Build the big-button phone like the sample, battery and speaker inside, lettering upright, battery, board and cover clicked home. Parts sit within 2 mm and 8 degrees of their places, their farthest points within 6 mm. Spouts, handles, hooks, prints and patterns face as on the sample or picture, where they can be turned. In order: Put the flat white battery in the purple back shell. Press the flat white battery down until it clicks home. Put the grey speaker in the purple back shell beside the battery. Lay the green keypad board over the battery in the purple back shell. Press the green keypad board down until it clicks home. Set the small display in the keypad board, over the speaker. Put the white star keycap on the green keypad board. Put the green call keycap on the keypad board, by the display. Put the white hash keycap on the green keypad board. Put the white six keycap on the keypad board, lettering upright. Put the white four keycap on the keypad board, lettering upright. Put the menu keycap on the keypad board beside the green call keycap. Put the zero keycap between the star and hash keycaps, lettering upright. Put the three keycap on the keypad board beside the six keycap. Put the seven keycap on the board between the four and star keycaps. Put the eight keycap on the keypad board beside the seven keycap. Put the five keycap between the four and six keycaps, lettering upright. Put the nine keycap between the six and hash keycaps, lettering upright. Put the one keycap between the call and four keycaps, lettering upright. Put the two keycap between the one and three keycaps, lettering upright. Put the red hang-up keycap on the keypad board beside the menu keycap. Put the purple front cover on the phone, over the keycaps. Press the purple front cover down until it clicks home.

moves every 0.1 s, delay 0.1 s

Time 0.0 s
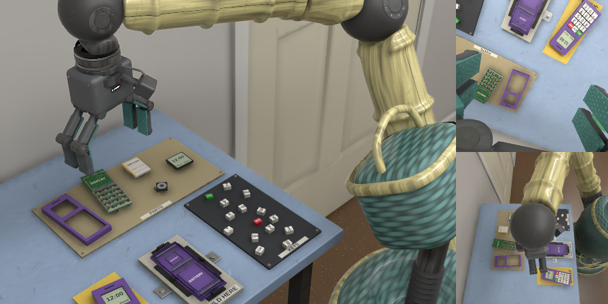C538 R453661460499600500440499420112e559629513

hold
B495500498
B484500493
B469500486
B456501480
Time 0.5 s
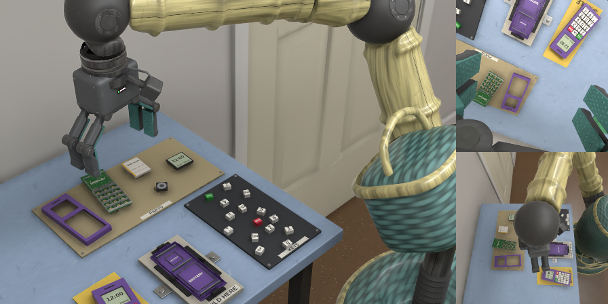C538 R457662459499600500439500421112e562629512

B448501475
B445501475
R500500500 B447501476
B453501479
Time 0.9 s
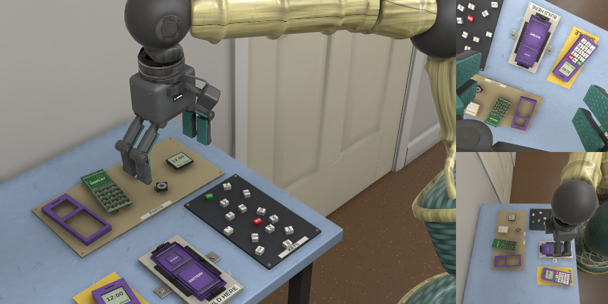C538 R479661453499600500433499426112e585629499

B465501485
R498501500 B480500492
hold
hold
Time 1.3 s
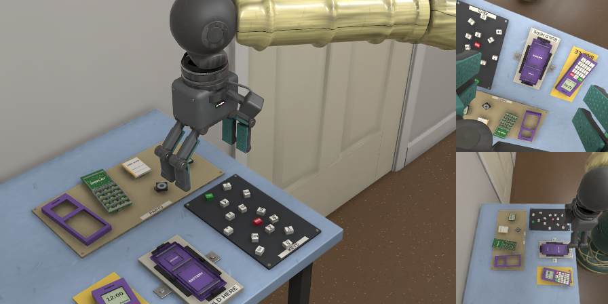C538 R490661449499600500430499428112e602629490

hold
hold
R497500505500501500500
R494501512500503500500
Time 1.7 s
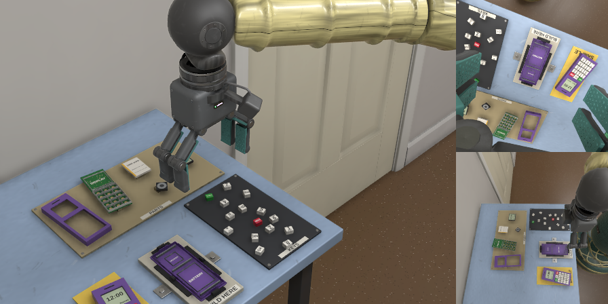C538 R490661450499600500430499428112e602629490

R490501522500505500500
R485500531500507500500e491506507
R481500541500509500500e486509509
R478501546500510500500e484510509
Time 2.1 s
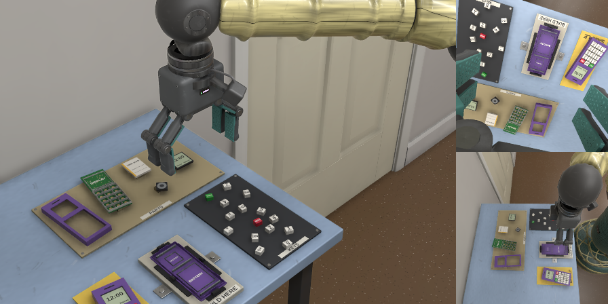C538 R484661460499600500424499435112e599631491

R478500547500511500500e483510508
R478500547500511500500e481510507
R477500547500510500500e479511506
R477502547501510500500e478512505
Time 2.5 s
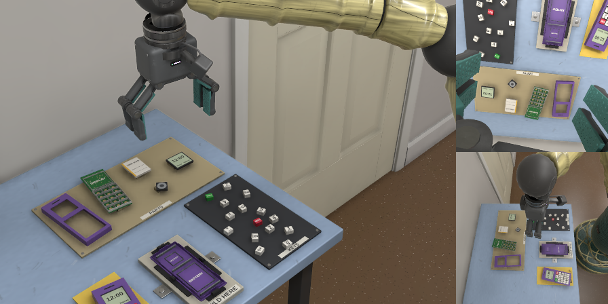C538 R474661481499600499415499448112e591635495

R479508544501510500500e479513507
R482515539501509500500e483514509
R486524530501507500500
R490528519501505501500
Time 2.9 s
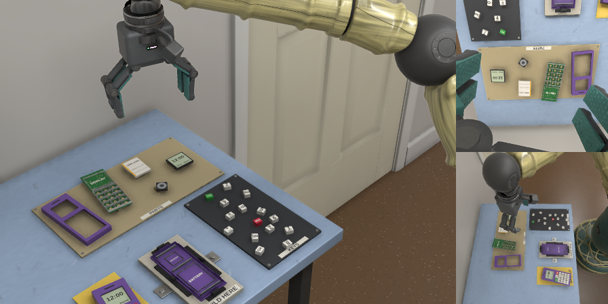C538 R465666499500600500408500460112e582641498

R495525510
R499519503
R500510499500500500500
hold
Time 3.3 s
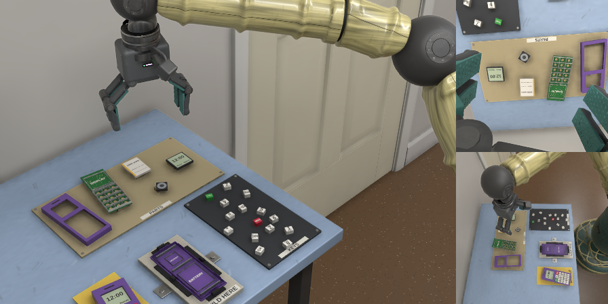C538 R463676503499600500407499463112e581644501

hold
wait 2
R499504503500499500460
R496509508500497500460
R492518515500494500460
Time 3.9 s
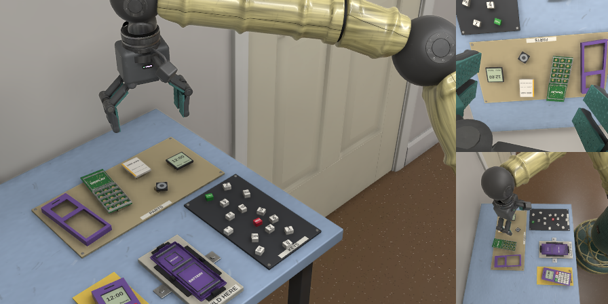C538 R463676503499600500407499462112e581644502

R488525520500491500500e490516515
R485534525500489500500e487521519
R483541528500488500500e486524520
R483544528501488500460e487524520
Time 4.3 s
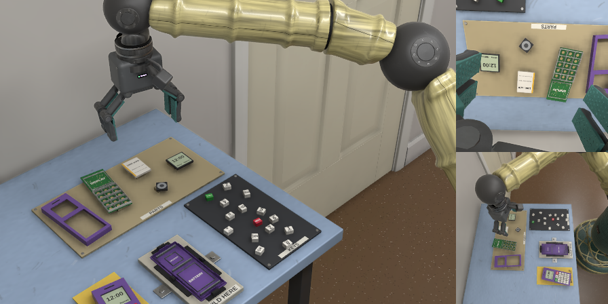C538 R458687511500600500413500451108e577650507

R486543525501489501460e489522518
R489536519500492501474e493517514
R493529512500495501500e495513510
R496519505501497500500e498507506
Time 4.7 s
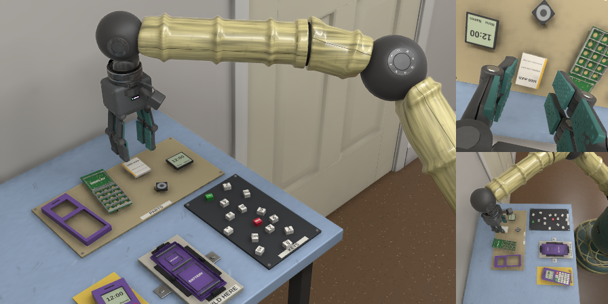C538 R452705522499600500422499438044e572660515

R499511501
R500504500
hold
hold
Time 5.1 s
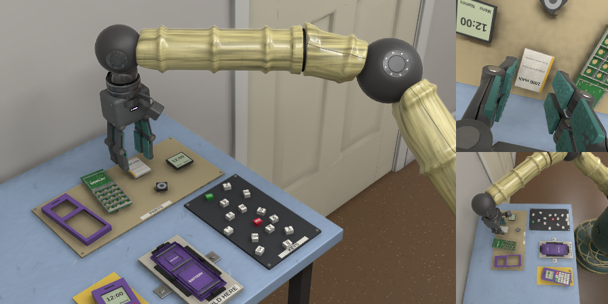C538 R451711523500600501423500436044e571662517

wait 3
R500502499
R500505499
R500507500
R500507500
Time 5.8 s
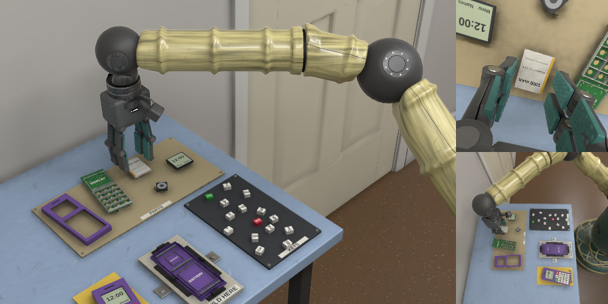C538 R451712523500600501423500436044e571662517

R500506500
R500505500500500500491
hold
hold
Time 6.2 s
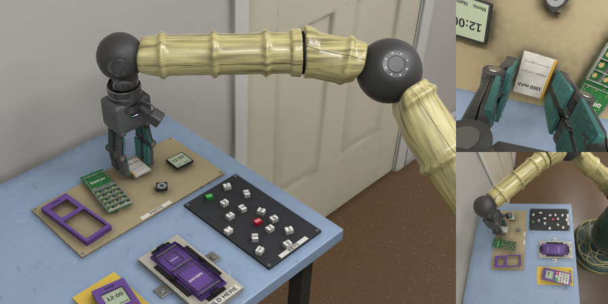C538 R450715523499600501423500436042e571662517

hold
R500499499
R500495500
R501490499
R503486494
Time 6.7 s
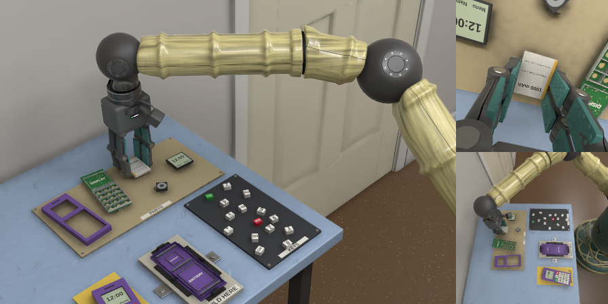C538 R450714523500600501423500436037e571662517

R505484487
R510487474e511489496
R515493462500499500500e517486497
R519497453e520482494
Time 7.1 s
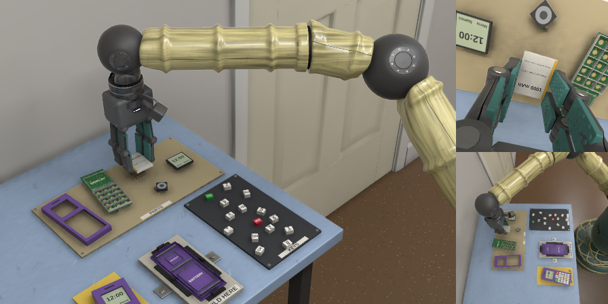C538 R453709517499600501423500436037e574658515

R521498447500499500500e520480491
R522499444499498500500e519481490
R523500445e517482489
R523500446e515483488
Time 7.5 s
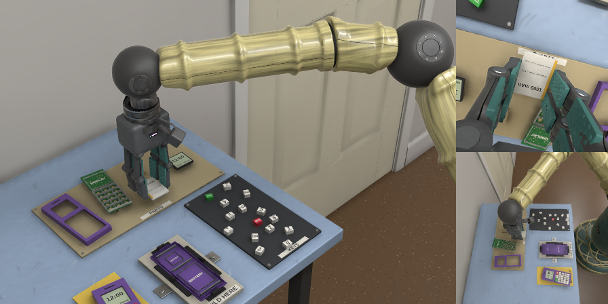C538 R463708495499600501425500434037e583650512

R523499444500499500500e513484486
R522499444500498500500e511485485
R522499445e510485484
R521500448499499499500e508486484
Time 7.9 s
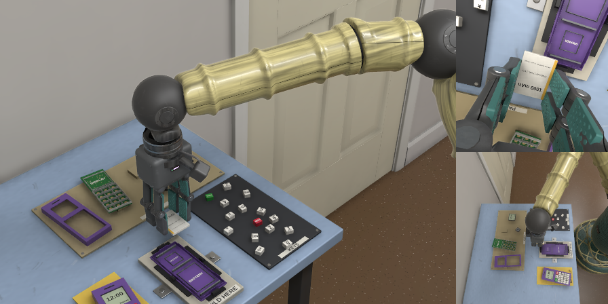C538 R473708472499600501426500433037e589643506

R519502453499499499500e506489486
R514506465e504493490
R510509476e501496494
R504509488
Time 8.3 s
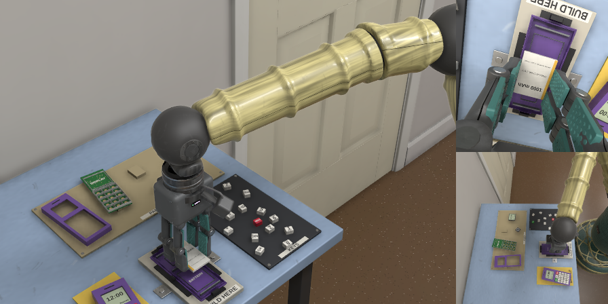C538 R482709453499600501427500432037e592638500

R501507496
R500504500
hold
hold
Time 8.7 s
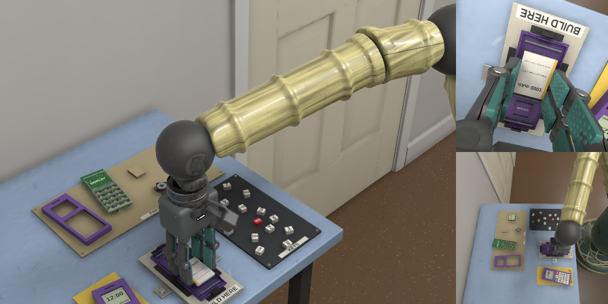C538 R483712450499600500427500432037e592637499

R499501500
R499502500
R499503500
R500503500
R500502500
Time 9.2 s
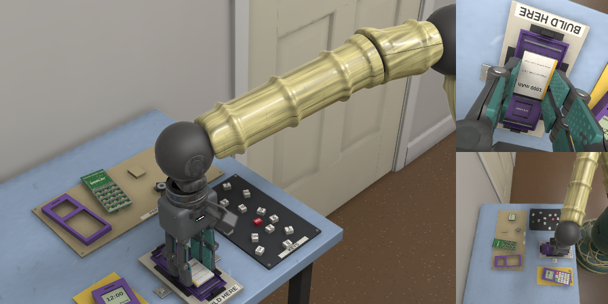C538 R483713450499600500427500432037e592638499

R500502500500500500504
hold
hold
hold
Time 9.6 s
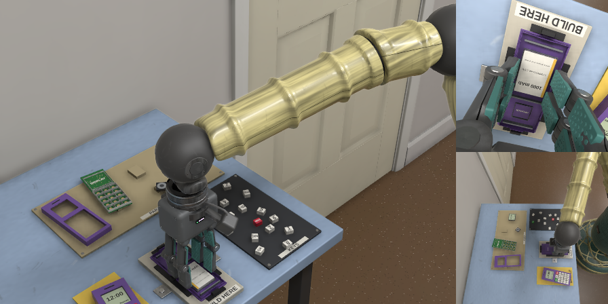C538 R483714450499600500427500432040e591638499

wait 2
R500499500
R500498499
R503498496
R506499493
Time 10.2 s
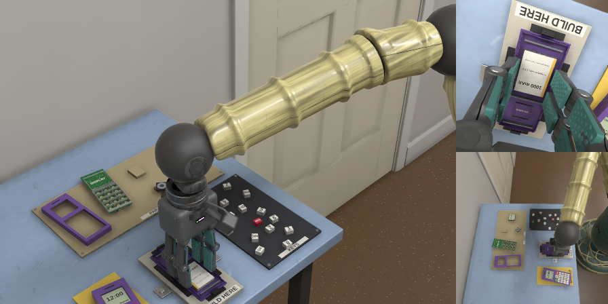C538 R483714450500600500427500432041e592638499

R505500494
R501500498500499500500
hold
R500500500500500500468
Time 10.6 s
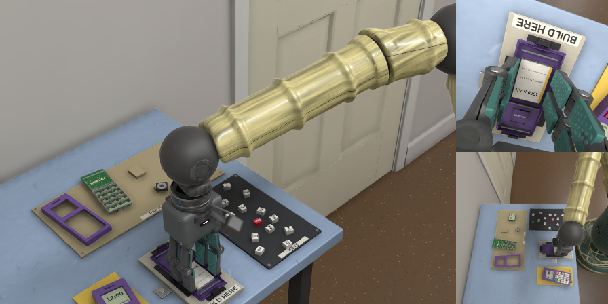C538 R484713448499600500427500432041e593637498

hold
hold
hold
hold
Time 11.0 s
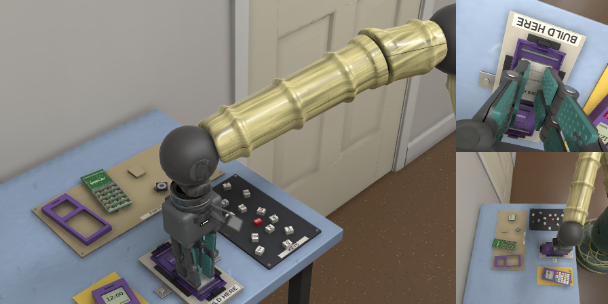C538 R484713448499600500427500432008e593637498

hold
hold
R500503500
R500506500
R500509500
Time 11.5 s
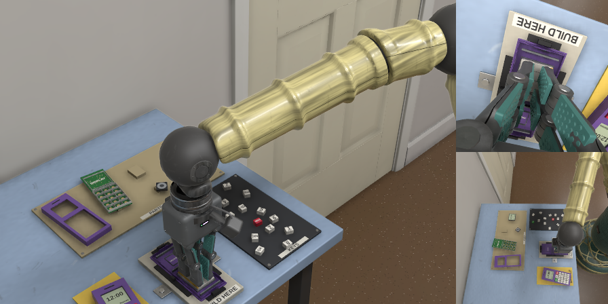C538 R484714448499600500427500432008e593637498

R500512500e497504505
R500516500
R500518500
R500519500
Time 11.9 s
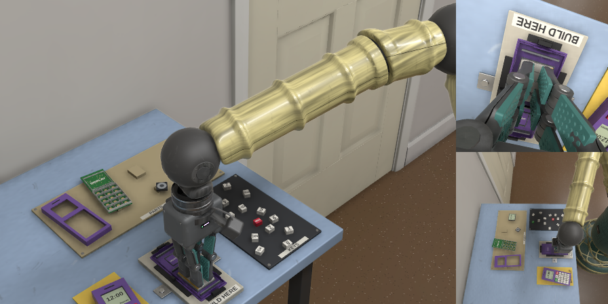C538 R484714448499600500427499432008e592637499

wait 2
R500512500
R500504500
R500498500
R500493501500500500520
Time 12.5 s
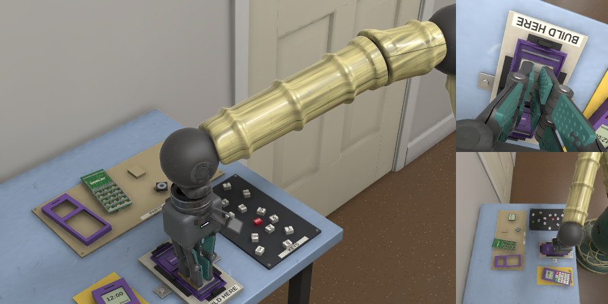C538 R484714448499600500427500432008e592637499

R498486505500502500500e503500502
R496483512500504500500
R493487525500507500500
R490493537500511500500
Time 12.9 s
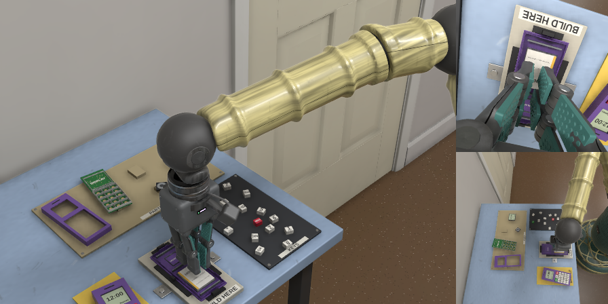C538 R483709452499600500424500435010e593637499

R487498547500514500500e501505511
R486500552500516500500e499508513
R486501555500516500500e498508511
R485500555500516500500e496507509
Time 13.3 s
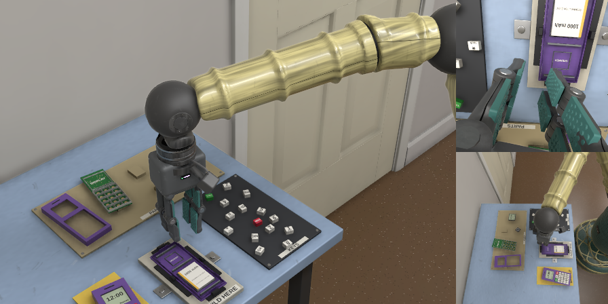C538 R477708472500600500412499452028e594639503

R484500555501516500500e493507509
R485501555501517500500e492509508
R486501551501516500500e491509507
R487502545501514500500e490509506
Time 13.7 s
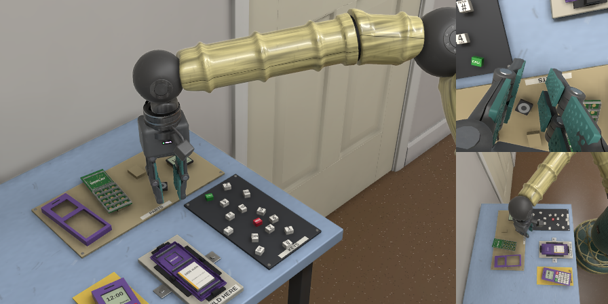C538 R470708496500600499403500475028e591643507

R490506534501510500500
R494509523501507501500
R497508510
R499506503
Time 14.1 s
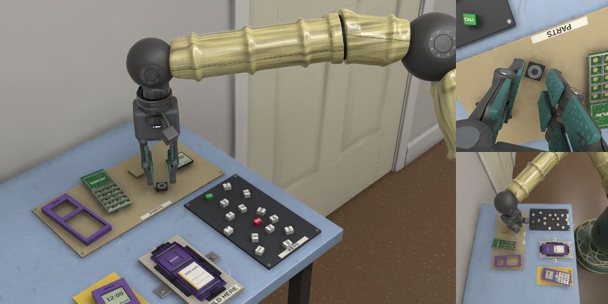C538 R466711510499600500401499489028e587646510

hold
R500501500500500500500
hold
hold
R500501499
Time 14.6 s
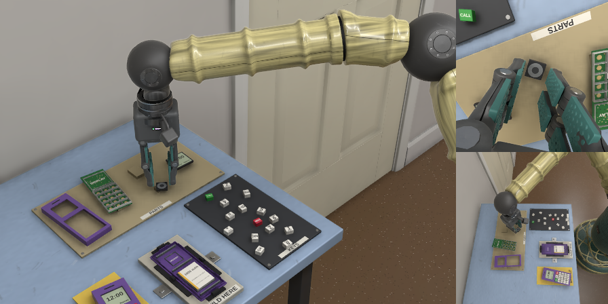C538 R466712510499600500401499489028e587647510

R500503500
R499505500
R500506500
R500505499
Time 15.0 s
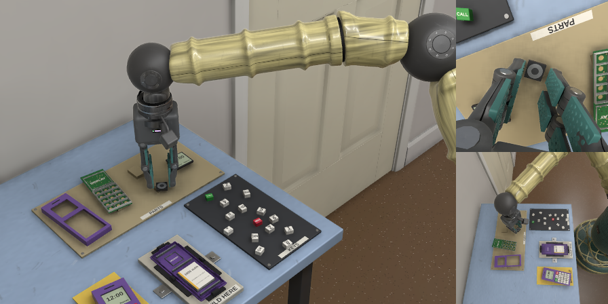C538 R465713510499600500401499489028e586647510

R500503500500500500491
R500502500
hold
hold
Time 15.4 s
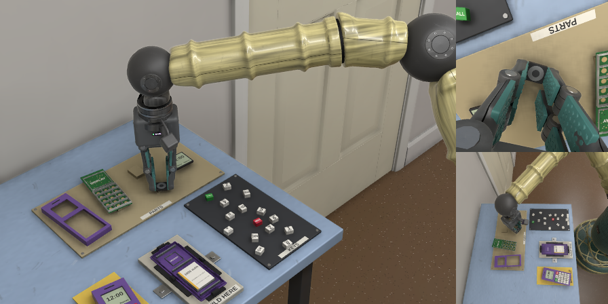C538 R466715510499600500401499489021e586647510

hold
R500495500
R500490499
R500486494500498500500e501498498
R501485487500495500500e502497497
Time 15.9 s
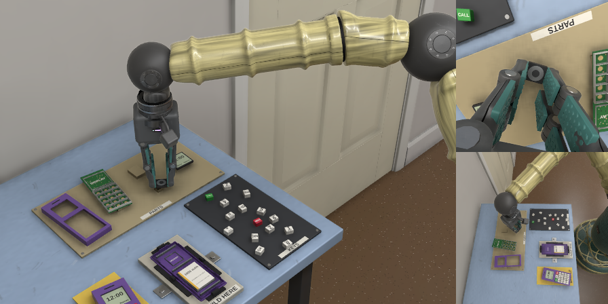C538 R466712510499600500401499489021e587647510

R503489475500491500500e503495495
R504493463500487500500e503494493
R504497454500483500500e502494493
R505499450500480500500e501494492
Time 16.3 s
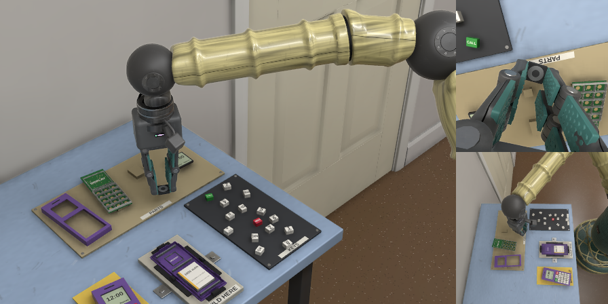C538 R467708497499600500404499473021e588645508

R506499447500479500500e500495492
R506500446500480500500e498496492
R505501450500482500500e496497492
R504502455499483500500e494498493
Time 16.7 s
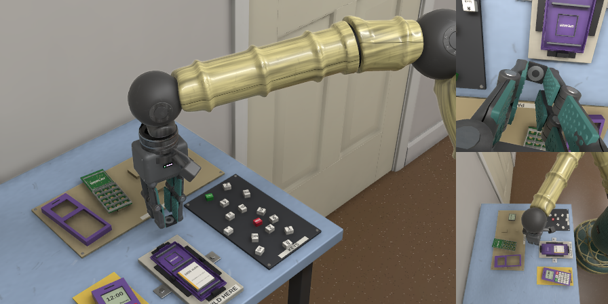C538 R470708474499600501416499446021e588642504

R503505467499487500500e494500496
R502509478499491500500e495501499
R501510489e496502501
R500508495e497502501
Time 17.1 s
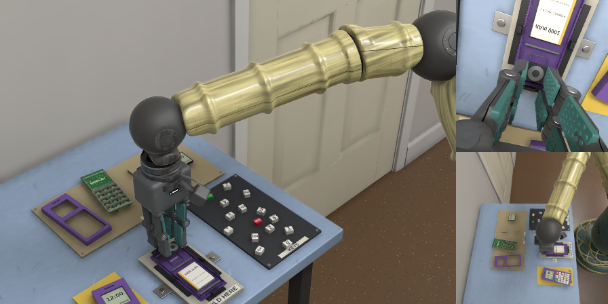C538 R472711462499600500427499432021e586641502

R500504499500500500500e499502501
hold
hold
hold
R500501501
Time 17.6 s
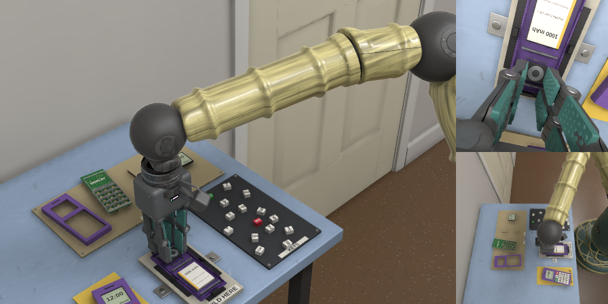C538 R472712461499600500427499432021e586642502

R501502501
R501503501
R500503500
R500504500
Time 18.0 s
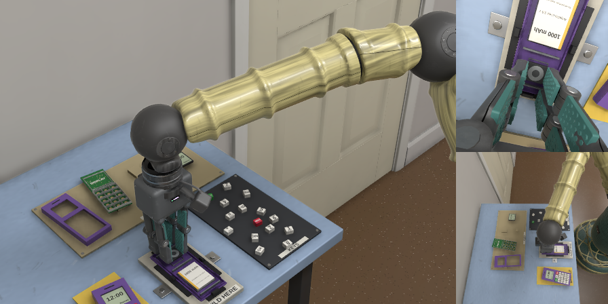C538 R472713461499600500427499432021e586642502

R500503500500500499504
hold
hold
hold
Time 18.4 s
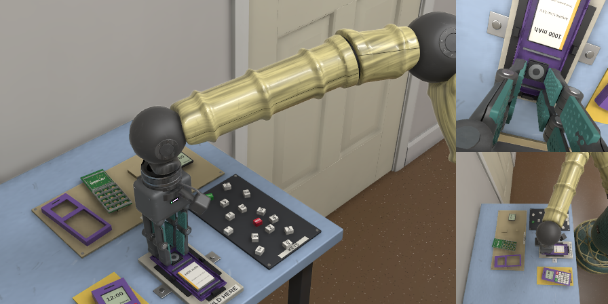C538 R472714461500600500427500432025e585642502

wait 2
R500496499
R500491500500500500531
R497486504
R492485511500501500500
R484490521500502500500e491506504
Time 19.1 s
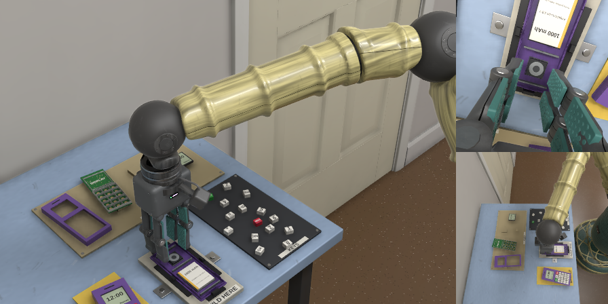C538 R472710462500600500427500432043e586642501

R478496530500503500500e486511506
R471500538500504500500e481514506
R469500542500505500500e478516505
R467500544500505501500e476517505
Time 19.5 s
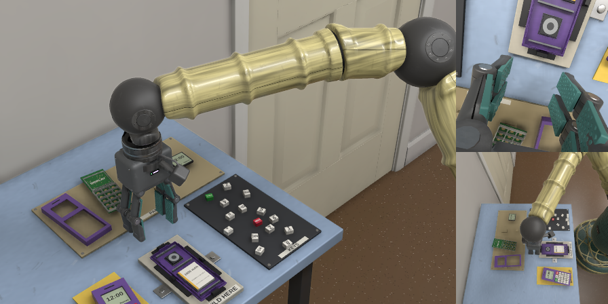C538 R462708474500600500424500435056e580646503

R468501544501505501500e474519503
R469501542501505500500e473520502
R472502538501504500500e474519501
R478505528501503501500
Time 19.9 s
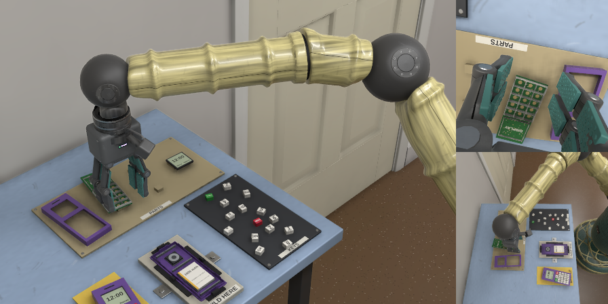C538 R448708492500600500419500441056e568654504

R486507519501502501500
R493507509
R497506503
R500503500
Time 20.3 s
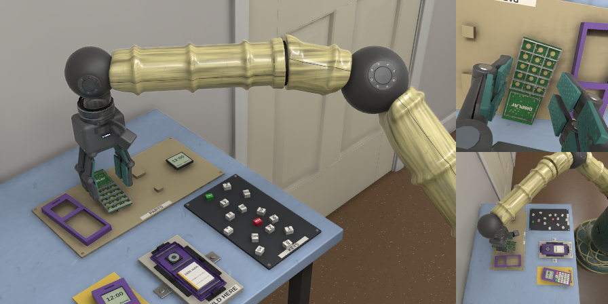C538 R441710501500600500417500444056e562659505

hold
hold
hold
hold
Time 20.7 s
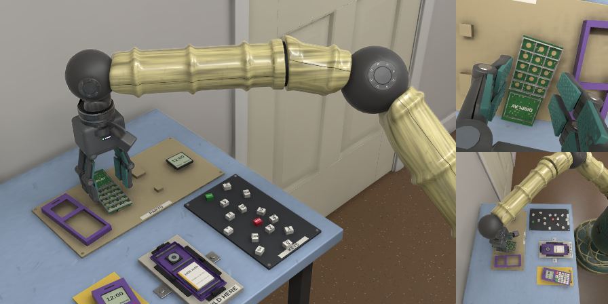C538 R441711501499600500417500444056e562659505

hold
R500502500
R500504500
R500506500
R500506499
R500506499
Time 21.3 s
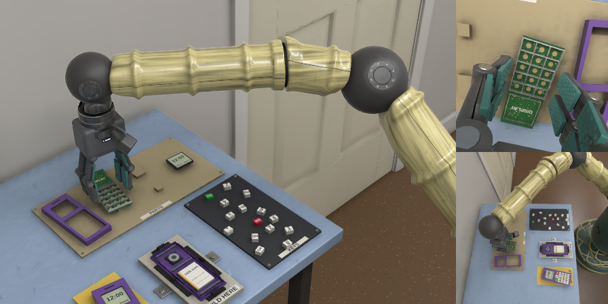C538 R441713501499600500417500444056e562660505

R500505500500500500490
hold
hold
hold
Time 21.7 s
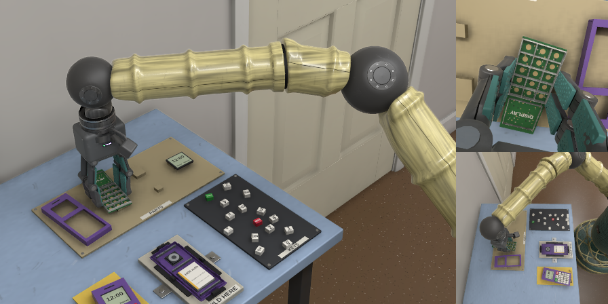C538 R441715501499600500417500443048e562660505

R500499499
R500495499
R501490499
R504486495
R508485489500499500500e508493499
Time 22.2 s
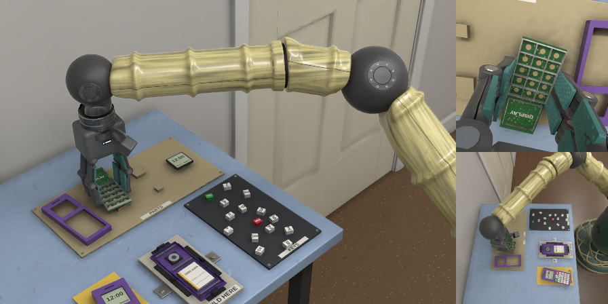C538 R441713501499600500417500444048e562659505

R516488478500498500500e515488500
R524493469500498500500e523483499
R531496460500497500500e528479498
R535498455500496500500e529478497
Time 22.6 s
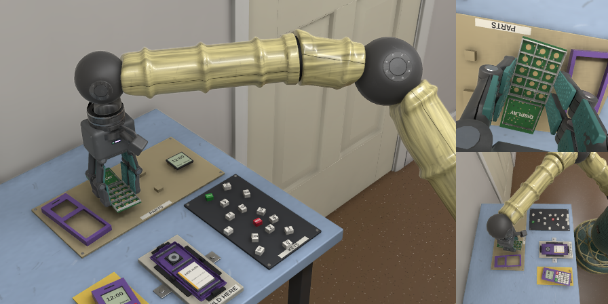C538 R448708492499600501419500442048e569654504

R536500453499496499500e528480496
R536500452499496499500e527481495
R536500453499496500500e525482493
R536499453500496500500e524484493
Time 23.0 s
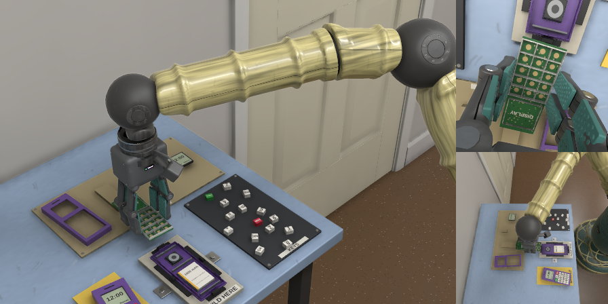C538 R464708473499600501422500437048e581645503

R534499455499496499500e520486492
R530501461499497499500e517489493
R523504470499498499500e512492495
R515506480499498499500e507496497
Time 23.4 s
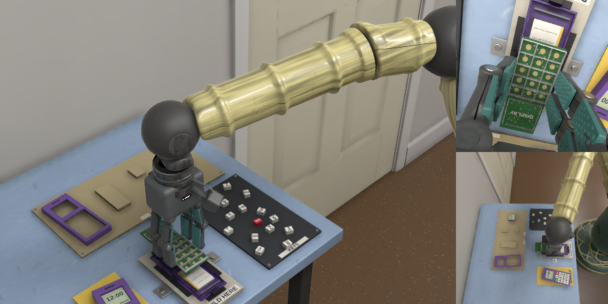C538 R479708455499600501426499433048e591638499

R507506490e502499500
R502505497e500501501
R500503500500500500500e499501501
hold
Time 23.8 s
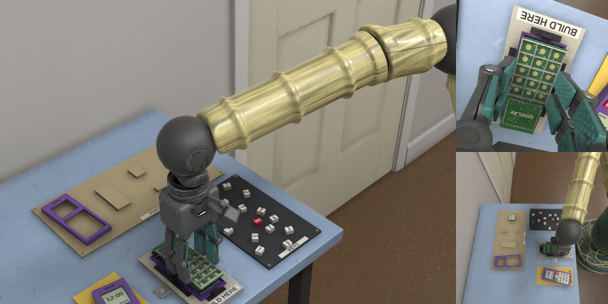C538 R483710449499600500427499432048e593637499

hold
hold
R500502500
R500503500
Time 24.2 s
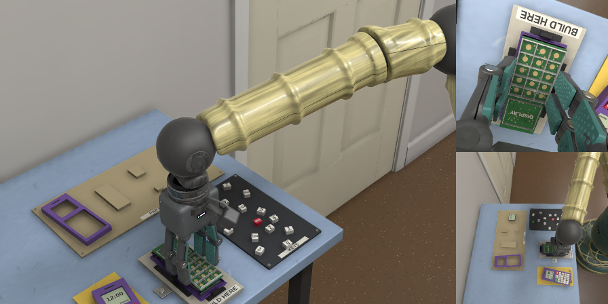C538 R483711449499600500427499432048e593637499

R500504500
R500505500
R499505500
R499503500500500500504
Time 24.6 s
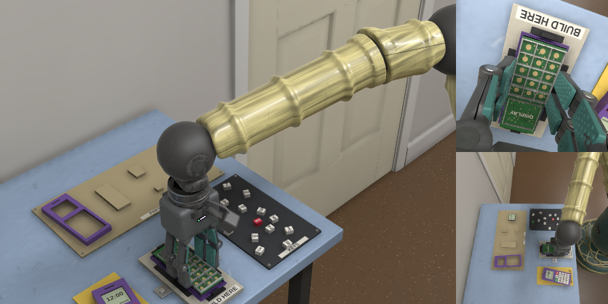C538 R483713450499600500427500432048e592637499

R500501499
hold
hold
R500500500
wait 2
R500497500
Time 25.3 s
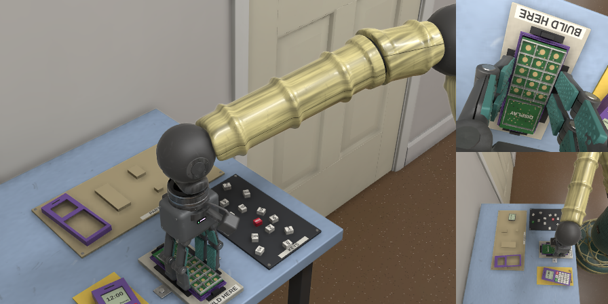C538 R483714449499600500427500432052e592637499

R500494500
R499494501
R497497502
hold
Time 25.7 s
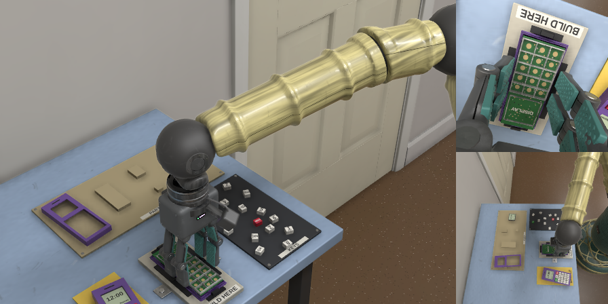C538 R483712450499600500427499432052e592637499

hold
R500500500500500500464
R500500500
hold
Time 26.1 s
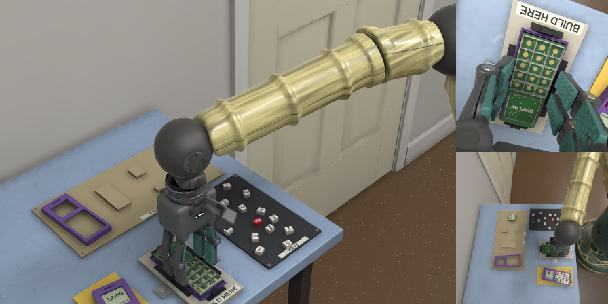C538 R482712450499600500427499432046e592637499

hold
hold
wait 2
R500503500
R500506500
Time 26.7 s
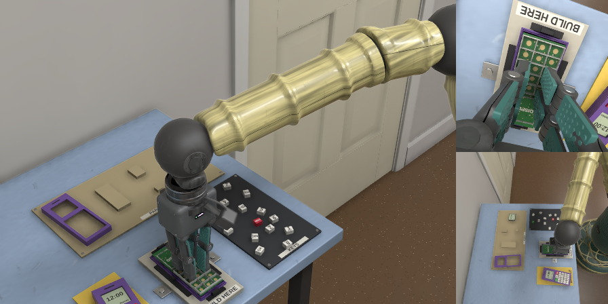C538 R482712450499600500427500432016e592637499

R500509500
R500512500e497504504
R500516500e495505505
R500519500
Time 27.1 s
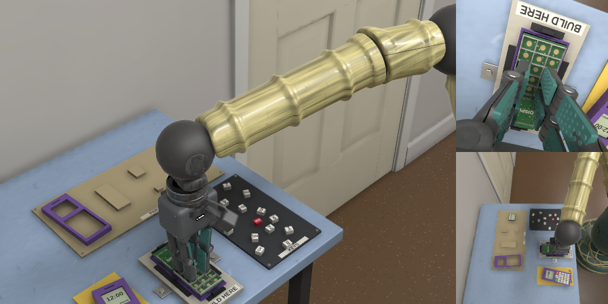C538 R482713450498600500427499432016e592637499

hold
hold
R499511500
R499504500
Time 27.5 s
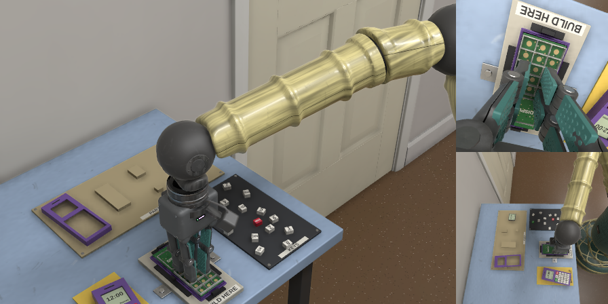C538 R482713450499600500427499432016e592638499

R500499500
R500495501500500500532
R499489506
R498486513e503501506
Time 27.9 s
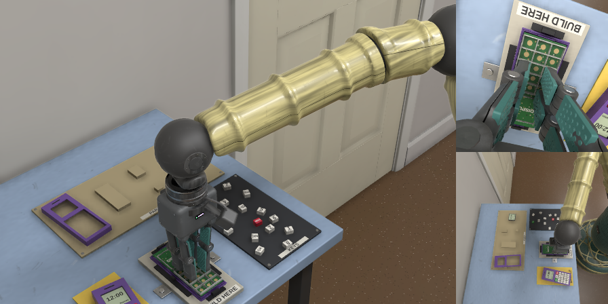C538 R482711450499600500427500432022e592637499

R498490526e504505513
R496495538500501500500e505508517
R496498548e506510520
R495500554500501500500e506512522
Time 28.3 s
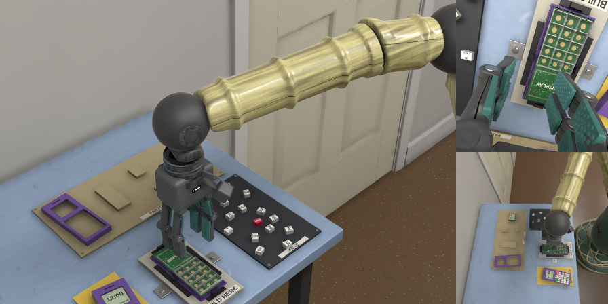C538 R481707463499600500426499432048e594639503

R495501557500501500500e505513522
R495501557e504512520
R495500556501501500500e503512519
R495500556e502513518
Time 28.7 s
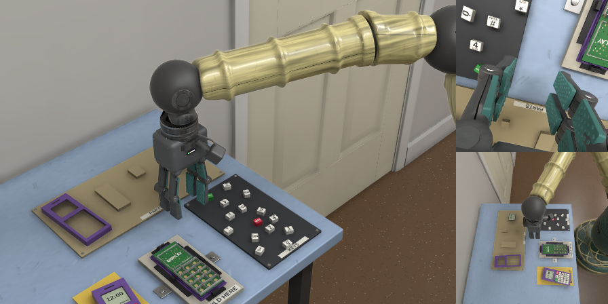C538 R478708488499600499426499433048e596645513

R494500557501501500500e500514517
R495501556500502500500e499514515
R495501552e498513513
R495502547e497512512
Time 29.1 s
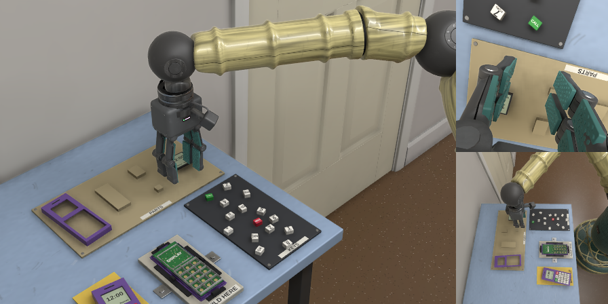C538 R475708512500600499424499435048e596651521

R496505536e497510510
R498509524e498507507
R499509511501501500500e500504504
R499507503
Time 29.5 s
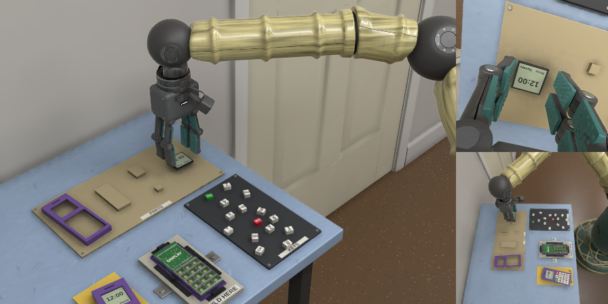C538 R473710526500600500424499435048e594656525

hold
R500501499
hold
hold
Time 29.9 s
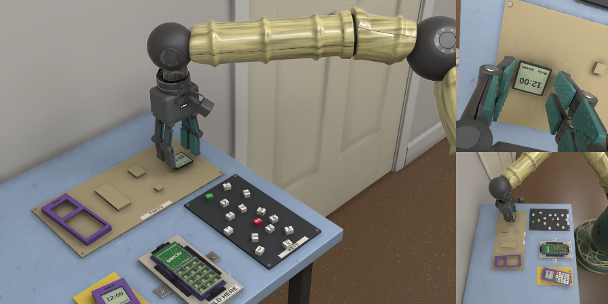C538 R473712527500600500424500436048e594656526

R500502500
R500504500
R500505500
R500505500
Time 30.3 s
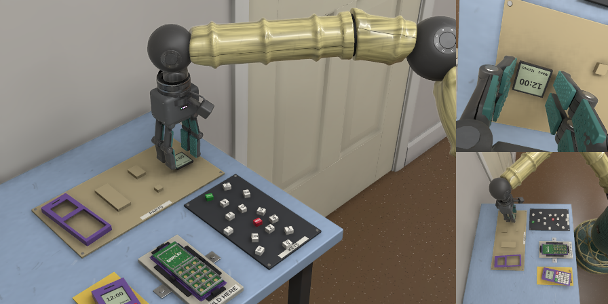C538 R473713527500600500424500436048e594656526

R500505500
R500504500500499500491
hold
hold
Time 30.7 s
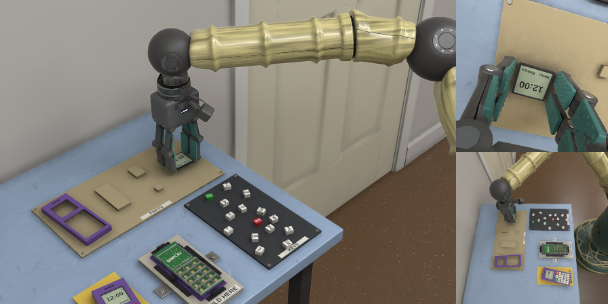C538 R473715527500600500424500435045e594657527

R499500499
R499499499
R500495500
R500490499
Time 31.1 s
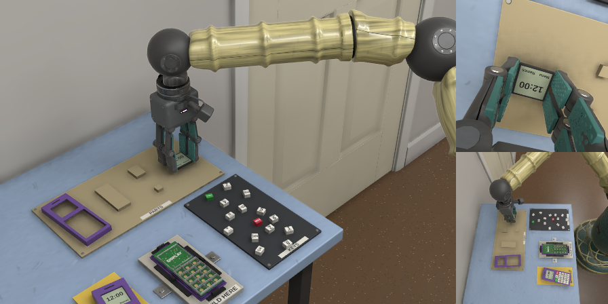C538 R473715527500600500424500435041e594657526

R500486493
R500484485e501494494
R500488472e501492492
R500494460e500490488
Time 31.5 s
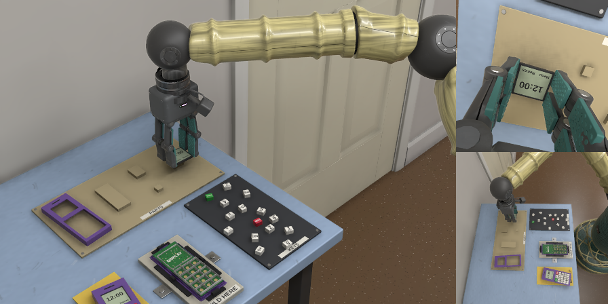C538 R473709522500600500424500435041e594655524

R499497448500499500500e499487484
R499498442500498500500e497486482
R499499440e495486481
R500500440500499500500e494487480
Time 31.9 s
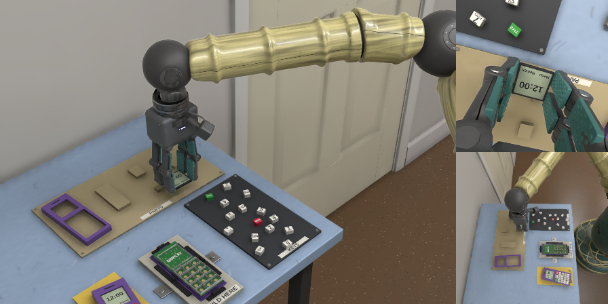C538 R474708500499600500425500434041e594649518

R500500439500499500500e493488479
R499499439e491489478
R499500444499499500500e490490479
R499501450e491491481
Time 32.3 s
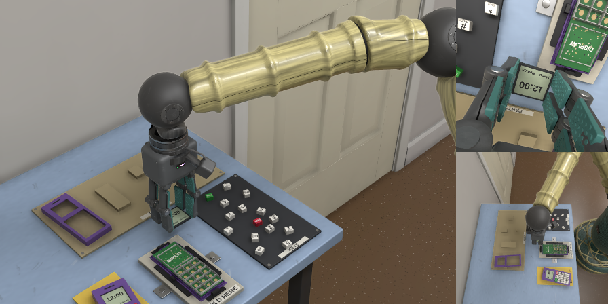C538 R474708474499600501426500433041e591644508

R500504462499499500500e492494485
R500506474e494497491
R500505487
R500504496
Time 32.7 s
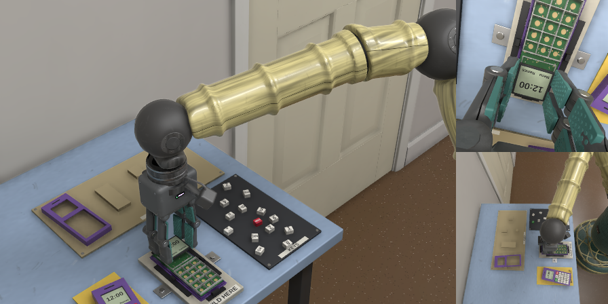C538 R475710459499600500427500432041e588641501

hold
hold
hold
R500501500500499500500
R500503500
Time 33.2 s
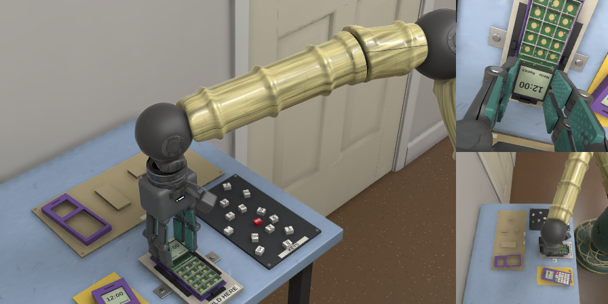C538 R475711458499600500427499432041e587641501

R500505500
R500505500
R500505500
R500503500500500500504
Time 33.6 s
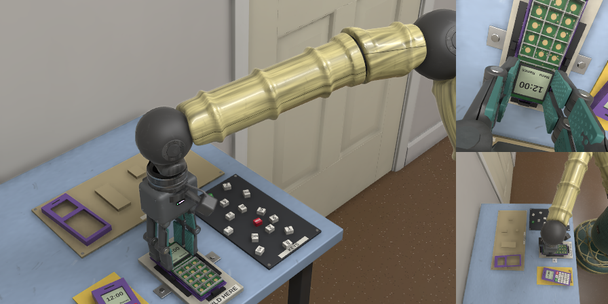C538 R475713459499600500427499431041e587641501

hold
hold
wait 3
R500497500
R500493500500499500473
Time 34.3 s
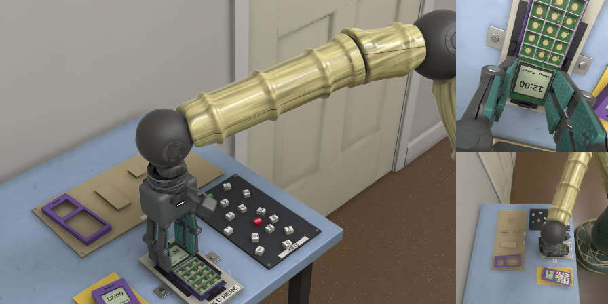C538 R475713459499600500427499431045e587641502

R502488501500495500500
R506487504500488500500e505504509
R511491508500477500500e508510520
R516496510500467500500e509515529
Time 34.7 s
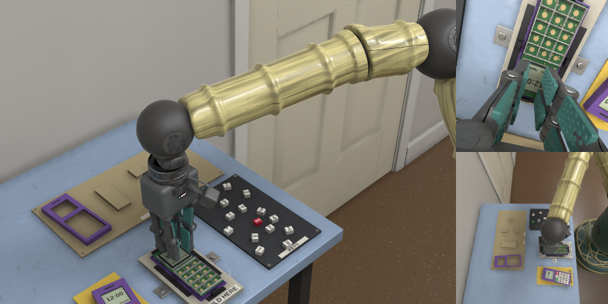C538 R476709459499600500434500425018e588641503

R520498513500458500500e511519535
R523499515500452500500e513523537
R523500516500450500500e513525537
R523501515500450499500e512526535
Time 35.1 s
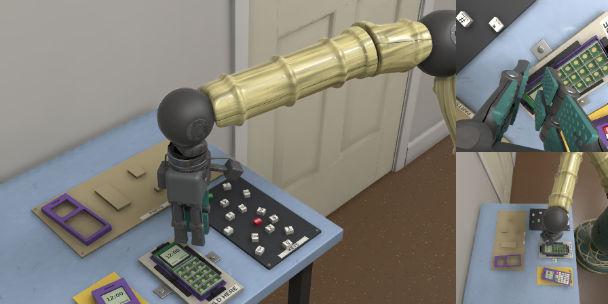C538 R484708465499600500487500401018e593649517

R522501515500452499500e511525531
R519503513500457500500e510524527
R515507509500468500500e507520521
R510512506501478500500e504515515
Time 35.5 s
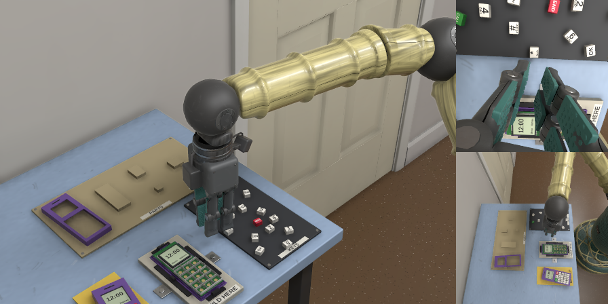C538 R493708472499600500554500416018e598660531

R504512503501489499500e500510509
R501509501500496499500e499505504
R500506500
hold
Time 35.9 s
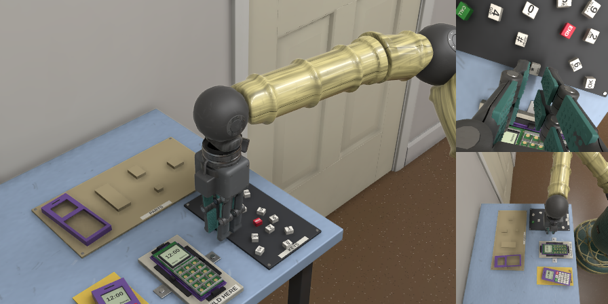C538 R495713473500600501571501429018e599665536

R500499499
hold
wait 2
R499501500
R499503500
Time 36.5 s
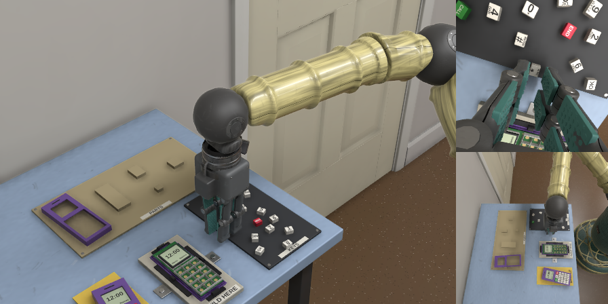C538 R496713473500600501571501429018e599665536

R499505500
R500505500
R500504500
R500503499
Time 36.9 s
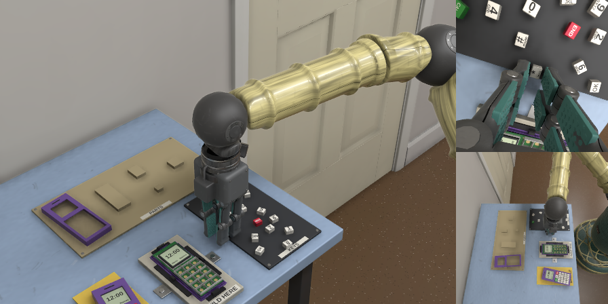C538 R495715473500600501571501429018e598665536

hold
hold
R500500500500500500491
hold
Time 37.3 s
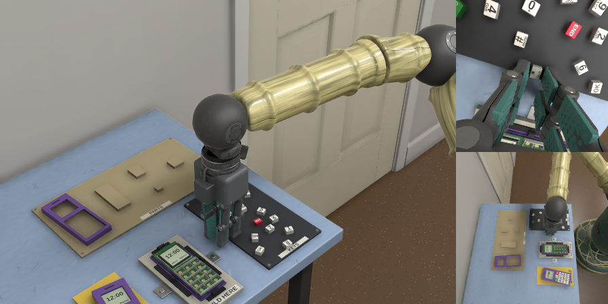C538 R495716473500600501571501429017e598665536

hold
hold
R500499500
R500494500
R500488499
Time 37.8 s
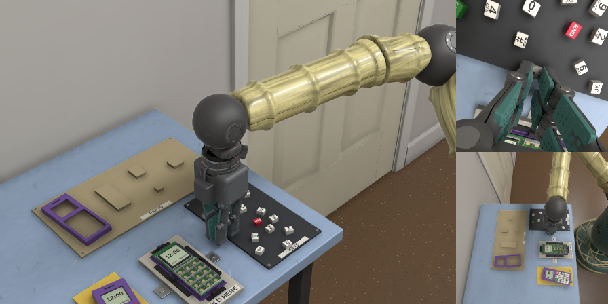C538 R495716473500600500571500429010e598665536

R498483494e498495495
R496482487e493493492
R492488476500501500500e486490486
R488493465e479489481
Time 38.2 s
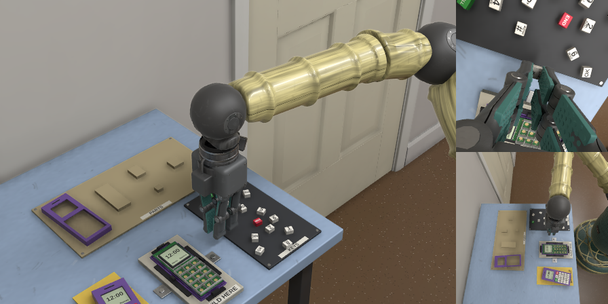C538 R494709470500600500571501429010e597663534

R484498455500501500500e473488476
R483499450e470488473
R484500451500501500500e471489472
R485501456e474491474
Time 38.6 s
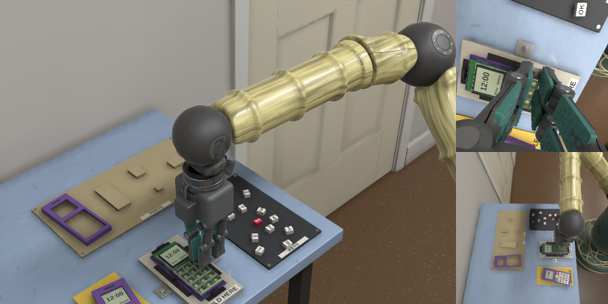C538 R488708450500600501570501428010e587658523

R489503467500501501500e481495481
R493504478
R497504490
R498502496499500500500
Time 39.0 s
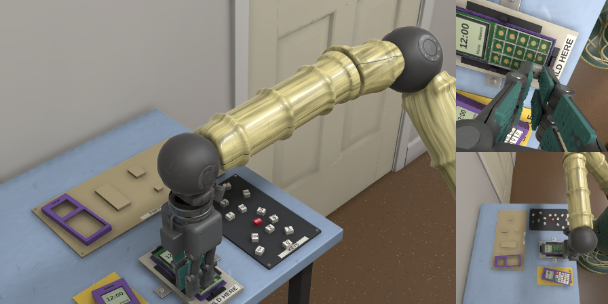C538 R484709437499600501569501427010e578655514

R500501499
R500501500
hold
hold
R500501500
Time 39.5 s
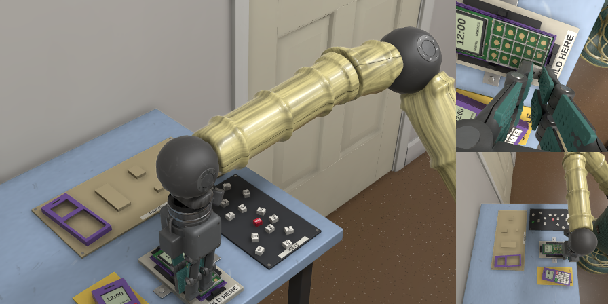C538 R484710437499600500569501427010e577655514

R500503500
R500505500
R500505500
R500505500
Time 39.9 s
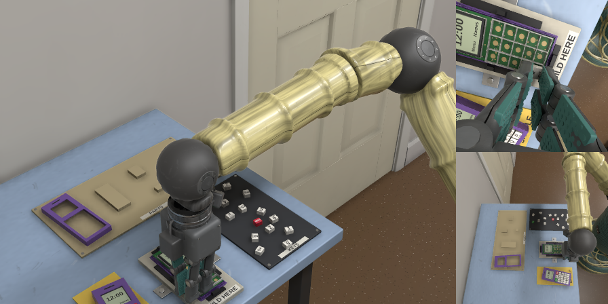C538 R484711437499600500569501427010e577655514

R500504500500500500506
hold
hold
hold
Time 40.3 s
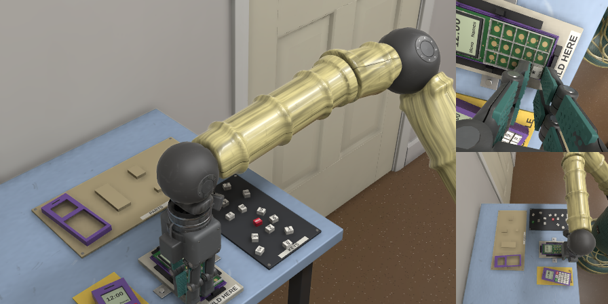C538 R484713437499600500569501427017e577656514

hold
R500497500
R500493501500501500500
R501489506500506500500
R501489513500512500500e509495501
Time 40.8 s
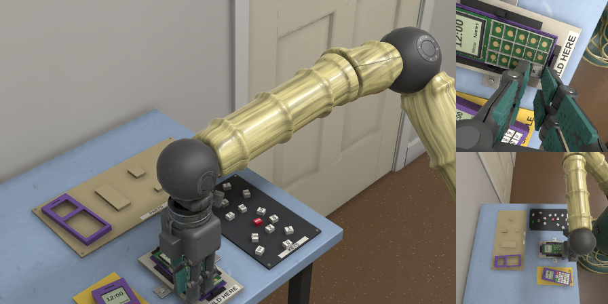C538 R484711437499600500568501426017e577655514

R502492526500522500500e517494505
R503496539500533500500e525491506
R505498549500542500500e531489506
R505499555500548500500e533488505
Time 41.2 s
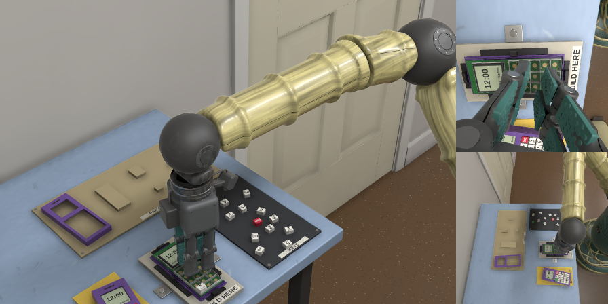C538 R485708450499600500534500406017e585652516

R505500558500550500500e532488503
R505500558500550500500e529488500
R504500558501550500500e526489498
R504500557501550500500e522489496
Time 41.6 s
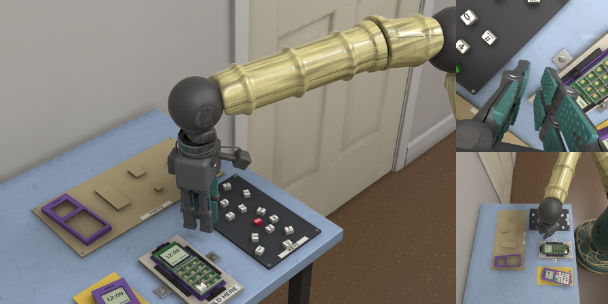C538 R486708476499600499461499408017e598647518

R504501554501547500500e518490495
R504502548501542500500e514492494
R503507537501532500500e508495496
R502511525501522500500e504498498
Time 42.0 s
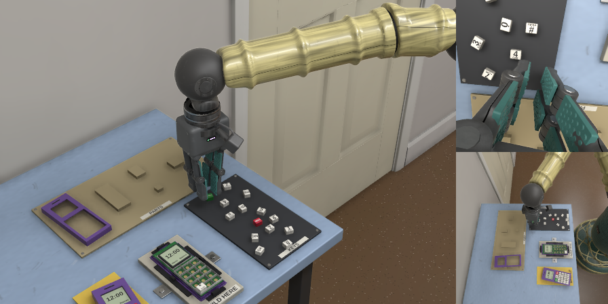C538 R487709498499600500412499452017e606644517

R501512512501511500500
R500510503
R500505499500500500500
hold
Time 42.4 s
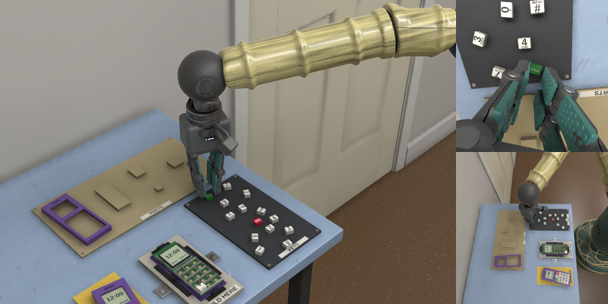C538 R488713503499600500406499465017e608643517

hold
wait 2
R500501500
R499502499500499500500
R499504499
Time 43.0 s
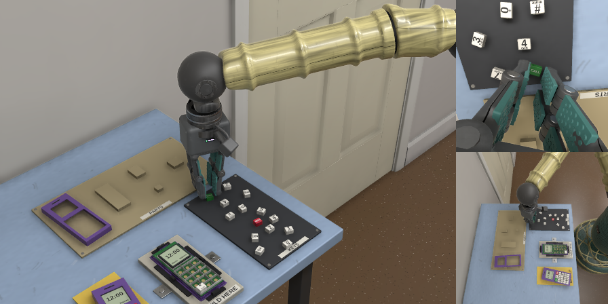C538 R488714503499600500406499465017e607644517

R500504500
R500504500
R500503500500500500495
hold
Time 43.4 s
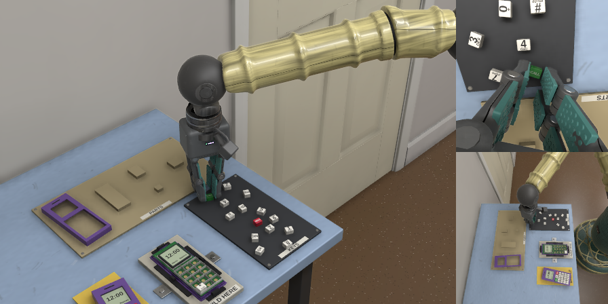C538 R488716503499600500407499464016e607644517

hold
hold
R500499500
R500495500
R500489499500499500500
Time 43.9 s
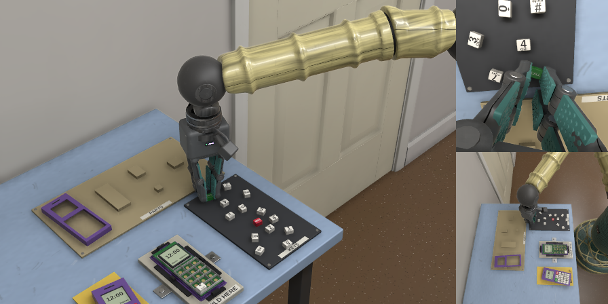C538 R488715503499600500407499464013e607644517

R499484496500495500500
R499483493500488500500e499501502
R498488487500477500500e497506508
R497494482500466500500e494511512
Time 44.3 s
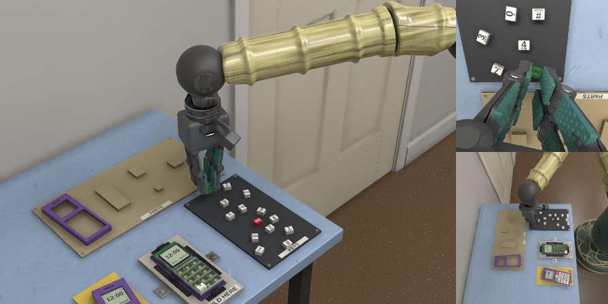C538 R487709501499600500412499452013e607643517

R496498476500457500500e491514514
R496499473500452500500e488516514
R496499472499449500500e486517514
R496500472499449499500e483517513
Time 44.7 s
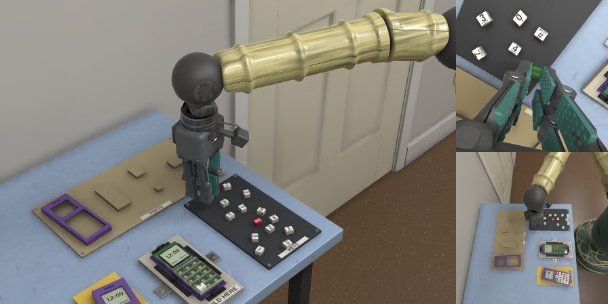C538 R486708490499600500459500409013e604649522

R496500472500449500500e482517512
R495500472500449500500e481518510
R495500472499449500500e480518508
R495500472499449500500e479517507
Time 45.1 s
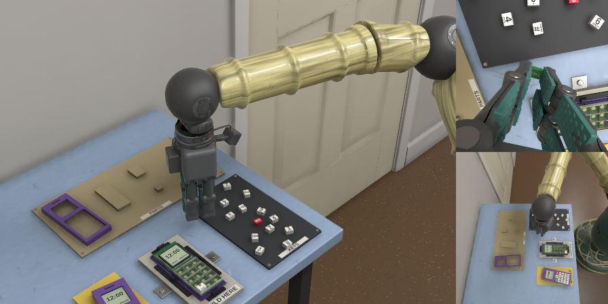C538 R485708478500600500534500406013e596656527

R496500472500449500500e478517506
R496500472500449500500e476518505
R496501472500449500500e475518503
R496500472500449500500e475518502
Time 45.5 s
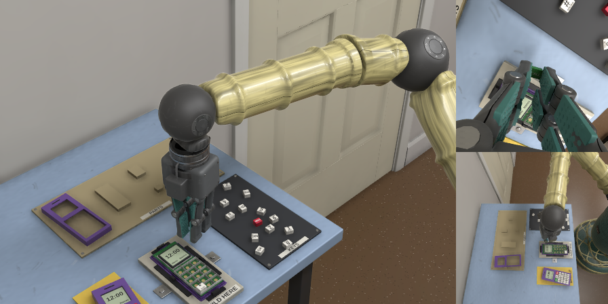C538 R483708466500600501590500456013e586664529

R496500471500449500500e474518500
R495500472500449500500e474518499
R496501474500452500500e475518498
R496501477499457500500e482508494
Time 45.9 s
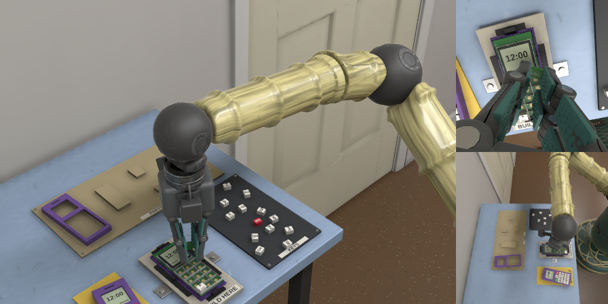C538 R482708453499600501595500531013e575671529

R497503482499467499500e492497491
R498503487500478500500e495497494
R499504494500489500500e497501499
R500503498
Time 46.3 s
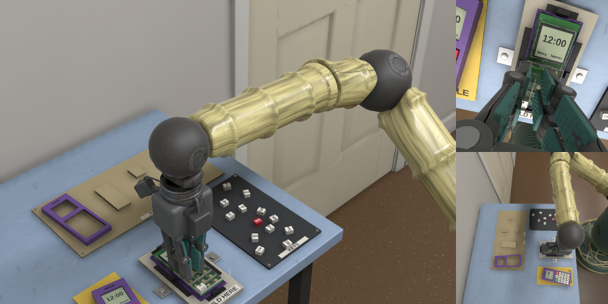C538 R481709446499600501573500568013e570673526

hold
R500500500
hold
R500500500
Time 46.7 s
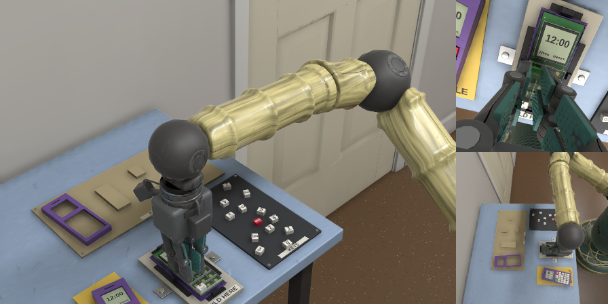C538 R481710446499600501573500568013e569673526

hold
R500502499
R499504499
R499505500
R500505500
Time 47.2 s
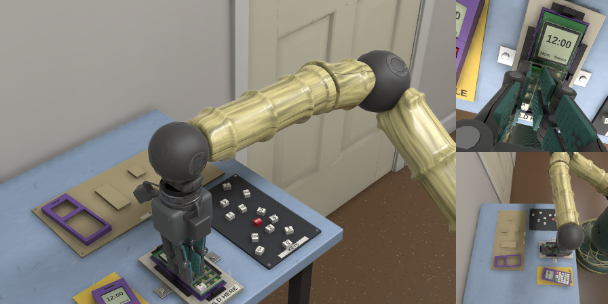C538 R480711446500600501573500568013e569673526

R500504500
R500504500500500500505
hold
hold
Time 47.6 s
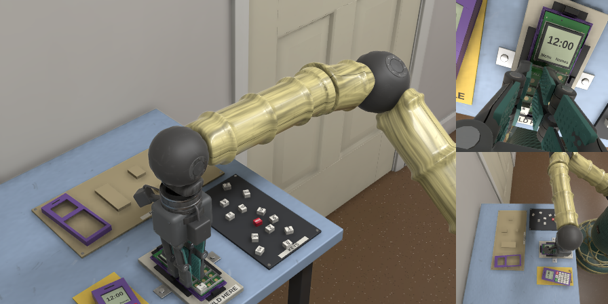C538 R480713446499600501573500568013e569674526

hold
hold
hold
hold
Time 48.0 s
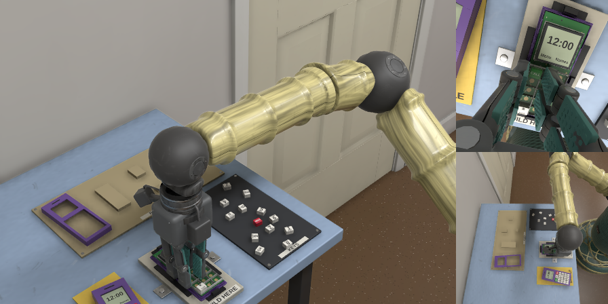C538 R481713446499600501573500568018e569674526

R500497499
R500493500500501500500
R502489504500505500500
R504489509500511500500e510494502
R508492518500522500500e518492506
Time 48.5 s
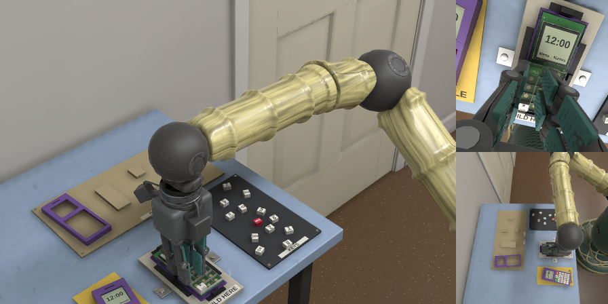C538 R481710447500600501575500566018e570672526

R512496527500533500500e528489509
R516498534500542500500e536486510
R518499537500547500500e540484509
R518500539500549500500e541484508
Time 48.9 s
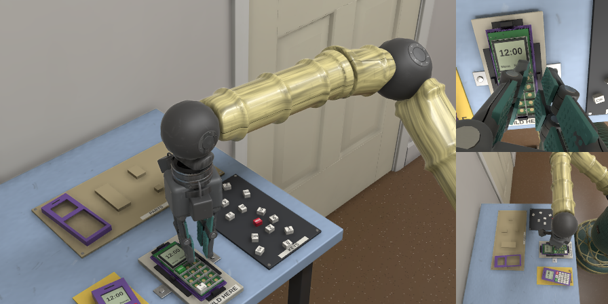C538 R485708458500600500597500526018e581668529

R518500539500549500500e540486506
R517501536501546500500e536487504
R515502532501541500500e531489502
R511506525501532500500e523493502
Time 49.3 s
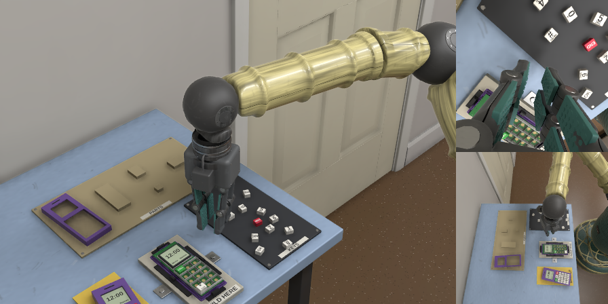C538 R493708475500600500589500455018e598662533

R508511517500522500500
R504512508500511500500
R501509502
R500505500
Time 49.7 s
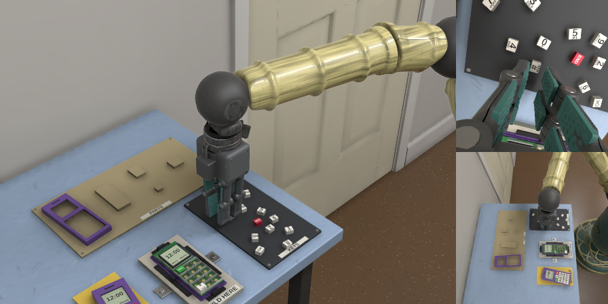C538 R496712483499600500569501427018e606660534

hold
hold
hold
R499502500
R499503500
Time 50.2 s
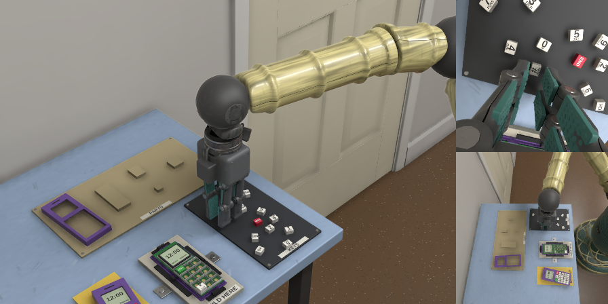C538 R496713483499600500569501427018e606660535

R500504500
R500504500
R500504500
R500503499500500500491
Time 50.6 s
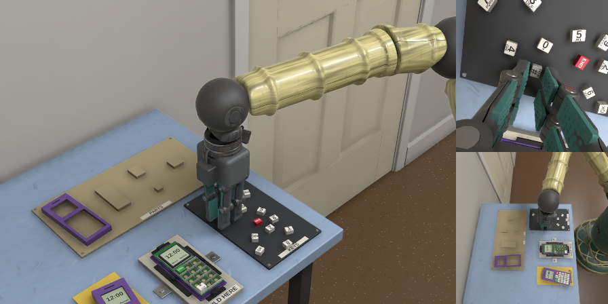C538 R496715483499600500569501427018e605661535

hold
hold
R500500500
R500499500
R500495500
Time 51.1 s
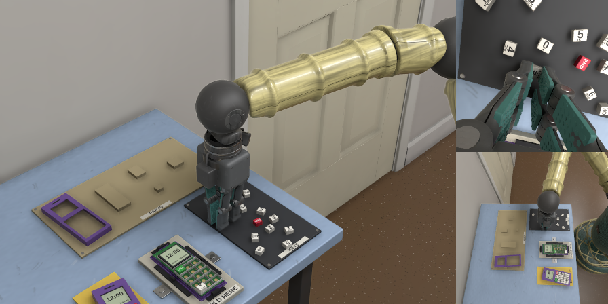C538 R496716483499600500569501427011e605661535

R500489499
R499484493
R497483486e494493492
R495487473e488492488
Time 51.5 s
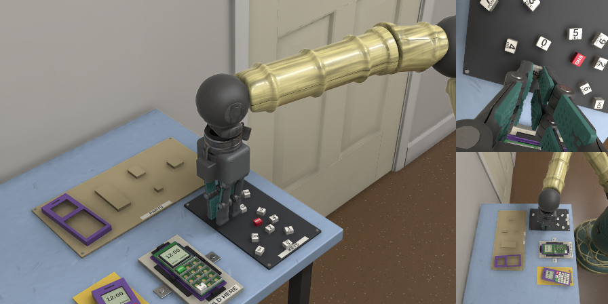C538 R496712482499600500569501427011e606659533

R493493461e482489483
R491497449e477486477
R490499444e474485474
R490501445e474487474
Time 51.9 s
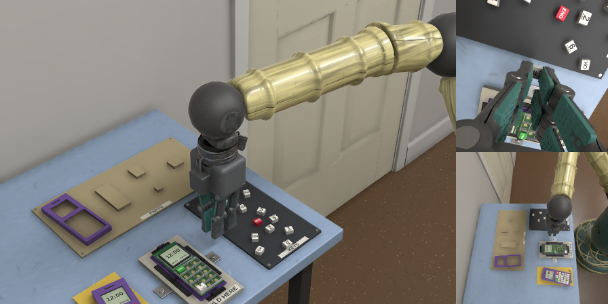C538 R494708466499600500569501427011e599654526

R491501450e476489475
R494502463e482493481
R496504475e488496488
R498504488e494499495
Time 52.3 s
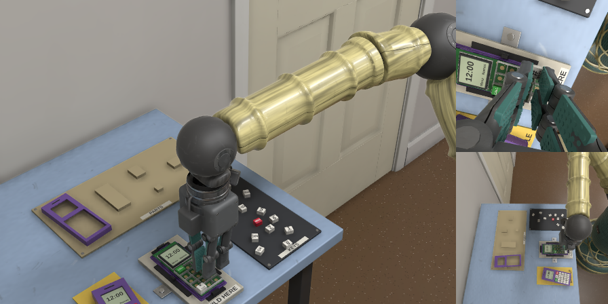C538 R490709445500600501569501427011e589649515

R499503496e497501499
R500502500e499501501
R500501500e500501501
hold
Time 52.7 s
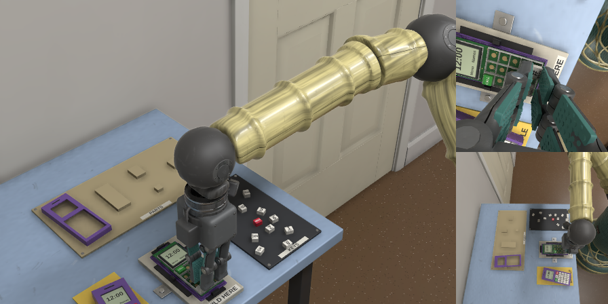C538 R490710442499600500569501427011e587649514

hold
R500501500
R500502500
R500503500
R500503500
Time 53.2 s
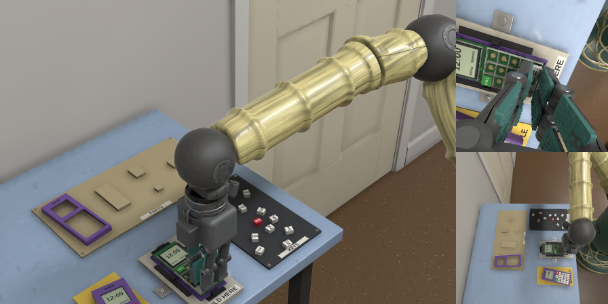C538 R490711442499600500569501427011e587649514

R500503500
R500502500500500500505
hold
hold
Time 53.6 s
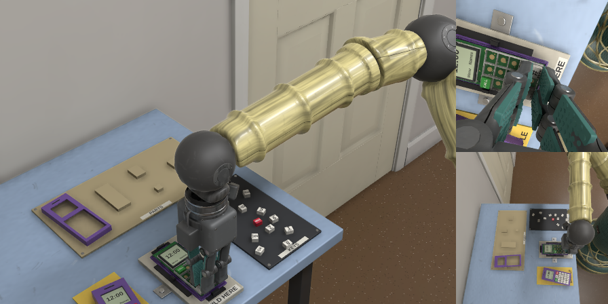C538 R490712442499600500569501427016e587649514

hold
hold
R499497500
R500494500500500500503
R503492504500503500500
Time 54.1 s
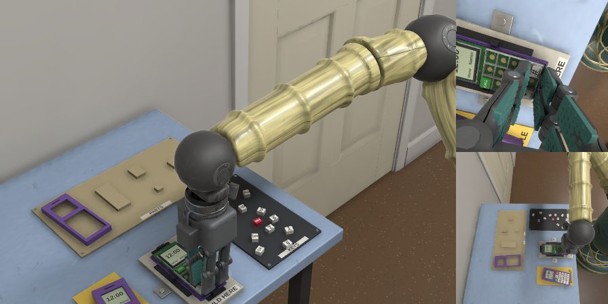C538 R490711442499600500569501427016e587649514

R506491509500507500500
R511493519500514500500e519496506
R516497528500520500500e527495509
R521499536500526500500e536494510
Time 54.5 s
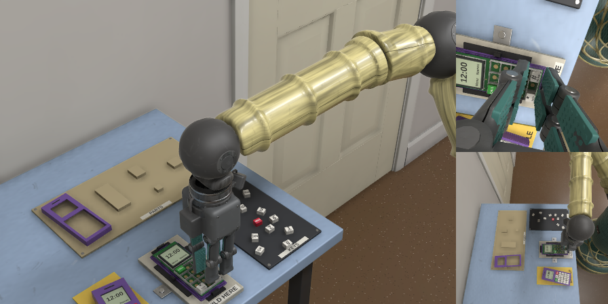C538 R492708446499600500560501420019e592648515

R523500538500529500500e539494509
R522501537500528500500e538495507
R521503535500525500500e534496506
R516506526501519499500e524498504
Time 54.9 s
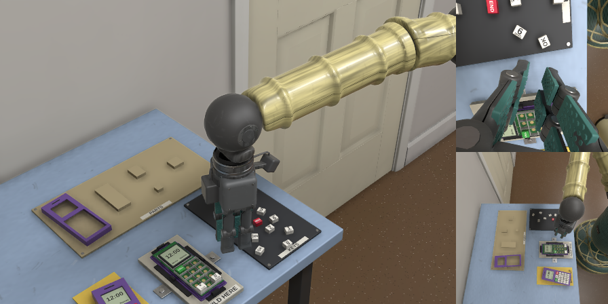C538 R501708463499600500524500403019e608645520

R510511517501512499500
R504512508501506500500
R502509503500502500500
R500505500
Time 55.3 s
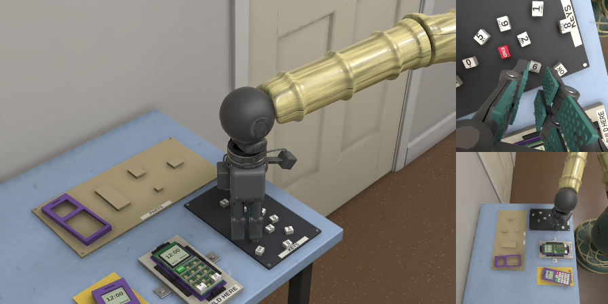C538 R506712471499600500503500400019e616645522

hold
hold
hold
hold
R498500499
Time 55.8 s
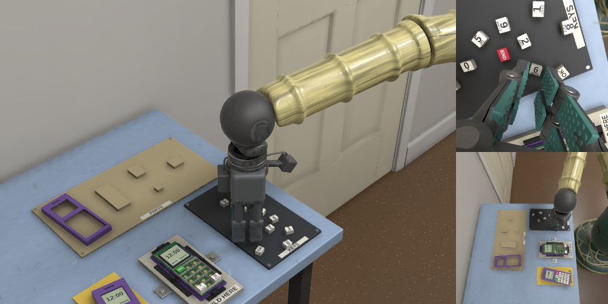C538 R506713472499600500503500400019e616646522

R497500499
R496501500
R496503500
R497504500
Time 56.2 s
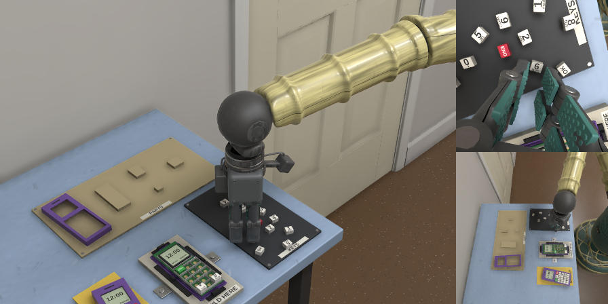C538 R505714471499600500503500400019e615646522

R499504499
R500504499
R500503500500500500492
hold
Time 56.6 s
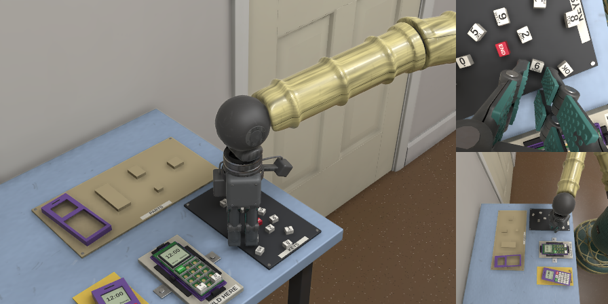C538 R504716471499600500503500400019e614646522

hold
hold
hold
R500495500
R500489499500499500500
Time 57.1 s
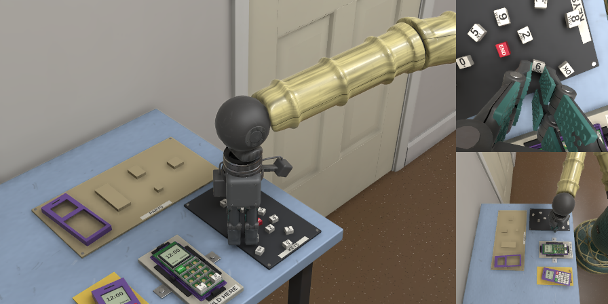C538 R504716471500600500503500400013e613646522

R499484497500495500500
R498483495500488500500e496502503
R496487492500478500500e490508508
R493494488500468500500e483513511
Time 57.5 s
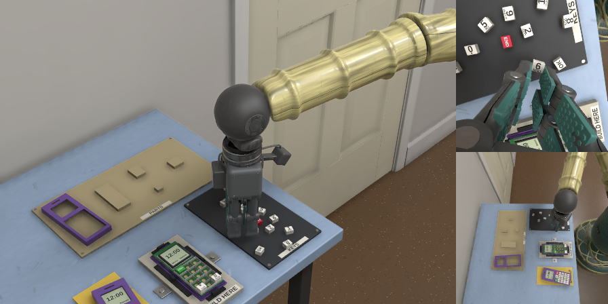C538 R504709470499600500516500401013e613645521

R491498484500459500500e477517512
R491499482500453500500e474519513
R491500482500451500500e472520512
R490501481500451499500e471521510
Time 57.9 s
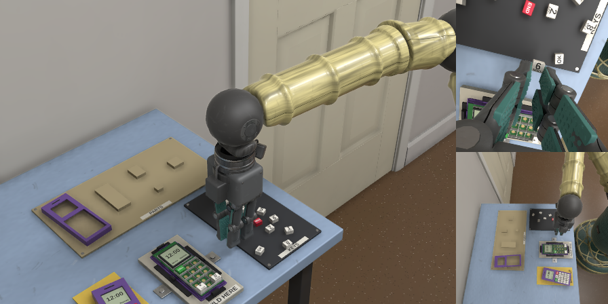C538 R500708463499600500572501430013e604652526

R490500481500451499500e471521508
R491500481500451500500e471521507
R490500481500451500500e470521506
R490500482500452500500e471521504
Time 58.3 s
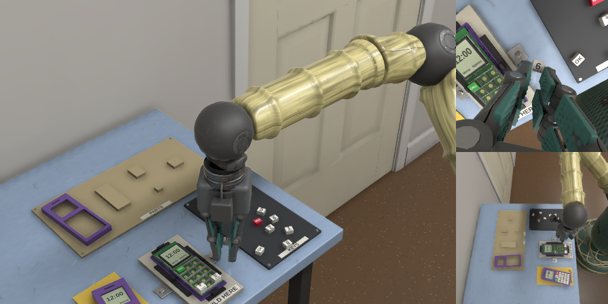C538 R496708454500600501600500497013e591661529

R491501482500454500500e472521503
R493501484500459500500e475519502
R494503488499469500500
R496504492500479500500
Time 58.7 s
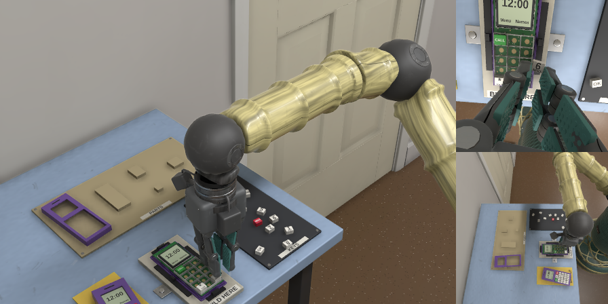C538 R493708447499600501582500557013e579670530

R498504496500489500500
R499503498500496500500
R500502500
hold
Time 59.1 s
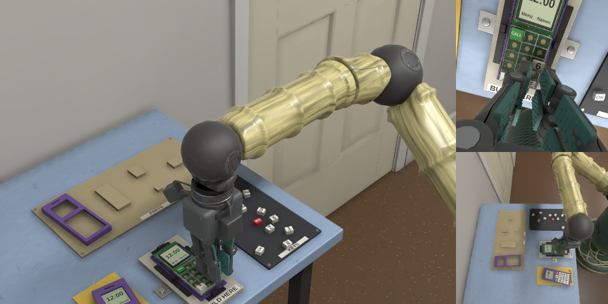C538 R492710446499600501573500569013e576672530

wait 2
R500501499
R500502499
R500503499
R500503500
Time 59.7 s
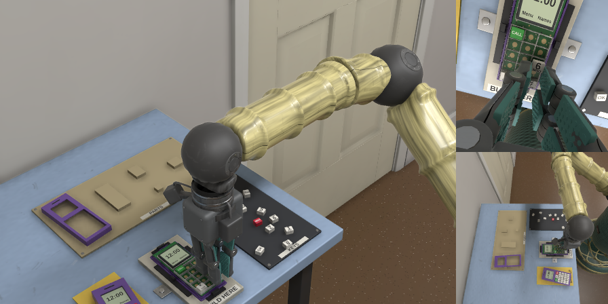C538 R492711445499600501573500569013e576673530

R500503500
R500502500500500500505
R500501500
hold
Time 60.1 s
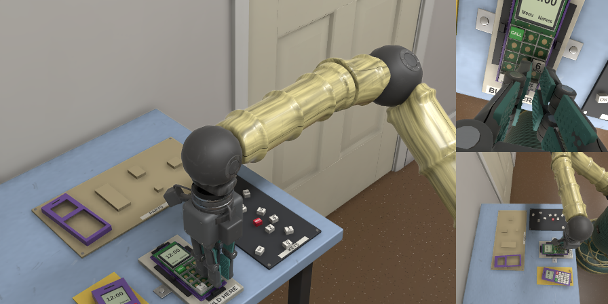C538 R492712445499600501573500569016e576673531

hold
hold
R500497499
R500494500500501500500
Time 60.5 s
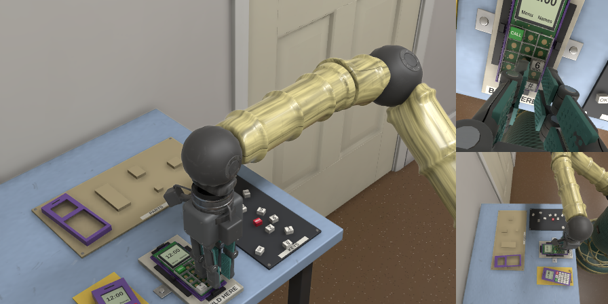C538 R492712445499600501573500569018e576673531

R500491503500505500503e503497499
R501491507500512500500e507495500
R501493513500523500500e513490500
R501496519500534500500e519486500
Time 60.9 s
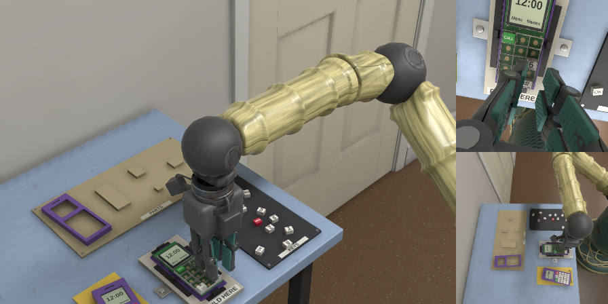C538 R492708447499600501581500558021e577671530

R501499525500543500500e525483500
R502500528500549500500e527482499
R502499528500551500500e527482497
R502499529500551500500e526482496
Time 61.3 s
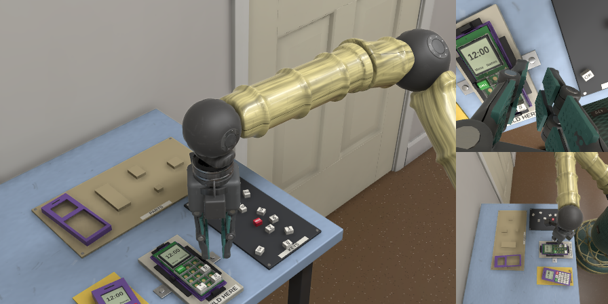C538 R493708458500600500600500496021e587665531

R502500529500551500500e525482494
R502500529500551500500e523482493
R501500528500551500500e522483491
R501499528501551500500e520482490
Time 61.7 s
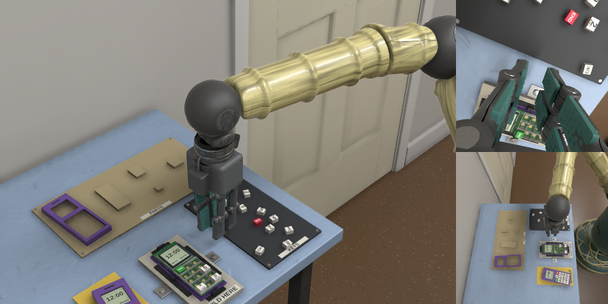C538 R493708471500600499569499427021e598657529

R502499529501551500500e519483489
R502500529500551500500e518483487
R502501529501552500500e516483485
R501500528501551500500e514483484
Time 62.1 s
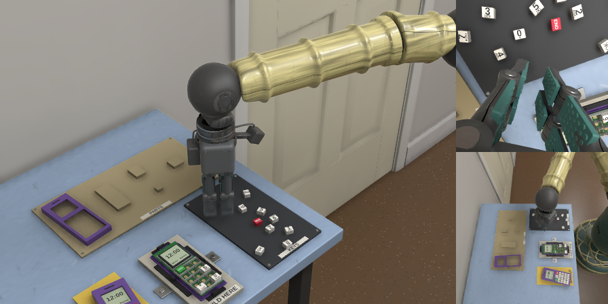C538 R493708484500600499499499400021e607650524

R501500526501548500500e511484484
R501503524501543500500e508486486
R501507518501533500500
R500511512501522500500
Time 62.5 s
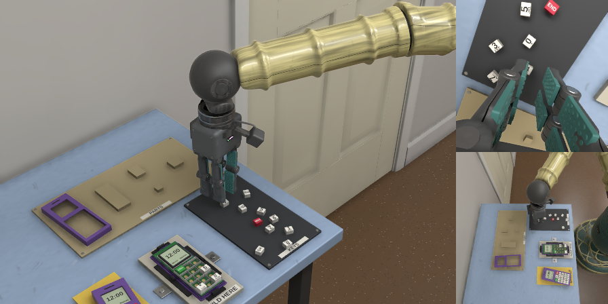C538 R494709496499600500436500423021e612643518

R500512506500511500500
R500510502
hold
R500501500501500500500
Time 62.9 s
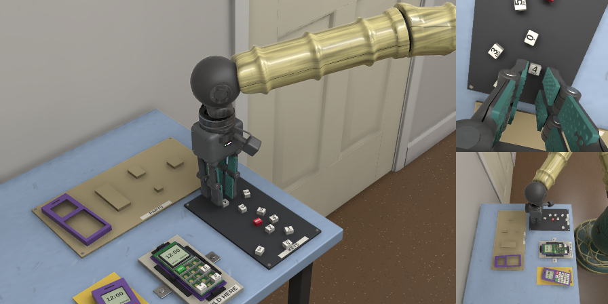C538 R494713498499600500425499433021e612642517

hold
R500500499500500500500
hold
R500501500
R500503500
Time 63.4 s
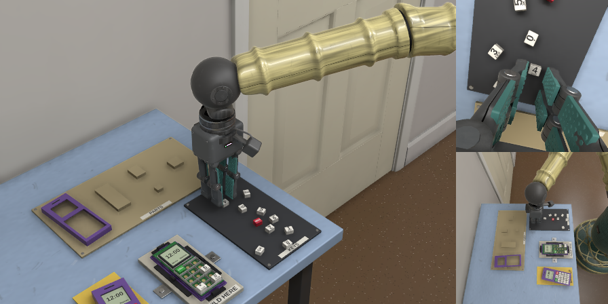C538 R494713498499600500425500434021e612642516

R500504500
R500504499
R500504499
R500503500500500500490
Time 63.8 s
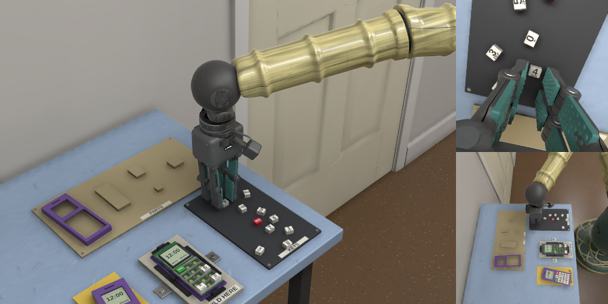C538 R494715498499600500425500434021e612642517

R500502500
hold
hold
R500499500
R500495500e501502502
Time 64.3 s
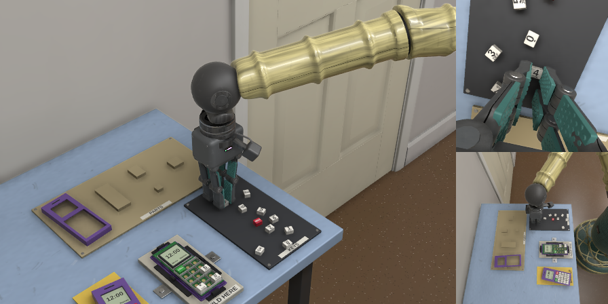C538 R494716498499600500425500434013e612642517

R500490499500499500500
R499485496500495500500
R498482492500488500500
R497487486500477500500
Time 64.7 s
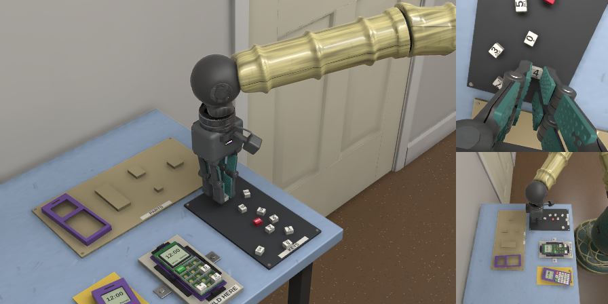C538 R493711497499600500429500430013e612642517

R496494479500466500500e492511512
R495498473500457500500e487516516
R495499471499451500500e484516515
R495499469499449500500e481516513
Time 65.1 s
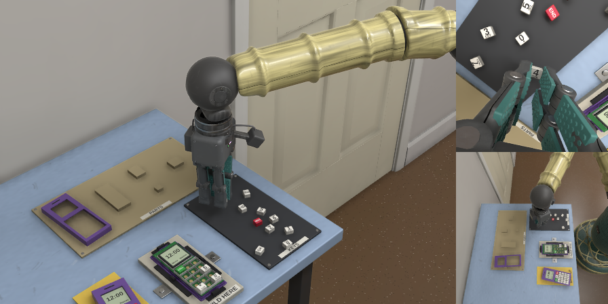C538 R492708487499600500476500403013e609646520

R494500468500449500500e479517512
R494500469500449500500e477518511
R494500469500448499500e476518509
R494500468499448500500e474518507
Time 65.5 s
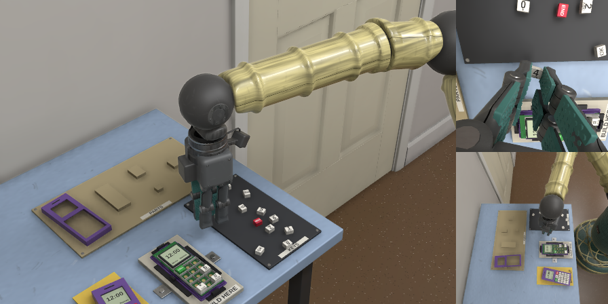C538 R490708473500600500550500414013e600653525

R494501468499448500500e473518506
R495500469500449500500e473518505
R494500469500449500500e471518503
R494500468500449500500e470519501
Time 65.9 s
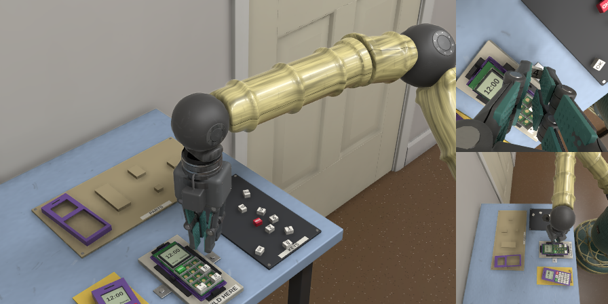C538 R488708459500600501597500474013e589660527

R494500469500449500500e470519499
R495501471500452500500e472518498
R495501474499457500500e474517497
R496503480499467500500e479514498
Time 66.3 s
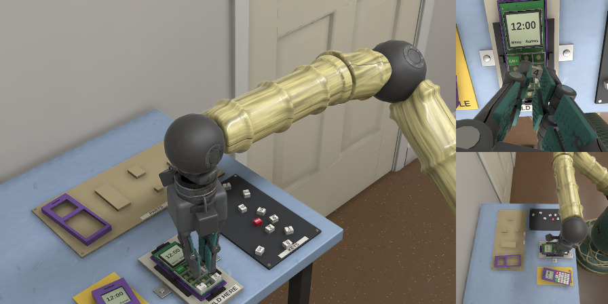C538 R486708446499600501589500546013e576668527

R497504487500479500500e486510499
R499504493500489500500
R500503497
hold
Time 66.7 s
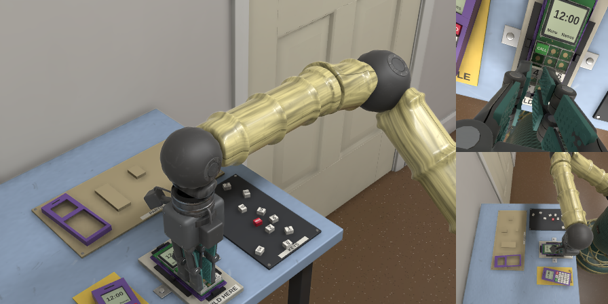C538 R485710441499600501573500568013e569673526

hold
hold
R500502500
R500503499
R500503499
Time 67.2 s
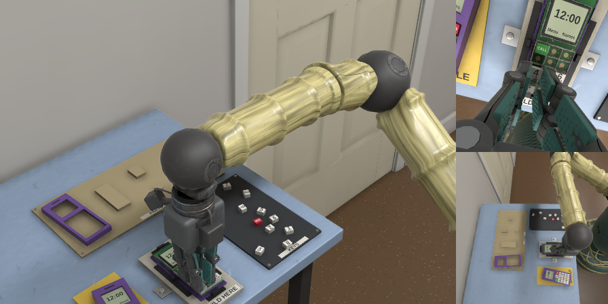C538 R485710441499600501573500568013e569673526

R500504499
R500504500
R500503500500499500505
hold
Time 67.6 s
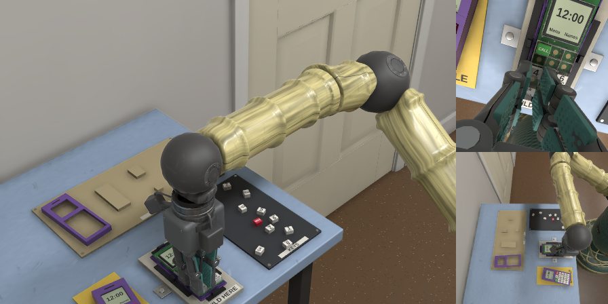C538 R485712441499600501573500568013e569673526

R500500500500500500500
hold
R500499500
R500497500
R500494500500501500500
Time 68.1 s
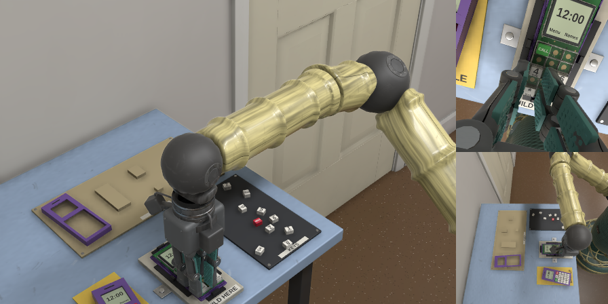C538 R485712441499600500573500569018e569674526

R502492501500505500503
R504491503500512500500
R507492507500524500500e514487499
R510496510500535500500e520484500
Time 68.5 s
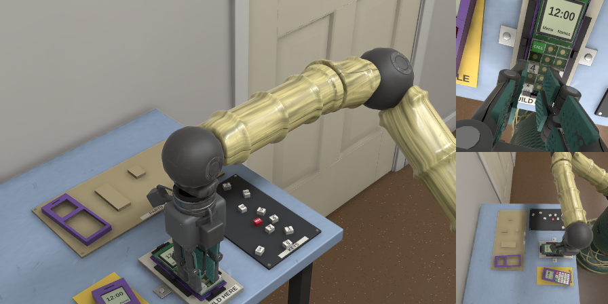C538 R486709442499600500579500562021e571671526

R513499513500544500500e527480499
R515499514500550500500e532476497
R515499514500552500500e533475495
R516500514500553500500e533474493
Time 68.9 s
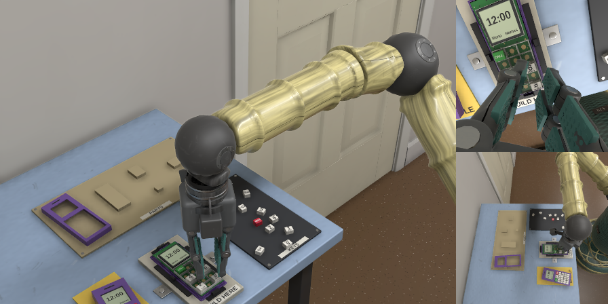C538 R491708447500600500600500505021e582663526

R515499514500553500500e533475492
R515499514500553500500e533475489
R515500515500553500500e534476487
R515500515500552500500e533476484
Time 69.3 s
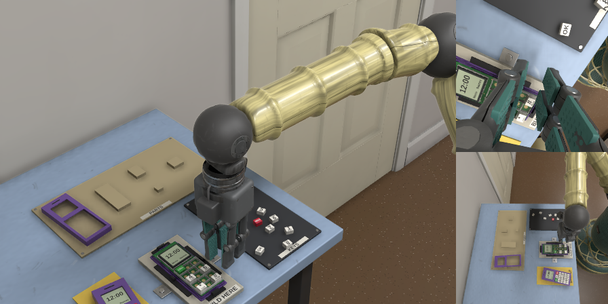C538 R497708454500600500573500431021e597652522

R515500514500552500500e532476482
R515499514500552500500e531476480
R514500513500549500500e528478479
R513503512501544500500e524481479
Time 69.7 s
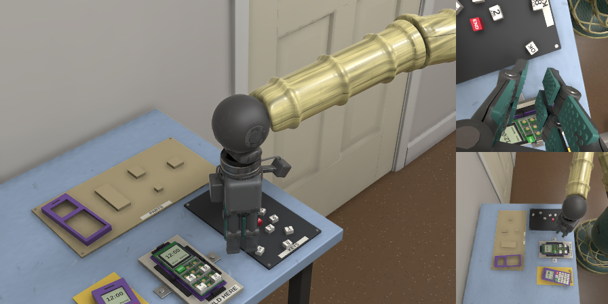C538 R504708461499600499503499400021e612641516

R510507509501534500500e517487483
R506511506500523500500
R503511503500511500500
R501509501
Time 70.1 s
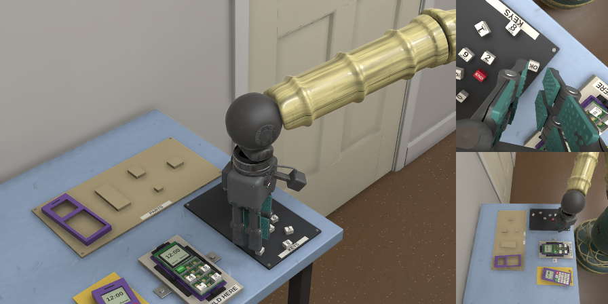C538 R508711465499600500452499412021e620635509

R500505500
R500502500500500499500
hold
R499500500500500500500
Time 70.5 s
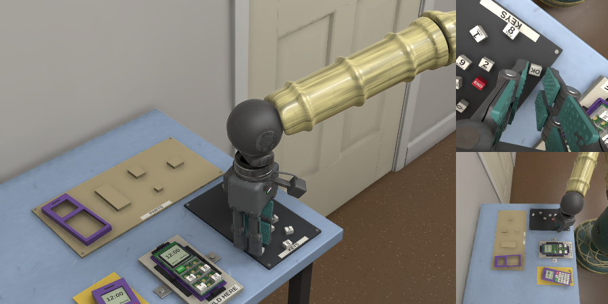C538 R508713465499600500450500413021e620635508

hold
R500501499
R500503499
R500504500
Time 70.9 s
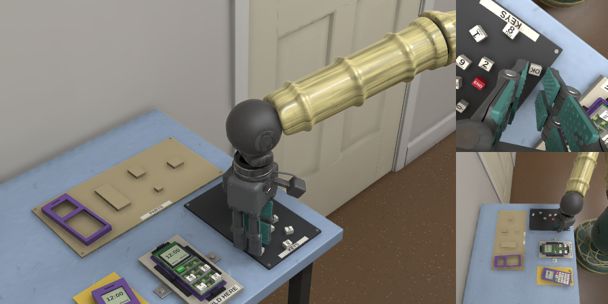C538 R508714465499600500450500414021e619635508

R499504500
R499504500
R500503500
hold
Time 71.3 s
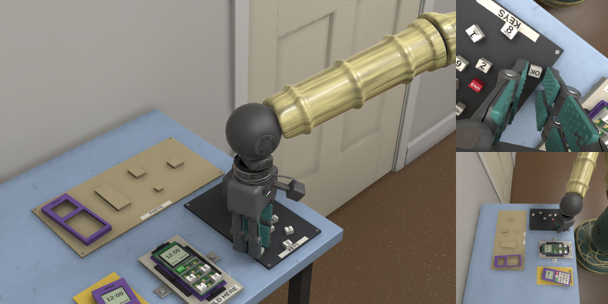C538 R508715465499600500450500414021e619635509

hold
R500500499500500500490
hold
hold
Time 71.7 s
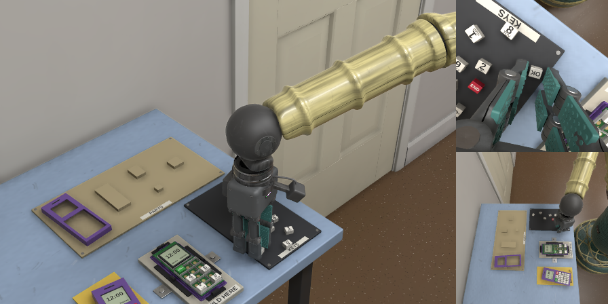C538 R508716465499600500450500414020e619635509

hold
R500499500
R500495500
R499489500500501500500
R495484498500502500500e498498496
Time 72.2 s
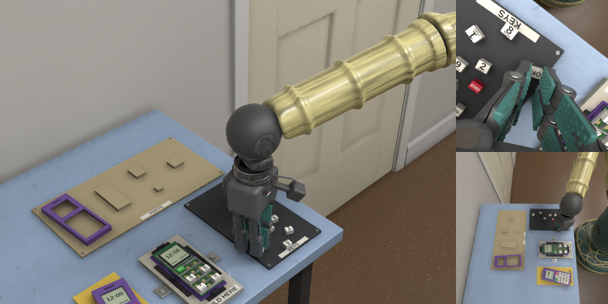C538 R508715465499600500450500413013e619635508

R489482496500503500500e493497494
R480487493500505500500e483495488
R471493490500508500500e474495483
R462498488500510500500e465496480
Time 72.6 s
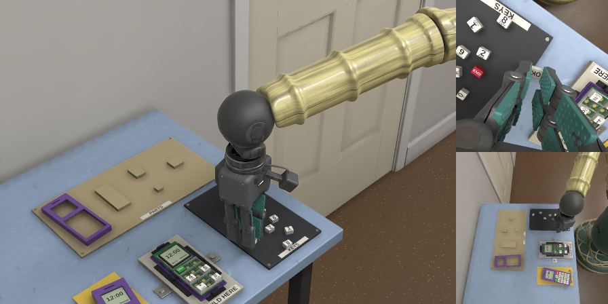C538 R504708464499600500446499416013e616634505

R459500487500511500500e462497478
R460501486500511500500e462498478
R463501487500510500500e466500479
R472502491500508501500e475501484
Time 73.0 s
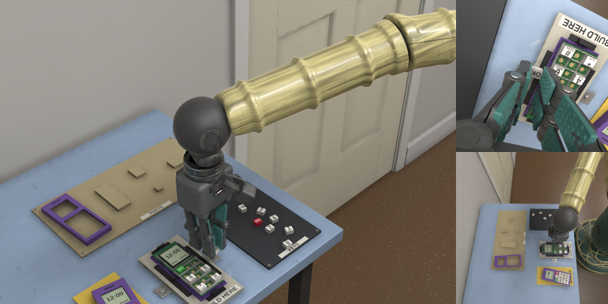C538 R487708458500600500433500426013e600632496

R482504494500505501500e484502491
R492504498
R497503500
R500502500
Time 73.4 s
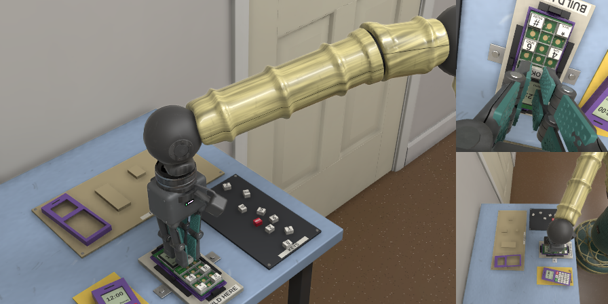C538 R478709455500600500427500431013e592633491

hold
hold
hold
R500500500
R500502500
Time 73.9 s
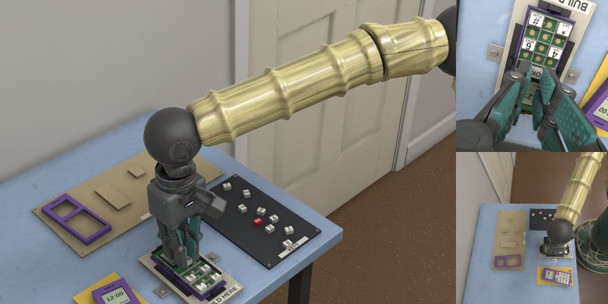C538 R478710455499600500427499431013e592633491

R500503500
R500503500
R500503500
R500502500500500500505
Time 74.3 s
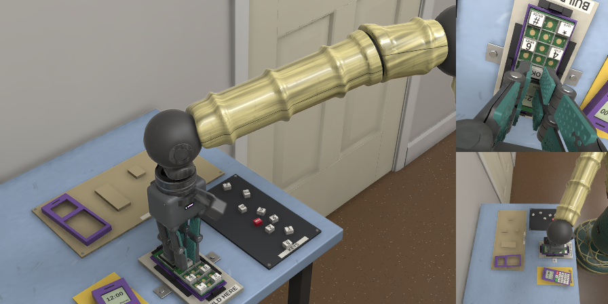C538 R478711455499600500427499431013e592633491

R500501500
hold
hold
hold
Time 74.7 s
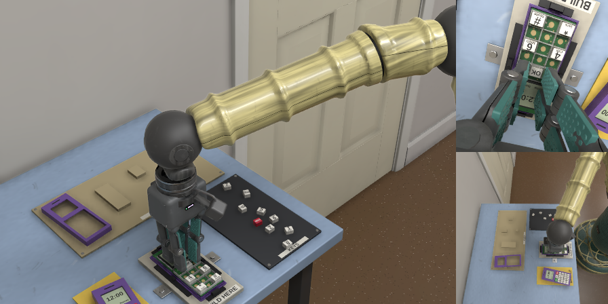C538 R478712455499600500427499431018e592633491

R500498500
R500495501
R504492505501494500503
R508491511500486500500
R516493522500474500500e515512534
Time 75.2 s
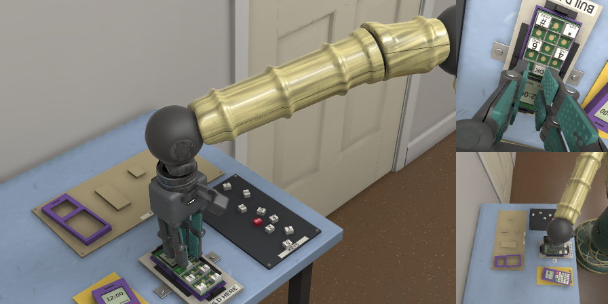C538 R479709456499600501432500427021e593633491

R523497532500462500500e521520549
R529499540500452500500e526526556
R532499544500447500500e529531557
R532501544500448500500e529533554
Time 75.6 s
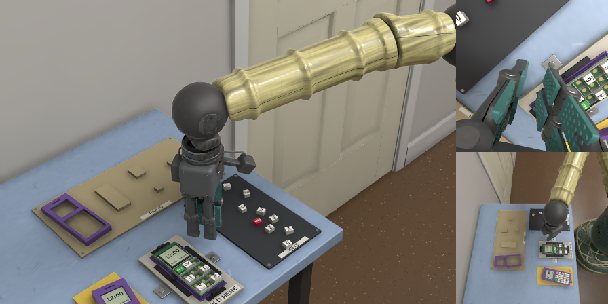C538 R489708471499600500486500401021e601641510

R529503540500452499500e526533547
R522507531501461499500e519528535
R515511521501473499500
R507511510500486499500
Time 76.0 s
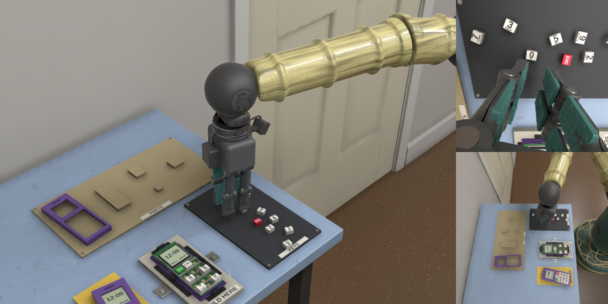C538 R500710487499600500548501412021e612655531

R503510503500495500500
R500506500
hold
hold
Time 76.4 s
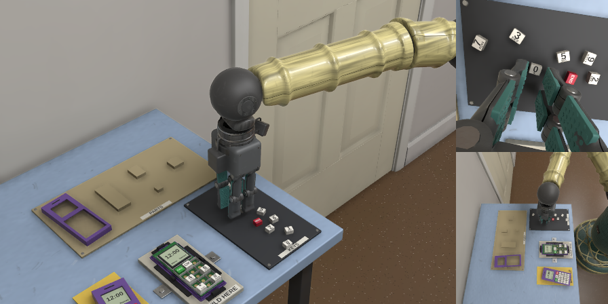C538 R501713489499600500555501417021e614658535

R500501500
R500503500
R500504500
R500505500
R500504499
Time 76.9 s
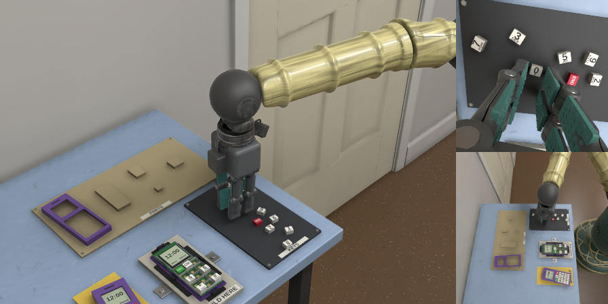C538 R501714489499600500555501417021e614658535

R500503499500500500490
hold
hold
hold
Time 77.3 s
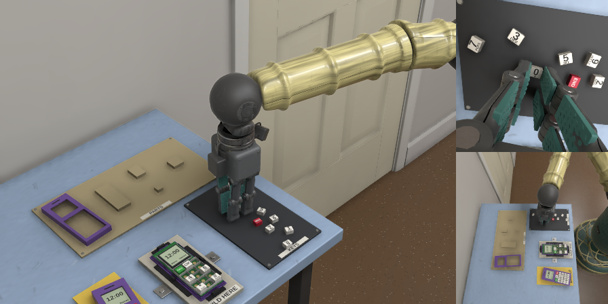C538 R501716489499600501555501417013e613658535

R500499500
R500495500
R500489499500499500500
R499484494500494499500e496498498
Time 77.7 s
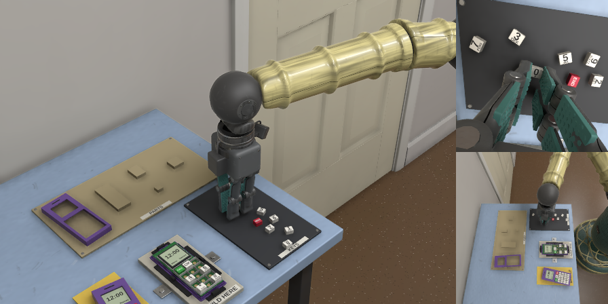C538 R501714489499600500555501417013e614658535

R497483487500487499500e491500498
R494489475500476500500e484502498
R493494463500464500500e477505499
R490498454500453500500e468509499
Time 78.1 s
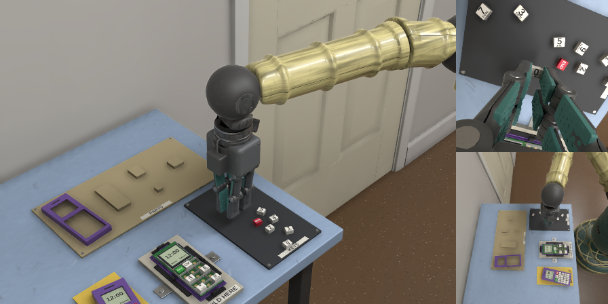C538 R500708481499600500576501435013e610658534

R489500449500448500500e461512497
R489500447500446500500e457513495
R488500447500445500500e455514493
R489500450500448500500e456514491
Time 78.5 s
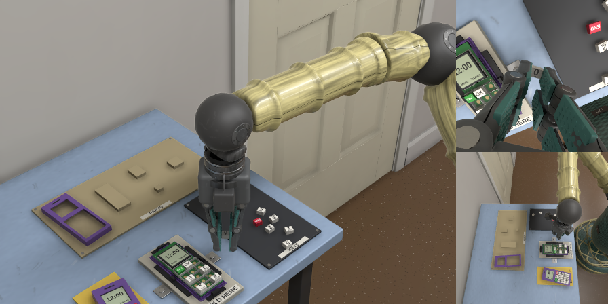C538 R496708459499600501600501507013e594662532

R490501454499454499500e459514490
R493502466499465500500e469512492
R495505477499477500500e479510496
R498504489499488500500
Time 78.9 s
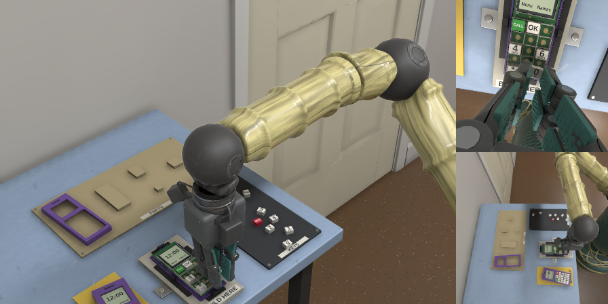C538 R493709441499600501577500564013e578667527

R499504496
hold
hold
hold
R500501499
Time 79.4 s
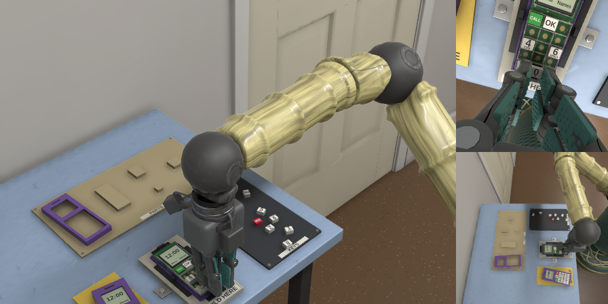C538 R493710439499600500573500569013e575669527

R500502499
R500503499
R500503500
R500503500
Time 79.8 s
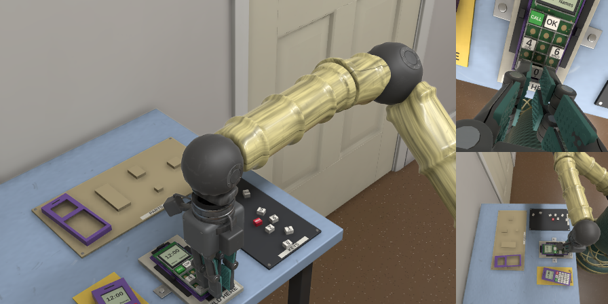C538 R493711439499600500573500568013e574669527

R500502500500500500505
R500501500
hold
hold
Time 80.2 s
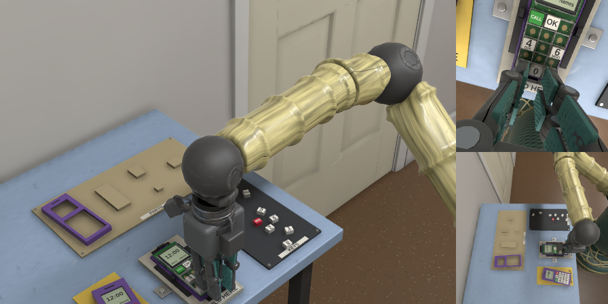C538 R493712439499600500573501568018e574670527

hold
R500498500
R500495501
R501491505500505500500
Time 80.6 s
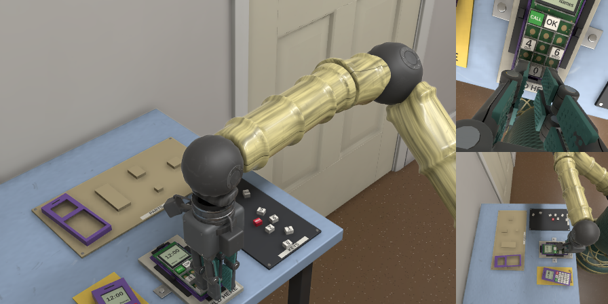C538 R493711439499600500573500568018e575669527

R503490512500513500500e512494502
R506493524500524500500e522492506
R507497536500535500500e531490510
R509498546500544500500e539488511
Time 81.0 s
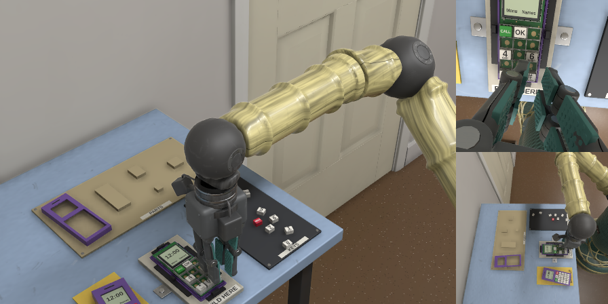C538 R494708447499600500588500547018e580667528

R511499552500549500500e543488510
R511500554500551500500e544488508
R511500553501552500500e541488505
R511500553501553500500e539489503
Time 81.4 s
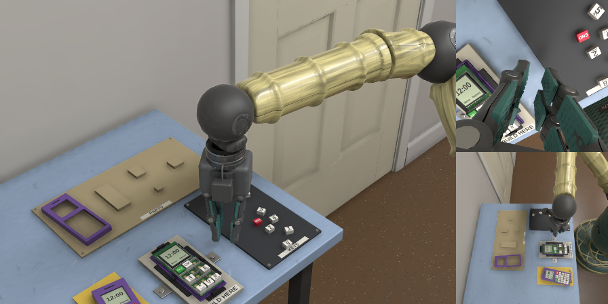C538 R498708470499600500597500475018e598662533

R511499553500552500500e536490501
R510500550500549500500e532491499
R509503545501544500500e526492499
R506507533501533500500e517495499
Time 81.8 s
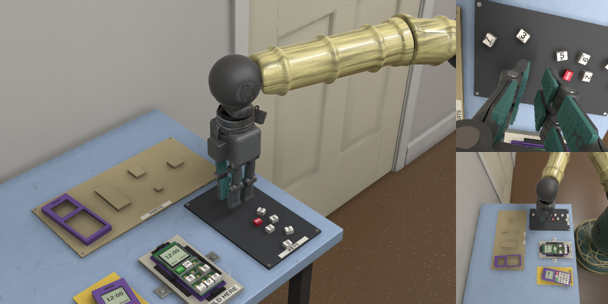C538 R502708492499600499553500415018e614658535

R504511522501522500500e511498500
R502512511501511500500e504501501
R501509504501504500500
R500505500
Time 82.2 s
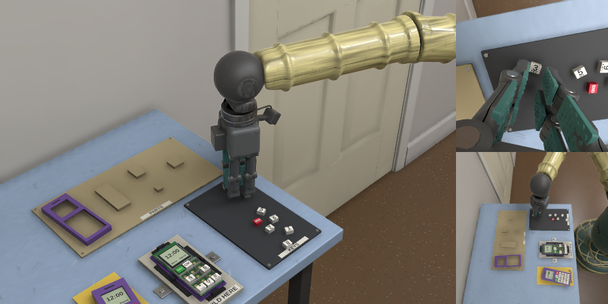C538 R503713501499600500527500404018e619657535

hold
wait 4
R500499499
hold
hold
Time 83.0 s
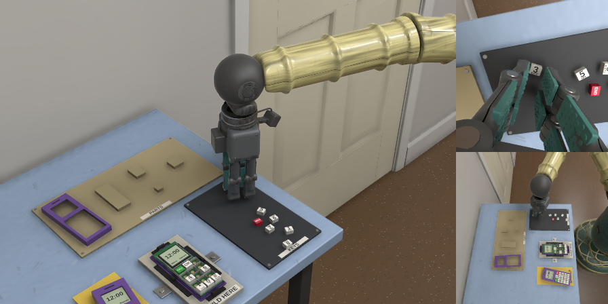C538 R503713501499600501527501404018e619657535

hold
R500501500
R500503500
R500505500
R500505500
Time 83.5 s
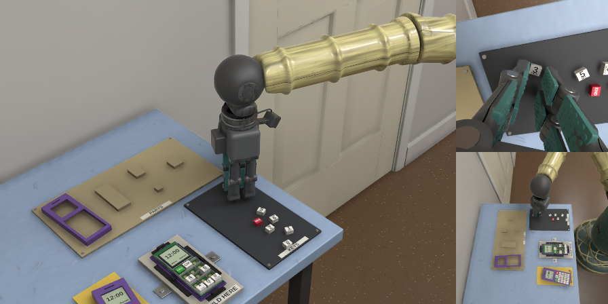C538 R503714501499600501527501404018e619657535

R500504500
R499503499500500500493
hold
R500500500
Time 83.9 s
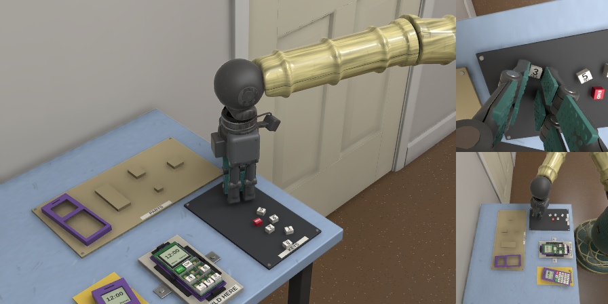C538 R503716501499600501527501404013e619658536

hold
R500499500
R500495499
R500489499500499500500
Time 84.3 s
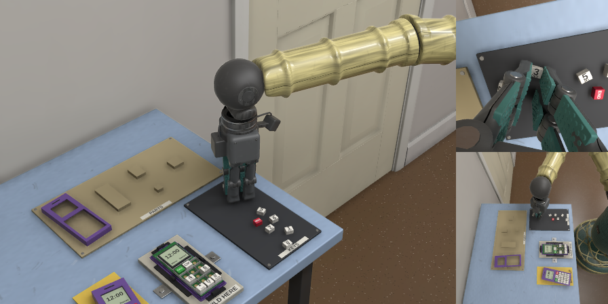C538 R503716501499600501527501404013e619658536

R498484495500495500500
R496483489500488500500e493500499
R493487479500476500500e486504501
R490493470500465500500e479507502
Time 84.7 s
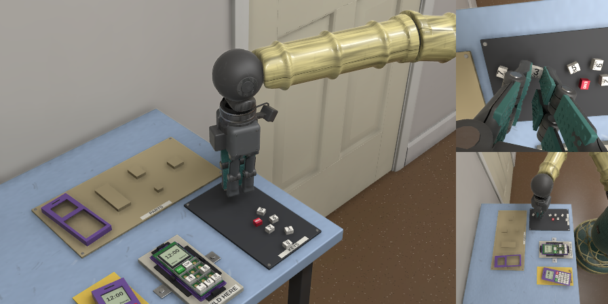C538 R502709497499600500540501408013e618657535

R488498461500456499500e472509502
R487500457500451499500e467511502
R486500455500448500500e464512500
R485500455499448500500e463513499
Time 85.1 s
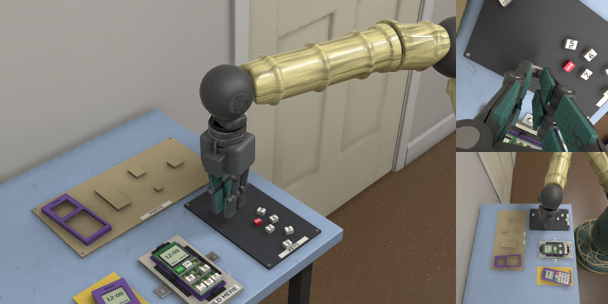C538 R497708480500600501589501454013e606660535

R486500456499448500500e461514497
R485500455500448500500e459515495
R487501457500451500500e460515493
R488502462500456500500e464514493
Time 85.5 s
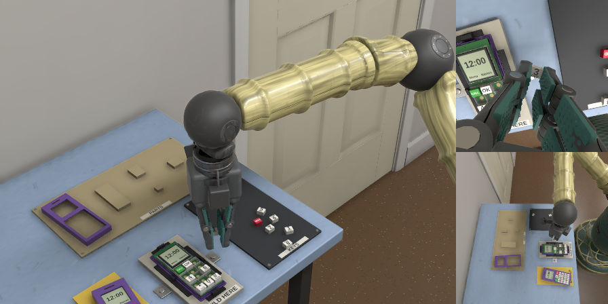C538 R492708460499600501596500529013e590666533

R491503472499466500500e473511495
R494503481499477500500e481509496
R497504491500489500500
R499504497500496500500
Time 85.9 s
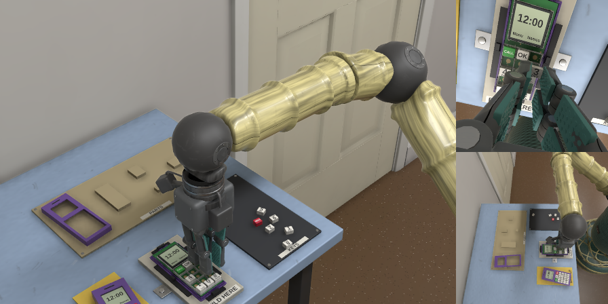C538 R489709449499600501574500568013e578671530

hold
R500500500
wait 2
R500501500
R501502499
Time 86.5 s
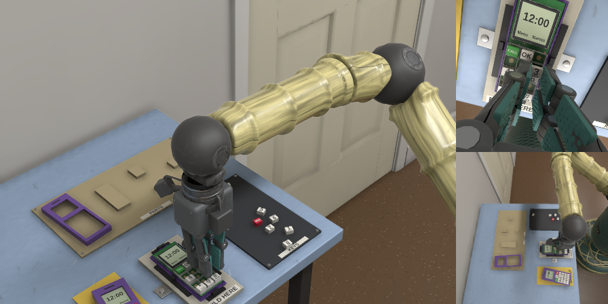C538 R488710449499600501573500569013e577671530

R501504499
R500504500
R500503500
R500502500500500500505
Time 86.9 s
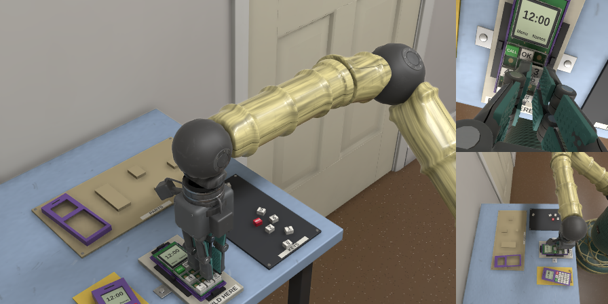C538 R489711449499600501573500569013e577672530

hold
R500501500
hold
hold
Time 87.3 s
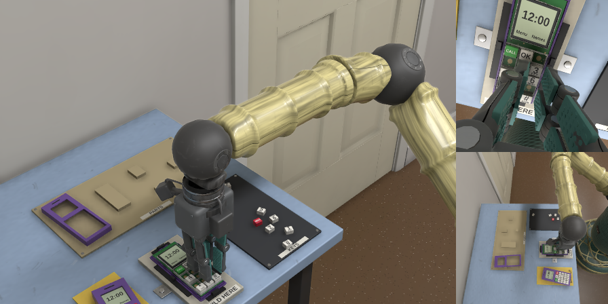C538 R489712449499600500573500569018e577672530

R499498499
R500495500500501500500
R501492505500506500500
R502490512500512500500e509494501
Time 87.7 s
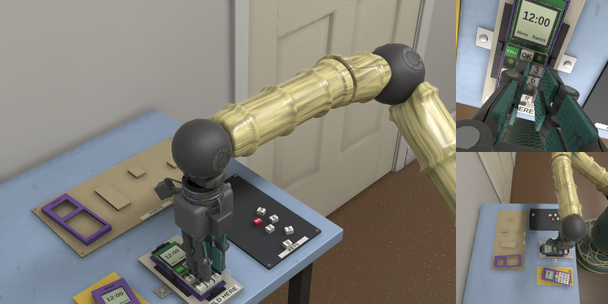C538 R489711449499600500573500568018e577671530

R503492523500523500500e517493505
R504496533500534500500e525491507
R505498542500543500500e532489507
R505500547500549500500e534488506
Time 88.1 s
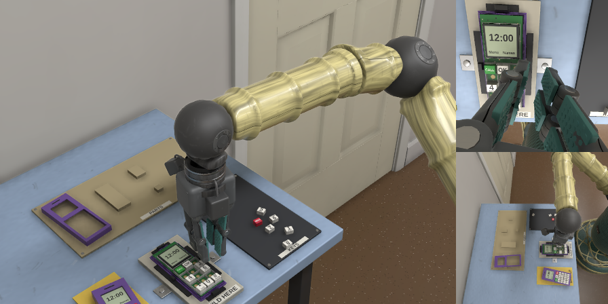C538 R490708458500600500591500541018e584668532

R506500549500550500500e534488505
R507499551501551500500e533488504
R506500550501551500500e530489502
R505500549500551500500e527489500
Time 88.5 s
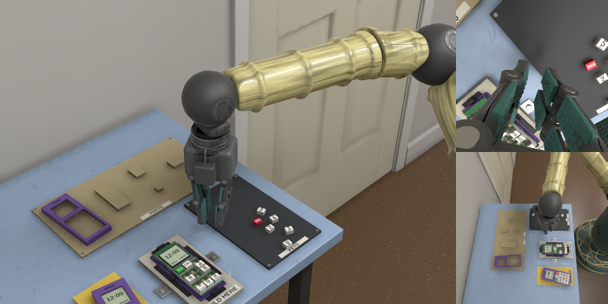C538 R491708480500600500595500468018e598663535

R505501546500548500500e524490498
R505502541501543500500e520492498
R504507531501533500500e514496499
R503511520501521500500e508499501
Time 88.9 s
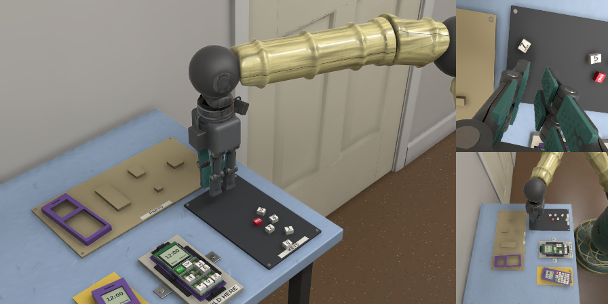C538 R493708500500600499550500414018e609660535

R501512510501511500500
R500509503
R500505500
hold
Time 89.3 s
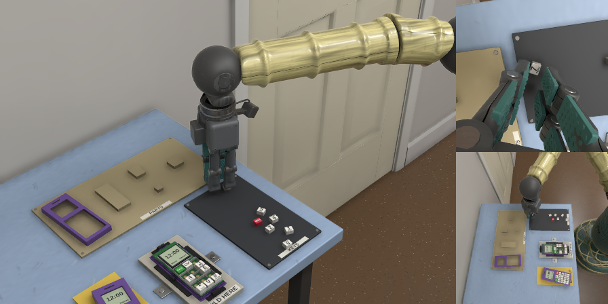C538 R494713506499600500532500405018e611660536

hold
hold
R499502499
R499503499
R500504500
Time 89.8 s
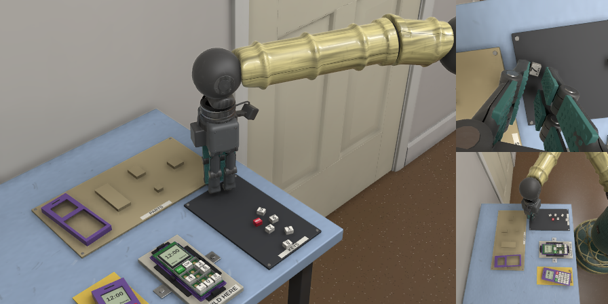C538 R494714506499600500532501405018e611660536

R500504500500501500500
R500504500
R500504499500500500491
hold
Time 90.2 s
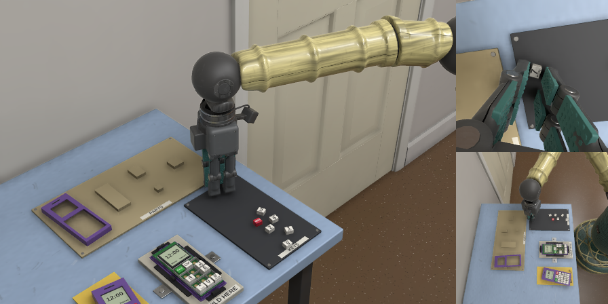C538 R494716506499600500531500405018e611660536

hold
hold
R500499500
R500495500
R500489499
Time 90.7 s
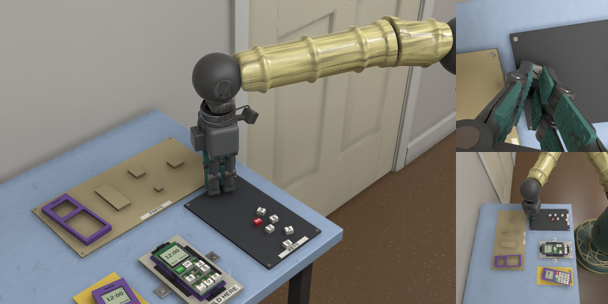C538 R494716506499600500531500405011e611660536

R498484493500499500500
R497482486500497500500e494495494
R494486473500495500500e489494492
R492493461500493500500e485492489
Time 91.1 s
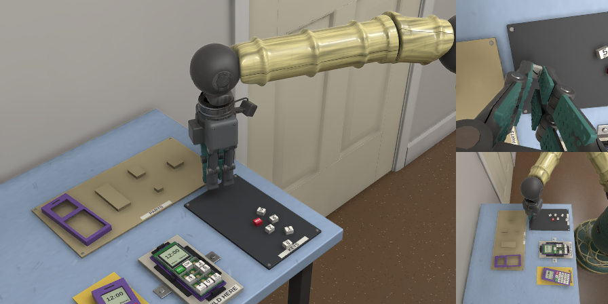C538 R493709502499600500534500406011e610658534

R489498449500490500500e479491485
R488499444500489500500e476491483
R488500442500489500500e473491481
R488500441500489500500e472492480
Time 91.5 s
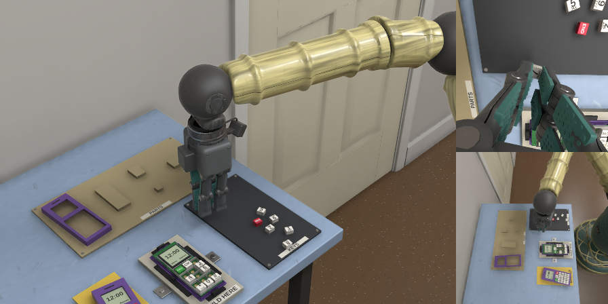C538 R489708479499600501547501412011e602654527

R488500440500489500500e471493478
R488500442499489500500e471494477
R488500445499490500500e472495477
R489500451499491500500e474496479
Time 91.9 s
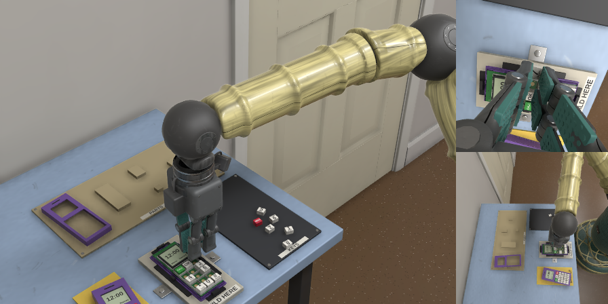C538 R485708454500600501561501421011e590651517

R492502463500493500500e480498485
R495504476500495500500
R498504488
R499503496
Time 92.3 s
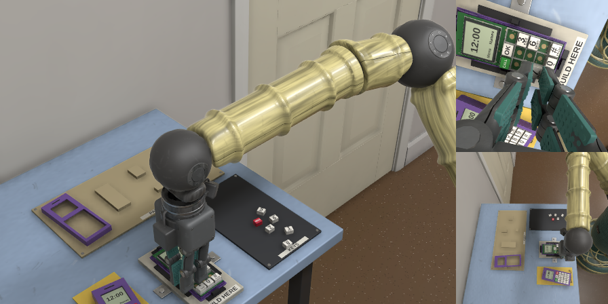C538 R482709439500600501568501427011e581649509

R500501500499500501500
hold
hold
R500500499
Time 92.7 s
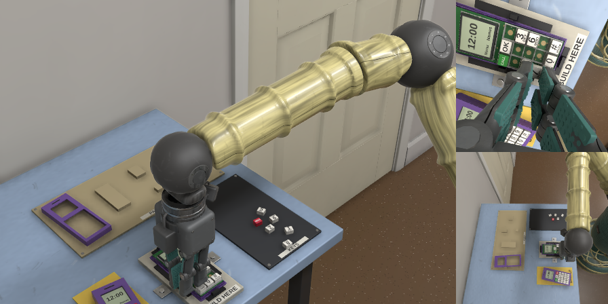C538 R482710439499600500569501427011e580650509

hold
R500501500
R499502500
R499504500
R500504499
R500503499
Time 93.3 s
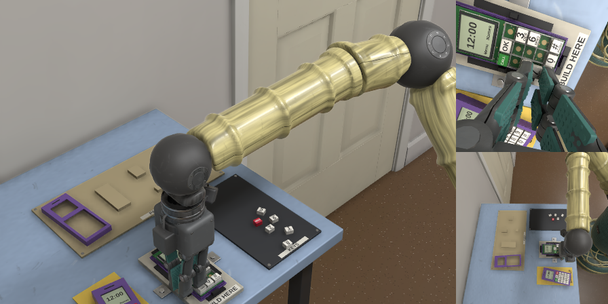C538 R482711439499600500569501427011e580650509

R500502500500500500505
R500502500
hold
hold
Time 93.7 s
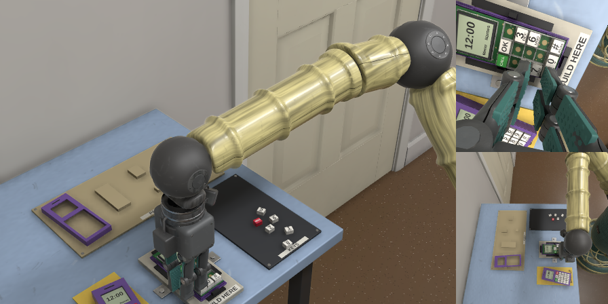C538 R482712439499600500569501427016e580650509

R500501500
R500498500
R501495500500499500505
R506492502500495500500
R512491506500489500500
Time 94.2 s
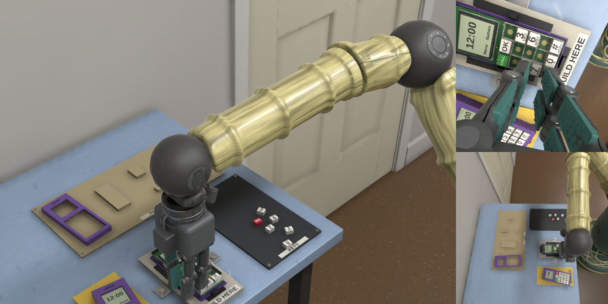C538 R482710439499600500570501428021e580650509

R523493513500480500500e515510523
R533496518500470500500e521517534
R542499523500462499500e526523541
R547500525500457499500e529527543
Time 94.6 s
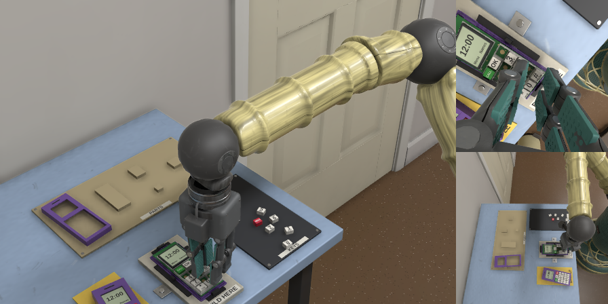C538 R493708445499600500590501457021e587653519

R549500526500454499500e531530543
R550500526500454499500e532532540
R546502524500457499500e530532535
R542503523500461499500e527531531
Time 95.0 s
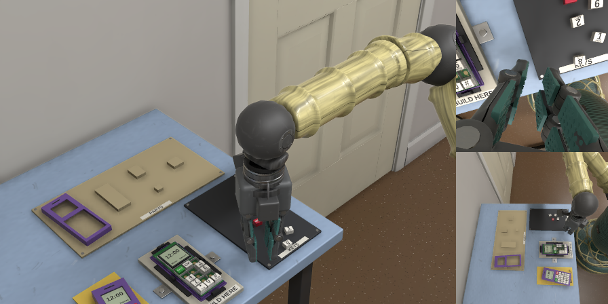C538 R514708457499600500597501523021e600666537

R531507517501471499500e520526524
R521511511501480499500
R510512505500489499500
R504510501
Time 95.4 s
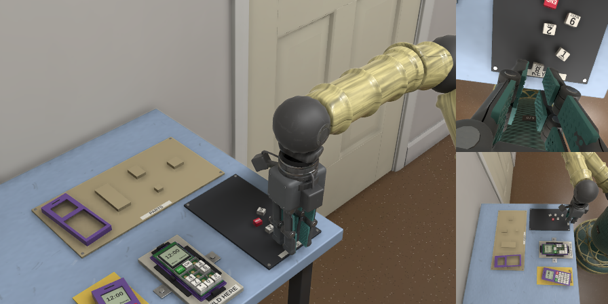C538 R526712464499600501581501558021e609677548

hold
R500502500
hold
hold
R499501499
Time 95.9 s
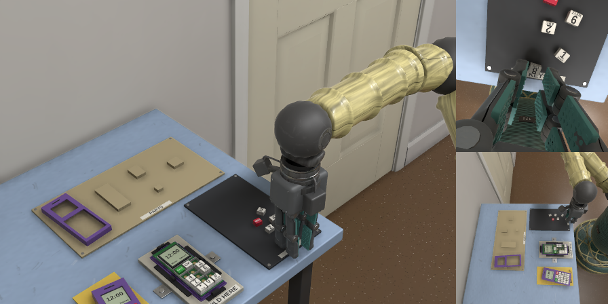C538 R526714464499600500581501559021e609679549

R499502500
R499504500
R500504500
R500504499
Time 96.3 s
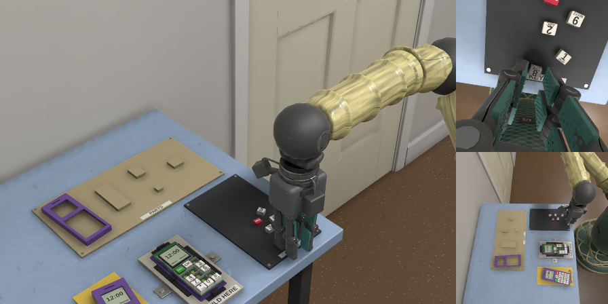C538 R526715464499600500581501559021e609679549

R500502500500500500491
R500501500
hold
hold
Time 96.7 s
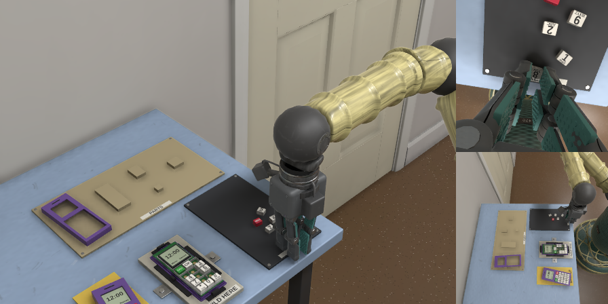C538 R526716464499600500581500559013e609680550

hold
R499495499
R499489499500501500500
R497483499500506500500e499492495
R494482498500513500500
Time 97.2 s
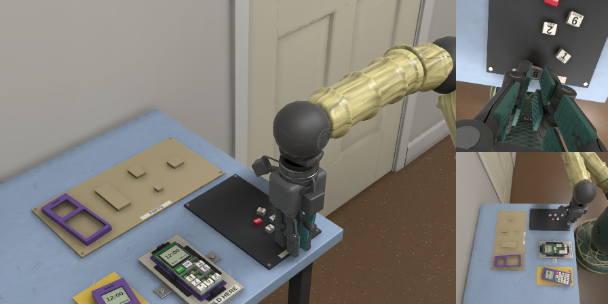C538 R526713464499600500582501558013e609678549

R488487495500525500500
R483493492500536500500e496474481
R477497491500546499500e493472478
R474500490500553499500e492468473
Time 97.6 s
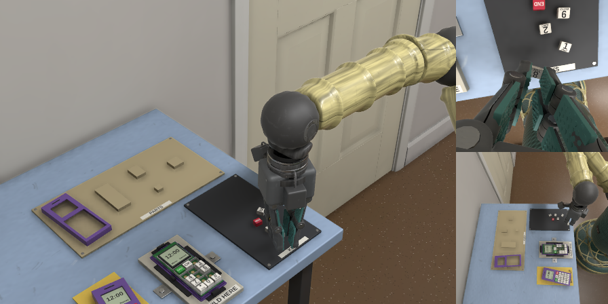C538 R520708461500600500598500519013e609670543

R473499489501556500500e494466470
R474499489501555501500e494467468
R474500489500556501500e494468466
R473500489500556501500e494468464
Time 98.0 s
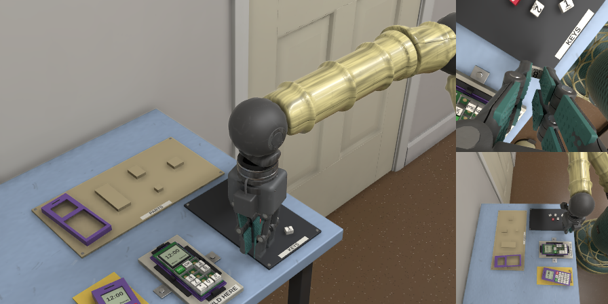C538 R509708457501600500580499440013e605656531

R473500490500556501500e493469461
R474500490500556500500e492470459
R474500489501556500500e491471456
R474500489501555501500e491473454
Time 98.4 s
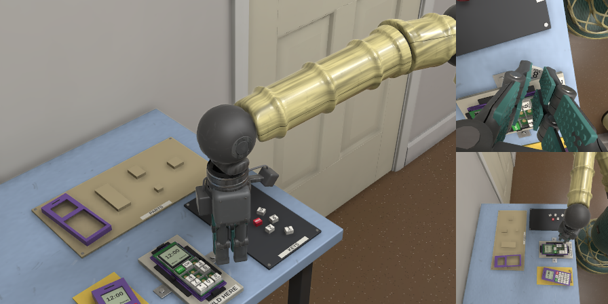C538 R497708452501600499508499400013e602643514

R475500490501552501500e491476454
R478500491500546501500e491480457
R483503493500536501500e492486466
R489504496500524500500e494492477
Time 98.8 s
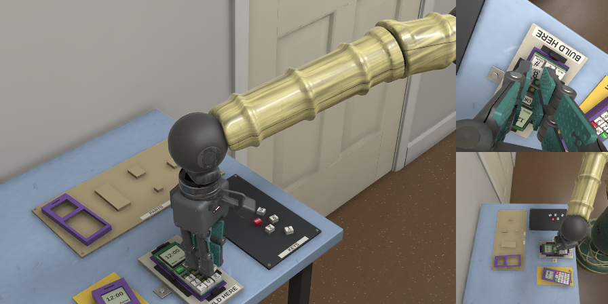C538 R487708448500600500439500420013e598632494

R495504499500512500500e497496489
R498503499e499499497
R500501500500501501500
hold
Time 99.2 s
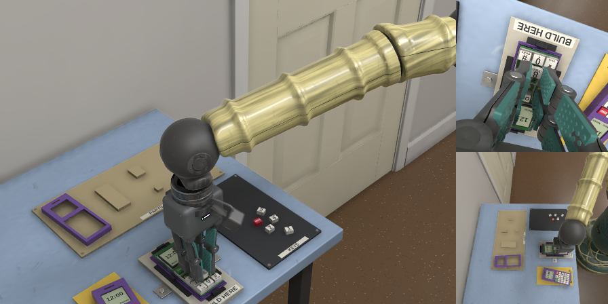C538 R485710447500600500427500431013e597630488

hold
R500501500
R500502500
R500503500
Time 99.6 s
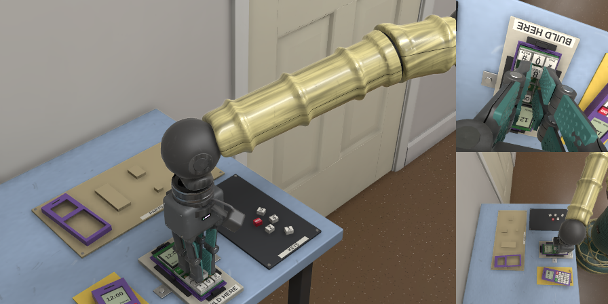C538 R485710447499600500427499432013e597630488

R500504499
R501504499
R501502500501500500505
R500501500
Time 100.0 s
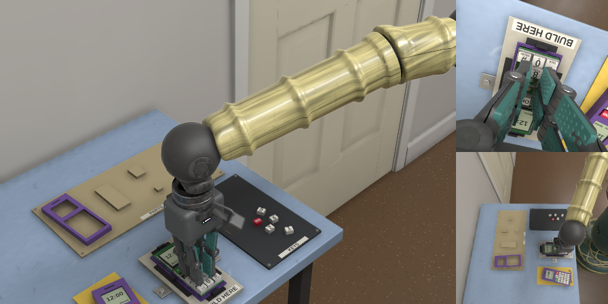C538 R485712447499600500427499432013e597630488

hold
R500501500
R500500500
R500498500
R501495501
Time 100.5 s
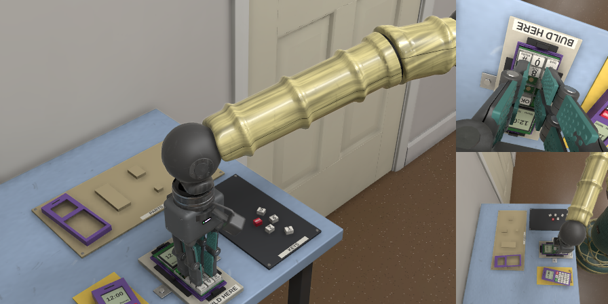C538 R485711447499600500427500432018e597630487

R504492505500504500500
R508491511500509500500e512497502
R516493522500518500500e521495503
R523497533500526500500
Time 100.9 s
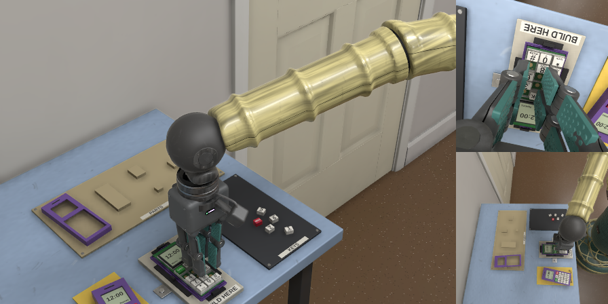C538 R487708451499600500421499439018e600629487

R530498541500532500500e536496511
R533499546500536499500e538501520
R535500551500538499500e539505526
R534500548500537500500e539509530
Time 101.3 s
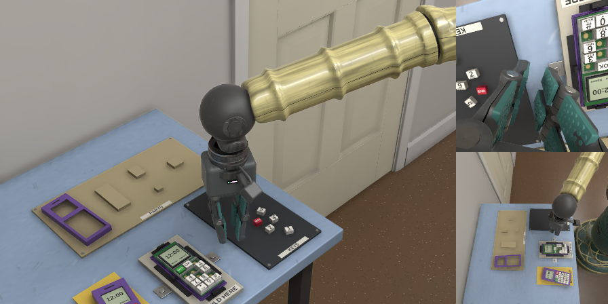C538 R500708470499600500401499484018e615628493

R532501546500536500500e536512532
R529503542501532499500e532512526
R522508530501524499500e522512521
R514511519501516499500e514512519
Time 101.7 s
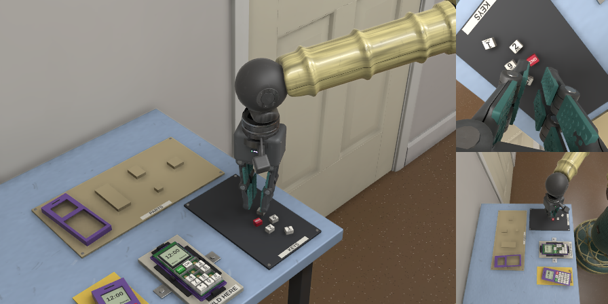C538 R513709489499600500406499534018e630632506

R507512511501508499500e505508513
R502509503500503500500
hold
hold
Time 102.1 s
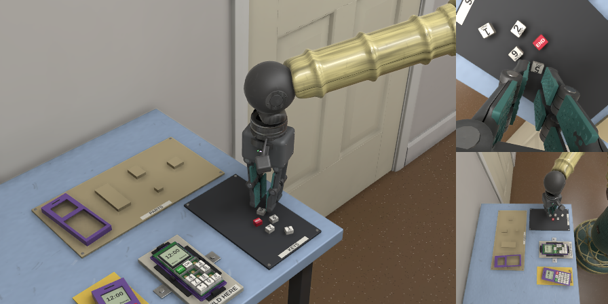C538 R516713493499600500411499545018e634636512

R499500500
hold
hold
hold
R500502500
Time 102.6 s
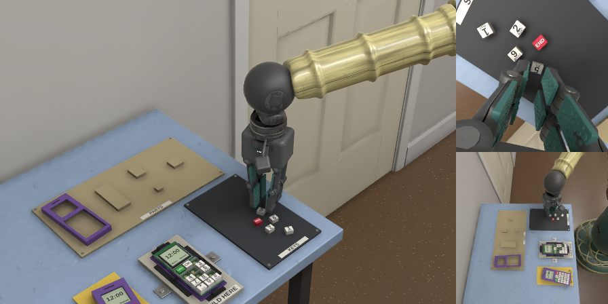C538 R515713493499600500410499545018e634636512

R500503501501500500500
R500504501
R499504499
R499504500
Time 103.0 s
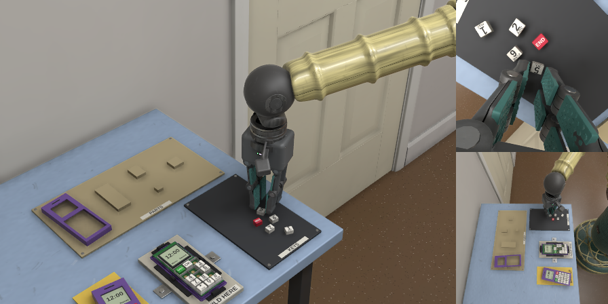C538 R516715494499600501410499545018e633636512

R500503500500500500493
hold
hold
hold
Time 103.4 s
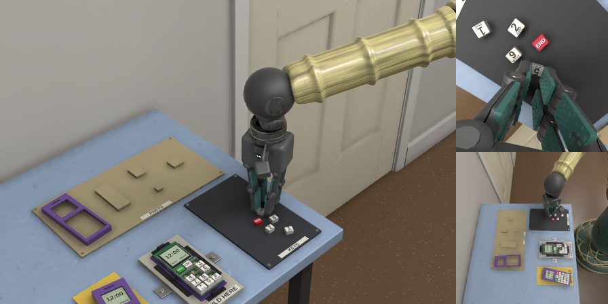C538 R515716494499600501410499545013e633636512

hold
R500495500
R499489499500499500500
R496483495500496500500e498500499
R491482489500491500500e492500500
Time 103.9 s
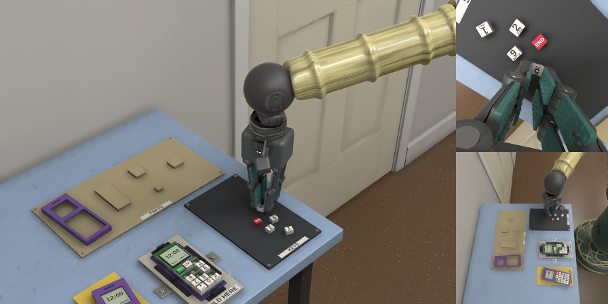C538 R515713493499600501410499543013e633635511

R482487479500483500500e481501501
R474494469500475500500e469503502
R468499461500468499500e460506503
R464499456500463500500e453508502
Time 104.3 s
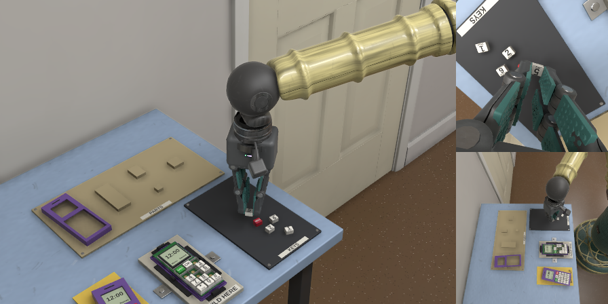C538 R507708483499600501401499515013e626636511

R462500454499462500500e450509500
R462500454499462500500e449511498
R464501457499464500500e452512497
R469501462500468501500e457512496
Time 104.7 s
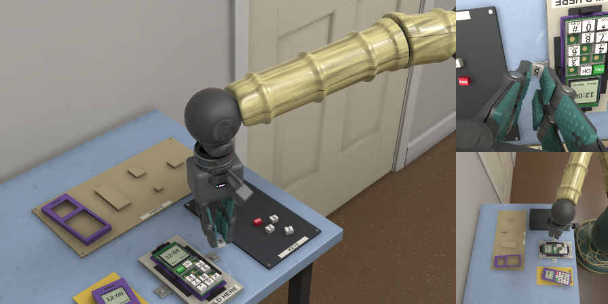C538 R491708462500600500409500459013e604640510

R476502471500476501500e467510496
R484504480499484500500e477507497
R492504490499492500500e489504500
R497503497e497502501
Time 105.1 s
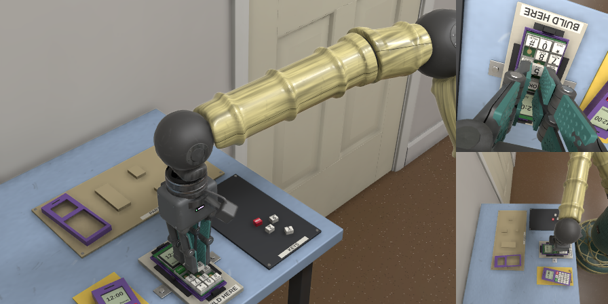C538 R482709450500600500427500432013e589644507

R500502500500500501500e500501502
Re501501501
hold
hold
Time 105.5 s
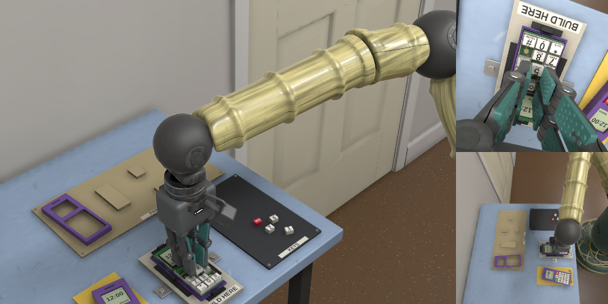C538 R482710450499600500427500432013e588644508

R500500500
R501502500
R501504500
R500504500
R500503500
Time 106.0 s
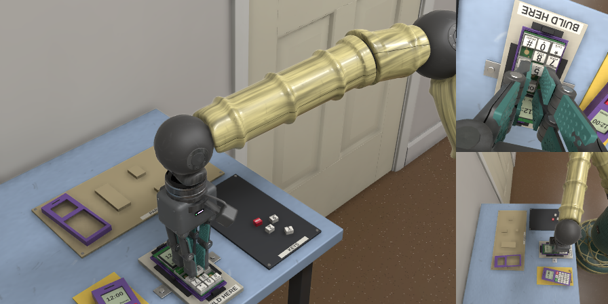C538 R482711450499600500427499432013e589644508

R500502500500500500505
hold
R500501500
hold
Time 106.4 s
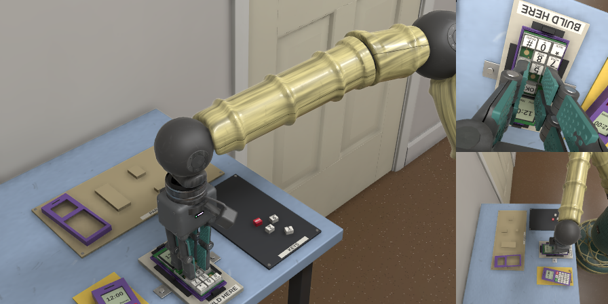C538 R482712450499600500427499432018e588645508

R500500500
R500498500
R501495500
R504492504
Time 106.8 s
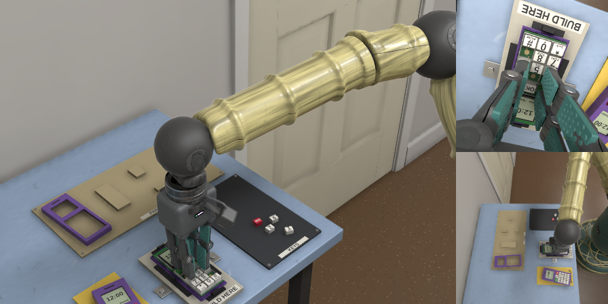C538 R482711450499600500427499432018e588644508

R509491509500501500500
R518493519500503500500e520500512
R526496527500504500500e529501519
R532498535500505500500e537502522
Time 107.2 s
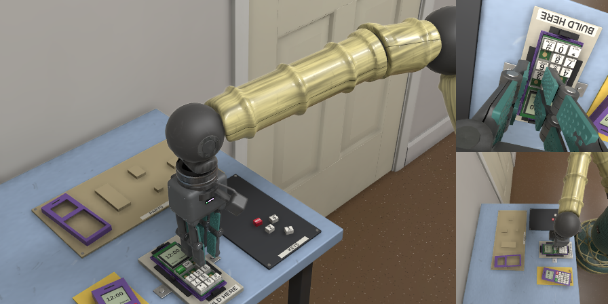C538 R488708456499600500425499434018e594644510

R536499538500505500500e543503522
R538500540500505500500e545506522
R538500541500506499500e545508521
R535501538500506499500e541508518
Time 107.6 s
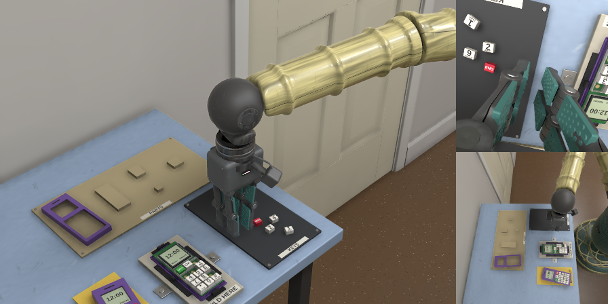C538 R503708474499600500420499440018e612645521

R532502533501505499500e537508515
R524507525501503500500e527508512
R515511517500502499500e517508509
R507512509500502499500e507505506
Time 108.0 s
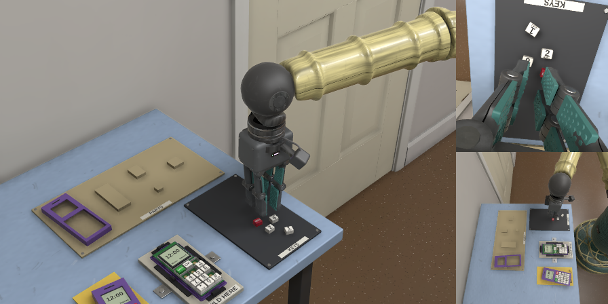C538 R515710487499600500416499445018e627649529

R502509502
R500505499501500500500
hold
hold
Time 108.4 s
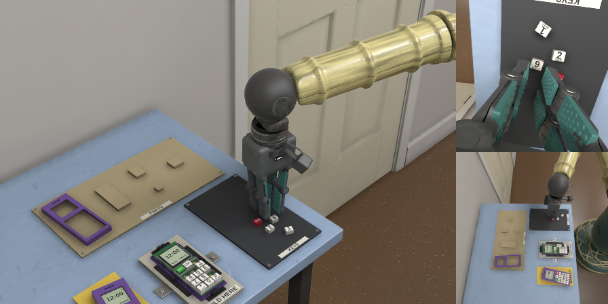C538 R516713488499600500416499446018e629651530

hold
R500501500
R500503500
R500504500
R500504500
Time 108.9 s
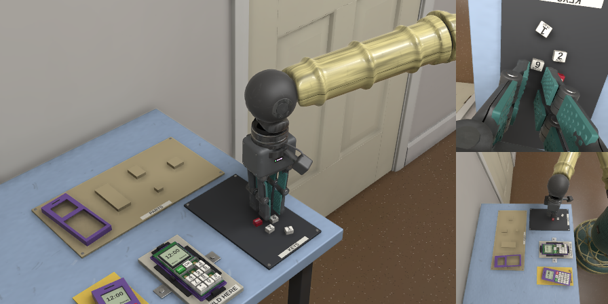C538 R516714489499600500416500446018e629651530

R500504500
R500503500500500500493
R500502499
hold
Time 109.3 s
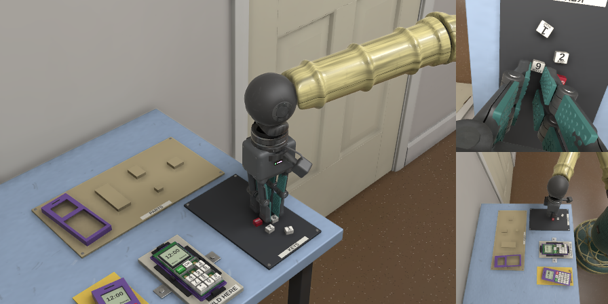C538 R516716489499600500416500446013e629651531

hold
R500499500
R500495500
R499490499500499500500
R498485497500494500500e498500500
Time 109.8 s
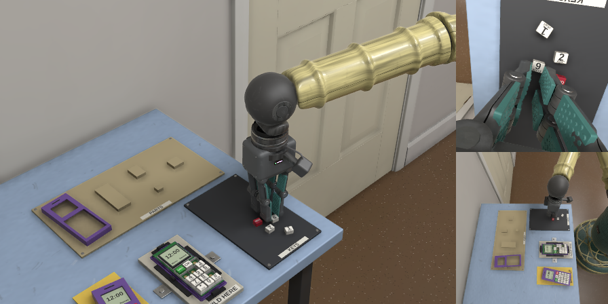C538 R516715489499600500416500446013e629651530

R497483494500488500500e495502502
R494487489500476500500e489506505
R491493483500464500500e481510508
R489498479499455500500e475514511
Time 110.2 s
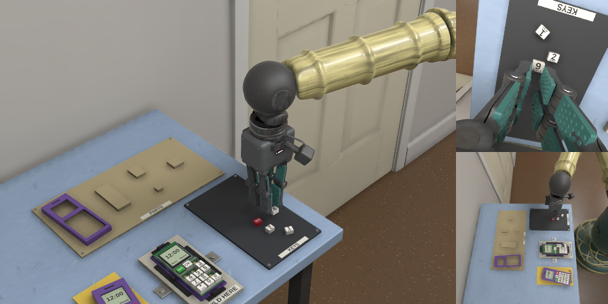C538 R515709486499600500428500430013e627652531

R488499476499449499500e471517512
R487500475500447500500e467518511
R487500475500447500500e467518510
R488500475500446500500e466518508
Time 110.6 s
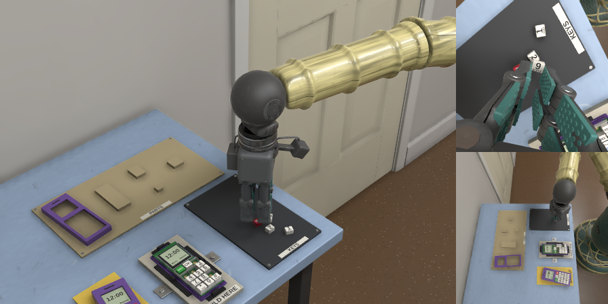C538 R510708475500600500494500400013e615658535

R487501475500445500500e464520506
R487500475500446500500e463520505
R487500475499447499500e463520503
R487500475499446499500e462520501
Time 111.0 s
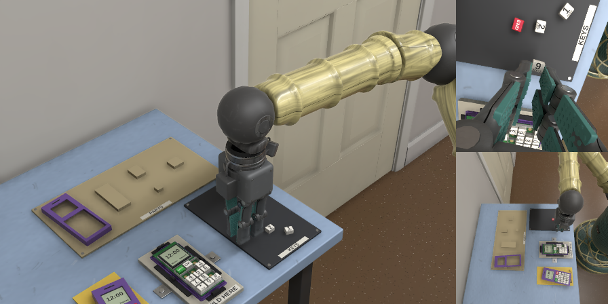C538 R505708464500600501568501427013e599666538

R487501475500446500500e462521499
R487500475500447500500e463521497
R487500475500447500500e465518494
R488501476500449500500e480498487
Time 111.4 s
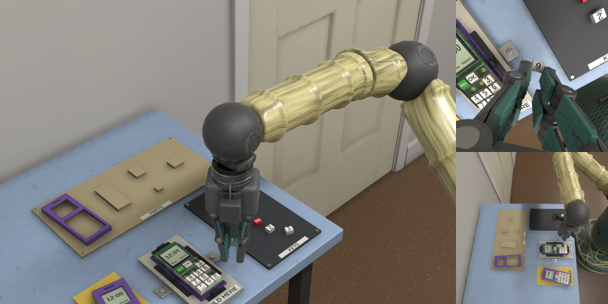C538 R499708453500600501600500498013e583675537

R489501478500455500500e491485484
R492501483500465500500e491493489
R494504490499477500500
R498505496499488501500
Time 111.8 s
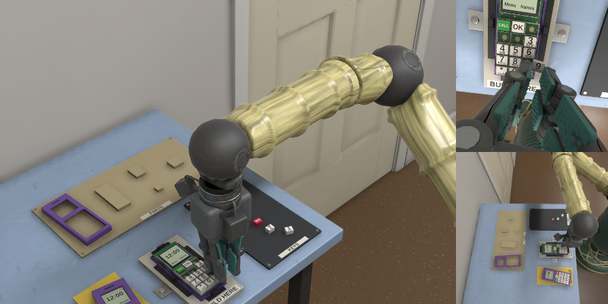C538 R495708444500600501580499560013e576674531

R500503498
hold
hold
R500500500
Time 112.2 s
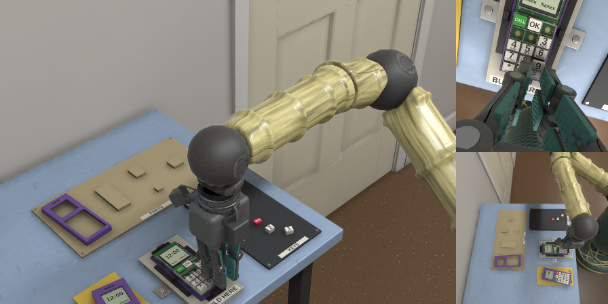C538 R494710443499600500573500568013e574675531

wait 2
R500501499
R500502499
R500503500
R500504500
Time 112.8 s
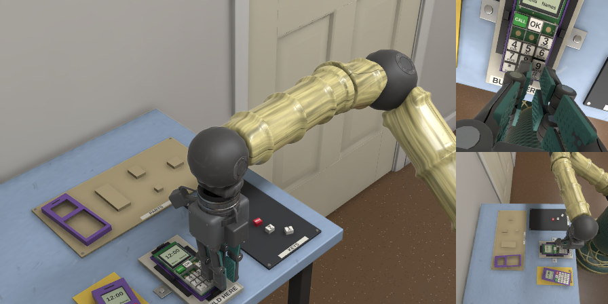C538 R494711443499600500573500568013e574675531

R500504500
R500503499500500499505
hold
hold
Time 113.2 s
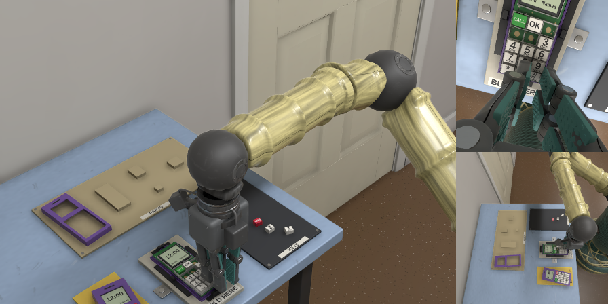C538 R494712443500600500573500568018e574676531

R500501500
hold
R500498500
R501495501
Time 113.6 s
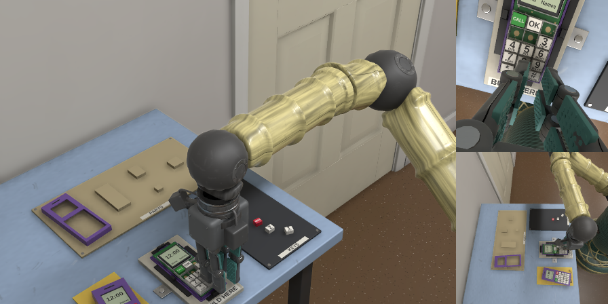C538 R494712443500600500573500568018e574676531

R505492504500502500500
R511491509500504501500e513497507
R521493519500508500500e524499514
R531497528500513500500e537500520
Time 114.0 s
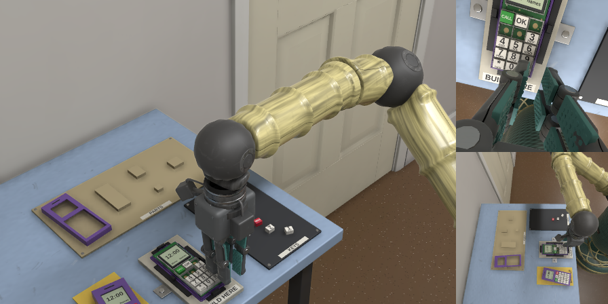C538 R498708446499600500576500565018e577675532

R540498535500516500500e550501524
R545499538500518500500e556502525
R544501538500518500500e556504522
R539503534500516499500e551505518
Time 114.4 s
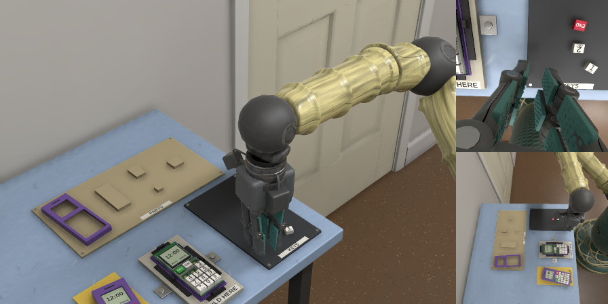C538 R515708462499600500590501544018e597675543

R530507525500512499500e538507513
R520511517500508499500e525508510
R510512508
R503509503501501500500
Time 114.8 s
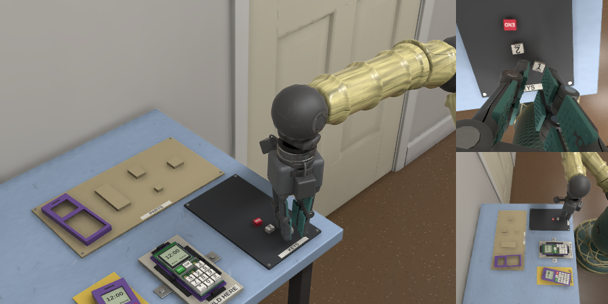C538 R526712472499600500596501530018e614678550

hold
R499501500
hold
hold
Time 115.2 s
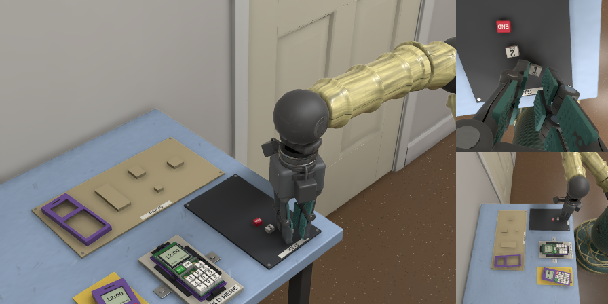C538 R526714472499600501596501529018e615679551

R500501499
R500503499
R500504499
R500505500
R500504500
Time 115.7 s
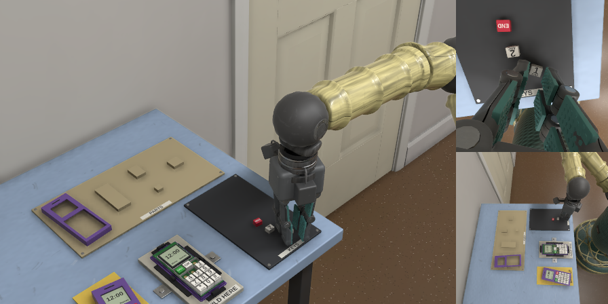C538 R526715472499600501596501529018e615679551

R500503500499500500493
hold
hold
hold
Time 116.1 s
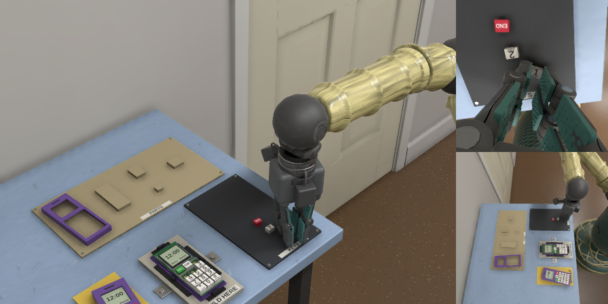C538 R526716472499600500596501529013e615680552

hold
R500495500
R499489499
R495484496501498500500e492494495
R488483493501496500500
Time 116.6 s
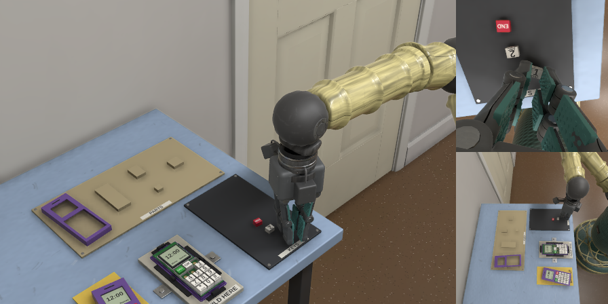C538 R526714472499600500596501529013e615679551

R477487486500493500500
R468492479500491500500e462493487
R458498474500488499500e451496483
R453500472500486500500e447498480
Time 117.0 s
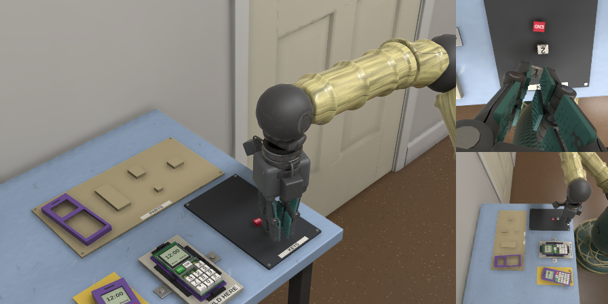C538 R517708466499600500592501538013e604676546

R451500470500486500500e446499478
R452500470500486501500e448500476
R454501471500486501500e453501475
R459501474500488501500e464494473
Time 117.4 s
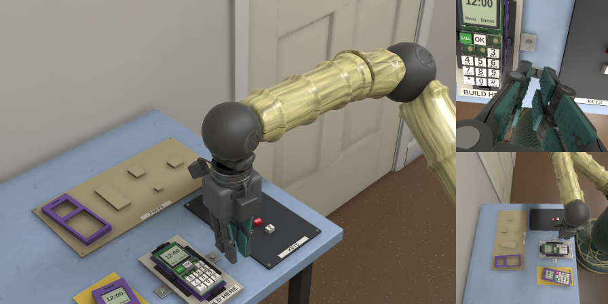C538 R497708453500600501583500556013e582675536

R469502480500491501500e479486476
R480503487500494501500e488489484
R490504495500497501500e494497493
R496504499
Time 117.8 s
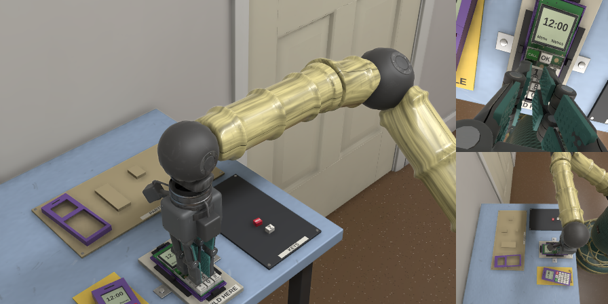C538 R484709444500600501574500568013e570672526

hold
hold
R501501499
R501502499
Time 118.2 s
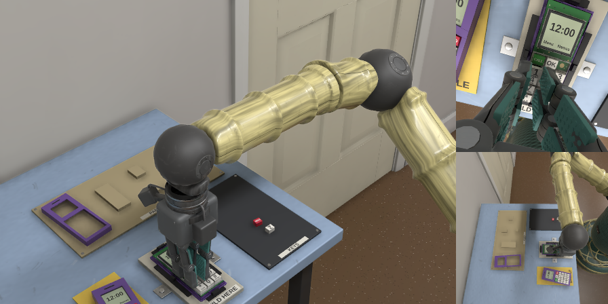C538 R483710444499600501573500568013e570672525

R500503499
R500504500
R500503500
R500502500500500500505
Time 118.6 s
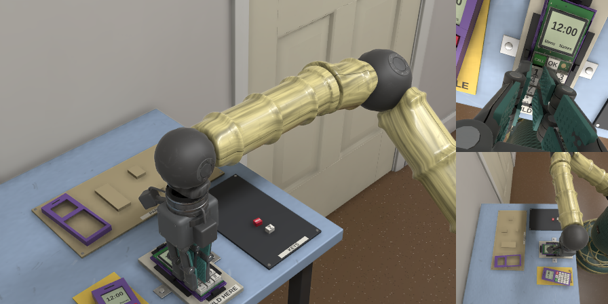C538 R483711443499600501573500568013e570672525

hold
hold
hold
hold
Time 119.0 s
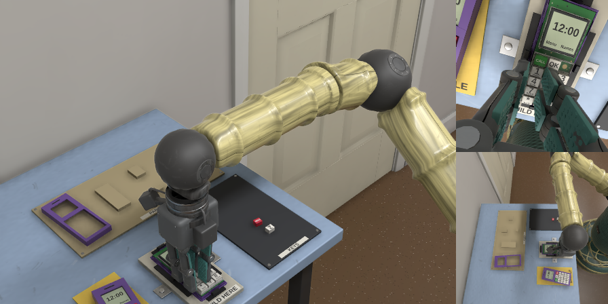C538 R483712443499600501573500568018e570672525

R500498500
R501495501
R505492503500500500503
R510491507
R519493515e518501514
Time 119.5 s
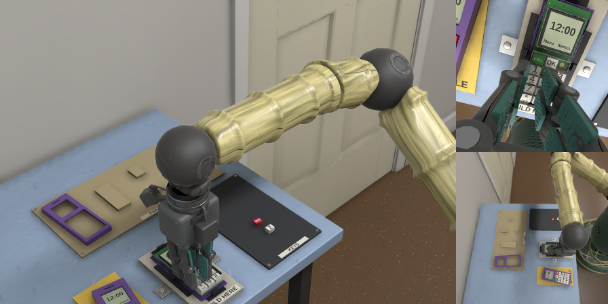C538 R484710444499600501573500568021e571671526

R527496522e526504521
R534499528e535506525
R539500530e540507526
R541500533e543508526
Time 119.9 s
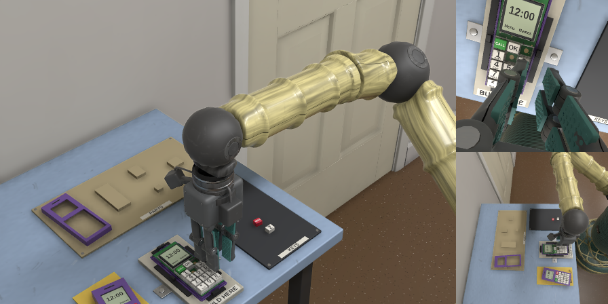C538 R494708453499600501573500568021e582673534

R541500533500501499500e544509525
R538501530e542510522
R534502526e543502514
R526507520e539494506
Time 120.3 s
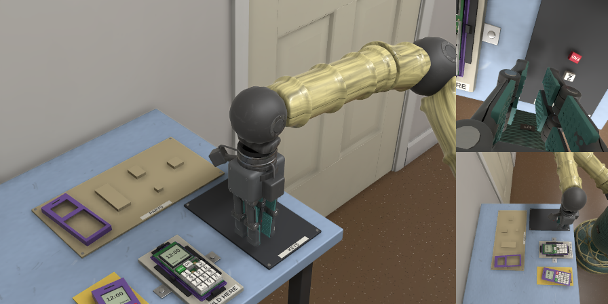C538 R511708467499600500574501568021e600677545

R518510513e528497505
R508511506
R502510502
R500505500
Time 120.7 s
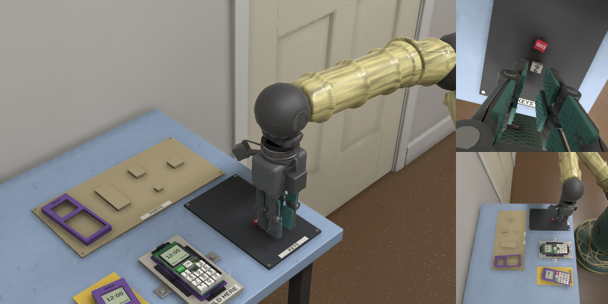C538 R519712474499600500574500568021e612676548

hold
hold
hold
R499501500
R499503500
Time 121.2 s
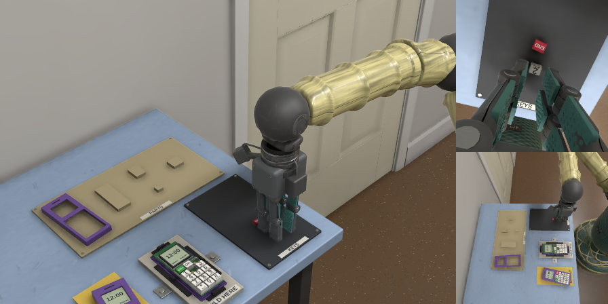C538 R519714474500600501574500568021e612677549

R499504500
R500504500
R500503500
R500503500500500500490
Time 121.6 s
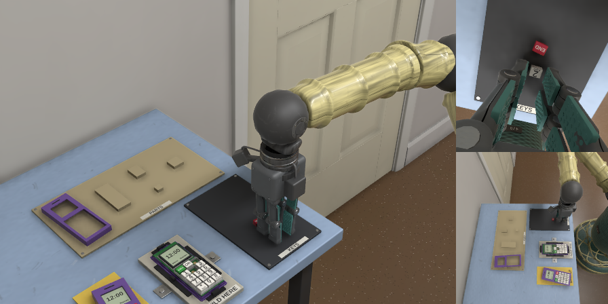C538 R519715474500600500574500568021e612677549

hold
hold
hold
R500499499
R500494499
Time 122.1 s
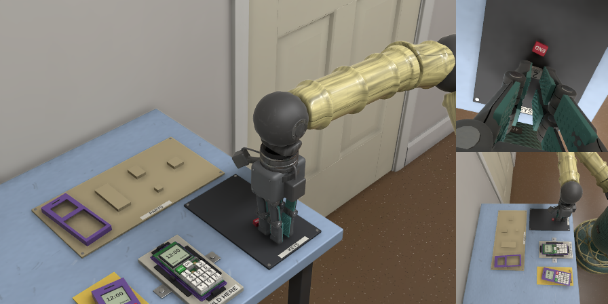C538 R519716474500600500574500568013e612677549

R500489499500501500500
R498484499500505500500
R494482497500512500500e498488492
R489486494500523500500e495484488
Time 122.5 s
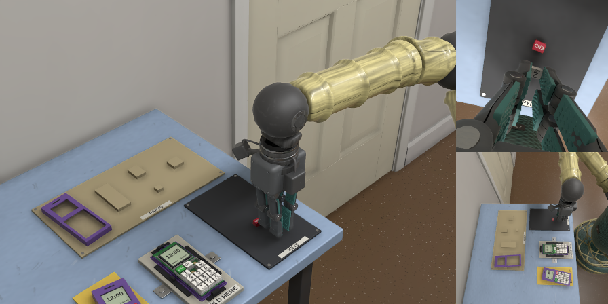C538 R518711474500600500577500563013e612675548

R485493492500533500500e494479484
R482498489500542500500e493474479
R479499488501548500500e493471475
R478500487501551500500e492470472
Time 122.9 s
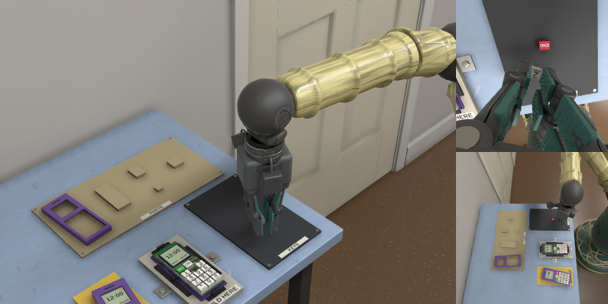C538 R512708470500600500599500515013e610666541

R478500487500551500500e492470471
R478499488500551501500e492471470
R477499488500551501500e492471468
R478500488500551500500e492472465
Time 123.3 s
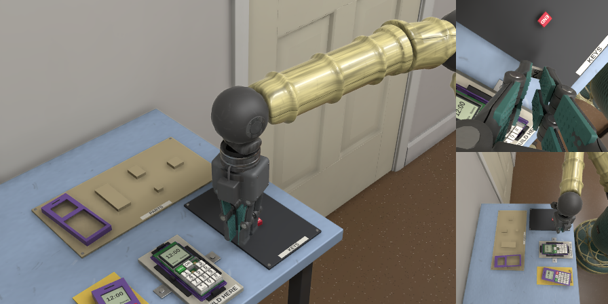C538 R502708465501600500582500442013e606653528

R479500488500551500500e491472463
R478500487501551500500e491474461
R478499487501550501500e490475459
R478500488501550501500e490476457
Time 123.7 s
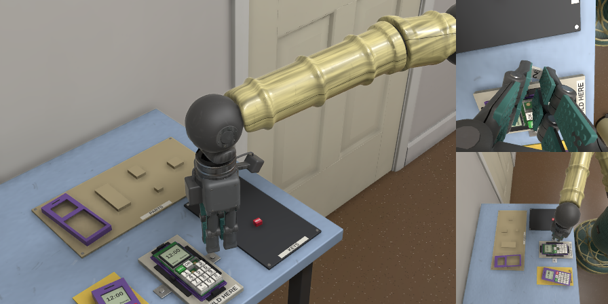C538 R493708459501600500519500402013e602641512

R479500488500550501500e490477455
R480500489500548500500e489480455
R482501490501543500500e489484458
R486502492501532501500
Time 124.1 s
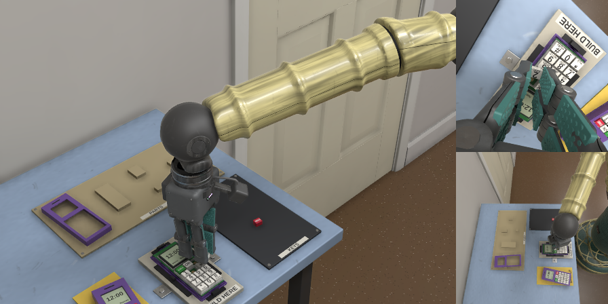C538 R484708454500600500449500414013e598632492

R490504495500521501500
R496504498500511500500
R499504499
hold
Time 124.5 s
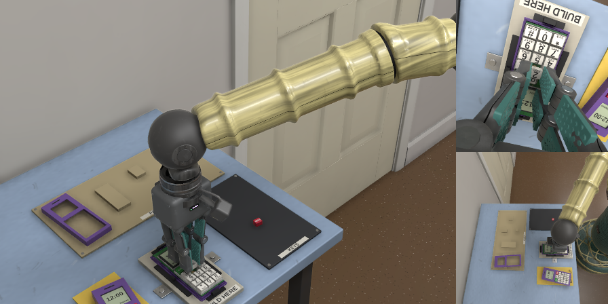C538 R480709452500600500427500432013e595628482

hold
hold
R500501500
R500502501
R500503501
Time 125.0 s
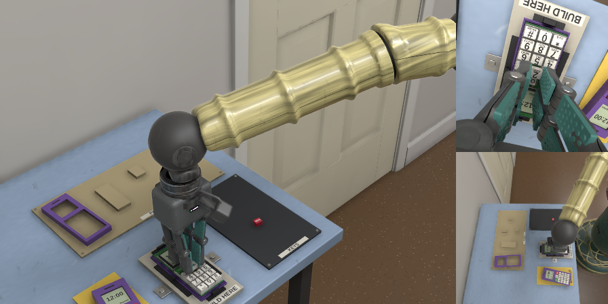C538 R480710452500600500427500432013e595628482

R501504500
R500504500
R500502500500500500505
hold
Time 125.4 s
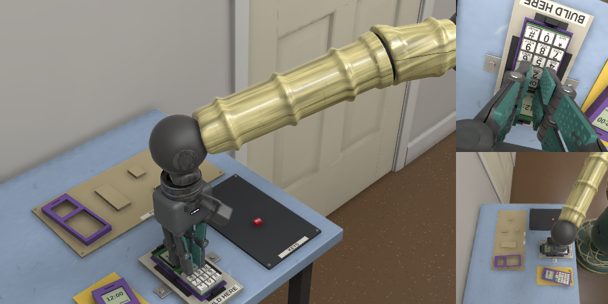C538 R481712452500600500427500431014e595628482

R500501499
hold
hold
R499498500
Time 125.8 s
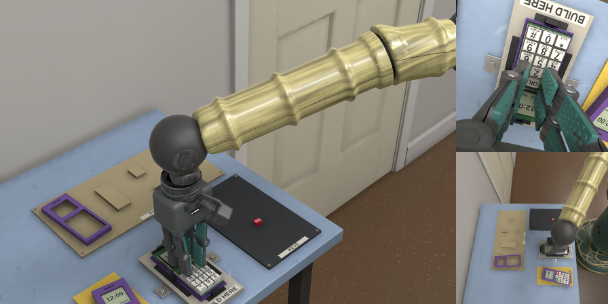C538 R481711452500600500427500431018e595628482

R500495500500500500503
R504492504500501500500
R510491511
R520493521500503500500e523498514
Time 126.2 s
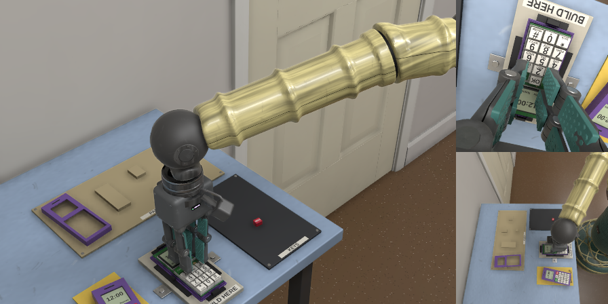C538 R482709454500600500427500432021e596628482

R529496531500505500500e533498519
R537498539500506500500e540498520
R540500543500506500500e544499520
R539501542500506500500e542506530
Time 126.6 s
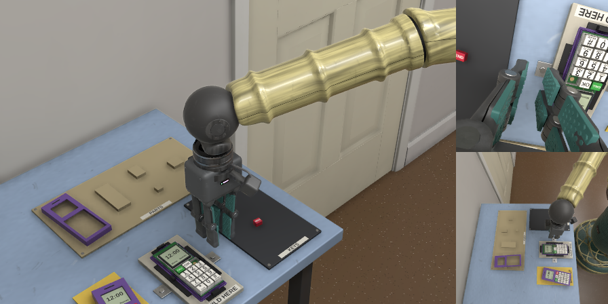C538 R494708468499600500422499437021e609627489

R535503538500505500500e537513536
R527508530500504499500e527511527
R518511519501503499500e516506514
R508511508e506502505
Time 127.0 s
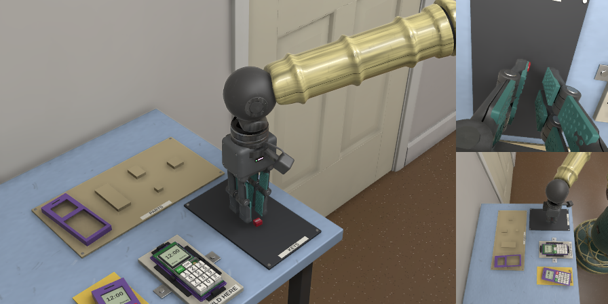C538 R508710483499600499418499443021e625631503

R502509503
R500505501
R500502500
hold
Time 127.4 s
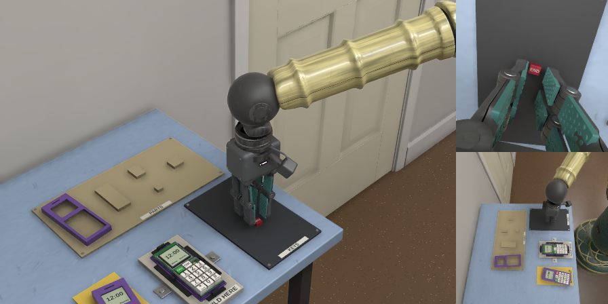C538 R509713485499600500417500444021e626632504

hold
R500501499
R500503499
R500504500
R500504500
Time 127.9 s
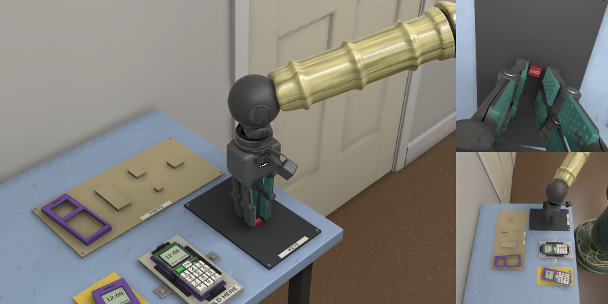C538 R509714485499600500417500444021e626632504

R500504500
R500503500500500500490
hold
hold
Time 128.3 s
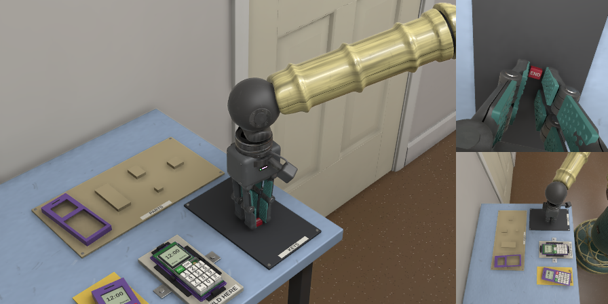C538 R509716485500600500417500444013e626632504

hold
R499499500
R499495500
R500489499500499500500
R499484497500494500500
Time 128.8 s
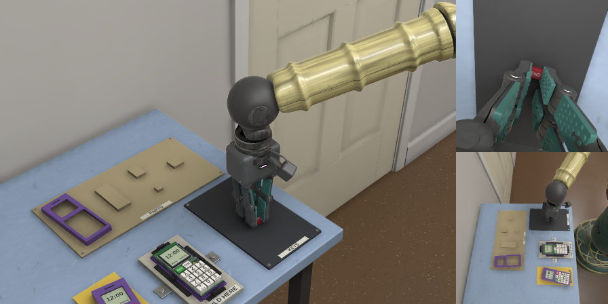C538 R509714485500600500418500443013e626632504

R497483495500488500500
R494488492500476500500e494510515
R491493488499465500500e488515524
R488498486499455500500e482519527
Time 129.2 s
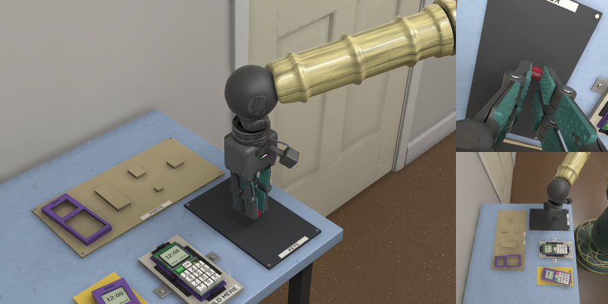C538 R507708482499600500435500424013e625633506

R487500482500449500500e478520526
R487500481500447500500e475522525
R487500482499447500500e474522523
R486500482499446500500e473523521
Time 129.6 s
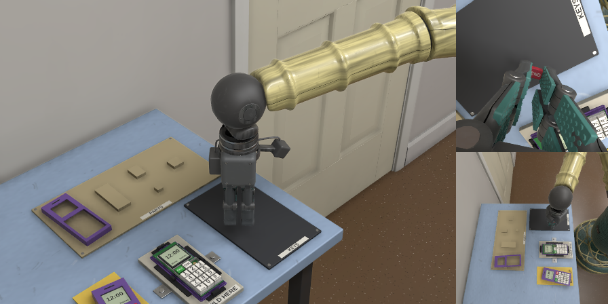C538 R502708474500600500505500400013e616641517

R486501482500446500500e471523518
R486500481500446500500e470523516
R487500482500447500500e470522514
R487500482499447500500e470522512
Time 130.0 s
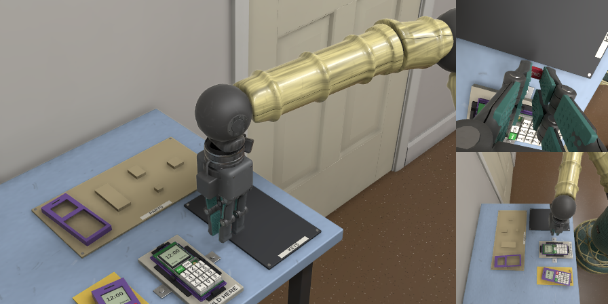C538 R496708466500600501576500435013e603651525

R487501482499446500500e469523510
R486501482500447500500e469524508
R487500482500447500500e469524506
R487500482500450500500e470522504
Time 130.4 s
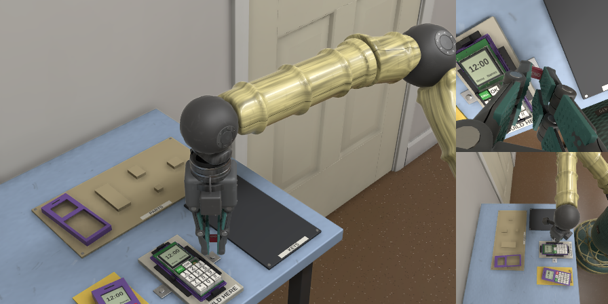C538 R491708458500600501600500509013e590661529

R489501485500455500500e474520503
R492503488500466500500e480516502
R494504492499478500500
R497504496499488500500
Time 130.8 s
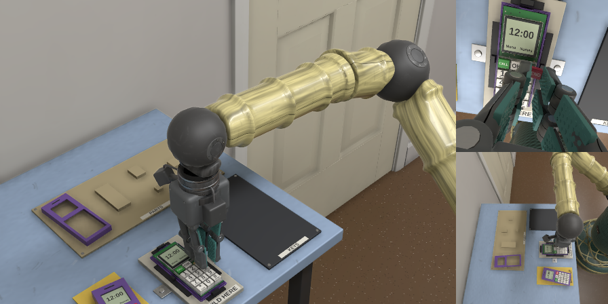C538 R487709452500600501577500563013e578670529

R499503498
hold
R500501500
hold
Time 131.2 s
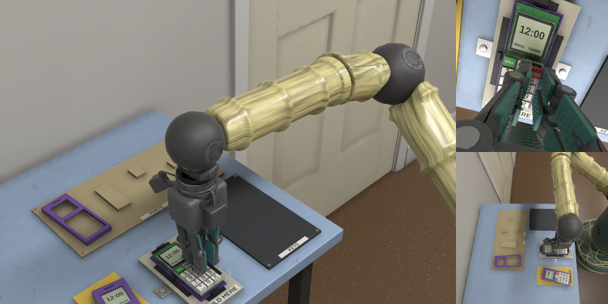C538 R486710451500600500573500569013e577671530

hold
R500501500
R500502500
R500503500
R500504500
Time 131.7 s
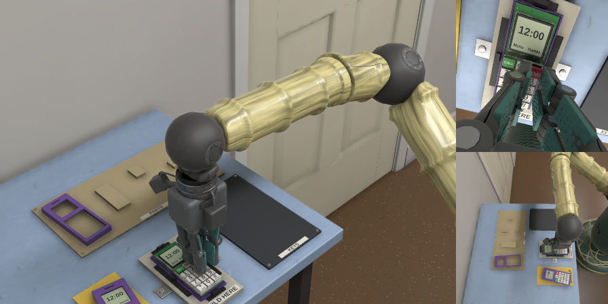C538 R486710451500600500573500568013e577671530

R500503500
R500502500500500500505
R500501499
hold
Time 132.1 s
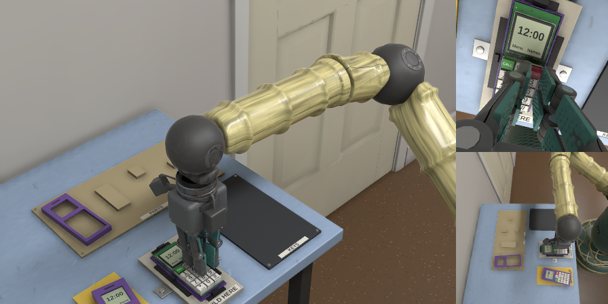C538 R486712452500600500573500568018e577672530

hold
R500500500
R500494500
R499486499500500500540
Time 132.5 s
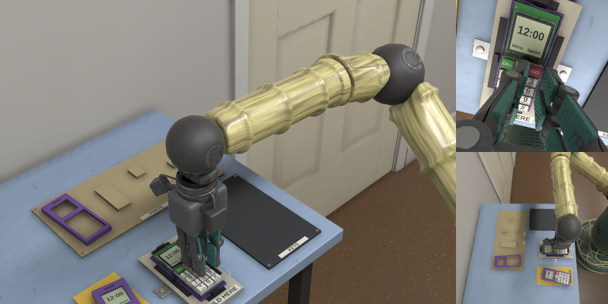C538 R486712452500600500573500568018e577672530

R499478497500500500540e499492493
R499475495500500500540e498491492
R499481492500500500523e497492491
R499489489e496493491
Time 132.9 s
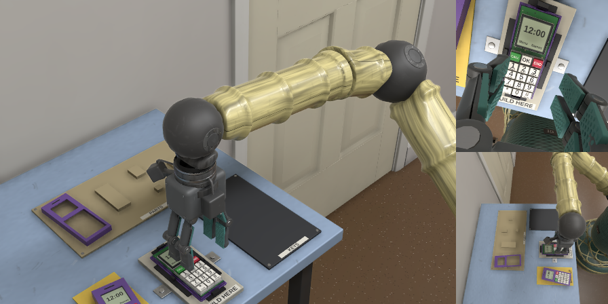C538 R486702450500600500573500568064e577669528

R498496490e496496493
R499498493e497498496
Re498500499
hold
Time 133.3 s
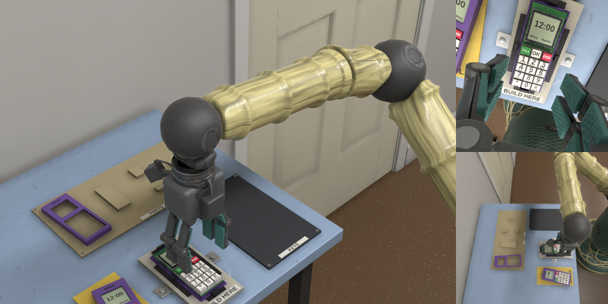C538 R486701446500600500573500568064e575667525

hold
hold
R494500503
R487500508
R477500516500499500500
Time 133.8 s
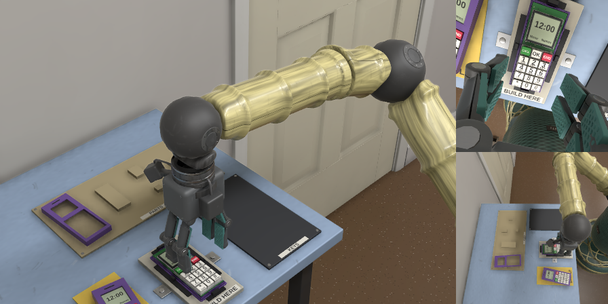C538 R485700447500600500573500568064e575667524

R467500523
R457501529500498500500e486498488
R452501532501497500500e482499485
R451499534501498501500e476506486
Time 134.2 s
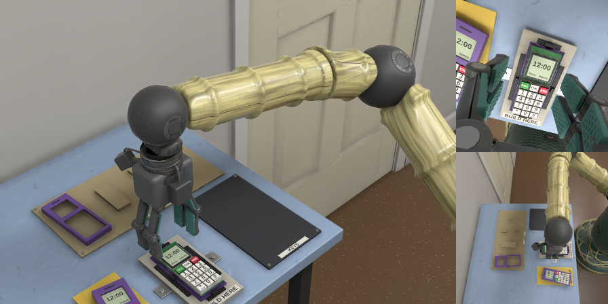C538 R471701456500600500572500570064e569668521

R449501536500498501500e472513487
R449501535500498501500e472508481
R450501534501498501500e472502473
R453504532
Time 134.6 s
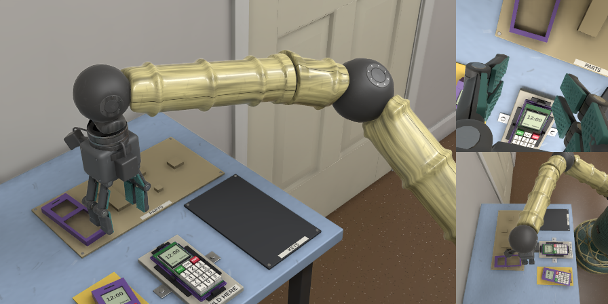C538 R449701471500600499569500572064e558671514

R458509530501498501500
R468518523
R479524514
R489523507
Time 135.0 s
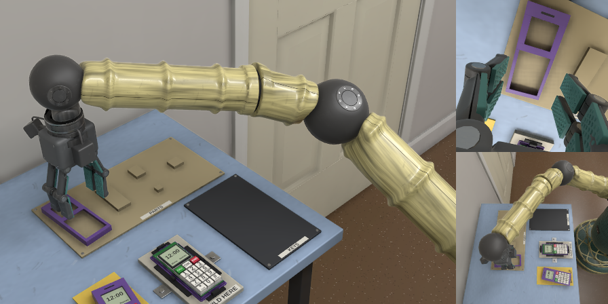C538 R431705482500600500567500574064e546676504

R496518502
R500509500e501505506
Re500503504
hold
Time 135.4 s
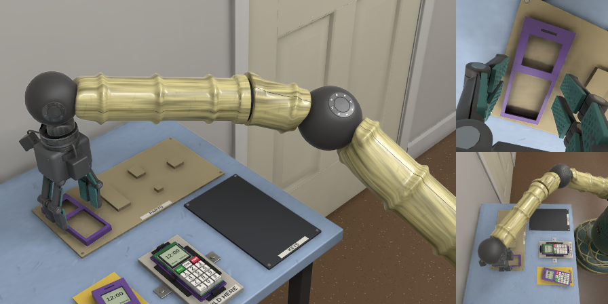C538 R428712484499600501567500574064e545680506

hold
R500502500
R500504500
R500505500
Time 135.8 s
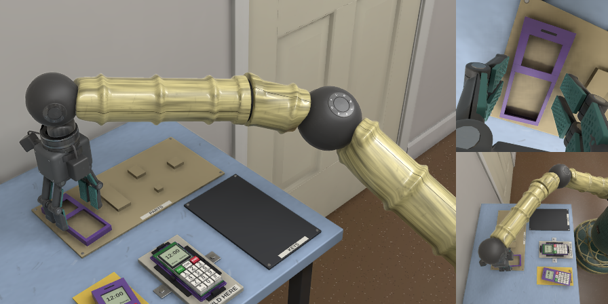C538 R428713484499600501567500574064e545680506

R500505500
R500504500
R500503500500500500490
hold
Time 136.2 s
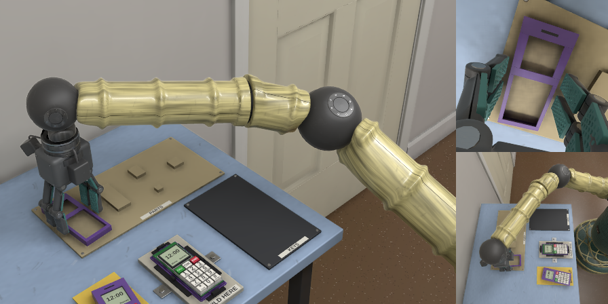C538 R428715484499600501567500574064e545681507

hold
hold
hold
R500494500
R501488499
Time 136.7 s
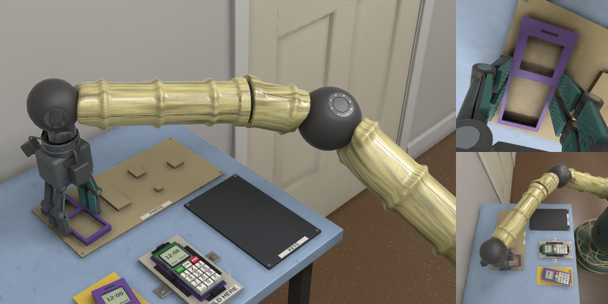C538 R428715484499600501567500574057e545681507

R502482498
R504481497
R512486492e509492504
R522492485500501500500e518490513
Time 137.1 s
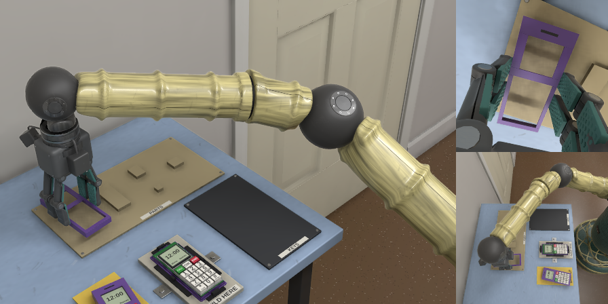C538 R429709484499600501567500574057e545678505

R535496478e528486520
R544498471500502500500e534484522
R549499467500502500500e535484520
R550499466500502500500e534485517
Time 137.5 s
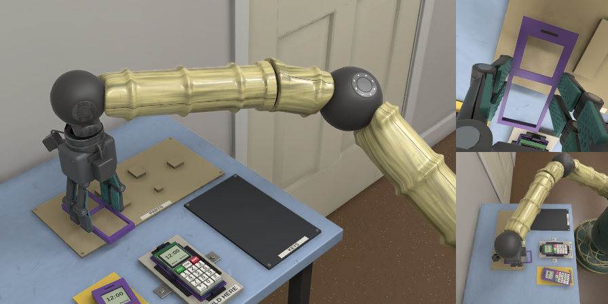C538 R443707475499600501569500573057e556672513

R551500466499502499500e532485514
R551499466499502499500e530485512
R548500468499502499500e527487509
R543501472499502499500e524489507
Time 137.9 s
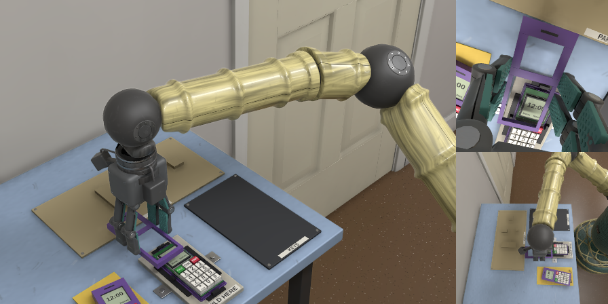C538 R465707461498600501571500571057e570665519

R532504479499502499500e517493505
R522505485e510497503
R511506492e504500502
R504504497e500501502
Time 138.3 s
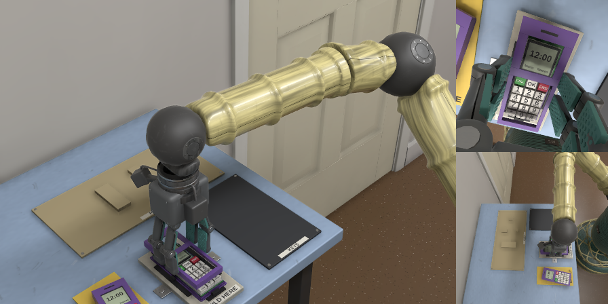C538 R480708452499600501572500569057e578662522

R500502499
hold
hold
hold
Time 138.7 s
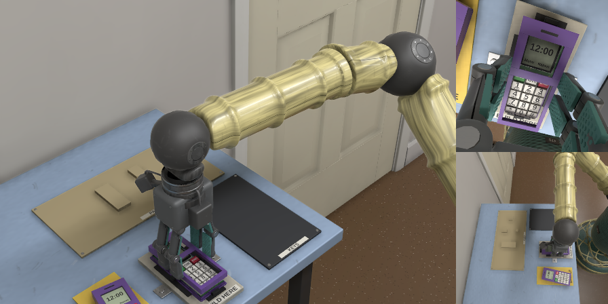C538 R481709451499600500573500569057e578662523

R500503500
R500505500
R500507500
R500507500
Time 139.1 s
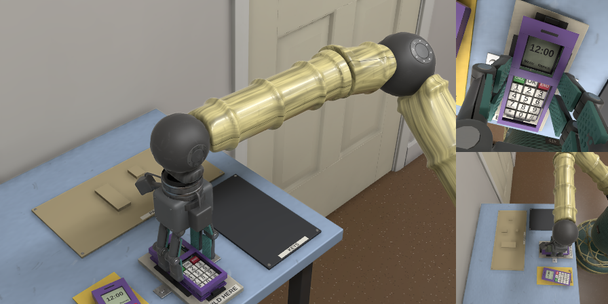C538 R481711451499600500573500569057e578662523

R500506500
R500504500500500500506
hold
hold
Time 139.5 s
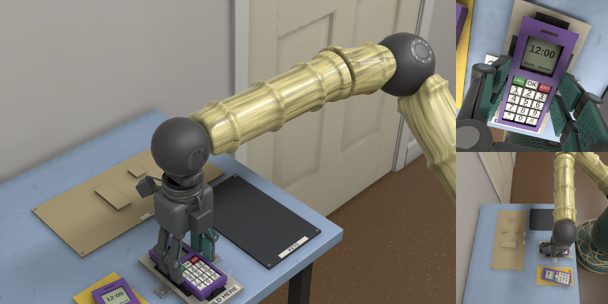C538 R481713451499600500573500569061e578663523

R500501500
hold
hold
R500496499
R499493500
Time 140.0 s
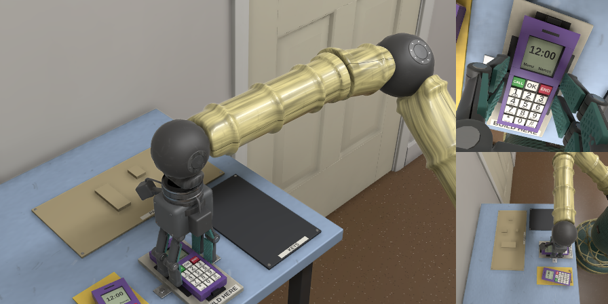C538 R481713451499600500573500569063e578663523

R496494504
R493497509500500500482
R489499513e495506502
R487500515e494507502
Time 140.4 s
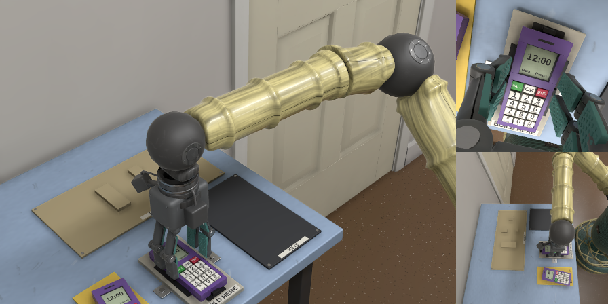C538 R478711454499600500573500569049e578663523

R490501511e496504501
Re499501500
hold
R500500500501500500490
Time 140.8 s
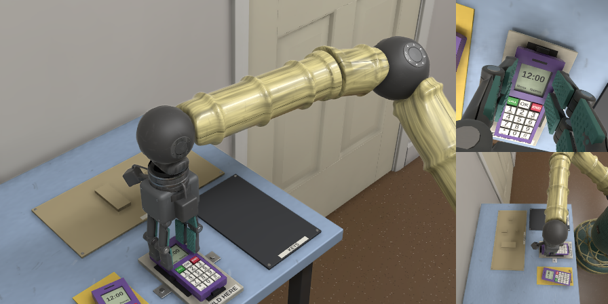C538 R475711457499600500572500569045e576665524

R500499500
R500499499500500500500
hold
R500501500
R500503500
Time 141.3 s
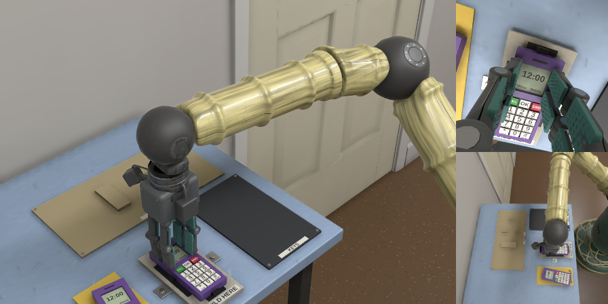C538 R475711457499600501573500569035e576664523

R500506500
R500509500
R500513500
R500518500
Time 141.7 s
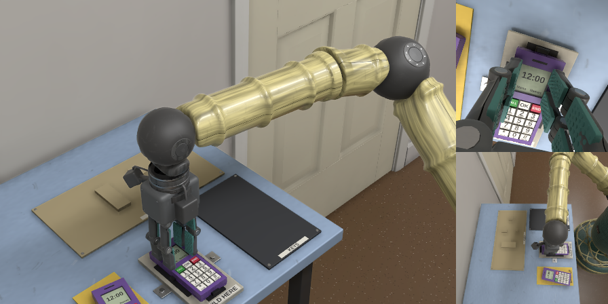C538 R475712457499600500573500569035e576665524

R500521500
R500522500
hold
hold
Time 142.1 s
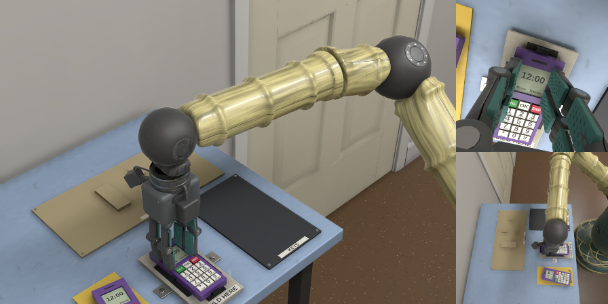C538 R475712457498600500573501569036e576665524

R499513499e497505503
R499504499e498502500
R500496500e500499498
R500488499500500500540e501496497
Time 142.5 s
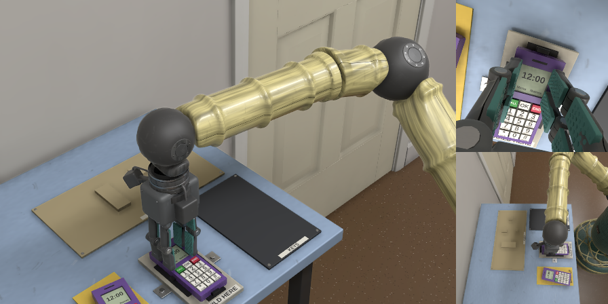C538 R475712457499600500573500569035e576665524

R502477497500500500540e503491495
R505473494500500500540e504488493
R509477489500500501529e506488493
R512485487e506491495
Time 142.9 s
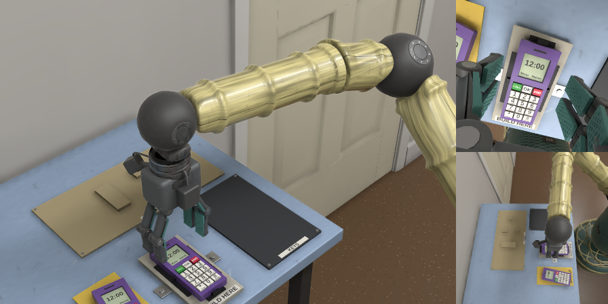C538 R477703456499600500573500569080e577662521

R510493489
R507498492
R503500496500500499500
hold
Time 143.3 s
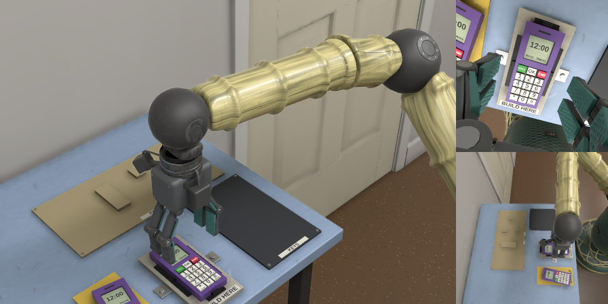C538 R481700451499600500573501569080e579659520

hold
hold
hold
hold
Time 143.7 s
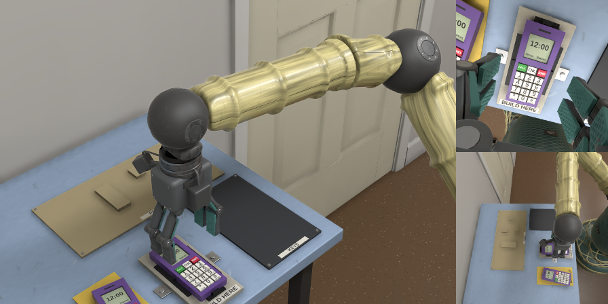C538 R481700451499600500573500569080e579659520

hold
hold
hold
hold
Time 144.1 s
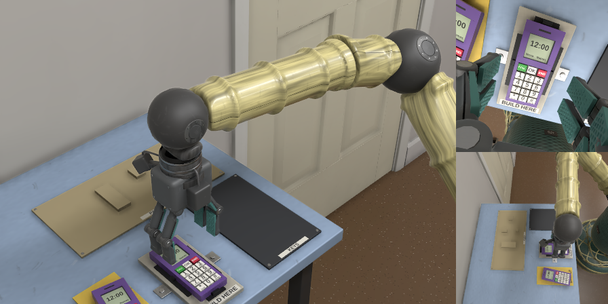C538 R481700451499600500573500569080e579659520

done
